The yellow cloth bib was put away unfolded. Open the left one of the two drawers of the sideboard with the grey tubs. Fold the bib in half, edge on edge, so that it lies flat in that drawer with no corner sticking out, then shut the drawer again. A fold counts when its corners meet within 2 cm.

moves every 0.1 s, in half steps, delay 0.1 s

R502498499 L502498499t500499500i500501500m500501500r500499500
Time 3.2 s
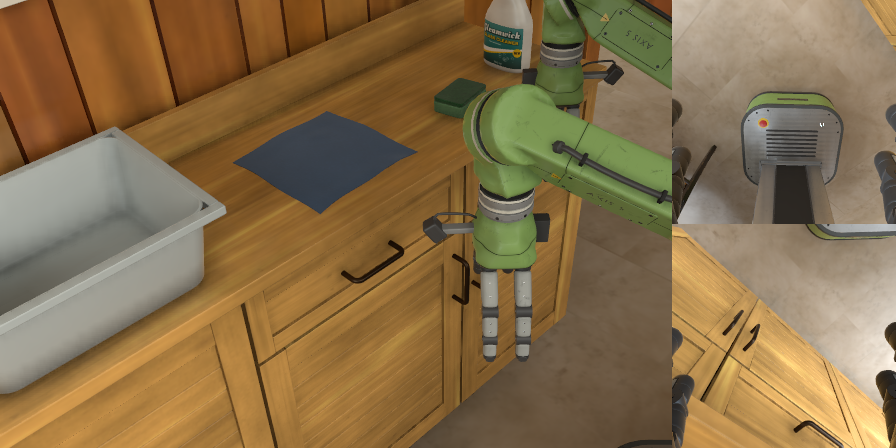C538 R576659497500600500493500400126t518426647i518574647m482574647r482426647e640624464 L540659411500600500507500600126t518574647i518426647m482426647r482574647e608613378

R485492501501494502500t500506500i500494500m500494500r500506500 L497494515505494504500t500494500i500506500m500506500r500494500
R459482508504484503500t500512500i500489500m500489500r500511500e466484518 L487486543513484511500t500488500i500512500m500512500r500488500
R441472513504478503500t500511500i500489500m500489500r500511500e455472521 L481480562517476516500t500489500i500512500m500512500r500488500
R439468512505478504500t500509499i500490499m500490499r500510499 L479478568519474515500t500491500i500511500m500511500r500489500
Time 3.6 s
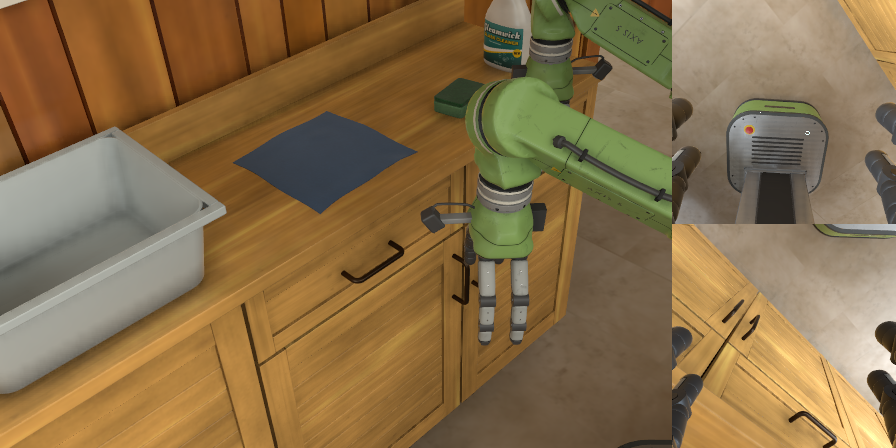C538 R570656498499600501500501400114t518435647i518565647m482565647r482435647e636622466 L538657417494600505500495600114t518565647i518435647m482435647r482565647e607614379

R443462512507478505500t500506500i500489500m500489500r500511500 L478478566520474517500t500494500i500511500m500511500r500489500
R447458510508476507500t500505500i500489500m500489500r500511500 L480478565518474518500t500495500i500511500m500511500r500489500
R450454508508476507500t500505500i500488500m500488500r500512500 L480476565518474518500t500495500i500511500m500511500r500489500
R453452509510478506500t500507500i500489500m500489500r500511500 L480476565520476517500t500493500i500511500m500511500r500489500
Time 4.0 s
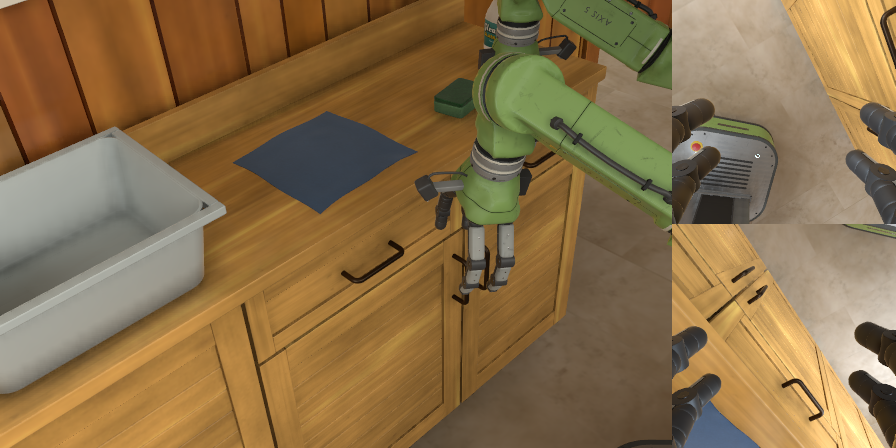C538 R557649501495600505518506402093t518443647i518552647m482552647r482448647e626617470 L532653432481597516482481596092t518556647i518448647m482448647r482552647e606617382

R456450507510478506500t500508500i500489500m500489500r500511500 L481478567520476517500t500492500i500511500m500511500r500489500
R459450508509476504500t500508500i500489500m500489500r500511500 L479478568521474518500t500491500i500512500m500512500r500488500
R463448506509476504500t500508500i500495500m500495500r500505500 L481478567521474518500t500491500i500512500m500512500r500488500
R464446505512478505500t500509500i500496500m500496500r500504500 L480478565520474517500t500491500i500512500m500512500r500488500
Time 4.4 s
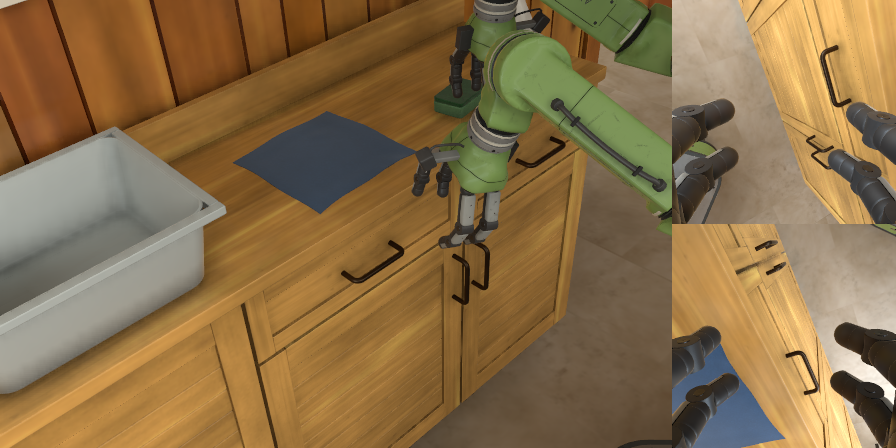C538 R547638503491599511534513407070t518453647i518539647m482539647r482461647e618611472 L527648447466591524468465588069t518546647i518462647m482462647r482538647e605619387

R471446504512478505500t500509500 L480478565518474518500t500492500i500512500m500512500r500488500
R475444504512478505500t500502500i500491499m500491499r500509499 L480478565518474518500t500490500i500511500m500511500r500489500
R477442503512478505500t500513497i500475494m500475494r500525494 L481478567520476517500t500488500i500506500m500506500r500494500
R480442501514478504500t500504499i500495499m500495499r500505499 L481478567521476518500t500488500i500504500m500504500r500496500
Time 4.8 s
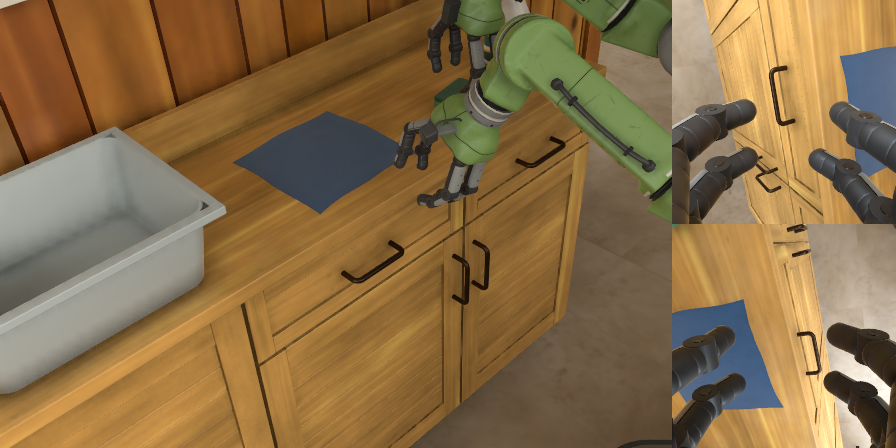C538 R540626505485597517548522415056t518461647i518533646m482533646r482467646e613605473 L522644462450583527457450575044t518535647i518475647m482475647r482525647e604620393

R487440500514478504500t500501500i500508501m500508501r500492501e486480499 L479480568519474519500t500497499i500503499m500503499r500497499
R492438497514478504500e484486499 L480480565518474518500t500491497i500516495m500516495r500484495e497502524
R495454498511484503500e487490500 L487482548514482513500t500496500i500501500m500501500r500499500e498488530
R499478498e494494501 L493488522508492507500i500497501m500497501r500503501e500490513
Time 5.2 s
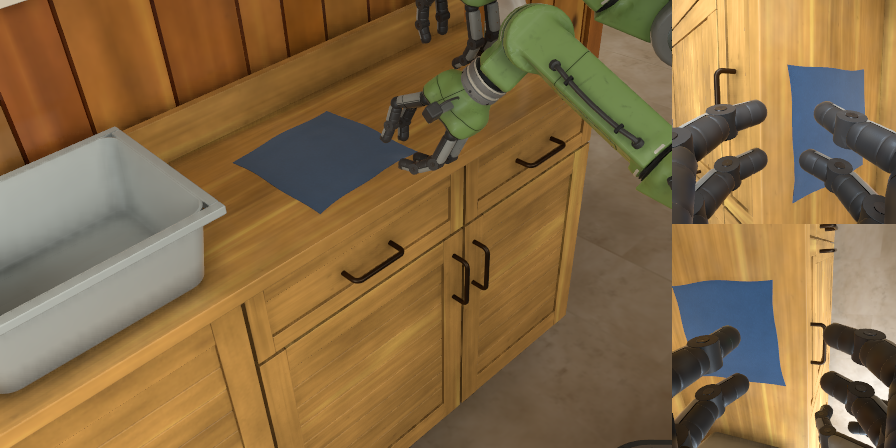C538 R537614505479595524561532427054t518464646i518535646m482535646r482465646e610600473 L516640476436572527452435559024t518524645i518485645m482485645r482516645e603619401

Lt500499500i500499500m500499500r500501500e501498502
R503498496 Lt500499501i500496501m500496501r500504501
L503498496t500499500
hold
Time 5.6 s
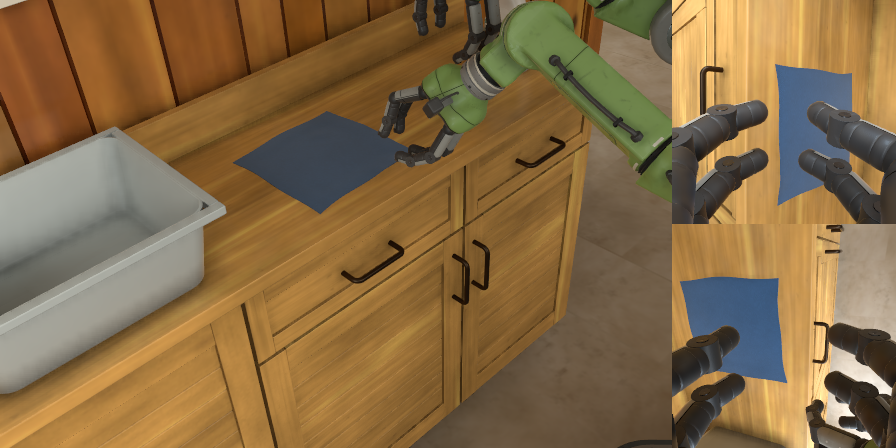C538 R536613505479595525561533428056t518464646i518536646m482536646r482464646e609599473 L516639478434570527452433556026t518522647i518481646m482481646r482519646e603618403

hold
R504498498 L503498496
hold
hold
hold
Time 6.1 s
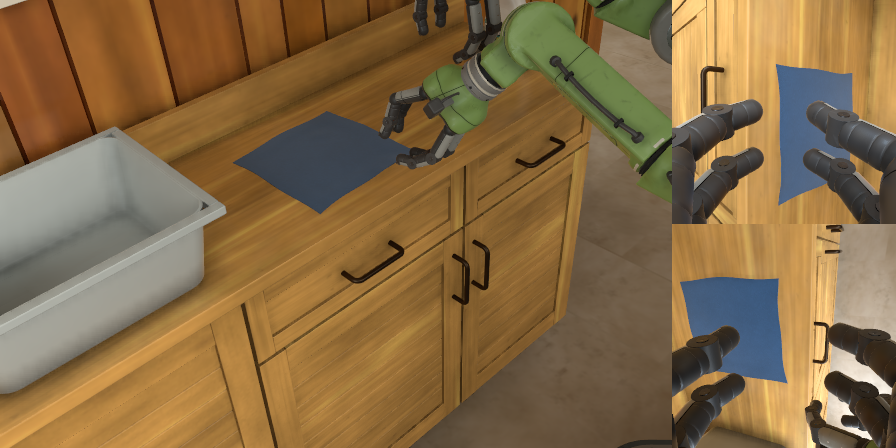C538 R537613506479595525561533428056t518464646i518536646m482536646r482464646e609599473 L516639477434570527452433556028t518522646i518478647m482478647r482522647e603618402

R503500496 L504500498
R503508496e498510501 L502508499e497512504
R504520498e498522501 L501520497e497524504
R502530499e498532501 L501530497e499534503
R501538497e498540501 L501538497e499540503
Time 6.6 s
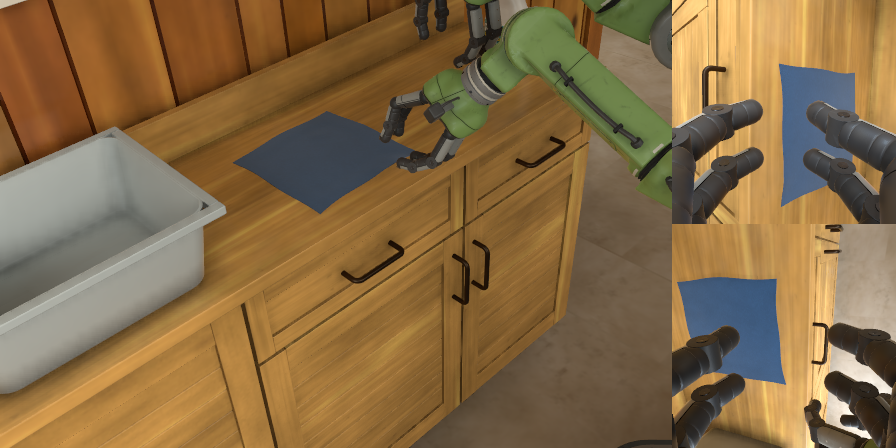C538 R537615505479595525561533428056t518464646i518536646m482536646r482464646e610602473 L516641477434570527452433556028t518522646i518478647m482478647r482522647e603621402

R501546497e498548501 L502546499e499546503
R503554496e498556501 L504554498e500550500
R504554498e498556501 L503554496e500550500
R504550498e498552501 L503550496e500548500
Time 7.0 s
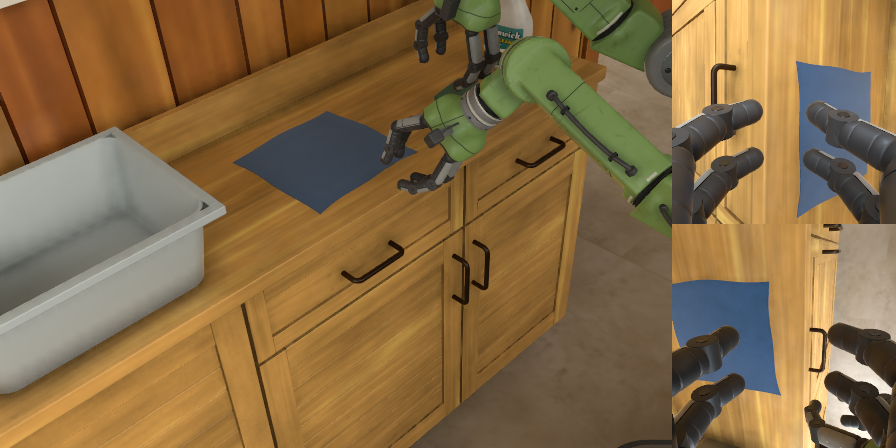C538 R537625505479595525561533428056t518464646i518536646m482536646r482464646e609612473 L516652477434570527452433556028t518522646i518478647m482478647r482522647e603631402

R502544499e498544501 L502542499e499544503
R501542497e498542501 L502542499e499542503
R501542497e498544501 L501542497e498542501
R503542496e498544501 L501542497e498542501
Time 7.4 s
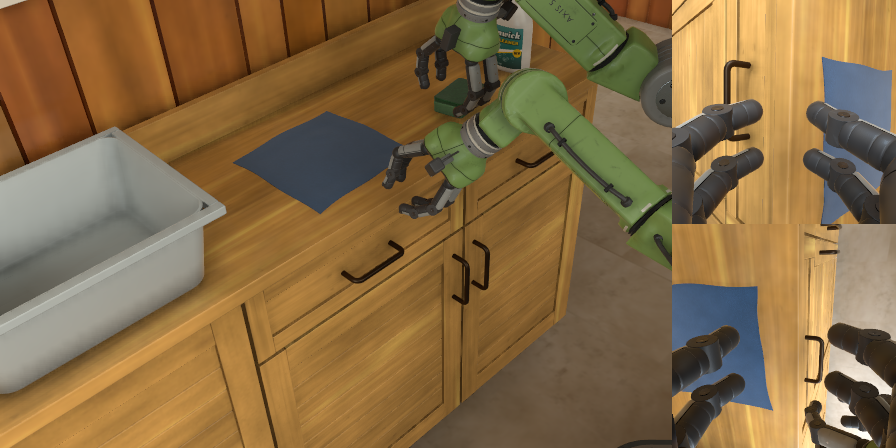C538 R537636505479595525561532428056t518464646i518536646m482536646r482464646e610623473 L516662477434570527452433556028t518522646i518478647m482478647r482522647e603641402

R504542498e498544501 L502542499e499542503
R502538499e498540501 L504538498e499542503
R501536497e498538501 L503538496e499542503
R503538496e498540501 L501538497e499540503
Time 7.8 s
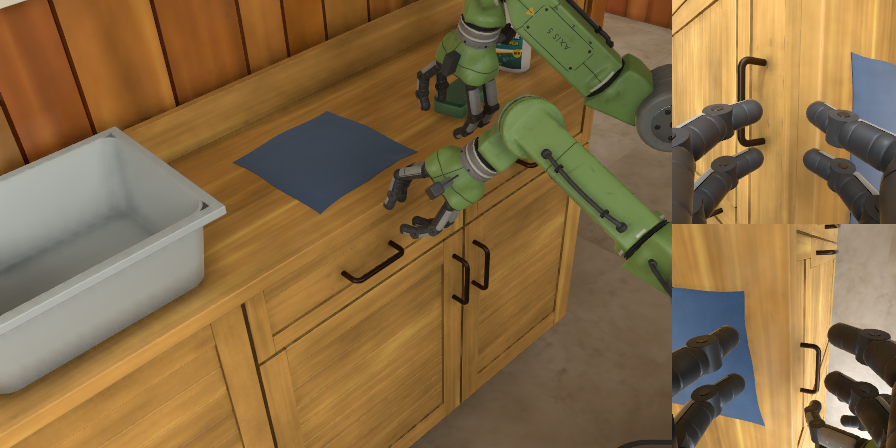C538 R537646505479595525561533428056t518464646i518536646m482536646r482464646e610632473 L516672477434570527452433556028t518522646i518478647m482478647r482522647e603650402

R504542498e498544501 L501542497e499540503
R502540499e498542501 L502538499e499540503
R501538497e498540501 L502538499e499540503
R501538497e498540501 L502538499e499540503
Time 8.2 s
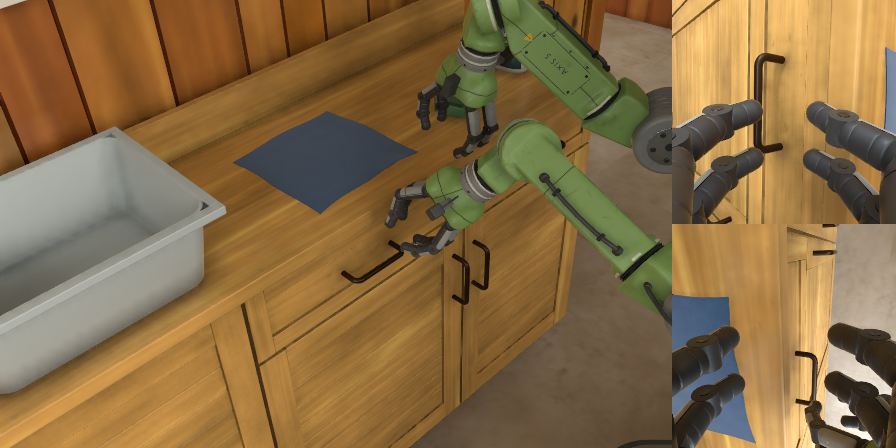C538 R537655505479595525561533428056t518464646i518536646m482536646r482464646e610641473 L516681477434570527452433556028t518522646i518478647m482478647r482522647e603659402

R502538499e498540501 L503540496e498540501
R502536499e498538501 L501536497e498538501
R503530496e498534501 L501530497e497536504
R503520496e496524502 L502522499e497530504
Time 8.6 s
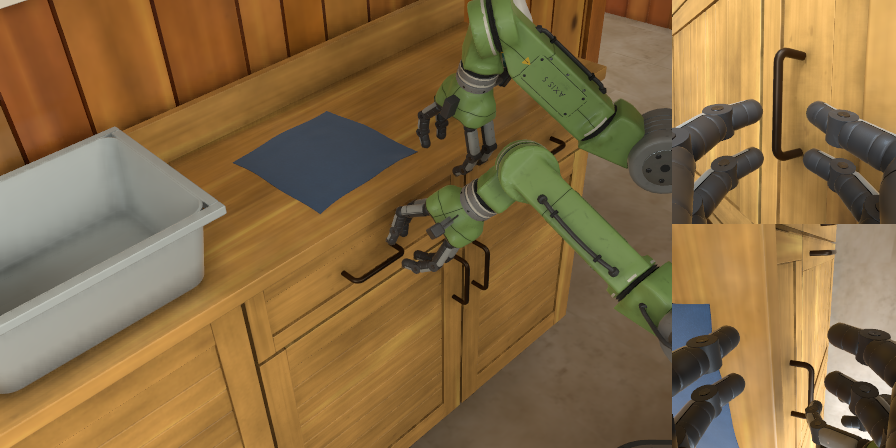C538 R537663505479595525561533428056t518464646i518536646m482536646r482464646e610650473 L516689477434570527452433556028t518522646i518478647m482478647r482522647e603668402

R502510499e496512502 L502510499e497516504
R502502499
hold
hold
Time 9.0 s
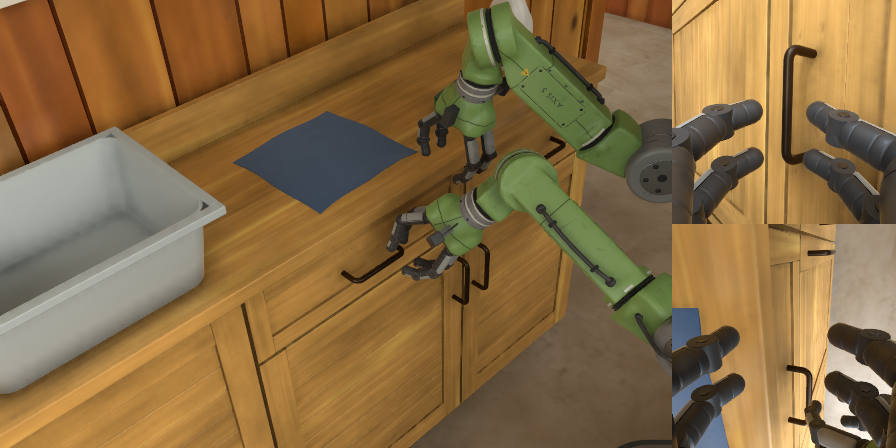C538 R537666505479595525561533428056t518464646i518536646m482536646r482464646e609653473 L516692477434570527452433556028t518522646i518478647m482478647r482522647e603672403

L499504498
L483520507
L465536516
L462540518
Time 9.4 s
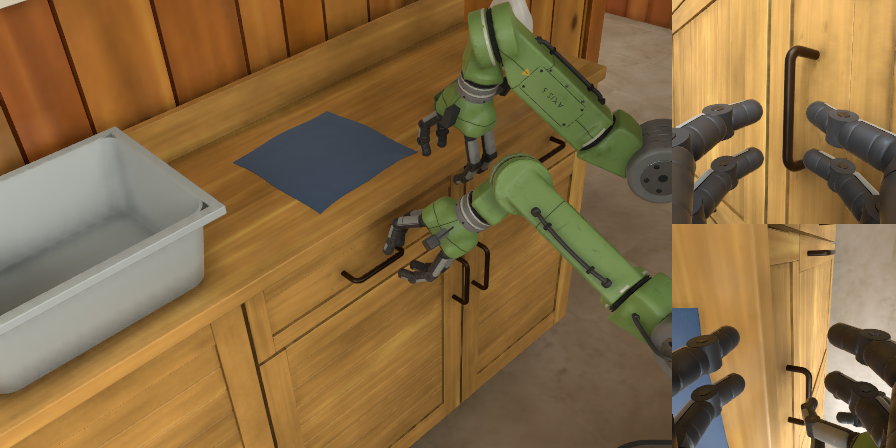C538 R537666505479595525561533428056t518464646i518536646m482536646r482464646e609653473 L513695479434570527452433556028t518522646i518478647m482478647r482522647e602672403

L465536514
L473528512
L481518508
L490510503
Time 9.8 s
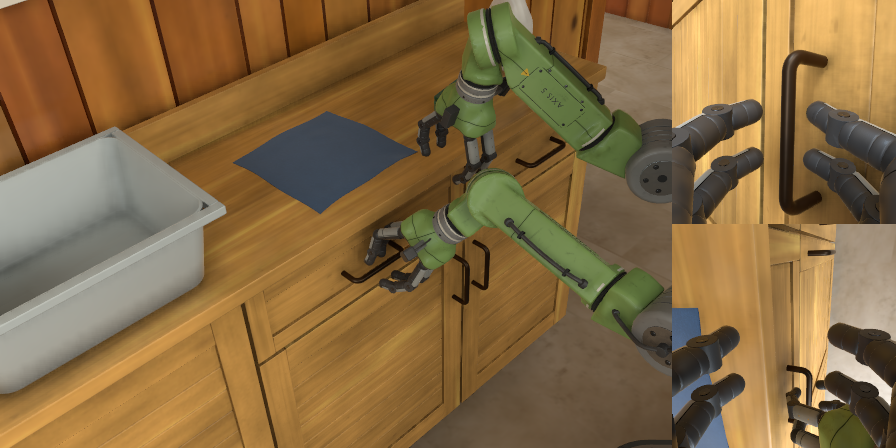C538 R537666505479595525561533428056t518464646i518536646m482536646r482464646e609653473 L506703482434570527452433556028t518522646i518478647m482478647r482522647e597670407

hold
hold
hold
Lt500495500i500506500m500506500r500494500
Lt500490500
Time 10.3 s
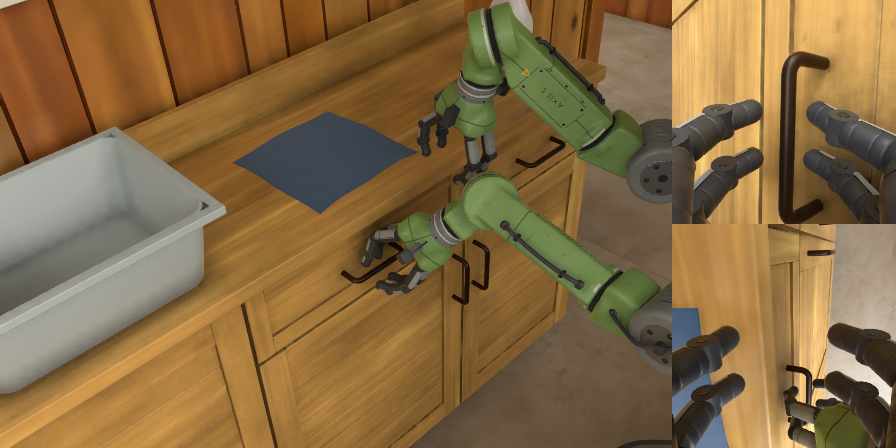C538 R537666505479595525561533428056t518464646i518536646m482536646r482464646e610653473 L505704482434570527452433556028t518522646i518478647m482478647r482522647e596670407

Lt500495500r500494500
Lt500495500i500506500m500506500r500494500
Lt500497499i500506498m500506498r500495498
Lt500486494i500520491m500520491r500481491
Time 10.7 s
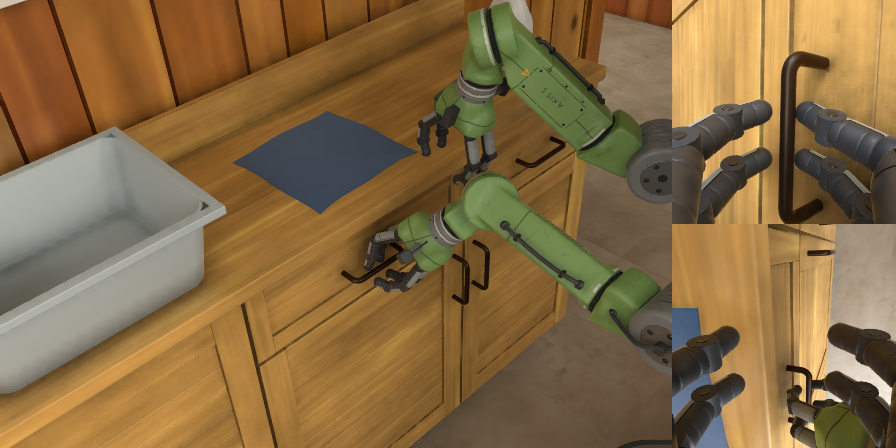C538 R537666505479595525561533428056t518464646i518536646m482536646r482464646e609653473 L505704482434570527452433556013t518514647i518485647m482485647r482514647e596670407

Lt500477488i500531482m500531482r500469482
Lt500476486i500529482m500528482r500471482
L509496491t500483492i500520490m500514492r500483491
L519496481500500500500t500484492i500519490r500484491
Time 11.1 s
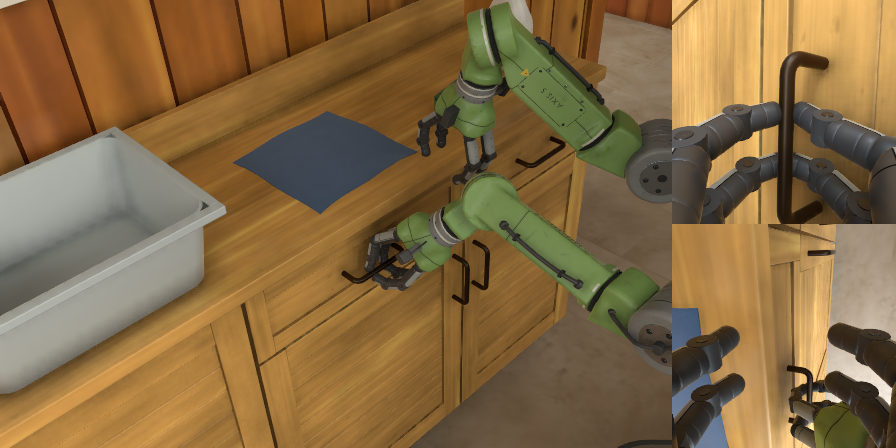C538 R537666505479595525561532428056t518464646i518536646m482536646r482464646e609653473 L505704482434570527452433556004t518511645i518492644m482497642r482505643e596670407

L530496466
L541498454
L552498439
L562498429
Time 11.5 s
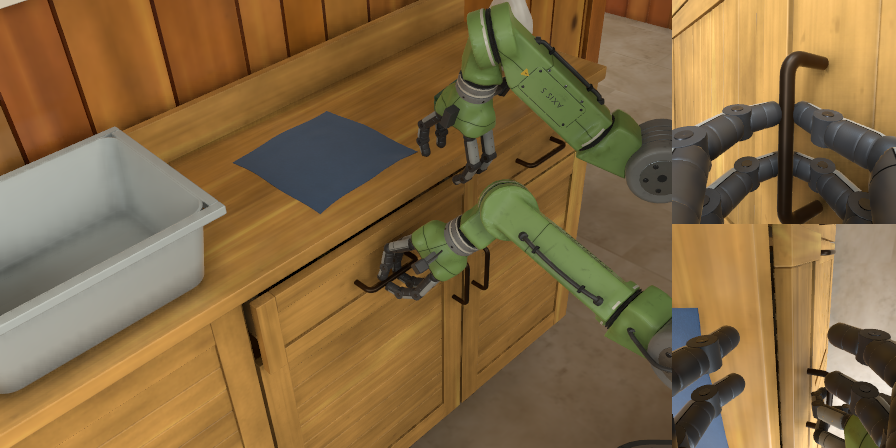C538 R537666505479595524561532428056t518464646i518536646m482536646r482464646e610653473 L512704475434570527452433556004t518512645i518492644m482496642r482506643e601674401

R501500486 L566498423
R497506463499500498500 L566498423
R493512447 L563498426
R493516443497500499500 L561498427
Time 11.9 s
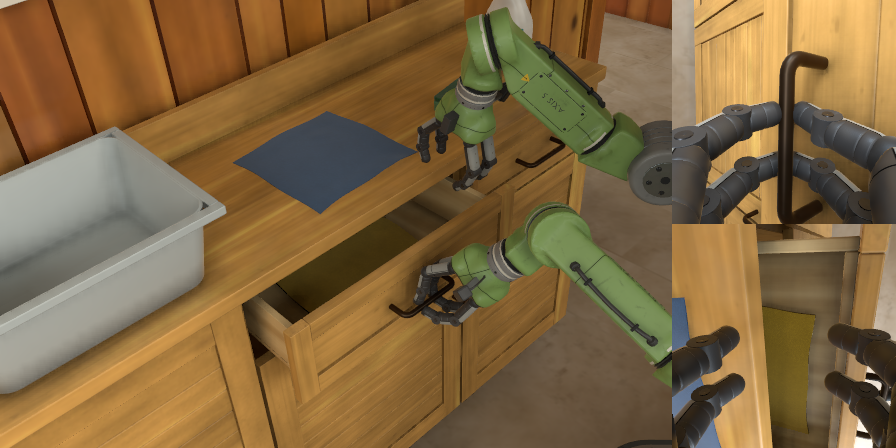C538 R536667501480595524562532428056t518464646i518536646m482536646r482464646e610653472 L525704459434570527452433556004t518511645i518491644m482496642r482506643e613682387

R493516443496500497500 L557498432
R493514443 L550498440
R493512443497500499500 L539498454
R491514444496500497500 L528498467
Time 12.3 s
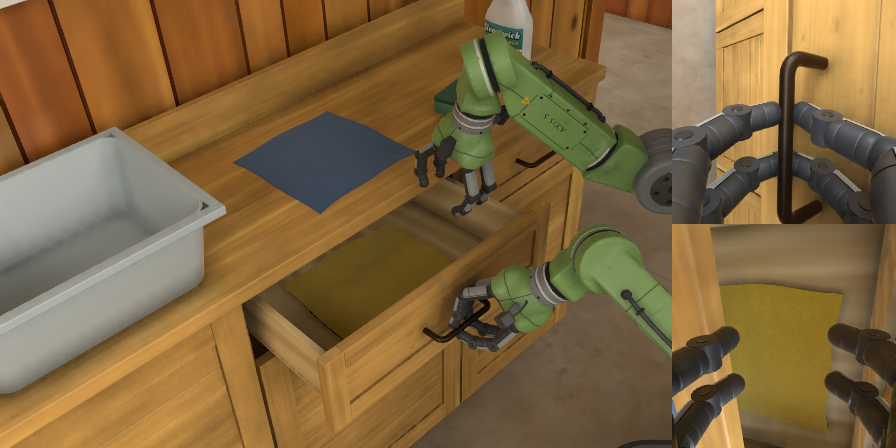C538 R534671488481596523562529427056t518464646i518536646m482536646r482464646e609654468 L537704445434570527452433556004t518511645i518491644m482496642r482506643e624685374

R493510456 L517498480
R498504479
L505498493
hold
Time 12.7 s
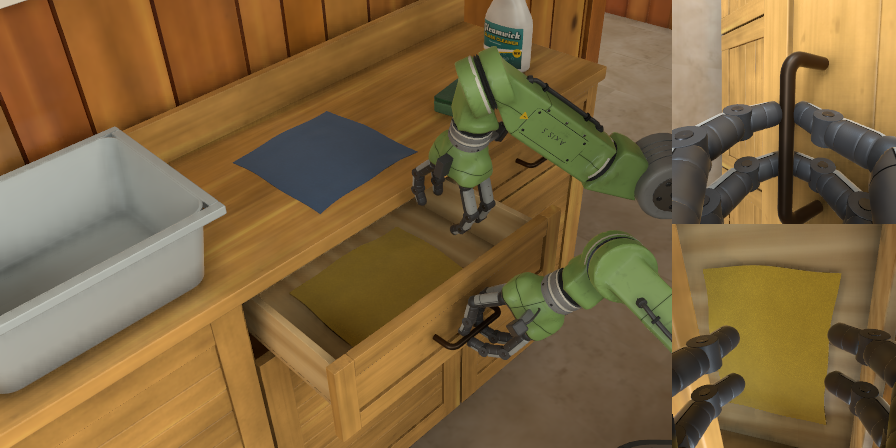C538 R533673481482596521562528427056t518464646i518536646m482536646r482464646e609655466 L539704443434570527452433556004t518512646i518492644m482496642r482506643e628685370

R504498498
Lt500491496i500510496m500508496r500491496
L506496495t500499500i500500501m500499500r500501500
L511492490t500501500i500499500m500498500r500501500
L516486487t500501499i500498499m500498500r500501499
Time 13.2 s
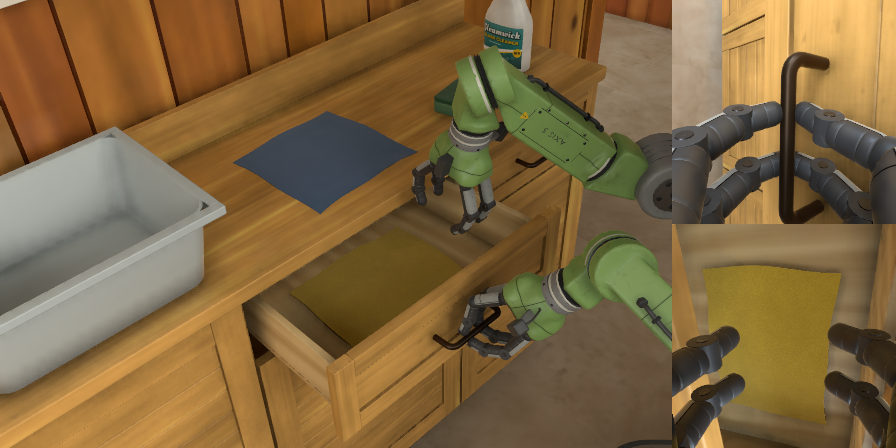C538 R533673481482596521562528427056t518464646i518536646m482536646r482464646e609655466 L539704442434570527452433557006t518513646i518492644m482496642r482507644e628685370

L527474483t500500499i500497500m500498500r500499499
L542456476499502498500t500502499i500496500m500498499r500496497
L537440472493502490500t500509501i500489502m500488502r500505499
L516422478487504480500t500514501i500483502m500481503r500516501
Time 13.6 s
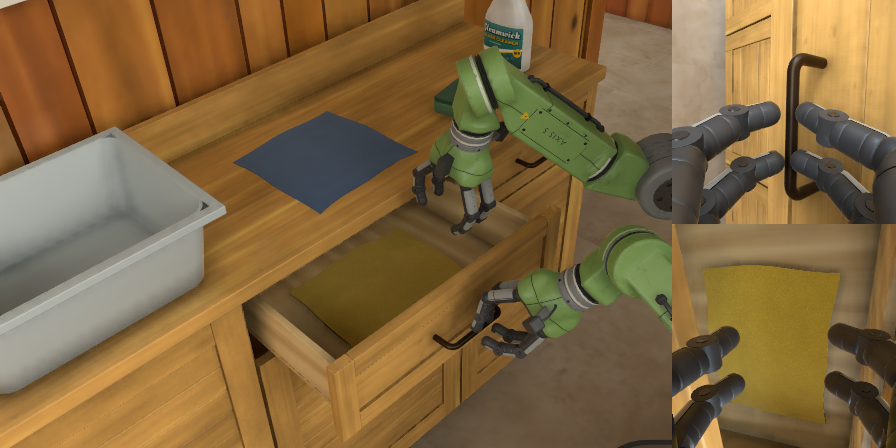C538 R533673481482596521562528427056t518464646i518536646m482536646r482464646e609655466 L545698439434570527452433557010t518515646i518489644m482493643r482511645e631684367

R500500500 L498414488483506473500t500518501i500479502m500476503r500522502
L486414496482508471500i500483501m500481502r500518501
R502498499 L471428504484508470500t500508500m500488501r500511501
L448448516488506473500m500494501r500506501
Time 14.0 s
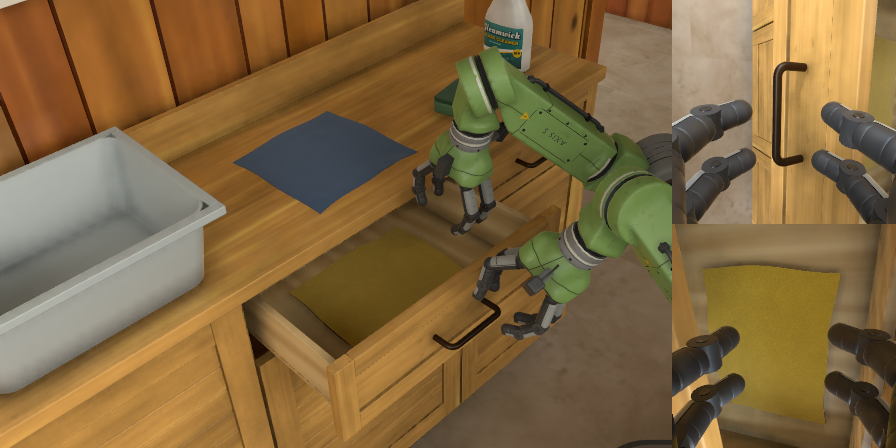C538 R533673481482596521562528427056t518464646i518536646m482536646r482464646e609655466 L546682435449583521444449565049t518533647i518469646m482470646r482531646e621674376

L429468528491506475500
L415482536494506476500i500499500
R501502502497500499500 L410492539495506478500m500499500
R501508502495500496500 L408498539495504478500
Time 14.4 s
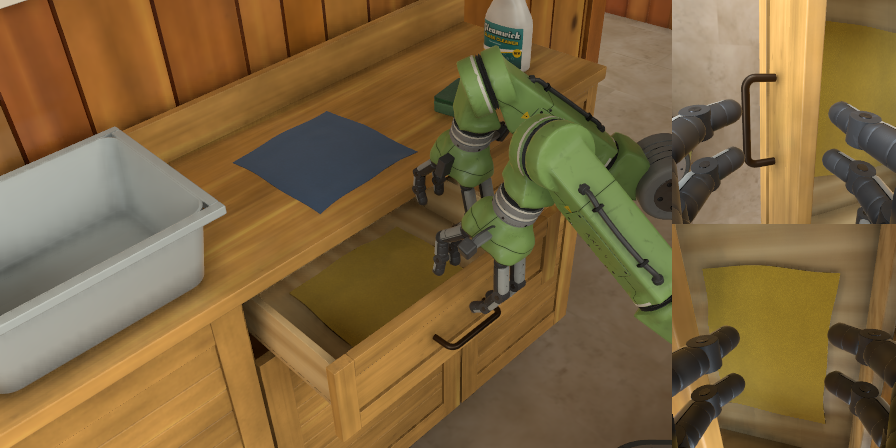C538 R533673481482596521562528427056t518464646i518536646m482536646r482464646e609655466 L532674440468593517439466571056t518536647i518465646m482464647r482536647e602659390

R502512504493500495500 L412502539497504481500
R500512504493500495500 L417506539498504488500
R500510504494500497500 L418512538500502491500
R502510504495500496500 L418514538500502491500
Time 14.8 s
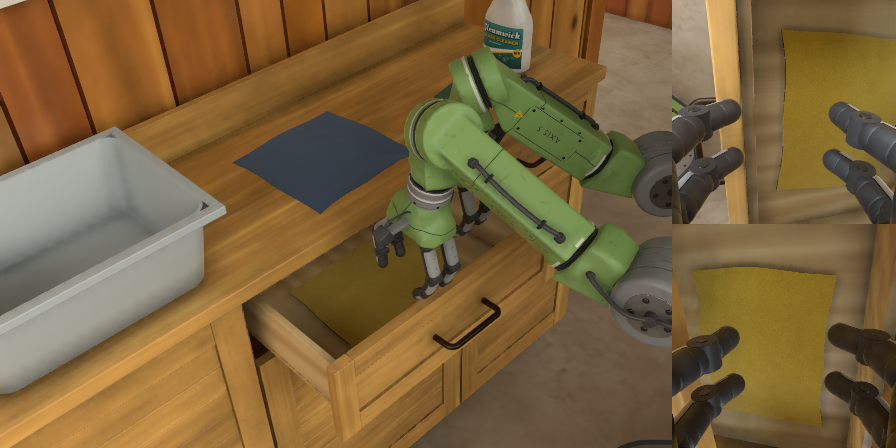C538 R533676482486597517563522426056t518464646i518536646m482536646r482464646e608654467 L513675449483598513437479575056t518536647i518464646m482464647r482536647e582645400

R503508501495500496500 L436512529501500493500
R502504499 L471504513
L495500503
hold
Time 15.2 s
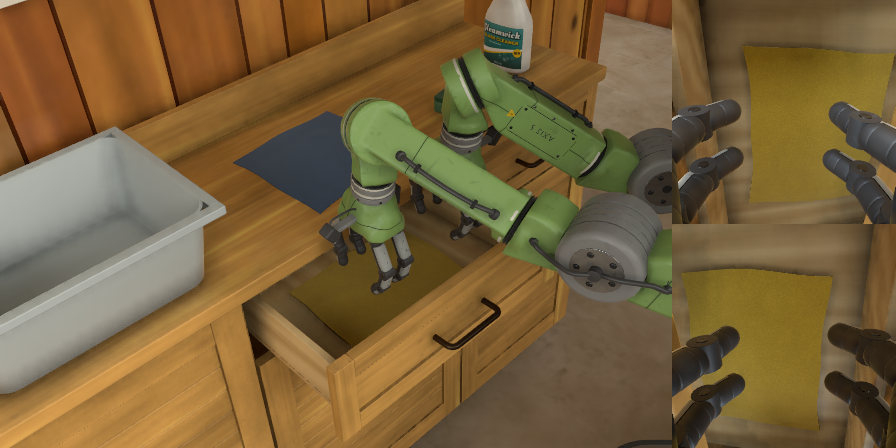C538 R532678483488598514564518425056t518464646i518536646m482536646r482464646e607654468 L500678455490599512436484575056t518536647i518464646m482464647r482536647e570635406

hold
R497536506493500495500 L497536508495500496500
R490574516486500487500e482524516 L493572517488500490500
R487586523485500488500e481522519 L489584522489500492500e485488519
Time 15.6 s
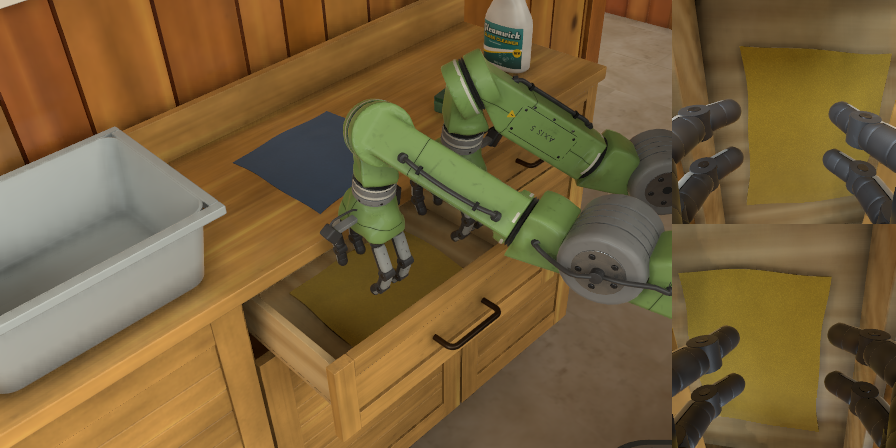C538 R533681483490599512564516425056t518464646i518536646m482536646r482464646e607655468 L500681456490599512436485575056t518536647i518464646m482464647r482536647e569635407

R485580524486500491500e492512511 L487578523e478480523
R483572524489500492500 L485568524504500503500
R481564524493500495500 L483560524512500510500
R486554516 L486554516512500510500
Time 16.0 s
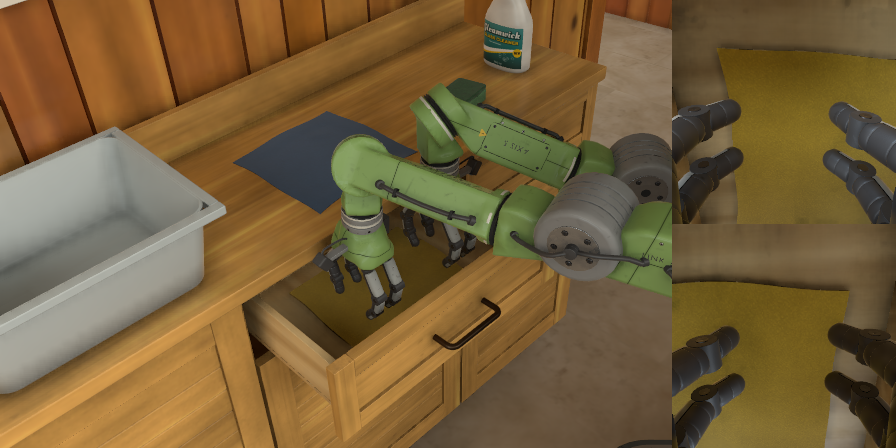C538 R529699488499600501565502424056t518464646i518536646m482536646r482464646e602658472 L497698461494600507435491576056t518536647i518464646m482464647r482536647e564631412

R493542508 L491542509509500509500
R497528504 L497526504
R502518499 L504518498
R504506495 L507506496
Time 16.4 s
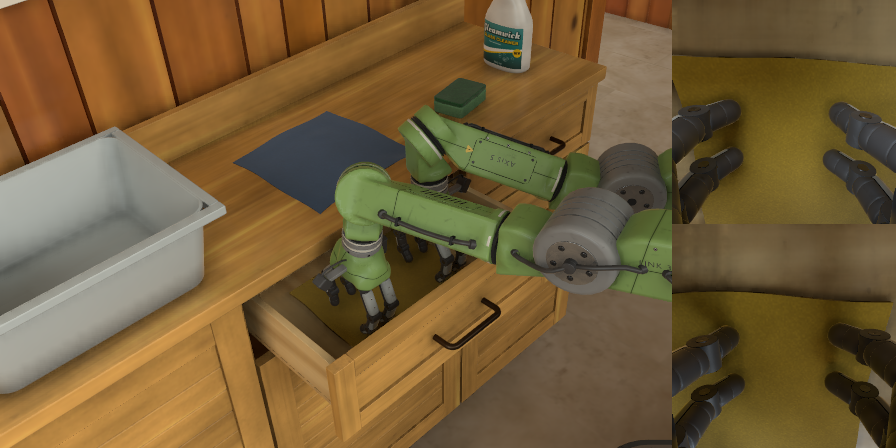C538 R527709491500600500565500424056t518464646i518536646m482536646r482464646e600663474 L494708463489599513436483575056t518536647i518464646m482464647r482536647e565637412

R511502494500500500500 L512504493496500497500
R521502489 L525506487492500493500i500499501
R532502483 L536506479487500489500i500498501
R535502481r500501500 L540506477485500488500m500498500
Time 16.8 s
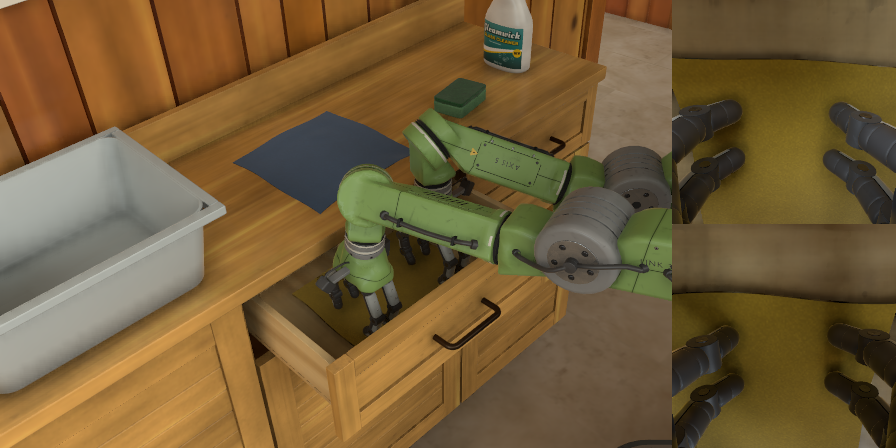C538 R529710490500600500565500424056t518464646i518536646m482536646r482463646e602664473 L497709462491599510436486575056t518536647i518465646m482465646r482536647e565637412

R532502483i500501501 L536508479487500489500i500497501
R519502490 L522504486492500493500i500497501
Ri500502501 Li500496501m500497501
Rm500501501 Li500496500
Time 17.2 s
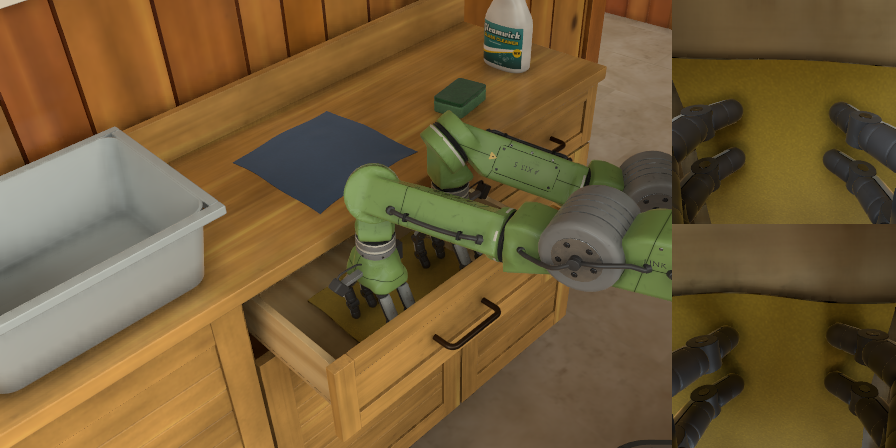C538 R534710487499600500565500424055t518464646i518535646m482536646r482463646e608666471 L503710459498600502435498576056t518536647i518465647m482465646r482536647e566636413

Lm500497501
R504500498r500501501 Lt500497500i500502500m500502500r500497500
R504490498i500503500 L503492496t500492500i500509500m500508500r500491500
R500480500 L503482496499500498500t500488500i500512500m500512500r500488500
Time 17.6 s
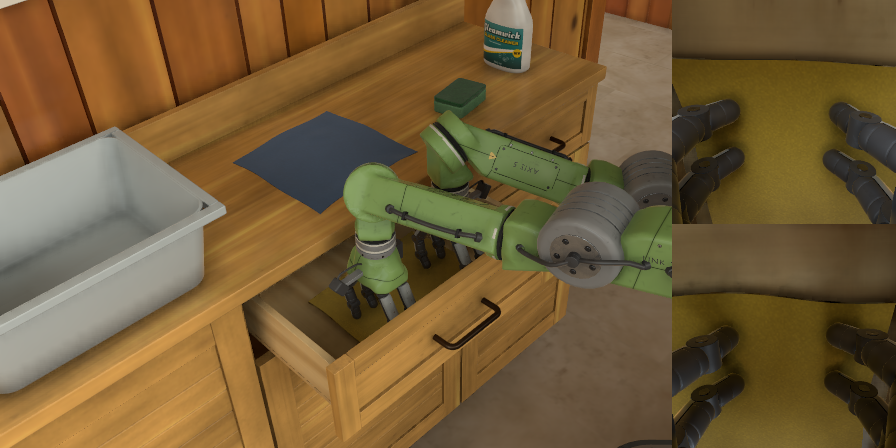C538 R534710487500600500565500424055t518464646i518535647m482536647r482464647e608665471 L503710459499600501435498576056t518536647i518464647m482465647r482536647e566636413

R493478508 L502480499t500488500i500512500m500512500r500487500
R484482517i500499500r500500499 L500484500t500488500i500512500m500512500r500487500
R483496523m500500499r500499499 L502496499501500502500t500488500i500512500m500512500r500487500
R483506520 L502504499t500494500i500506500m500506500r500495500
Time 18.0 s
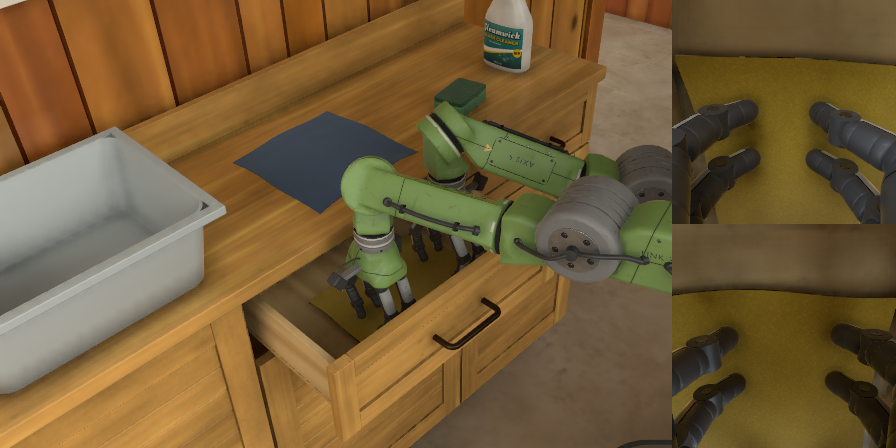C538 R533706489500600500565500424058t518464646i518538647m482537647r482464647e606663472 L503707459500600501435499576029t518522647i518477647m482478647r482522647e566633414

R490506512 L504506498503500501500t500487495i500519493m500519493r500480492
Lt500498500i500503500m500503500r500497500
Lt500496499i500505498m500505498r500494498
Lt500487494i500517491m500518491r500483491
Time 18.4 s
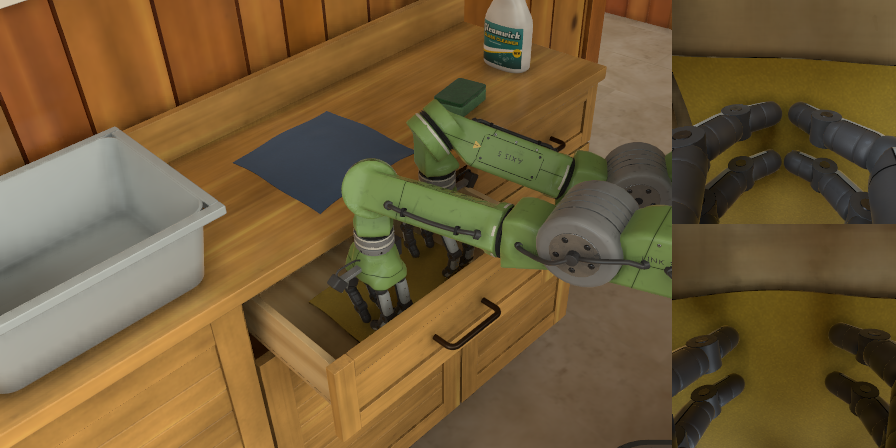C538 R530707492500600500565500424057t518464646i518537647m482537646r482463646e603663474 L503708459499600502435498576001t518509644i518492644m482492644r482507644e566635413

Lt500499500i500502500m500502500r500498500
Lt500492497i500513495m500514494r500486494
Lt500521503i500498503m500498503r500513502
Lt500526504i500497503r500514503
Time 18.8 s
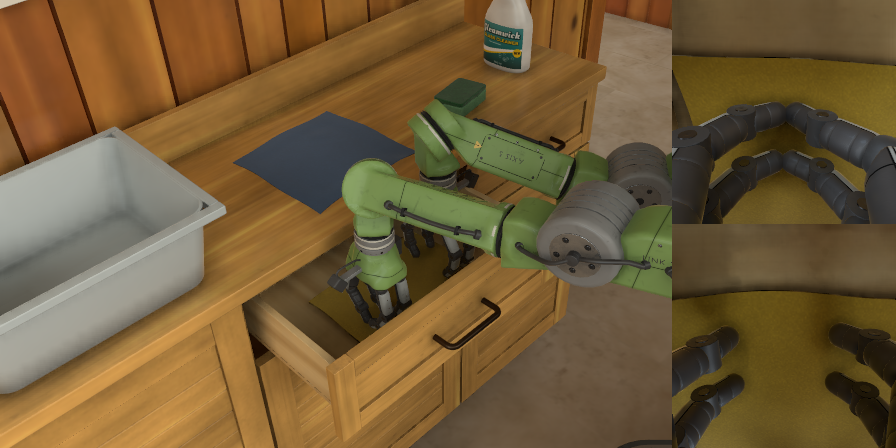C538 R530707492500600500565500424057t518464646i518537647m482537646r482463646e603663474 L503708459499600502435498576000t518507645i518495644m482494644r482506644e566635413

Lt500530505i500496503r500518505
Lt500530501r500518504
Lt500529498r500519503
Lt500524497r500519502
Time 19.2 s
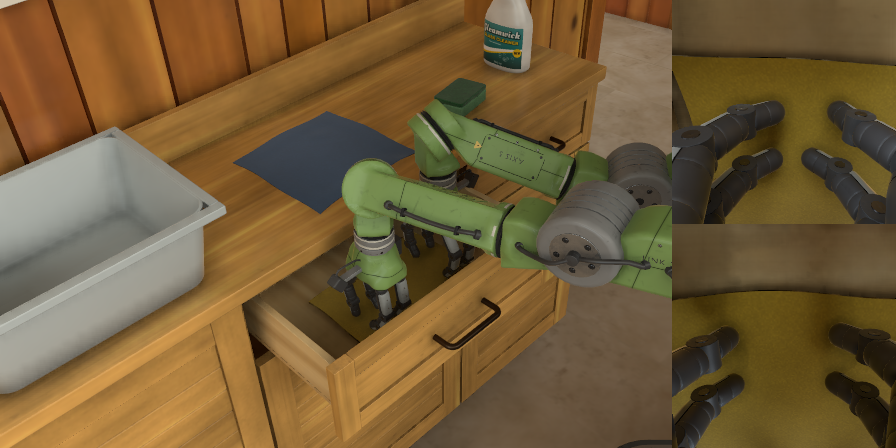C538 R530707492500600500565500424057t518464646i518537647m482537646r482463646e603663474 L503708459499600502435498576032t518540649i518492646m482492646r482523649e566635413

Lt500515498r500519500
Lr500520499
Lr500518498
Lt500501500r500517497
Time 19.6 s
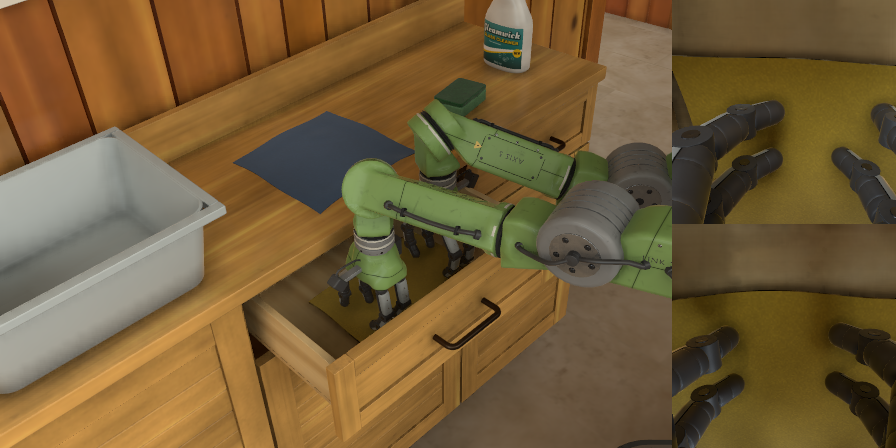C538 R530707492500600500565500424057t518464646i518537647m482537646r482463646e603663474 L503708459499600502435498576057t518565647i518492646m482492646r482546650e566635413

Lr500512497
hold
hold
hold
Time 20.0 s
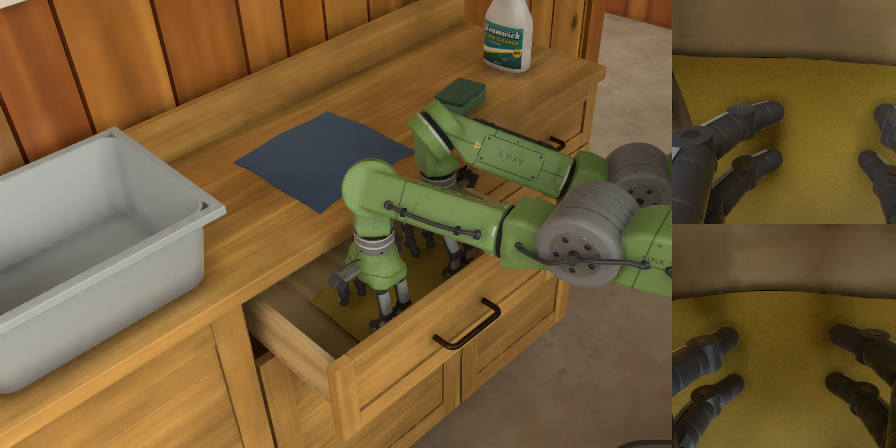C538 R530707492500600500565500424057t518464646i518537647m482537646r482463646e603663474 L503708459499600502435498576058t518566647i518492646m482492646r482563647e566635413

hold
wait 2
R501504497 L503502496501500502500
R501510497 L503508496
R502512499 L504512498501500502500
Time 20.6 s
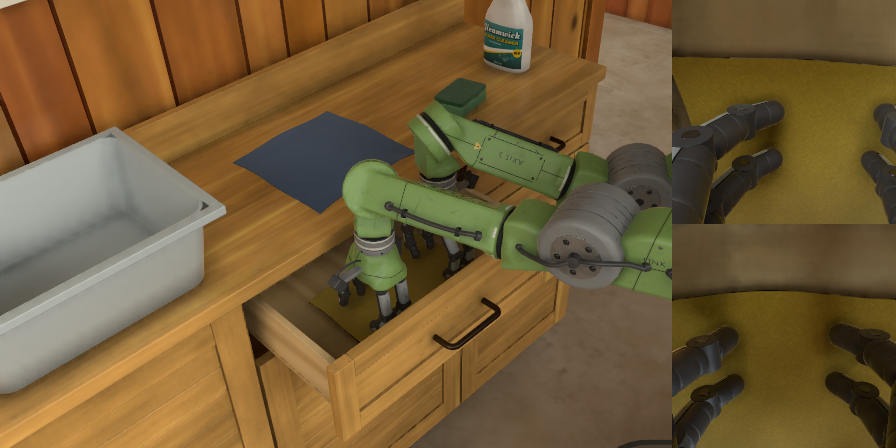C538 R530708492500600500565500424057t518464646i518537647m482537646r482463646e603663474 L503709459498600502435497576058t518566647i518492646m482492646r482564647e566636413

R500510500 L502510499
R502506499
hold
hold
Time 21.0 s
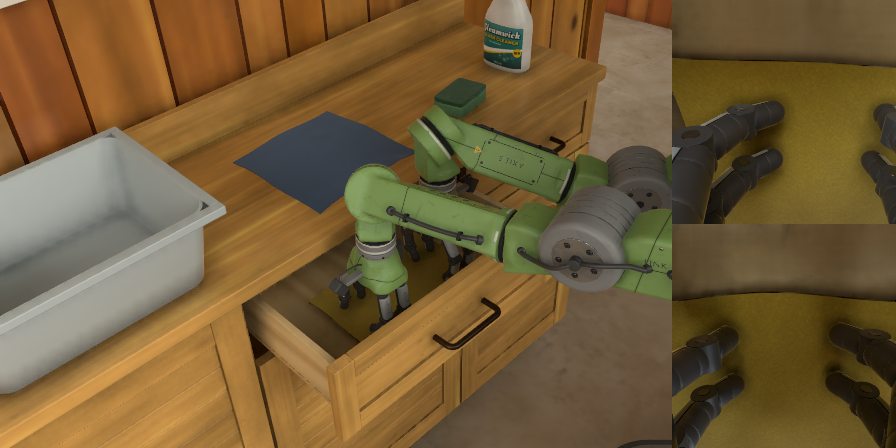C538 R530710492500600500565500424057t518464646i518537647m482537646r482463646e603664474 L503710459498600502435497576057t518566647i518493646m482492646r482564647e566637413

hold
Rt500505500i500495500m500495500r500505500 Lt500485500i500504500m500504500r500495500
hold
R503502496 Lt500486500r500495500
R504502495t500505500i500495500m500495500r500505500 Lt500491500i500504501m500504501r500495500
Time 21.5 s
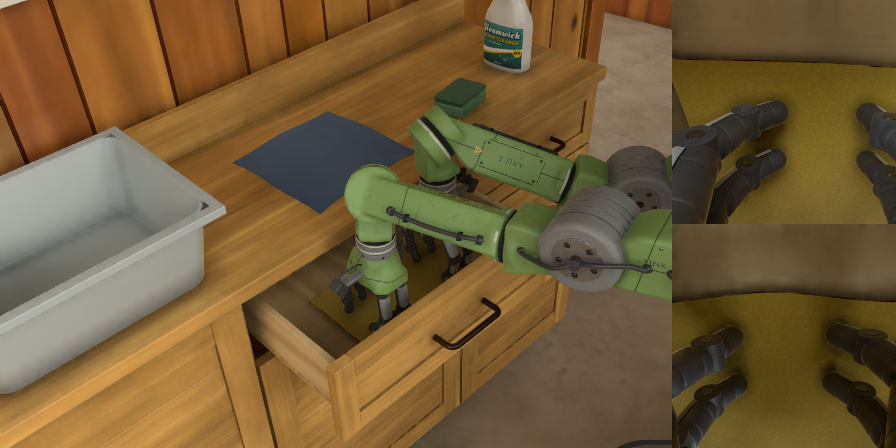C538 R530710492500600500565500424051t518468646i518534647m482534646r482467646e603664474 L503710459498600502435497576041t518552647i518496646m482495646r482560647e566637413

Ri500495500 Lt500492500m500504501r500495500
R503502496t500505500i500495500m500496500r500505500 Li500503500m500504500r500495500
R503502496t500505500i500495500m500496500r500504500 Lt500495500i500502500r500495500
R504502495i500495500m500496500r500505500 Lt500495500r500495500
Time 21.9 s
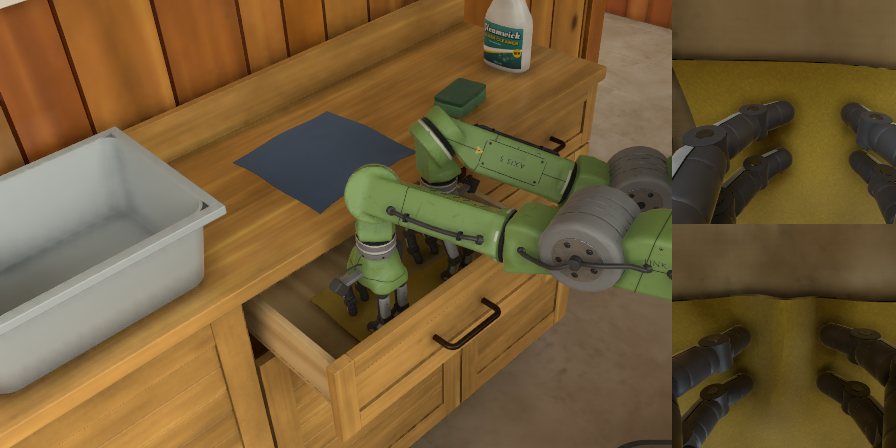C538 R530710492500600500565500424042t518472646i518530647m482530646r482471646e603665473 L503710459498600502435497576029t518544647i518499646m482499647r482554646e566637413

Rt500504500i500495500m500496500 Lt500495500r500495500
Rt500504500i500495500m500496500r500504500 Lt500495500r500495500
R503502496t500504500i500495500m500496500r500504500 Lt500495500r500495500
R504502495t500504500i500495500m500496500r500504500 Lt500495500r500495500
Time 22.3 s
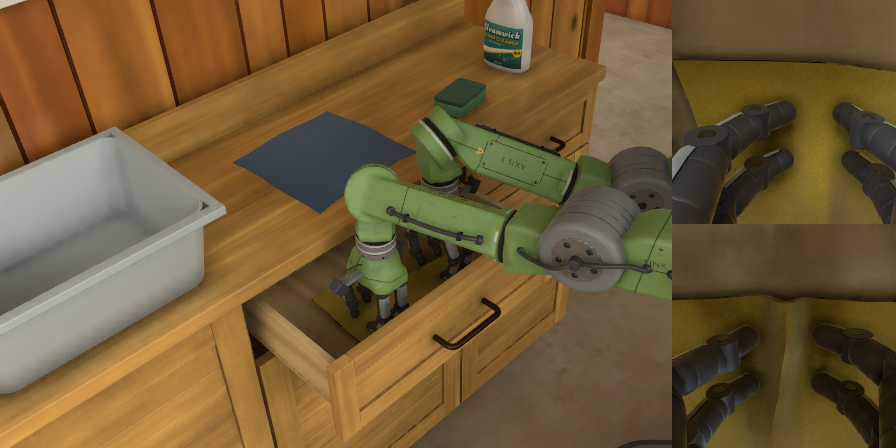C538 R531710491500600500565500424032t518477646i518525647m482526646r482475646e604665473 L503710459498600502435497576022t518538647i518500646m482500646r482549646e566637413

Rt500504500i500495500m500496500r500504500 Lt500495500r500495500
R503502496t500504500i500495500m500496500r500504500 Lt500494499r500495500
R503502496t500504500i500495500m500496500r500504500 Lr500495500
R504502495t500504500i500495500m500496500r500504500 Lt500494500r500495500
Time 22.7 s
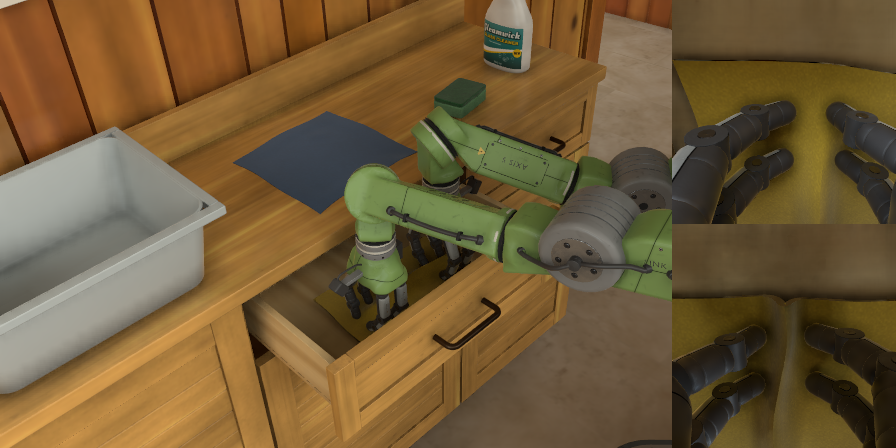C538 R531710491500600500565500424022t518482646i518521647m482522646r482479646e604665473 L503710459497600503435496576019t518534647i518500647m482500646r482544646e566637413

Rt500504500i500495500m500496500r500504500 Lr500495500
R503502496t500504500i500495500m500496500r500504500 Lt500495500r500495500
R503502496t500504500i500495500m500496500r500504500 Lt500494499r500495500
R504502495t500504500i500495500m500496500r500504500 Lr500495500
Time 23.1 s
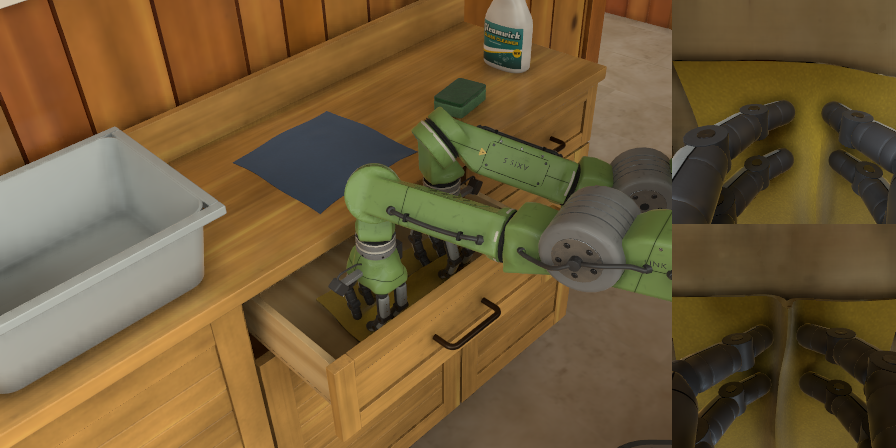C538 R532710491500600500565500424013t518487646i518515647m482517646r482483646e605665473 L503710460497600503435496576017t518531647i518499647m482500646r482540646e566637413

Rt500505500i500495500m500496500r500504500 Lt500494499r500495500
R504502495t500505500i500495500m500496500r500504500 Lt500499499r500495500
Rt500505500i500495500m500496500r500504500 Lr500495500
Rt500506499i500494499m500496500r500505500 Lr500495500
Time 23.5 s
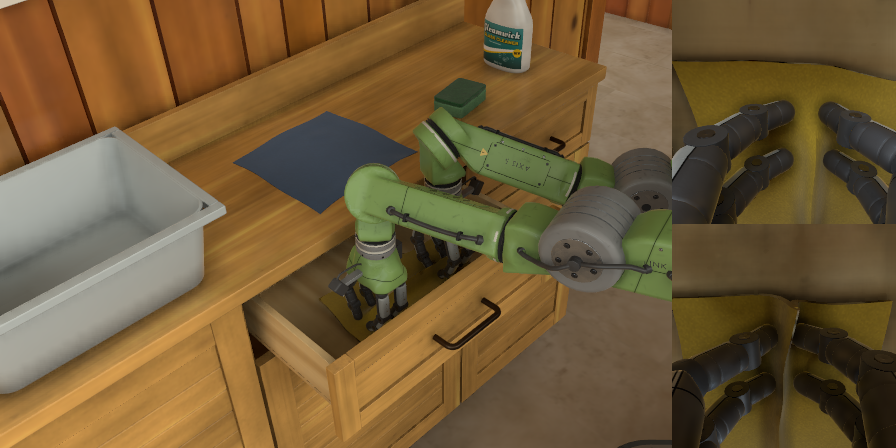C538 R532710490500600500565500424005t518490647i518512647m482514646r482487647e605665473 L503710460497600503435496576015t518530646i518499647m482500646r482536646e566637413

R504504495t500501499i500493499m500495500r500505500 Lt500501500
Rt500501499i500498499m500495500r500506500 Lr500495500
R504504495i500498499m500495500r500506500
R504504495m500494500r500507499 Lr500496500
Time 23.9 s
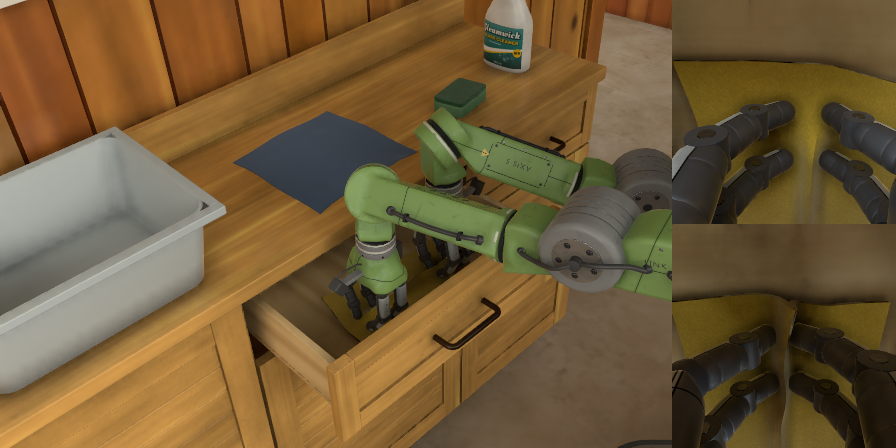C538 R532709490500600500565500424005t518489648i518510647m482510647r482489648e605665472 L503710460497600503435496576016t518531646i518499647m482500646r482533646e566637413

Rm500493499r500503499 Lr500496500
R504504495m500492499 Lr500496500
R506504495t500508497i500490496m500488495r500514495 Lr500496500
Rt500521489i500473485m500472483r500532482 Lr500496500
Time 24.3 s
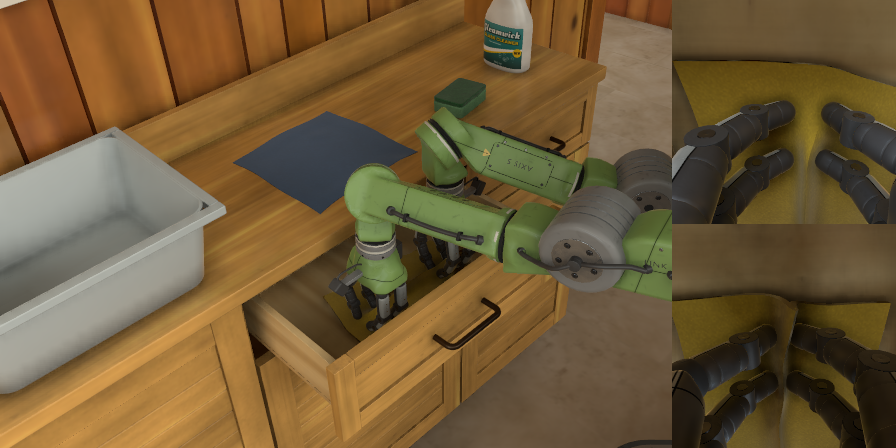C538 R533709489499600500565500424005t518489648i518511647m482508648r482488648e606665472 L503710460497600503435496576016t518531646i518499647m482500646r482530646e566637413

R504506495t500531480i500459471m500459468r500546467 Lr500496501
R504504495t500533477i500456466m500456463r500548462 Lr500496501
R504504495t500532478i500457467m500457464r500547463 Lr500496501
R504504495m500457465r500547464 Lr500495500
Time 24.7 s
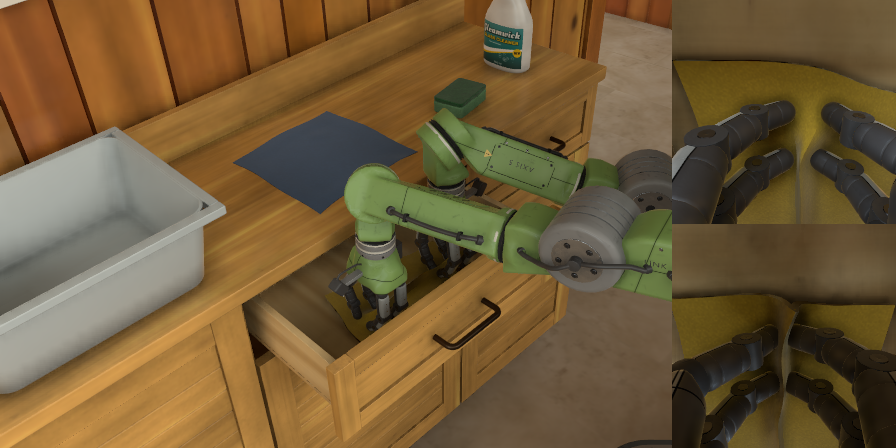C538 R533710489499600500565500424001t518492646i518509646m482506647r482490647e606665472 L503710460497600503435496576016t518531646i518499647m482500646r482526646e566637413

R504504495t500532479i500457468 Lr500495500
R504504495 Lr500495500
hold
Lr500496500
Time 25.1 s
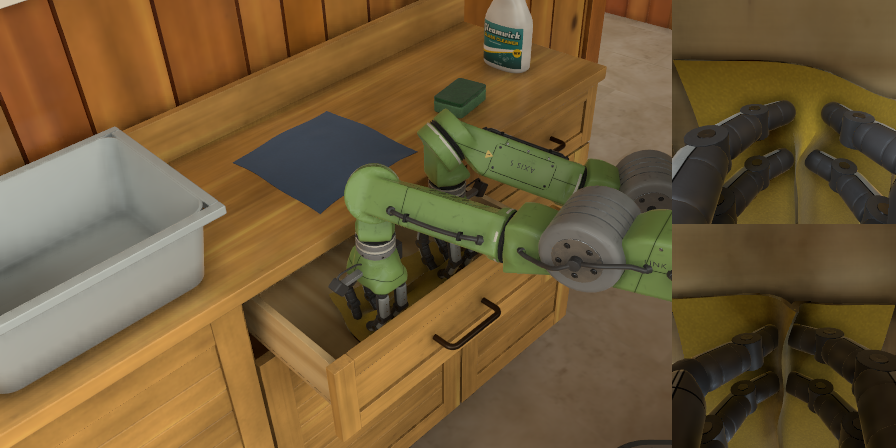C538 R533710489499600500565500424001t518492646i518509646m482506647r482490647e607665472 L503710460497600503435496576016t518531646i518499647m482500646r482522646e566637413

Lr500496500
Lr500496500
Lr500495500
hold
Lr500498500
Lt500488497i500517490m500517490r500483493
Lt500475492i500532477m500532477r500466483
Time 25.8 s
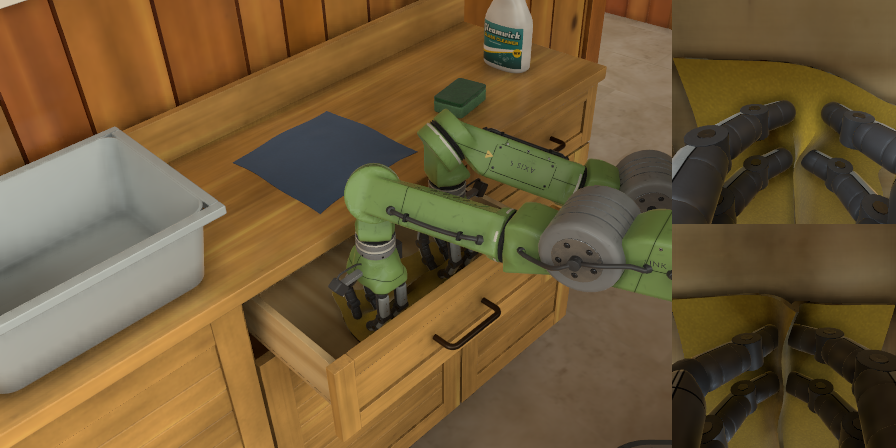C538 R533710489499600500565500424001t518492646i518509646m482506647r482490647e607665472 L503710460497600503435496576016t518531646i518499647m482499647r482520647e566637413

Lt500467486i500539465m500542464r500455471
Li500528474m500540465r500455471
Lt500474488i500526476r500455472
R504502498
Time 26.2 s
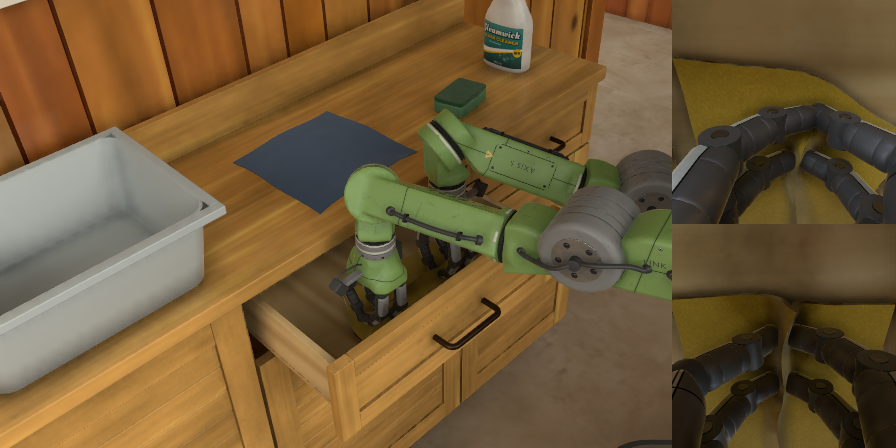C538 R533710489499600500565500424001t518492646i518509646m482506647r482490647e607665472 L503710460498600503435496576000t518521644i518513639m482502645r482518645e566637413

R504498498 L507496492499500498500
R503492496 L508490489496500497500t500474488
R504480495 L508480489495500496500r500455472
R506470495 L509468491496500497500
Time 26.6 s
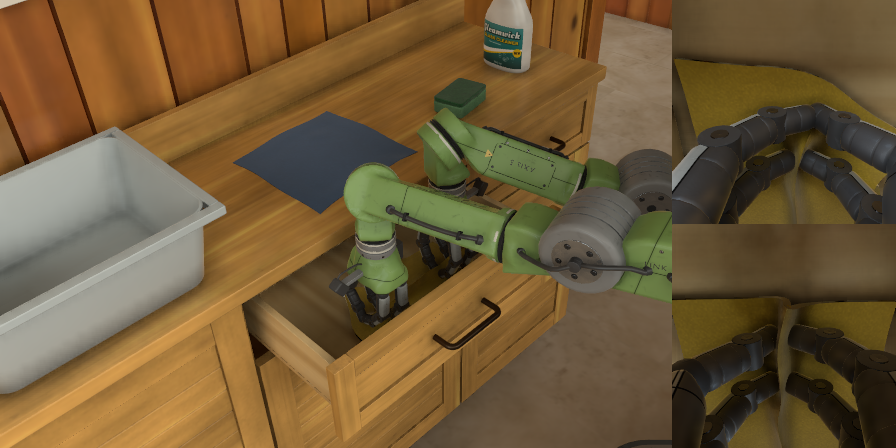C538 R533709488500600500565500424001t518492646i518509646m482506647r482491647e607665472 L503709459499600501435498576000t518521644i518512639m482502645r482518645e567637413

R507460492 L509458491
R511452490 L512452489
R511444487 L514444484
R514442484 L517442480
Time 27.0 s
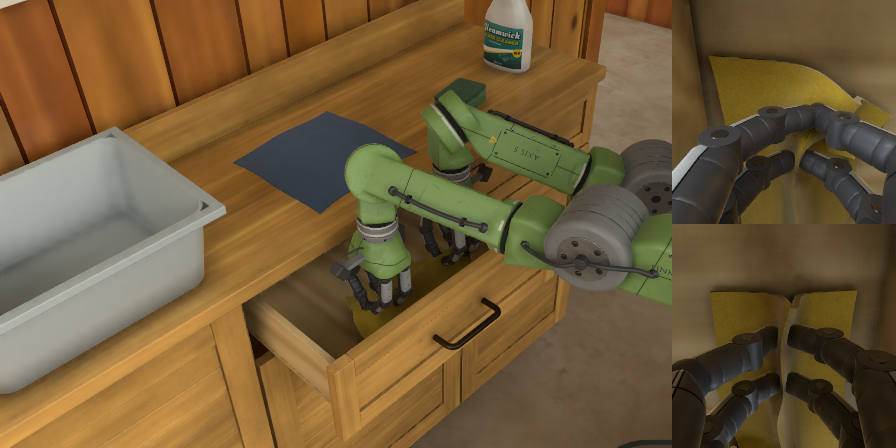C538 R535700487500600500565500424001t518492646i518509646m482506647r482491647e607661471 L505700457499600500435499576000t518521644i518512639m482502645r482518645e568636412

R519442476506500503500 L519444476
R524448472511500508500e529490482 L524448472
R524460472515500512500e531510481 L524460472e514500484
R521474475515500512500 L519474476
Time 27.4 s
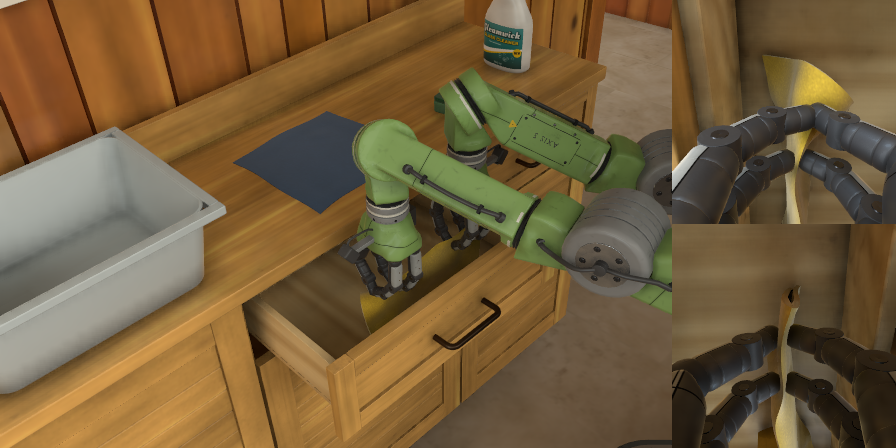C538 R539688482495600506565508424001t518492646i518508646m482506647r482491647e612655469 L509688452499600501435499576000t518521644i518512639m482502645r482518645e572635408

R513488486508500507500 L512488485
R504494495 L503494494
hold
hold
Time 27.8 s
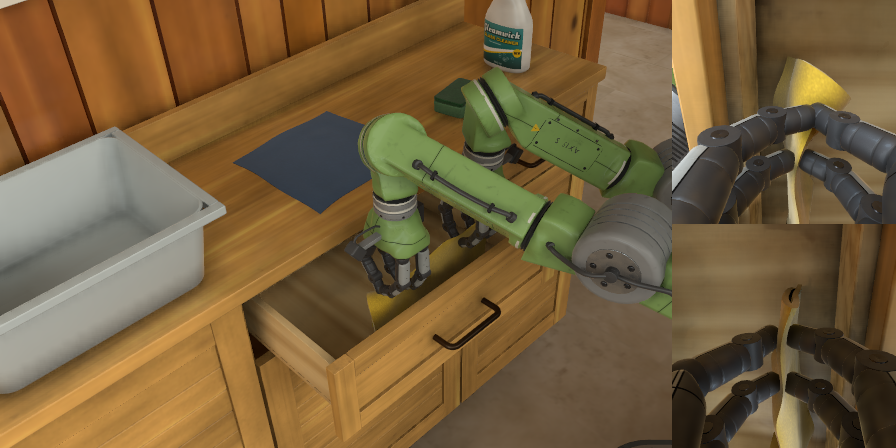C538 R541686480490599511564515425001t518492646i518508646m482506646r482491647e616657467 L511686450500600500435500576000t518521644i518512639m482502645r482518645e574636406

hold
hold
hold
hold
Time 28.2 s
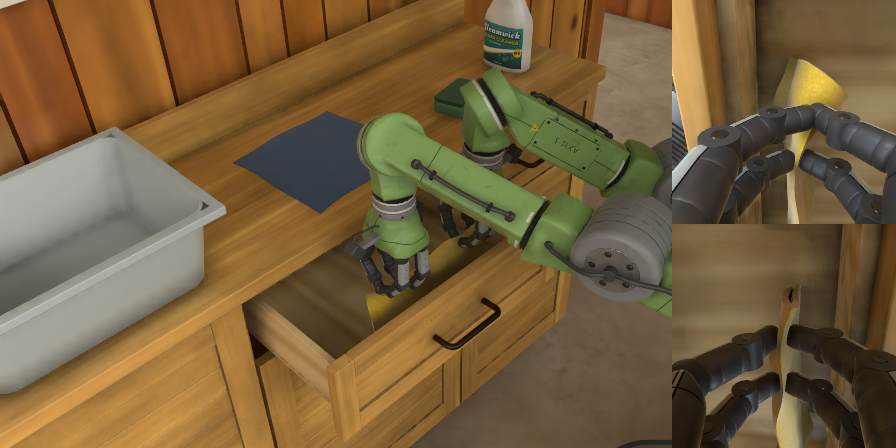C538 R541686480490599511564514425001t518492646i518508646m482506646r482491647e616657467 L511686450500600500435500576000t518521644i518512639m482502645r482518645e574635406

hold
R496508505498500496500 L497506504
R490516512494500492500 L491516509
R483526520487500489500 L482526518
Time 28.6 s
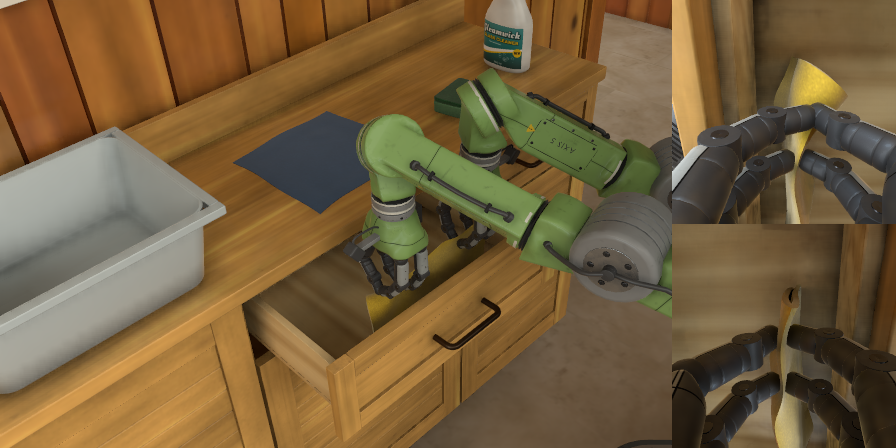C538 R540687481492599509564512424001t518492646i518508646m482506646r482491647e615657467 L510687451500600500435500576000t518521644i518512639m482502645r482518645e573635407

R476536528484500486500 L478536527
R474542532488500490500 L476542531
R476546531 L475546529
R477546530502500504500e483524511 L476544528505500504500e484490513
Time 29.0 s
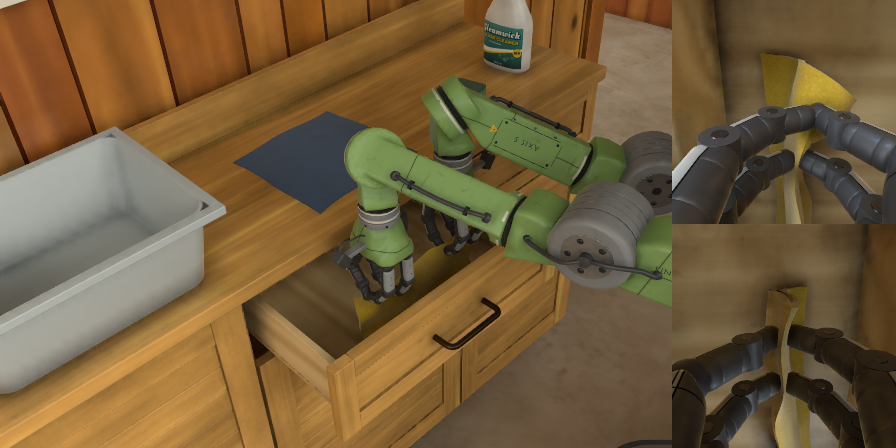C538 R535695487501600500565499424001t518492646i518508646m482506647r482491647e607657471 L505696457501600499435501576000t518521644i518512639m482502645r482518645e569634411

R478540527 L478540527509500509500
R483532523505500504500 L482532521513500511500i500527475
R484522517505500506500 L484520517513500511500
R493512508 L491512509
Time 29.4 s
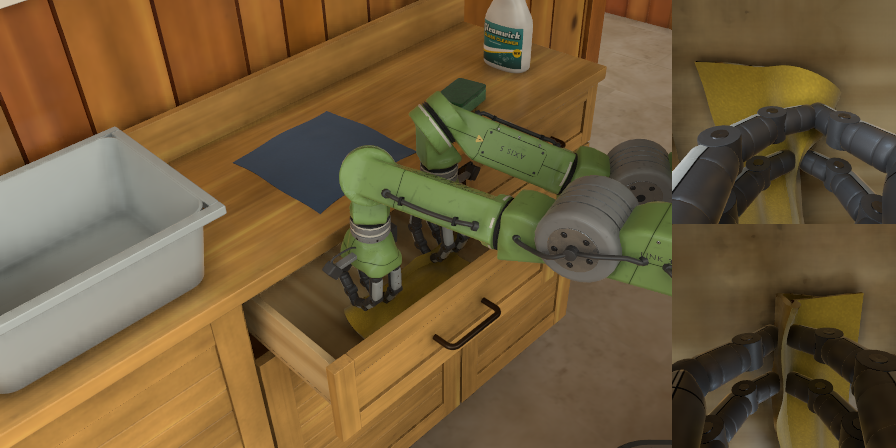C538 R530704492499600502565502424001t518492646i518508646m482506647r482491647e603661473 L500704462496600505435493576000t518521644i518512639m482502645r482518645e566634414

hold
hold
R502500499
hold
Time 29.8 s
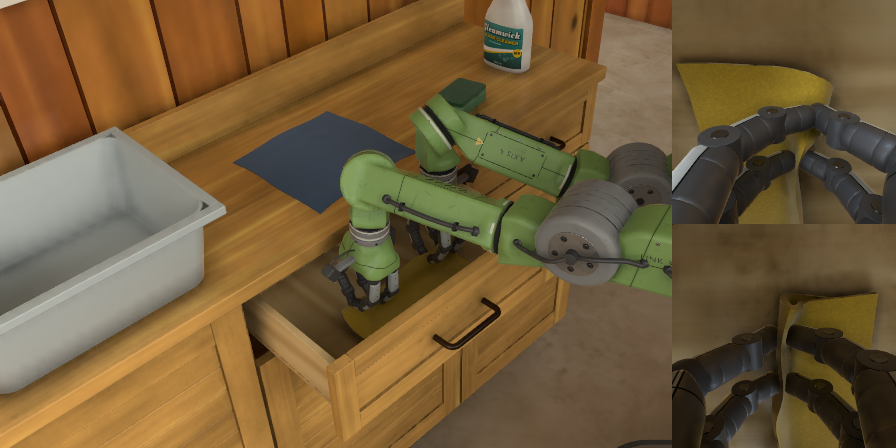C538 R529705493498600503565504424001t518492646i518508646m482506646r482491647e603663473 L499705464494600507436490576000t518521644i518512639m482502645r482518645e566635414

Rt500530480i500459470m500459468r500544466 Lt500475488i500525477m500537468r500457473
R500500500503500501500t500514490i500476485m500477484r500527483 Lt500486495i500506493m500519485r500472487
R500500500504500503500t500488499i500508499m500510498r500494497 L502500499503500501500t500505501i500472506m500484500r500500499
Rt500473500i500527501m500529500r500474499 Lt500515502i500453507m500464501r500518501
R502498499501500502500t501472501i500532501m500532501r500470500 L502496499t500517503m500461501r500522501
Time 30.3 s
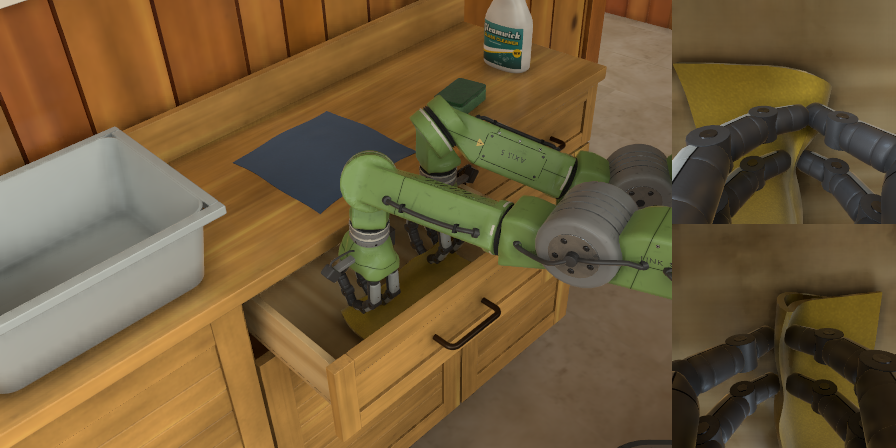C538 R529705494497600504565505424007t518486645i518510644m482510645r482489645e603663473 L499705464493599508436490576004t518521644i518501642m482495644r482516645e566636414

R500494500t500481501i500525501m500525501r500475501 L502492499i500472503m500471501
R502488499t500494500i500510500m500510500r500490500 L503488496i500488500m500489500r500508500
R507480496t500500501i500501500m500501500r500499500 L503482492497500499500m500499500r500502500
R517480493499500498500t500501500 L501478486496500497500
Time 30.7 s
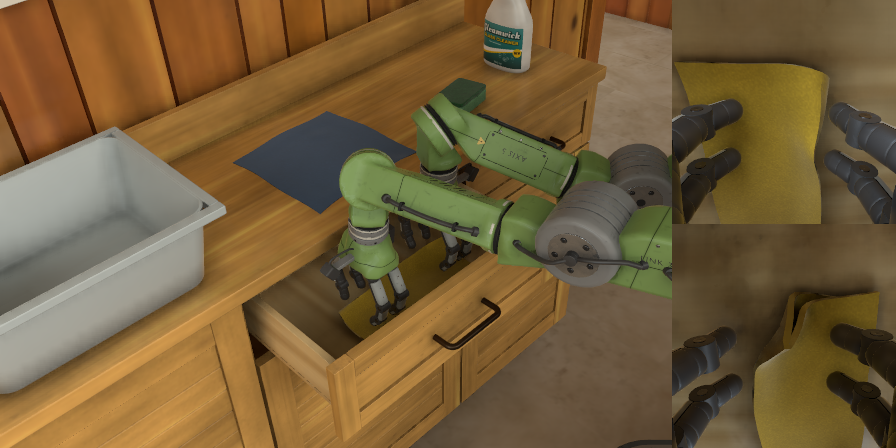C538 R529704494496600504565506424059t518462646i518538646m482538646r482462646e603663473 L499704464494599508436490576056t518536647i518465647m482462646r482537646e566635413

R531484490 L500482475495500496500
R542492489496500497500 L498492462493500495500
R543506491495500494500 L499504460494500497500
R535518493495500494500 L501516468496500497500
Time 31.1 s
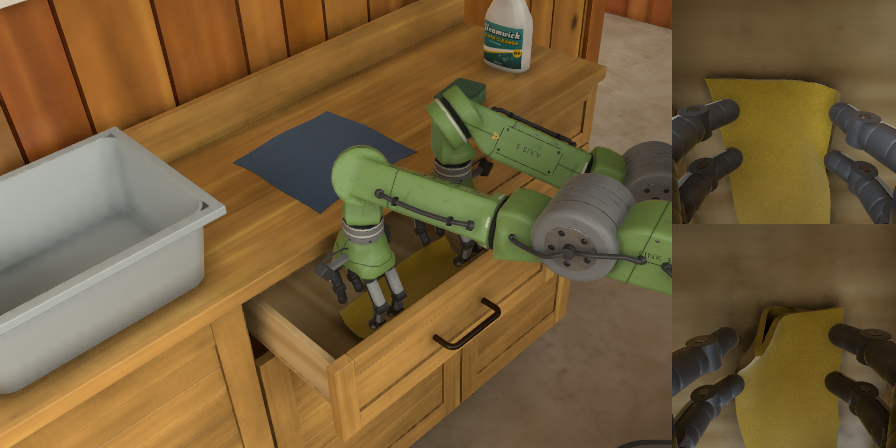C538 R536701492497600502565504424057t518463646i518537646m482536647r482463646e608662472 L498701458496600504435495576057t518536647i518463647m482463646r482537646e564632413

R519524497495500496500 L497524486500500500500
R502522504 L494520501505500504500
R489514513 L489512513508500507500
R483510520 L485504519512500510500
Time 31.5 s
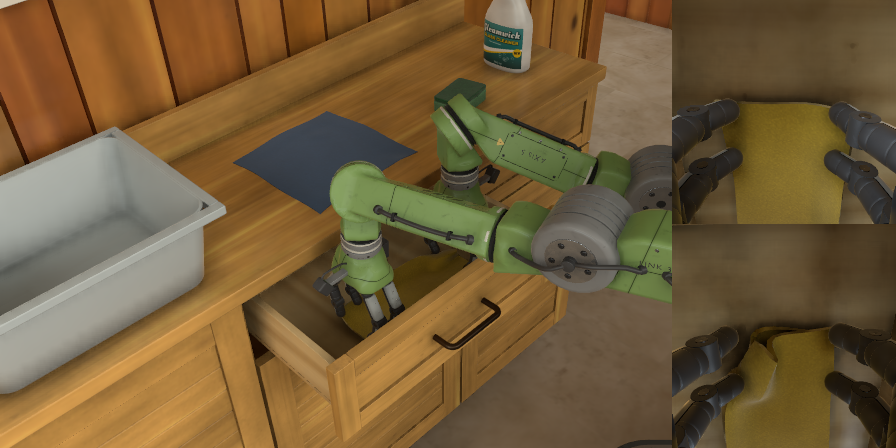C538 R539706492500600500565500424057t518463646i518537646m482536647r482463646e611664472 L497706456495600505435493576057t518536647i518463647m482463646r482537646e564635411

R481506524 L483498523513500511500
R483504520 L485500519512500510500
R490498512 L492496511
R497494504 L498494501504500503500
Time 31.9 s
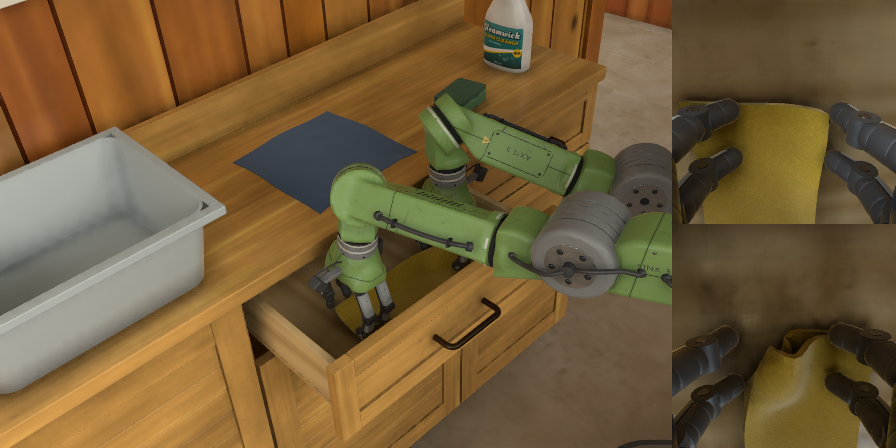C538 R534708497500600499565499424057t518463646i518537646m482536647r482463646e606664475 L493706461489599513436483575057t518536647i518463647m482463646r482537646e564637411

R504482498 L503480496
R509466491501500502500 L509470491
R519450481505500504500 L516464483
R528436476508500507500 L523458474499500498500
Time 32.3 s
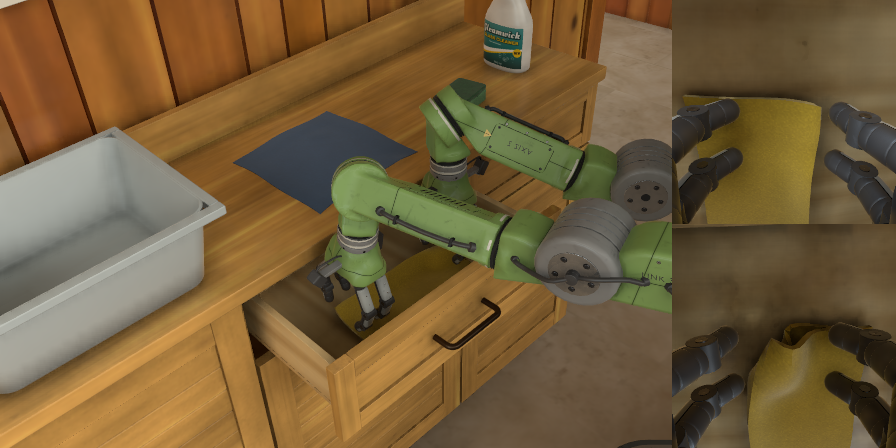C538 R535703496499600500565501424057t518463646i518537646m482536647r482463646e606662475 L493702461488598514436482575057t518536647i518463647m482463646r482537646e565639410

R538418482514500509500 L528440472
R537410492517500511500e536480483 L529426473
R529424503519500515500e527498488 L528422481
R517444511519500515500e518508491 L523430488
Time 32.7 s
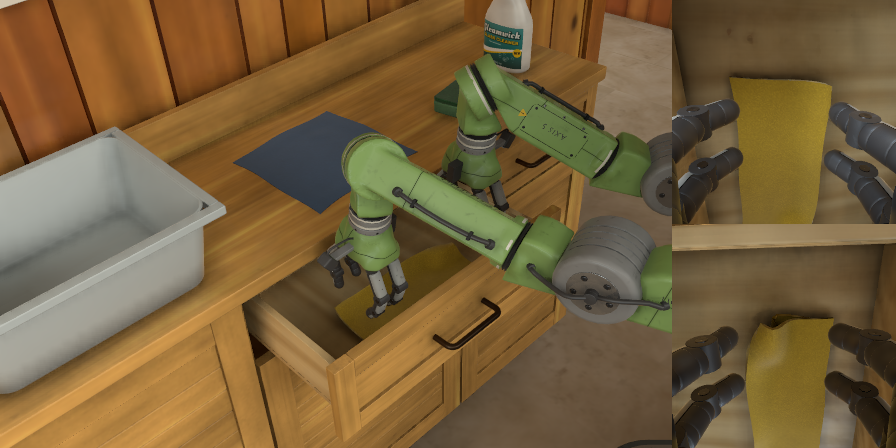C538 R542686494490599511564515425057t518463646i518537646m482536647r482463646e615658471 L498689455488598514436482575057t518536647i518463647m482463646r482537646e569643406

R512454514518500513500 L516442492
R508448519519500515500 L511458494
R502432530520500517500 L505476497
R500430534519500515500
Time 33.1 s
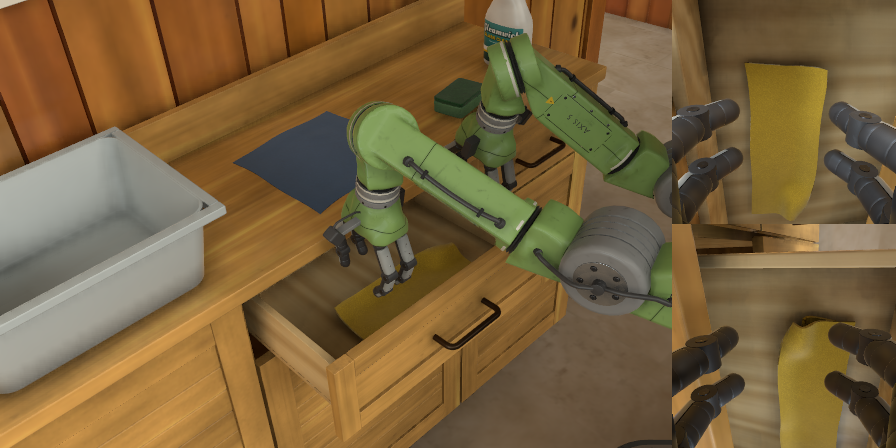C538 R544674499478594525561533428057t518463646i518537646m482536647r482463646e619659469 L501678454488598514436482575057t518536647i518463647m482463646r482537646e571639405

R500458521512500510500
R501488506
hold
hold
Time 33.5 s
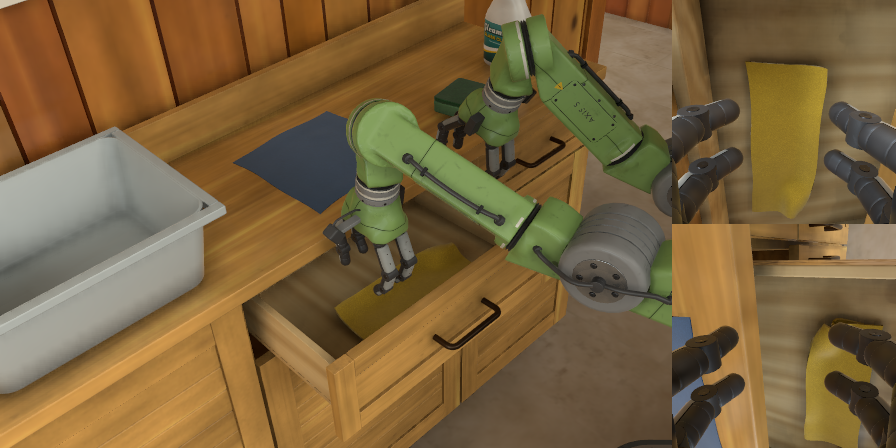C538 R543667503473591531559541431057t518463646i518537646m482536647r482463646e618659470 L501678454489599513436483575057t518536647i518463647m482463646r482537646e570638406

R510526485494500492500
R517556476485500485500
R517568476481500485500
R512566480481500485500
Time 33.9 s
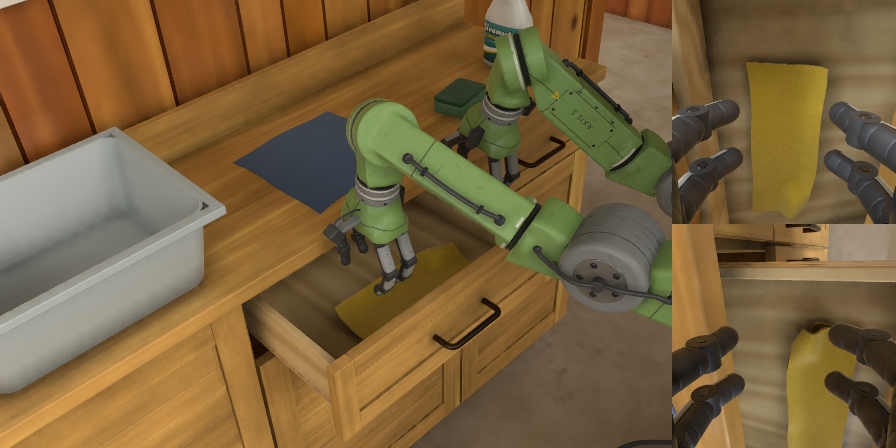C538 R546675500479595524562532428057t518463646i518537646m482536647r482463646e620659469 L501678454489599513436483575057t518536647i518463647m482463646r482537646e570638406

R507564487481500485500
R499562494481500485500
R496560497480500483500
R497556499483500484500
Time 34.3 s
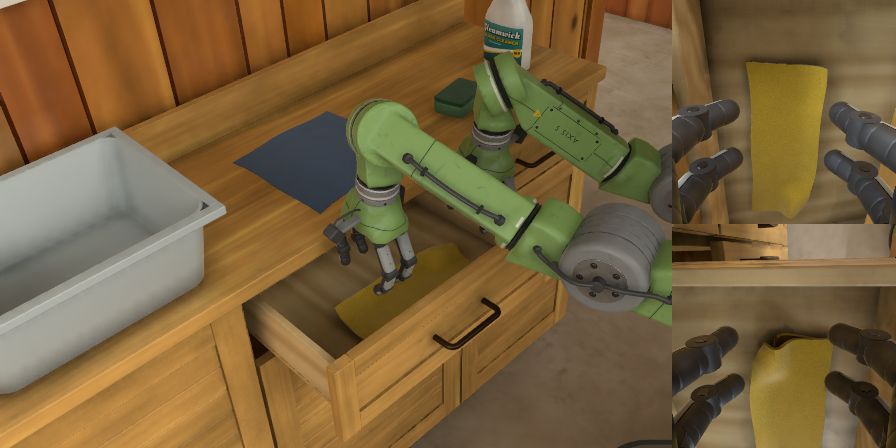C538 R546689497491599510564514425057t518463646i518537646m482536647r482463646e619662470 L501678454489598513436483575057t518536647i518463647m482463646r482537646e570638406

R499534498491500491500
hold
R502498499
hold
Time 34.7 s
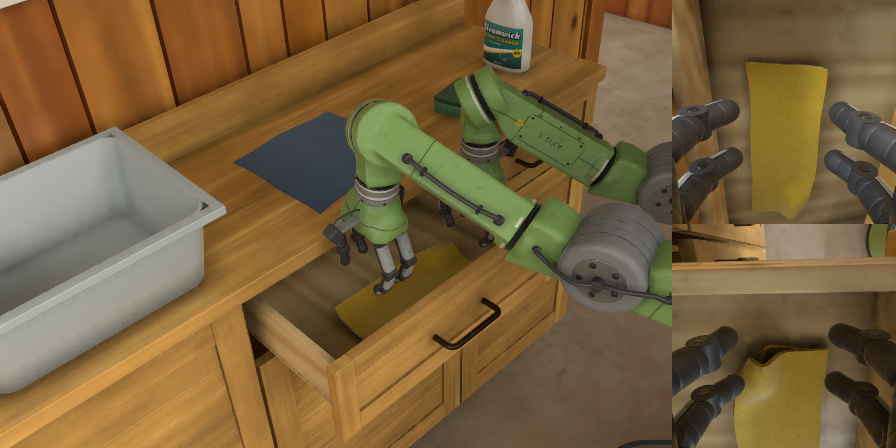C538 R546696497497600504565505424057t518463646i518537646m482536647r482463646e616663472 L501678454489599513436483575057t518536647i518463647m482463646r482537646e570638406

R501498497t500503500i500497500m500497500r500503500
R493500486497500499500t500508500i500492500m500492500r500508500
R486506473t500512500i500488500m500488500r500512500e491488496
R481512465496500497500t500512500i500488500m500488500r500512500e488492495
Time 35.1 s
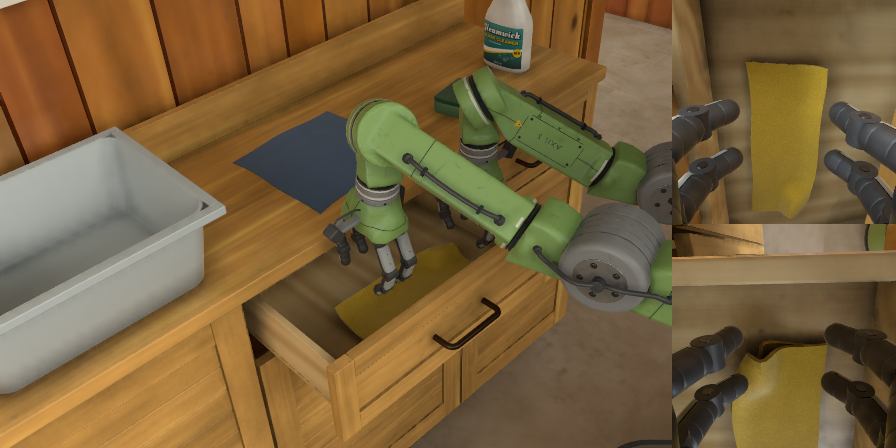C538 R545696496497600503565504424048t518468647i518532646m482532647r482468646e615663472 L501678454489599513436483575057t518536647i518463647m482463646r482537646e570638406

R480520461496500497500t500502500i500499500m500498500r500502500e482504496
R481526467496500497500t500509497i500487496m500486496r500513496e484508495
R485524476t500502500i500498500m500498500r500502500e491504496
R493522486497500499500t500504501i500497501m500496501r500503501
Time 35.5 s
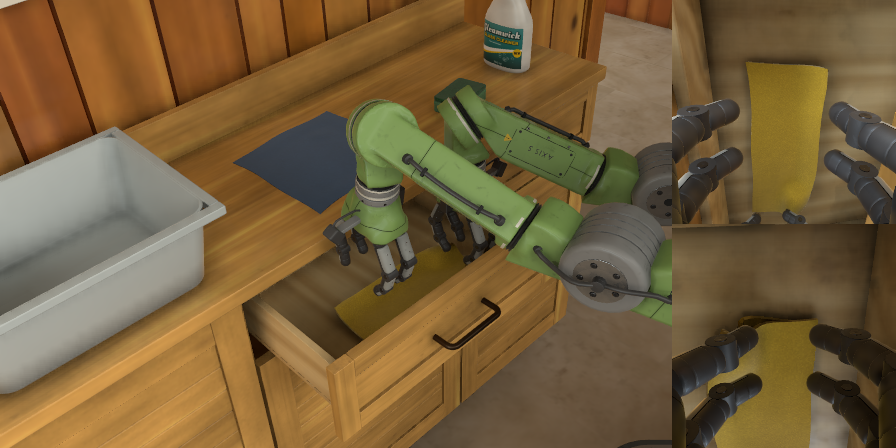C538 R540701488500600501565501424026t518479645i518521645m482520645r482479645e612662471 L501678454489599513436483575057t518536647i518463647m482463646r482537646e570638406

R498520492t500503499i500495499m500495499r500505499
R497514499t500517493i500475490m500474489r500525490
R495510503501500502500t500503499i500496499m500496499r500504499
R492506511t500495503i500507503m500508503r500493503
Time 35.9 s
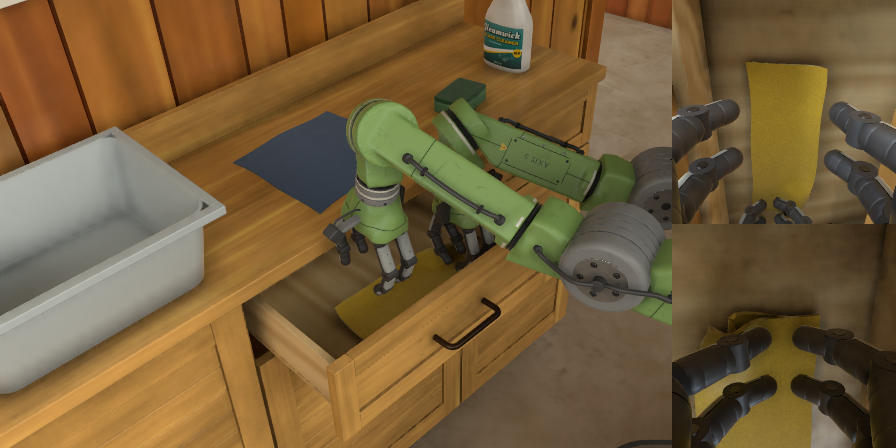C538 R539705487500600500565499424003t518489642i518508641m482506641r482492641e611664471 L501678454489598513436483575057t518536647i518463647m482463646r482537646e570638406

R488504515
R485502519
R483502520
R483502523
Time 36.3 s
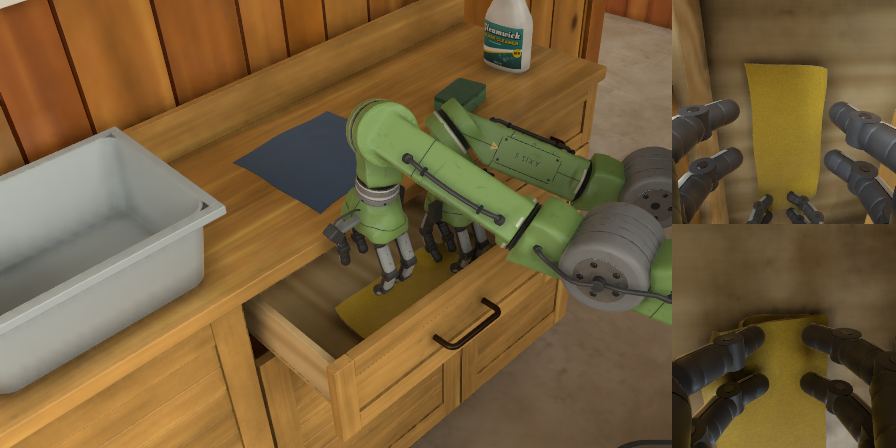C538 R536706491500600500565500424023t518481647i518520646m482519646r482481646e608664472 L501678454489599513436483575057t518536647i518463647m482463646r482537646e570638406

R482502521
R484502517504500503500
R486502516508500507500
R490500515510500511500
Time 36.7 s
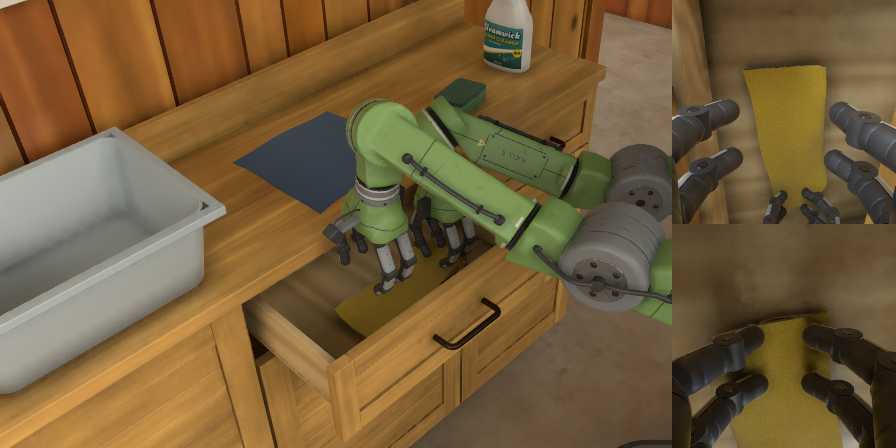C538 R532708496499600501565501424024t518480647i518520646m482520646r482481646e604664474 L501678454489599513436483575057t518536647i518463647m482463646r482537646e570638406

R492498511513500511500
R495496507509500509500
R498496501505500506500
R502488499
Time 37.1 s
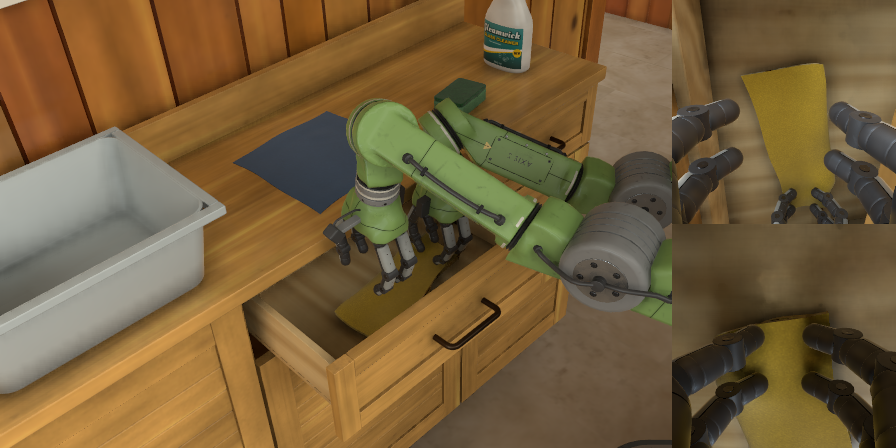C538 R530707499493599508565511424024t518480647i518520646m482520646r482481646e606667474 L501678454489598513436483575057t518536647i518463647m482463646r482537646e570638406

R507476496
R528462497498500496500
R548456497495500494500
R564456501493500495500
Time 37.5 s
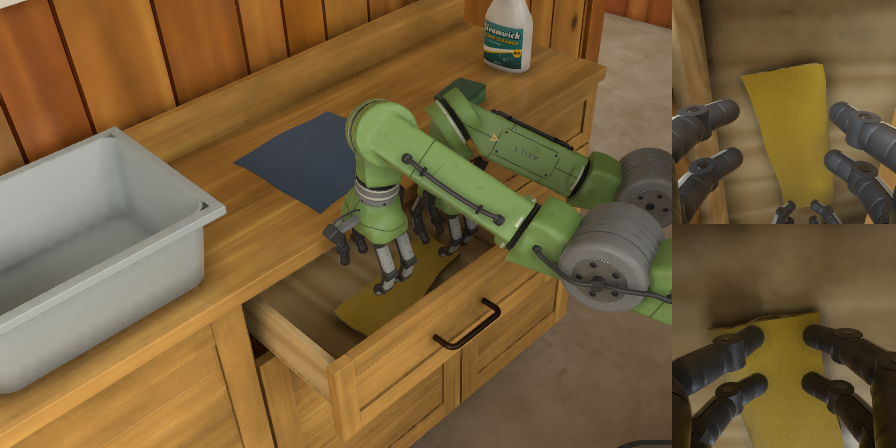C538 R534702498493599508565511424024t518480647i518520646m482520646r482480646e608665473 L501678454489599513436483575057t518536647i518463647m482463646r482537646e570638406

R565462504492500493500
R542478503
R515492499
hold
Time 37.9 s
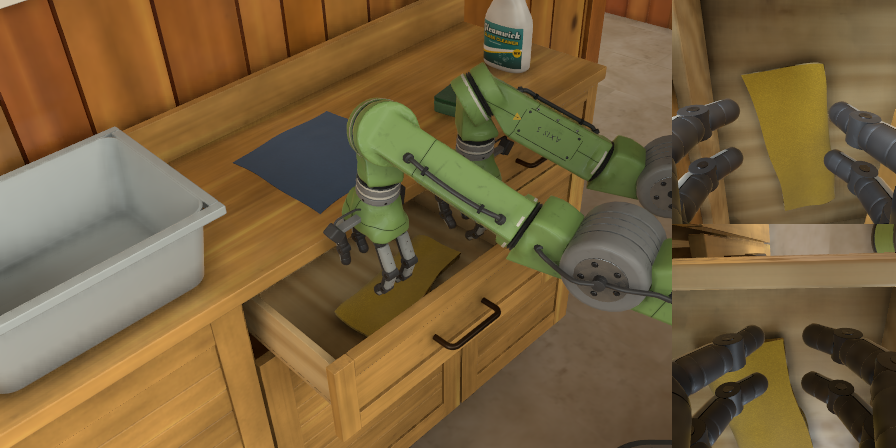C538 R544695499496600504565506424024t518480647i518520646m482520646r482480646e615660473 L501677454489598513436483575057t518536647i518463647m482463646r482537646e570638406

hold
L498520505504500503500t500497500i500503500m500503501r500498501
L495542512505500506500t500495500i500505500m500505501r500495501
L490558516506500508500t500495500i500505500m500505500r500495500
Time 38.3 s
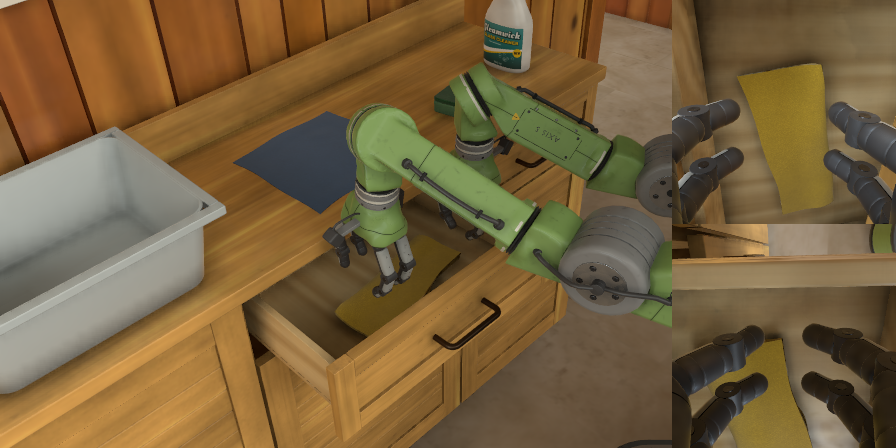C538 R544695499496600504565505424024t518480647i518520646m482520646r482480646e615660473 L501681455488598515436481575055t518535647i518464647m482465647r482536647e570639406

L486562521508500507500t500494500i500505500m500505500r500495500
L484564522508500507500t500494500i500505500m500506500r500494500
L482558521508500507500t500494500i500505500m500505500r500495500
L482548521508500507500t500494500i500505500m500506500r500495500
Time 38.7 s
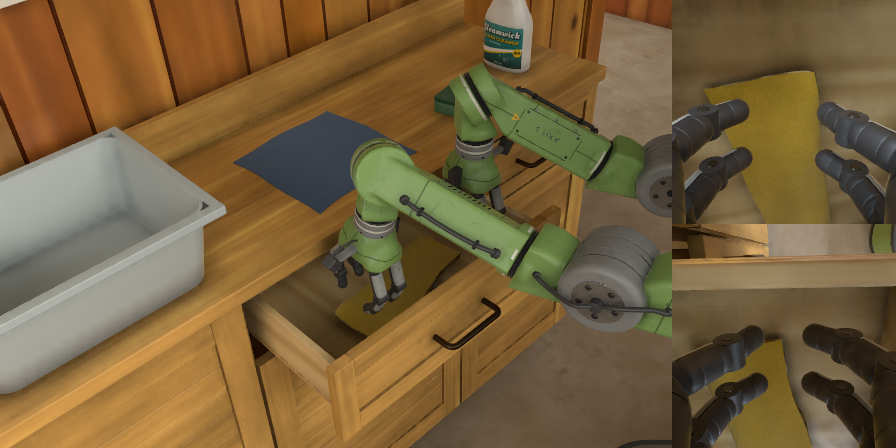C538 R544695499496600504565505424024t518480647i518520646m482520646r482480646e615660473 L497694460484597519437475574042t518528647i518470647m482471647r482530647e571647406

L483540520508500507500t500494500i500505500m500506500r500495500
L484528517508500507500t500494500i500505500m500506500r500495500
L486520516508500507500t500494500i500505500m500506500r500495500
L489514513t500494500i500505500m500506500r500495500
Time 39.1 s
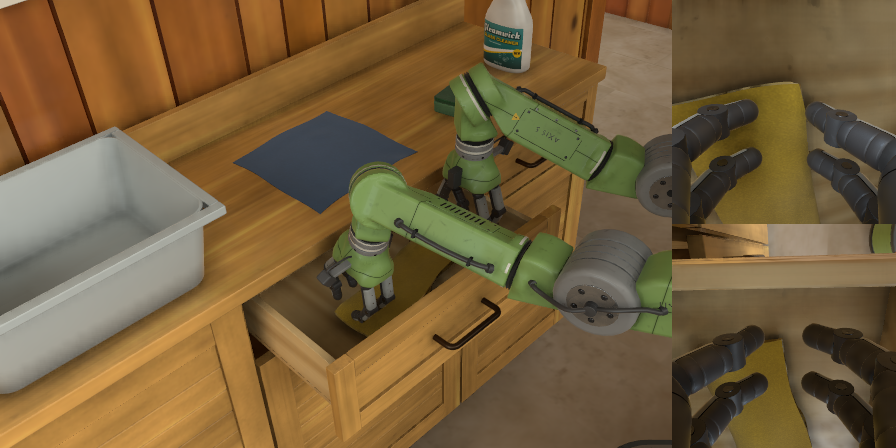C538 R544695499496600504565505424024t518480647i518520646m482520646r482480646e615660473 L493703465480595524439469573028t518520647i518476647m482478647r482524647e570649407

L491514509505500504500t500494500i500505500m500506500r500495500
L489510510505500504500t500494500i500505500m500506500r500495500
L489508510505498504500t500494500i500505500m500506500r500495500
L487504509505500506500i500505500m500506500r500495500
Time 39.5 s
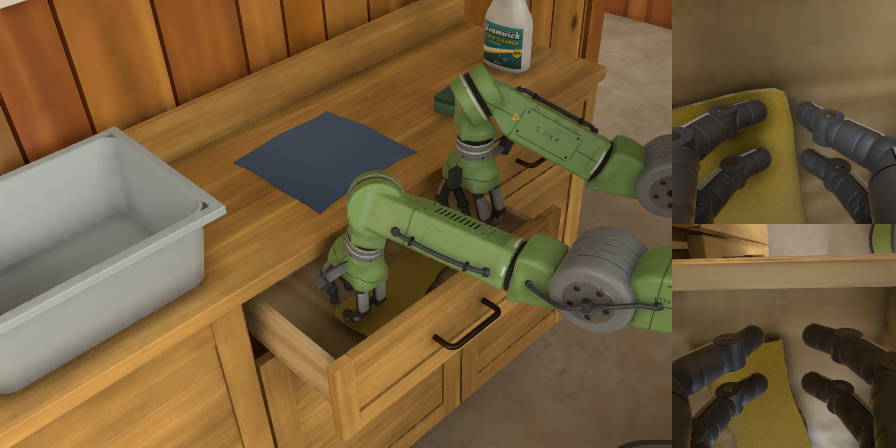C538 R544695499496600504565505424024t518480647i518520646m482520646r482480646e615660473 L490706468477594527439465571015t518513647i518482647m482485647r482518647e569648408

L487504509508500507500i500505500m500505500r500494500
L489504508508500507500i500505500r500494500
L490502507508500507500i500505500r500495500
L495502503
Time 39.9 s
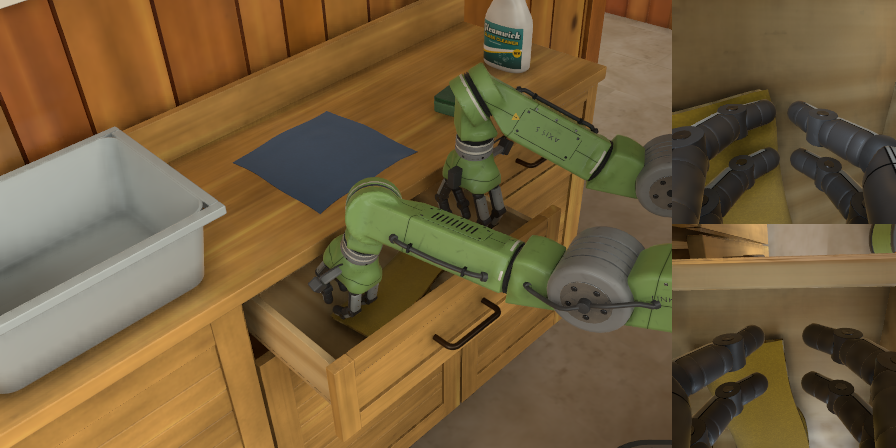C538 R544695499496600504565505424024t518480647i518520646m482520646r482480646e615660473 L487707470473591531441459569006t518509647i518488647m482490647r482512647e569648408

hold
hold
hold
R502496499507500505500t500494500i500505500m500506500r500494500 L507486492504500503500t500505500i500495500m500495500r500505500
R502492499513500511500t500489500i500511500m500511500r500489500 L516474483t500511500i500490500m500489500r500510500
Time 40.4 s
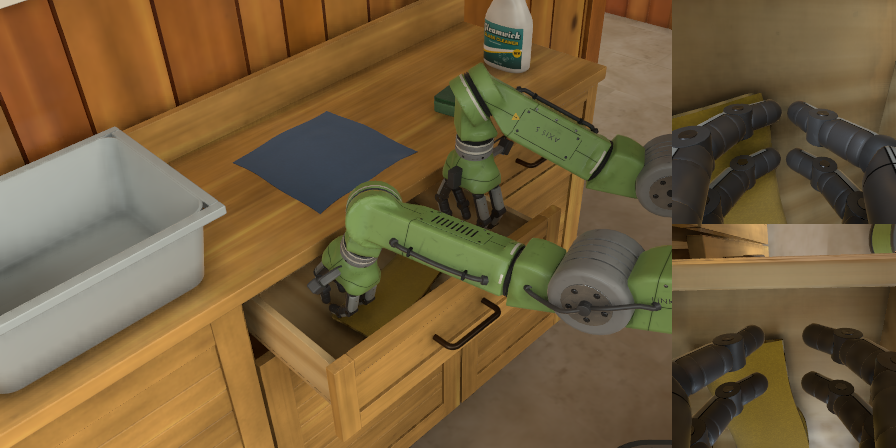C538 R544695499496600504565505424024t518480647i518520646m482520646r482480646e615660473 L487707471472590533441457569004t518509647i518490647m482490647r482510647e569649408

R502484499516500514500t500485500i500516500m500516500r500484500 L529464465495500496500t500515500i500485500m500484500r500515500
R500482500520500517500i500512500 L537454454487500489500t500517500i500482500m500482500r500518500
R498482501521500518500 L538442448481500485500t500517500i500482500m500482500r500518500
R499484503521502518500 L535430450479500482500
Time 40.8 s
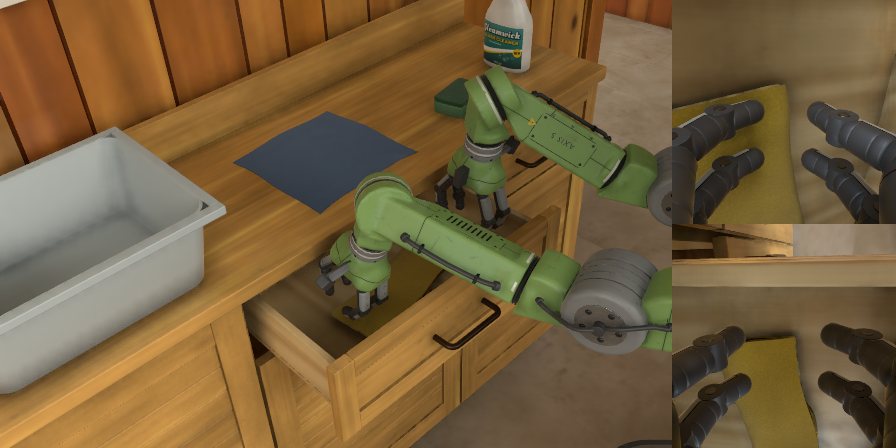C538 R543693499486598515564520426052t518466647i518534647m482534647r482466647e619664470 L492700464474592530440460570033t518525647i518477647m482476647r482523647e572654404

R499486503518500513500 L526420459480500483500
R500490500512500510500 L516416467483500484500
R499494498507500505500 L509428475486500487500
L504446482491500491500
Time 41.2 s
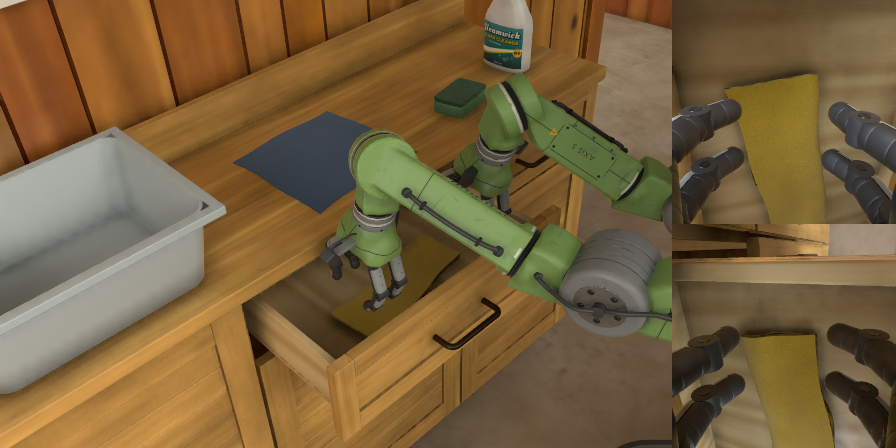C538 R543690500476593527561536429056t518464647i518536646m482536646r482464646e623669468 L498685455485597518437476574056t518536647i518464647m482464647r482535647e570645404

R502498499 L502470490
L501488497496502497500
hold
hold
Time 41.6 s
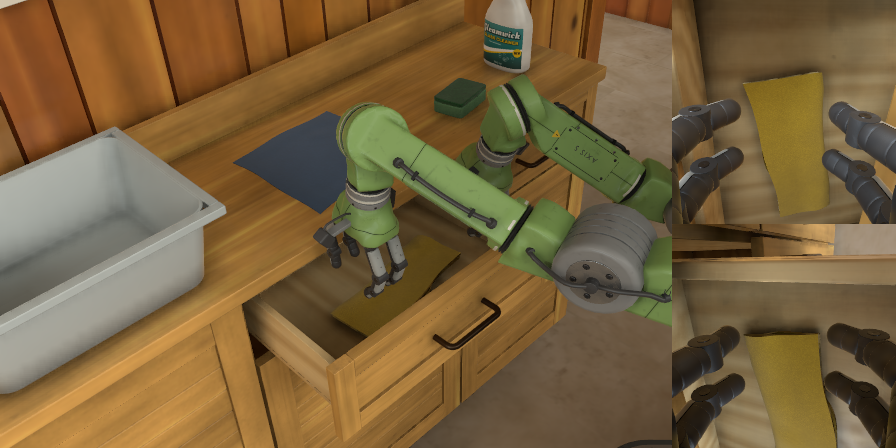C538 R543690500476593529560538430056t518464647i518536646m482536646r482464646e624669468 L498678453489598514436482575057t518536647i518464647m482464647r482536647e568637405

L503498496
hold
L492510489504500498500
L474530475511502494500
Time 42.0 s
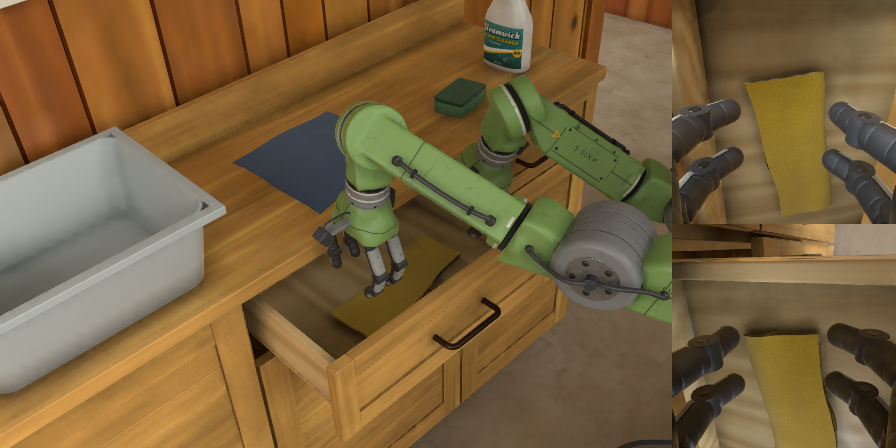C538 R543690501476593529560537430056t518464647i518536646m482536646r482464646e624669468 L498678453489599513436483575057t518536647i518464647m482464647r482536647e568637405

L462544466518504491500
L455548462519504490500
L455550462519504490500
L457550462519504490500
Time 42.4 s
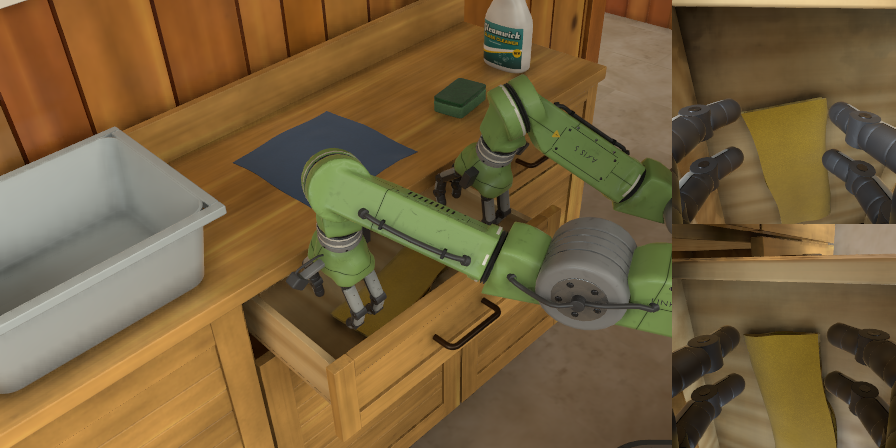C538 R542690500476593529560537430056t518464647i518536646m482536646r482464646e624669468 L489688446497597525437479575057t518536647i518464647m482464647r482536647e562638400

L468536469514502493500
L485514485
L498502496503500501500
hold
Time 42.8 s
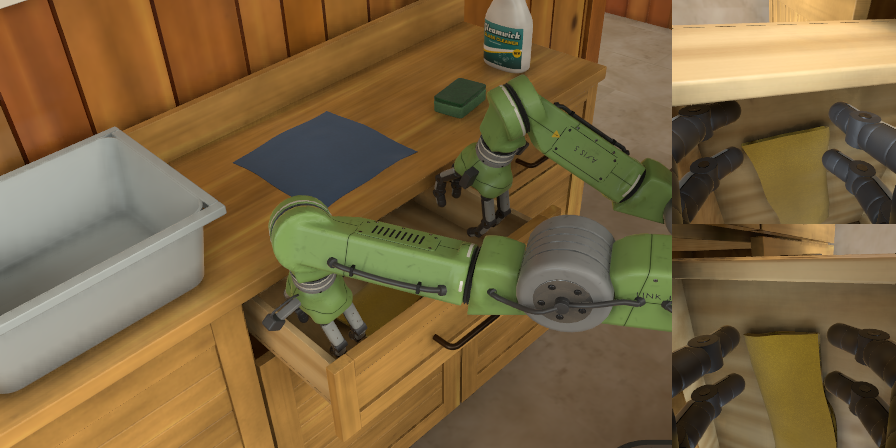C538 R542690500476593529560537430056t518464647i518536646m482536646r482464646e624669468 L484694442502595532437476574057t518536647i518464647m482464647r482536647e555633395

hold
L517502520494498505500t500494500i500506500m500506500r500494500
L533506541486496512500t500488500i500511500m500511500r500489500
L541510553483496516500t500487500i500512500m500512500r500488500
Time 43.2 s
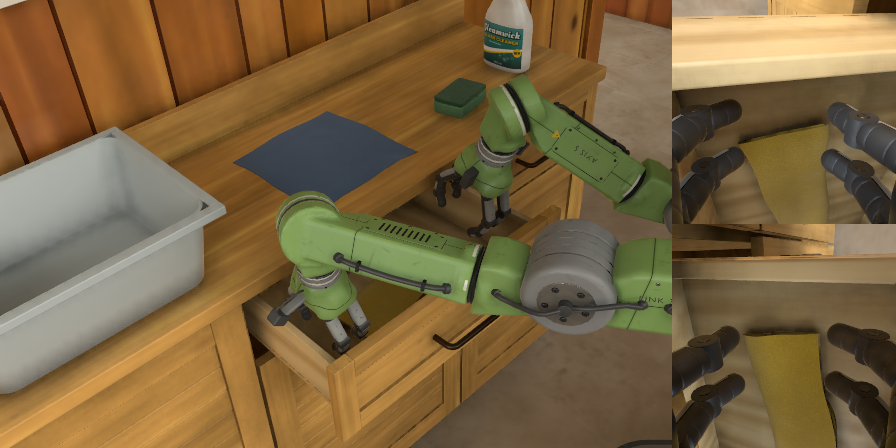C538 R542690500476593529560537430056t518464647i518536646m482536646r482464646e624669468 L486695445499596529437477574051t518533647i518467647m482466647r482533647e556635396

L539510552485496515500t500487500i500512500m500513500r500487500
L537514548486496512500t500494500i500505500m500506500r500494500
L531516542487496509500t500495500i500505500m500506500r500494500
L524522533492498506500t500496498i500505498m500505498r500495498
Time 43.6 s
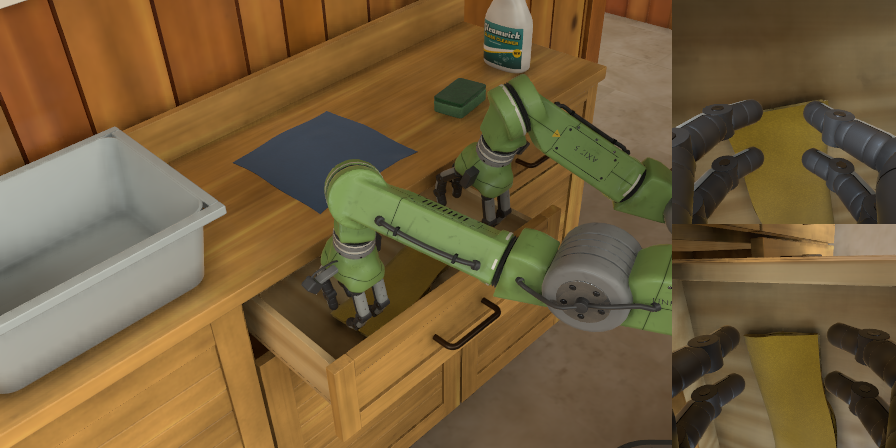C538 R543690501476593529560537430056t518464647i518536646m482536646r482464646e624669468 L493698456489598518437479575026t518520647i518478647m482479647r482521647e565644404

L518526522t500490496i500514495m500514495r500487495
L515530515t501500500i500502500m500501500r500499500
L513530511500500500500t500503502
L507526505t500505502
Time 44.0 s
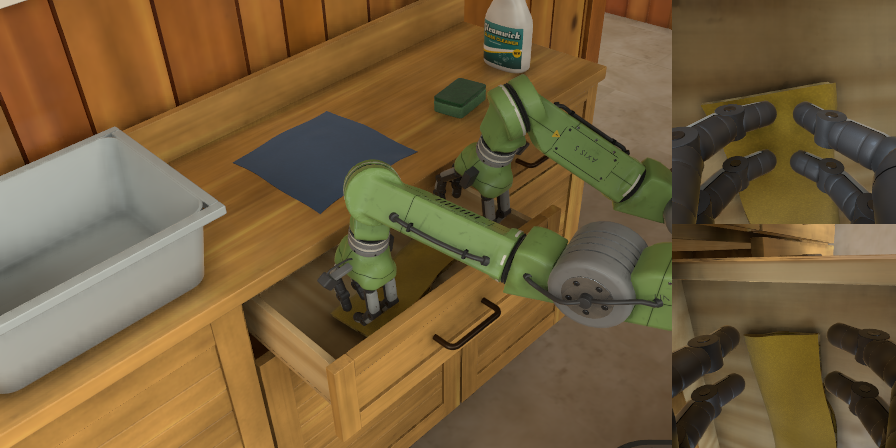C538 R543690501476593529560537430056t518464647i518536646m482536646r482464646e624669468 L496704461487598516437480575013t519515645i518486645m482486645r482514645e569646408

L504518503
L501508502
L498504501
L496500505
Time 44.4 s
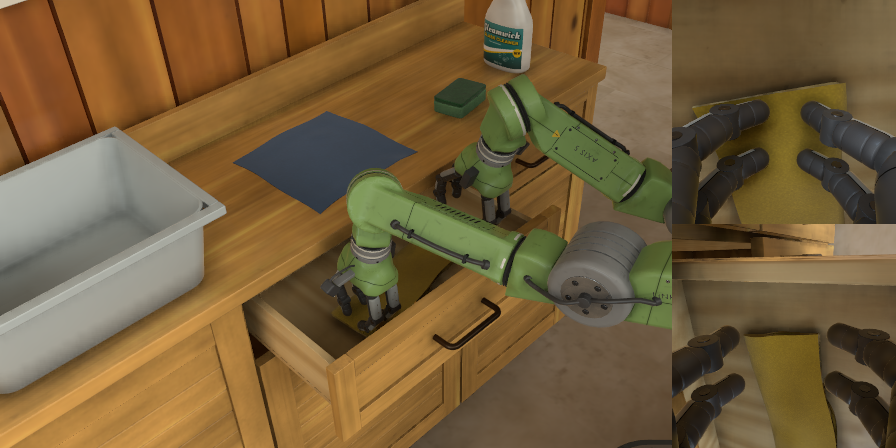C538 R543690501476593529560537430056t518464647i518536646m482536646r482464646e624669468 L496708462487598515437480575020t518518647i518483646m482482647r482517646e569647409

L492498506
L489498508
L490498507
L496496505
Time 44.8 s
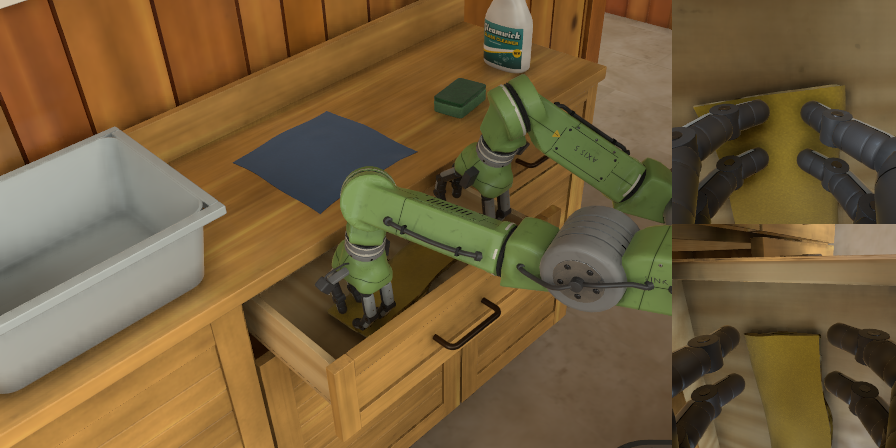C538 R543690501476593529560537430056t518464647i518536646m482536646r482464646e624669468 L494708464487598515437480575020t518518647i518483646m482482647r482517646e567642410

L501492502
L502482499
L503470496
L507454487
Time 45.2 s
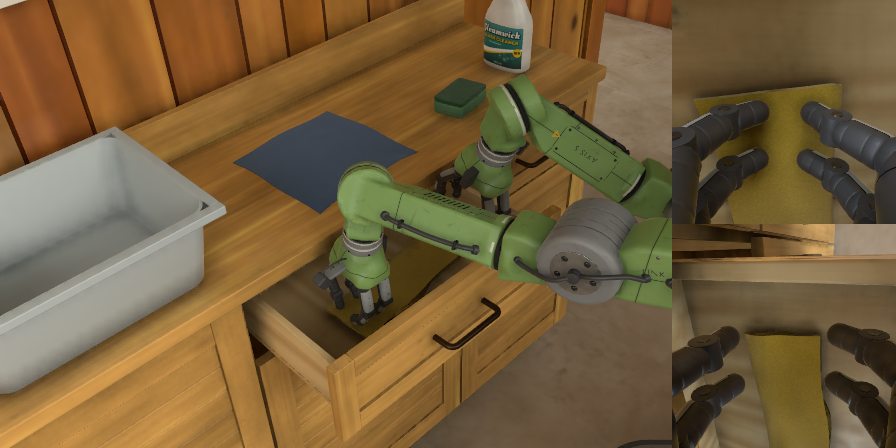C538 R543690501476593529560537430056t518464647i518536646m482536646r482464646e624669468 L494705464487598515437480575020t518518647i518483646m482482647r482517646e566640411

L509440475
L513424464497500499500
L516412458495500496500
L516408458
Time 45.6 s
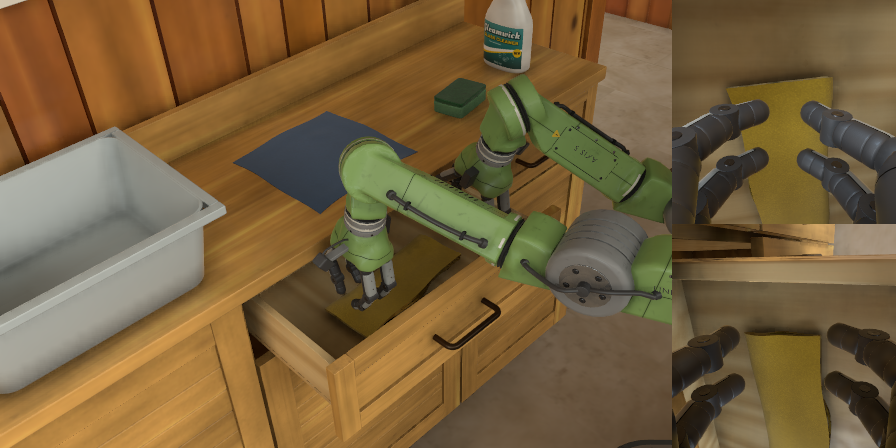C538 R543690501476593528560537430056t518464647i518536646m482536646r482464646e624669468 L496691459487598515437480575020t518518647i518482646m482482647r482517647e568642408

L513416464
L508448477
L503480489
hold
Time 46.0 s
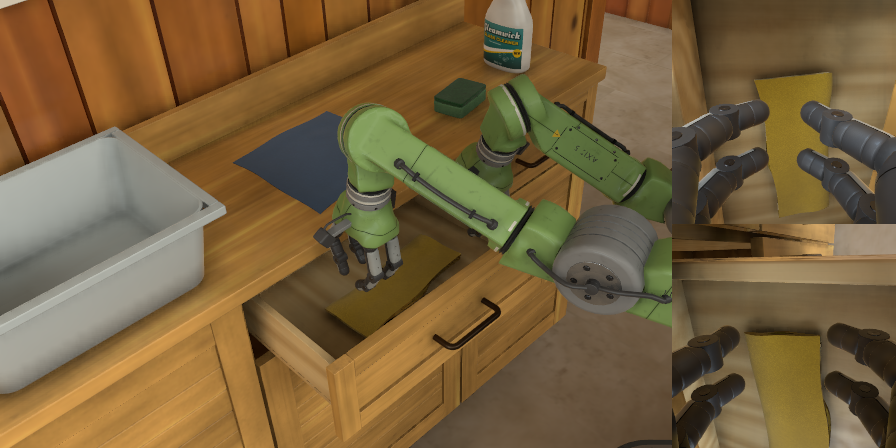C538 R543690500476593529560537430056t518464647i518536646m482536646r482464646e624669468 L498678453488598514437481575020t518518647i518482646m482482647r482517647e568638405

hold
hold
L504498498
R502488499 L522496491499500503500t500506500i500494500m500495500r500506500
R503468501 L557492475501500511500t500511500i500488500m500489500r500512500
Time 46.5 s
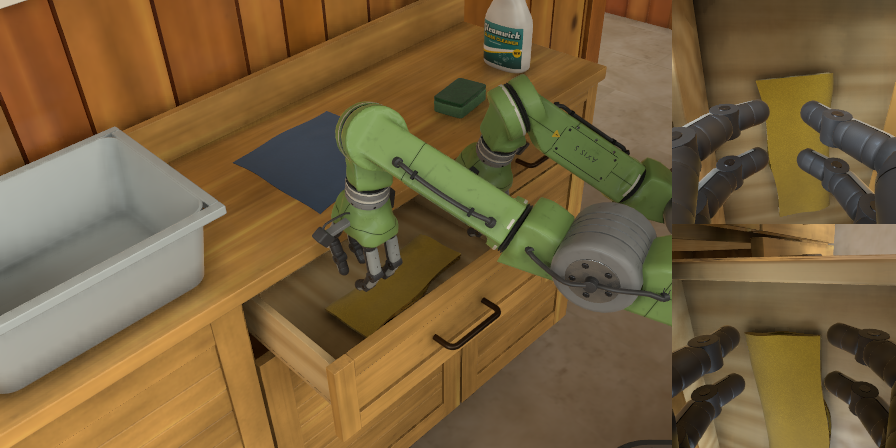C538 R543690501476593529560537430056t518464647i518536646m482536646r482464646e624669468 L498677453489598514436482575020t518518647i518482646m482482647r482517647e568638405

R504454503501500502500 L586488462502500517500t500515500i500484500m500484500r500516500
R506446503 L599486457503500519500t500513500i500486500m500486500r500514500
R505444504 L599490457502502517500
R502446504 L599498457500502518500
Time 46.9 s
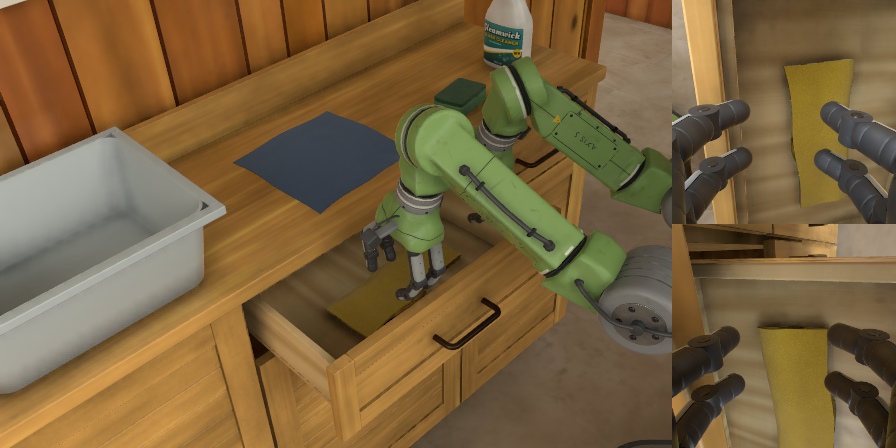C538 R543682501475592529560538430056t518464647i518536646m482536646r482464646e622665468 L513675446477596516439473575049t518533647i518468647m482468647r482532647e584652398

R502446504503500501500 L598506455500502518500
R504446503 L597514452500502521500
R504454503 L592524452500502521500
R501474502501500502500 L581536457499504516500
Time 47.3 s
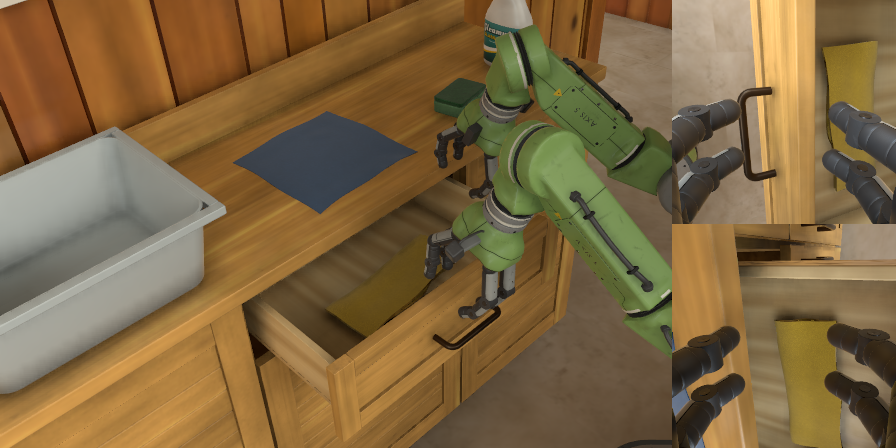C538 R543670503475592530560539430056t518464647i518536646m482536646r482464646e619658469 L533676437462591518445463575056t518536647i518464646m482464647r482536647e605665387

L565554468499502512500
L544578481
L530594489
L522600495
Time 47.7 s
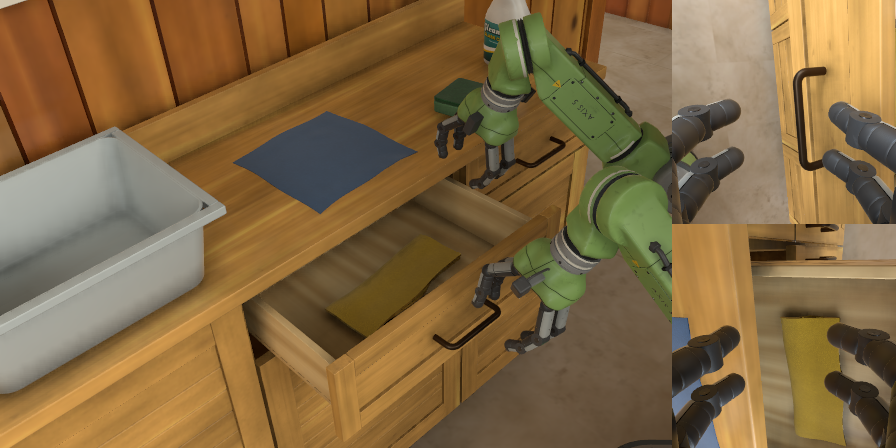C538 R543667503474592530560539430056t518464647i518536646m482536646r482464646e618657470 L547687430454587518450457576057t518536647i518464646m482464647r482536647e622678375

L514588501500500500500
L499556512
L483526527
L469508539
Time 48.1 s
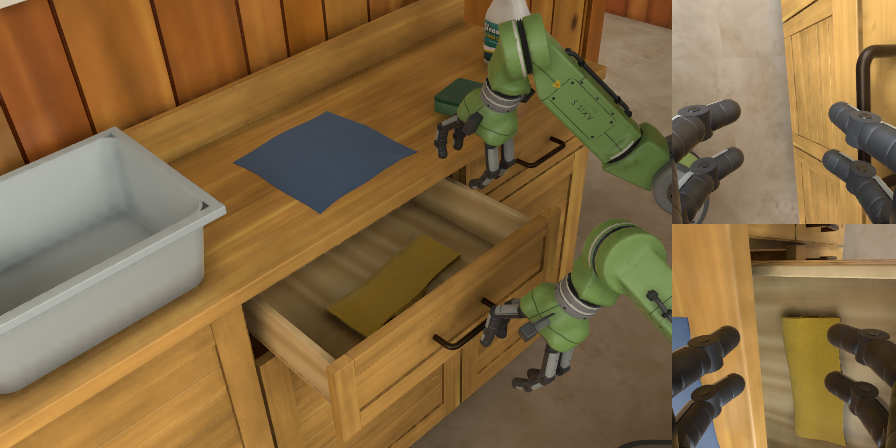C538 R543667503474592530560540430056t518464647i518536646m482536646r482464646e618657470 L549705431454587518450458576057t518536647i518464646m482464647r482536647e627684370

L459500551
L450498560
L443498568t500502500r500505501
L441498572r500506501
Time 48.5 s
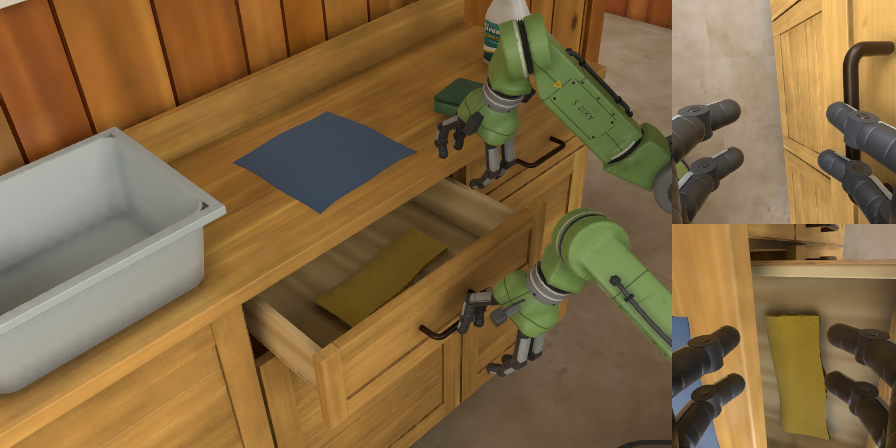C538 R543667503474592530560540430056t518464647i518536646m482536646r482464646e618657470 L541706441454587518450458576055t518535647i518464646m482464647r482533646e618683379

L439498573t500503500
L440498575r500507501
L442498571
L445498567r500507500
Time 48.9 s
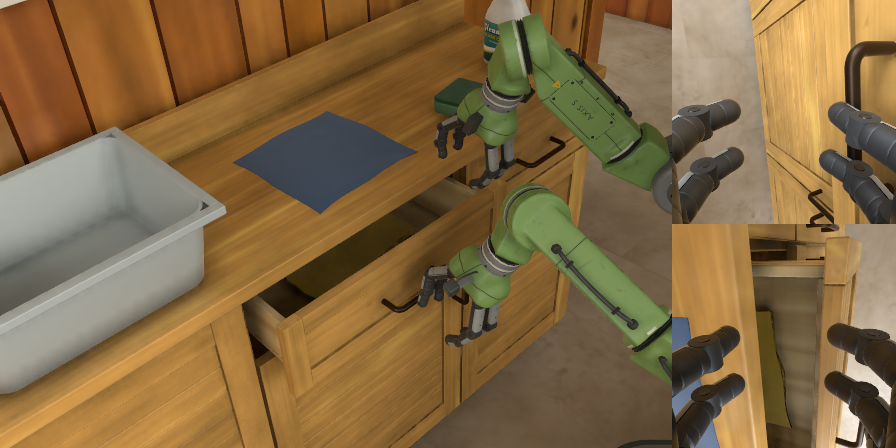C538 R543667503474592530560540430056t518464647i518536646m482536646r482464646e618657470 L527706457454587518450458576056t518536646i518464646m482464647r482534647e606678393

L452498559r500507500
L461496550r500507500
L469496539t500500501r500507500
L478496527t500499500
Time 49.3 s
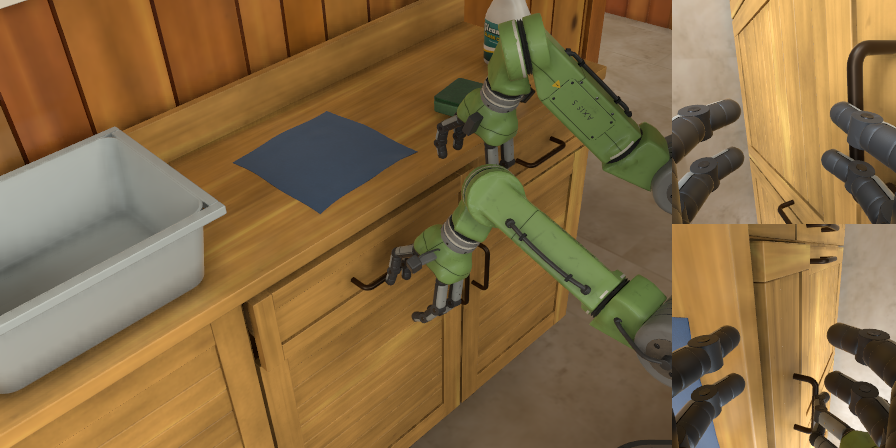C538 R543667503474592530560540430056t518464647i518536646m482536646r482464646e618657470 L516707470454587518450459576057t518537646i518464646m482464647r482535647e596671404

L488498515
L496498505
Lt500501500r500509501
hold
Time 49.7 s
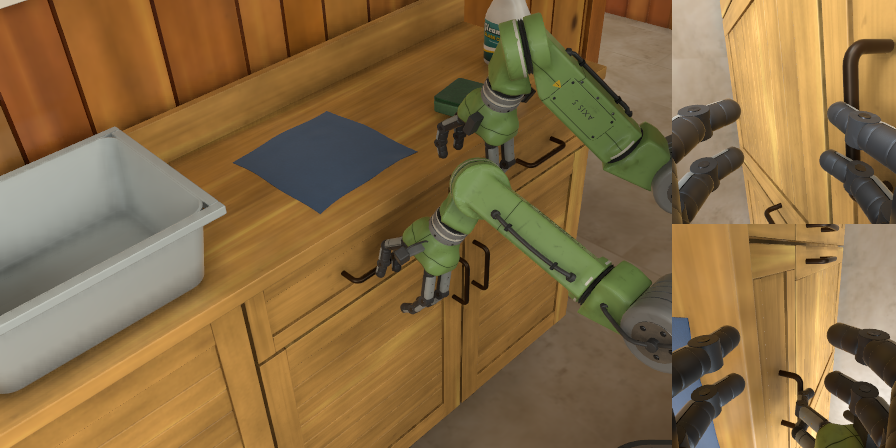C538 R543667503474592530560540430056t518464647i518536646m482536646r482464646e618657470 L513706474454587518450458576056t518535646i518464646m482464647r482534646e593668407

Lr500510501
Lt500502500
R502498499 L500498500r500511501
R504494498503500501500 L510484481
R503488496504500503500 L521468455r500511501
R503482494505500504500e495508498 L531460439r500502500
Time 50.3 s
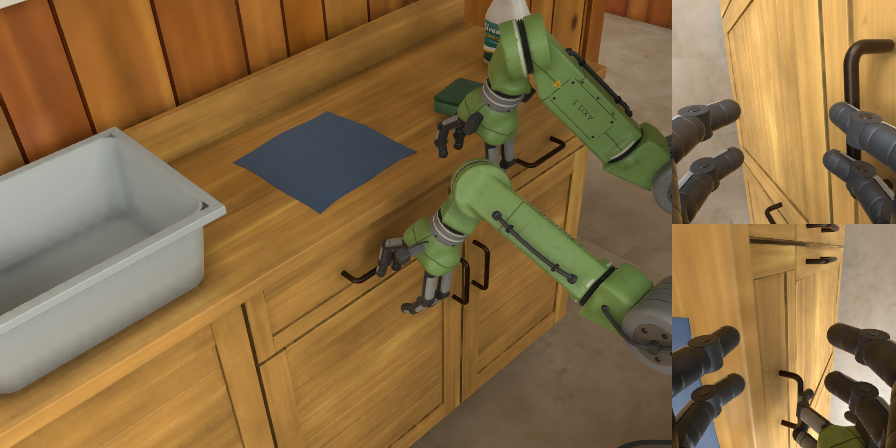C538 R543667503474592530560540430056t518464647i518536646m482536646r482464646e618657470 L514705473454587519451457576057t518537646i518464646m482464647r482540647e594669406

R505482493505500504500e496508497 L534456435t500499500r500495499
R506482495505500504500e497508499 L534456435r500493499
R506484495506500503500e501504497 L532458436
Re503500496 L521474455r500497500e512510480
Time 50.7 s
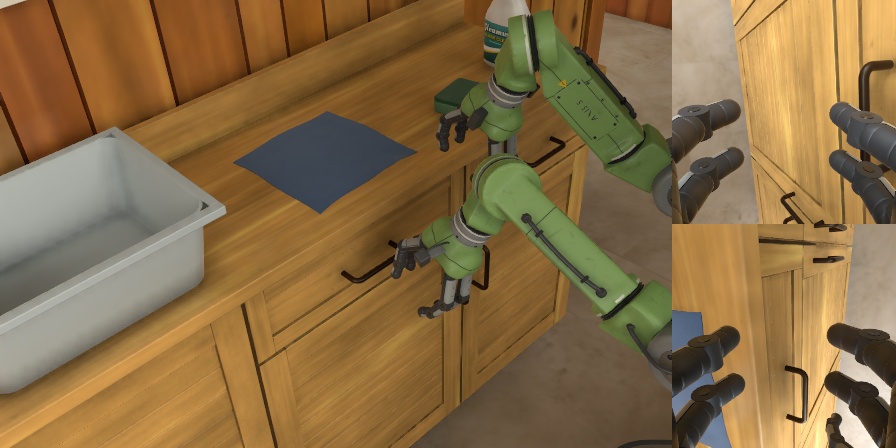C538 R544663502471590533558544432056t518464647i518536646m482536646r482464646e618659469 L520696460453586519451457576057t518537646i518464646m482464647r482540646e600672398

R501496497 L510488481
hold
hold
R504498498501500502500
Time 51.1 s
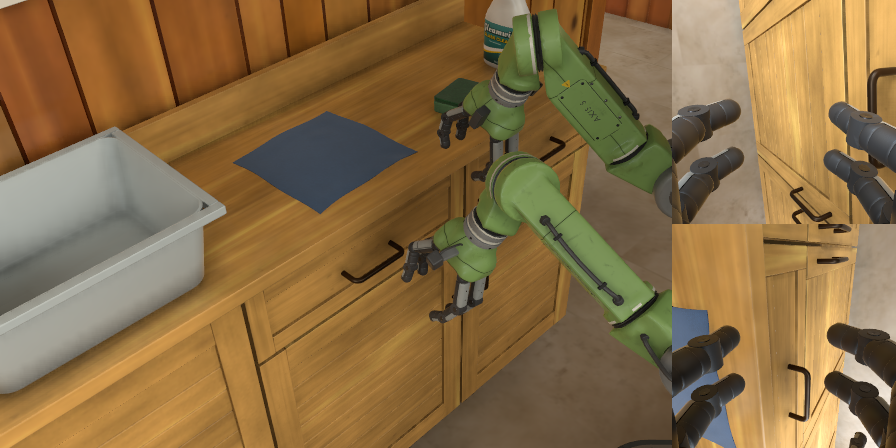C538 R544662502470589535558546433056t518464647i518536646m482536646r482464646e618659469 L523693455454587519450457576057t518536646i518464646m482464647r482537646e601673395

R504498498 L501498497
hold
hold
hold
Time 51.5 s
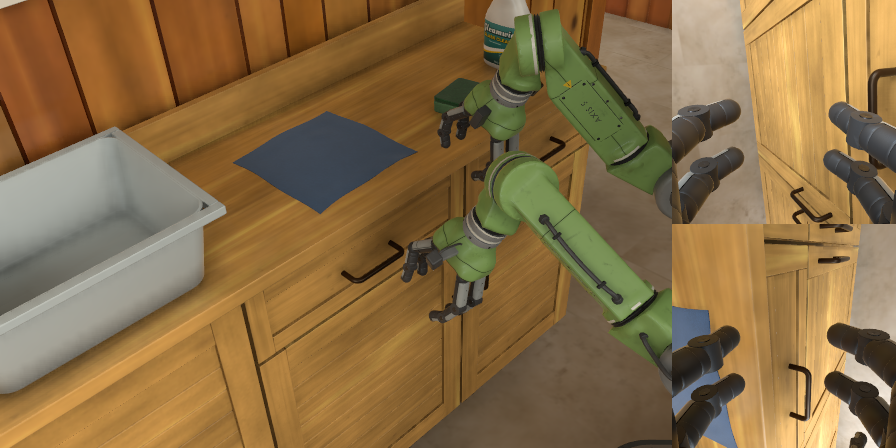C538 R544662502470589535558546433056t518464647i518536646m482536646r482464646e618659469 L523693455454587518450458576057t518536646i518464646m482464647r482537646e601673395

hold
hold
hold
hold
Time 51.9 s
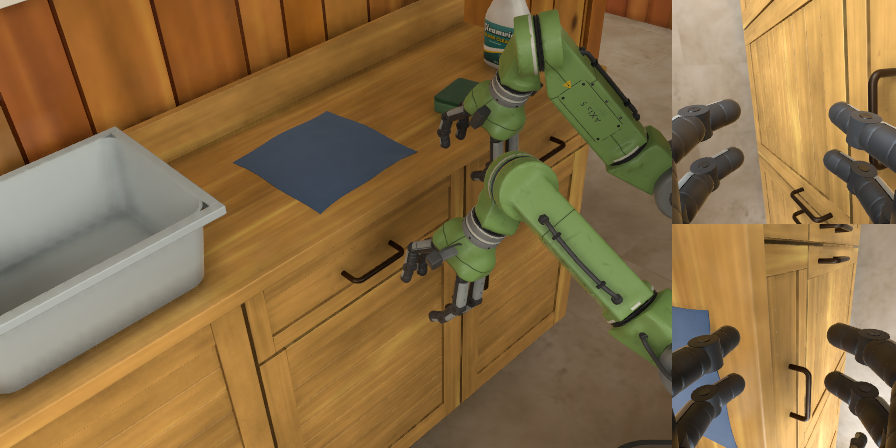C538 R544662502470589535558546433056t518464647i518536646m482536646r482464646e618659469 L523693455454587518450458576057t518536646i518464646m482464647r482537646e601673395

hold
hold
hold
hold
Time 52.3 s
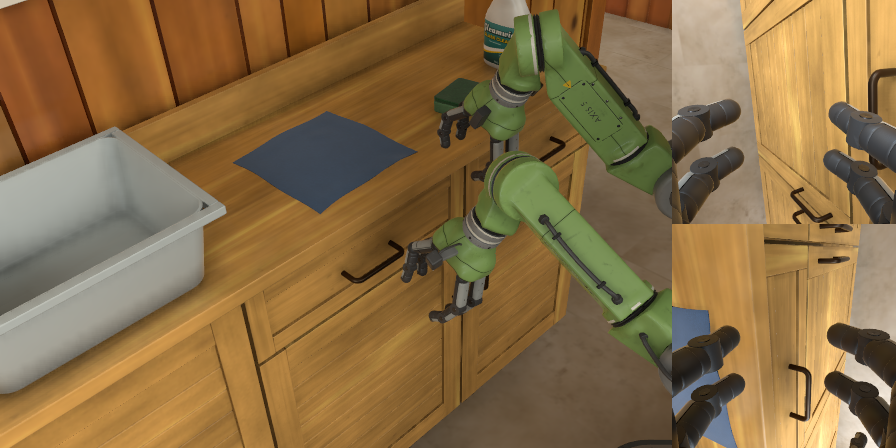C538 R544662502470589535558546433056t518464647i518536646m482536646r482464646e618659469 L523693455454587518450458576057t518536646i518464646m482464647r482537646e601673395

done
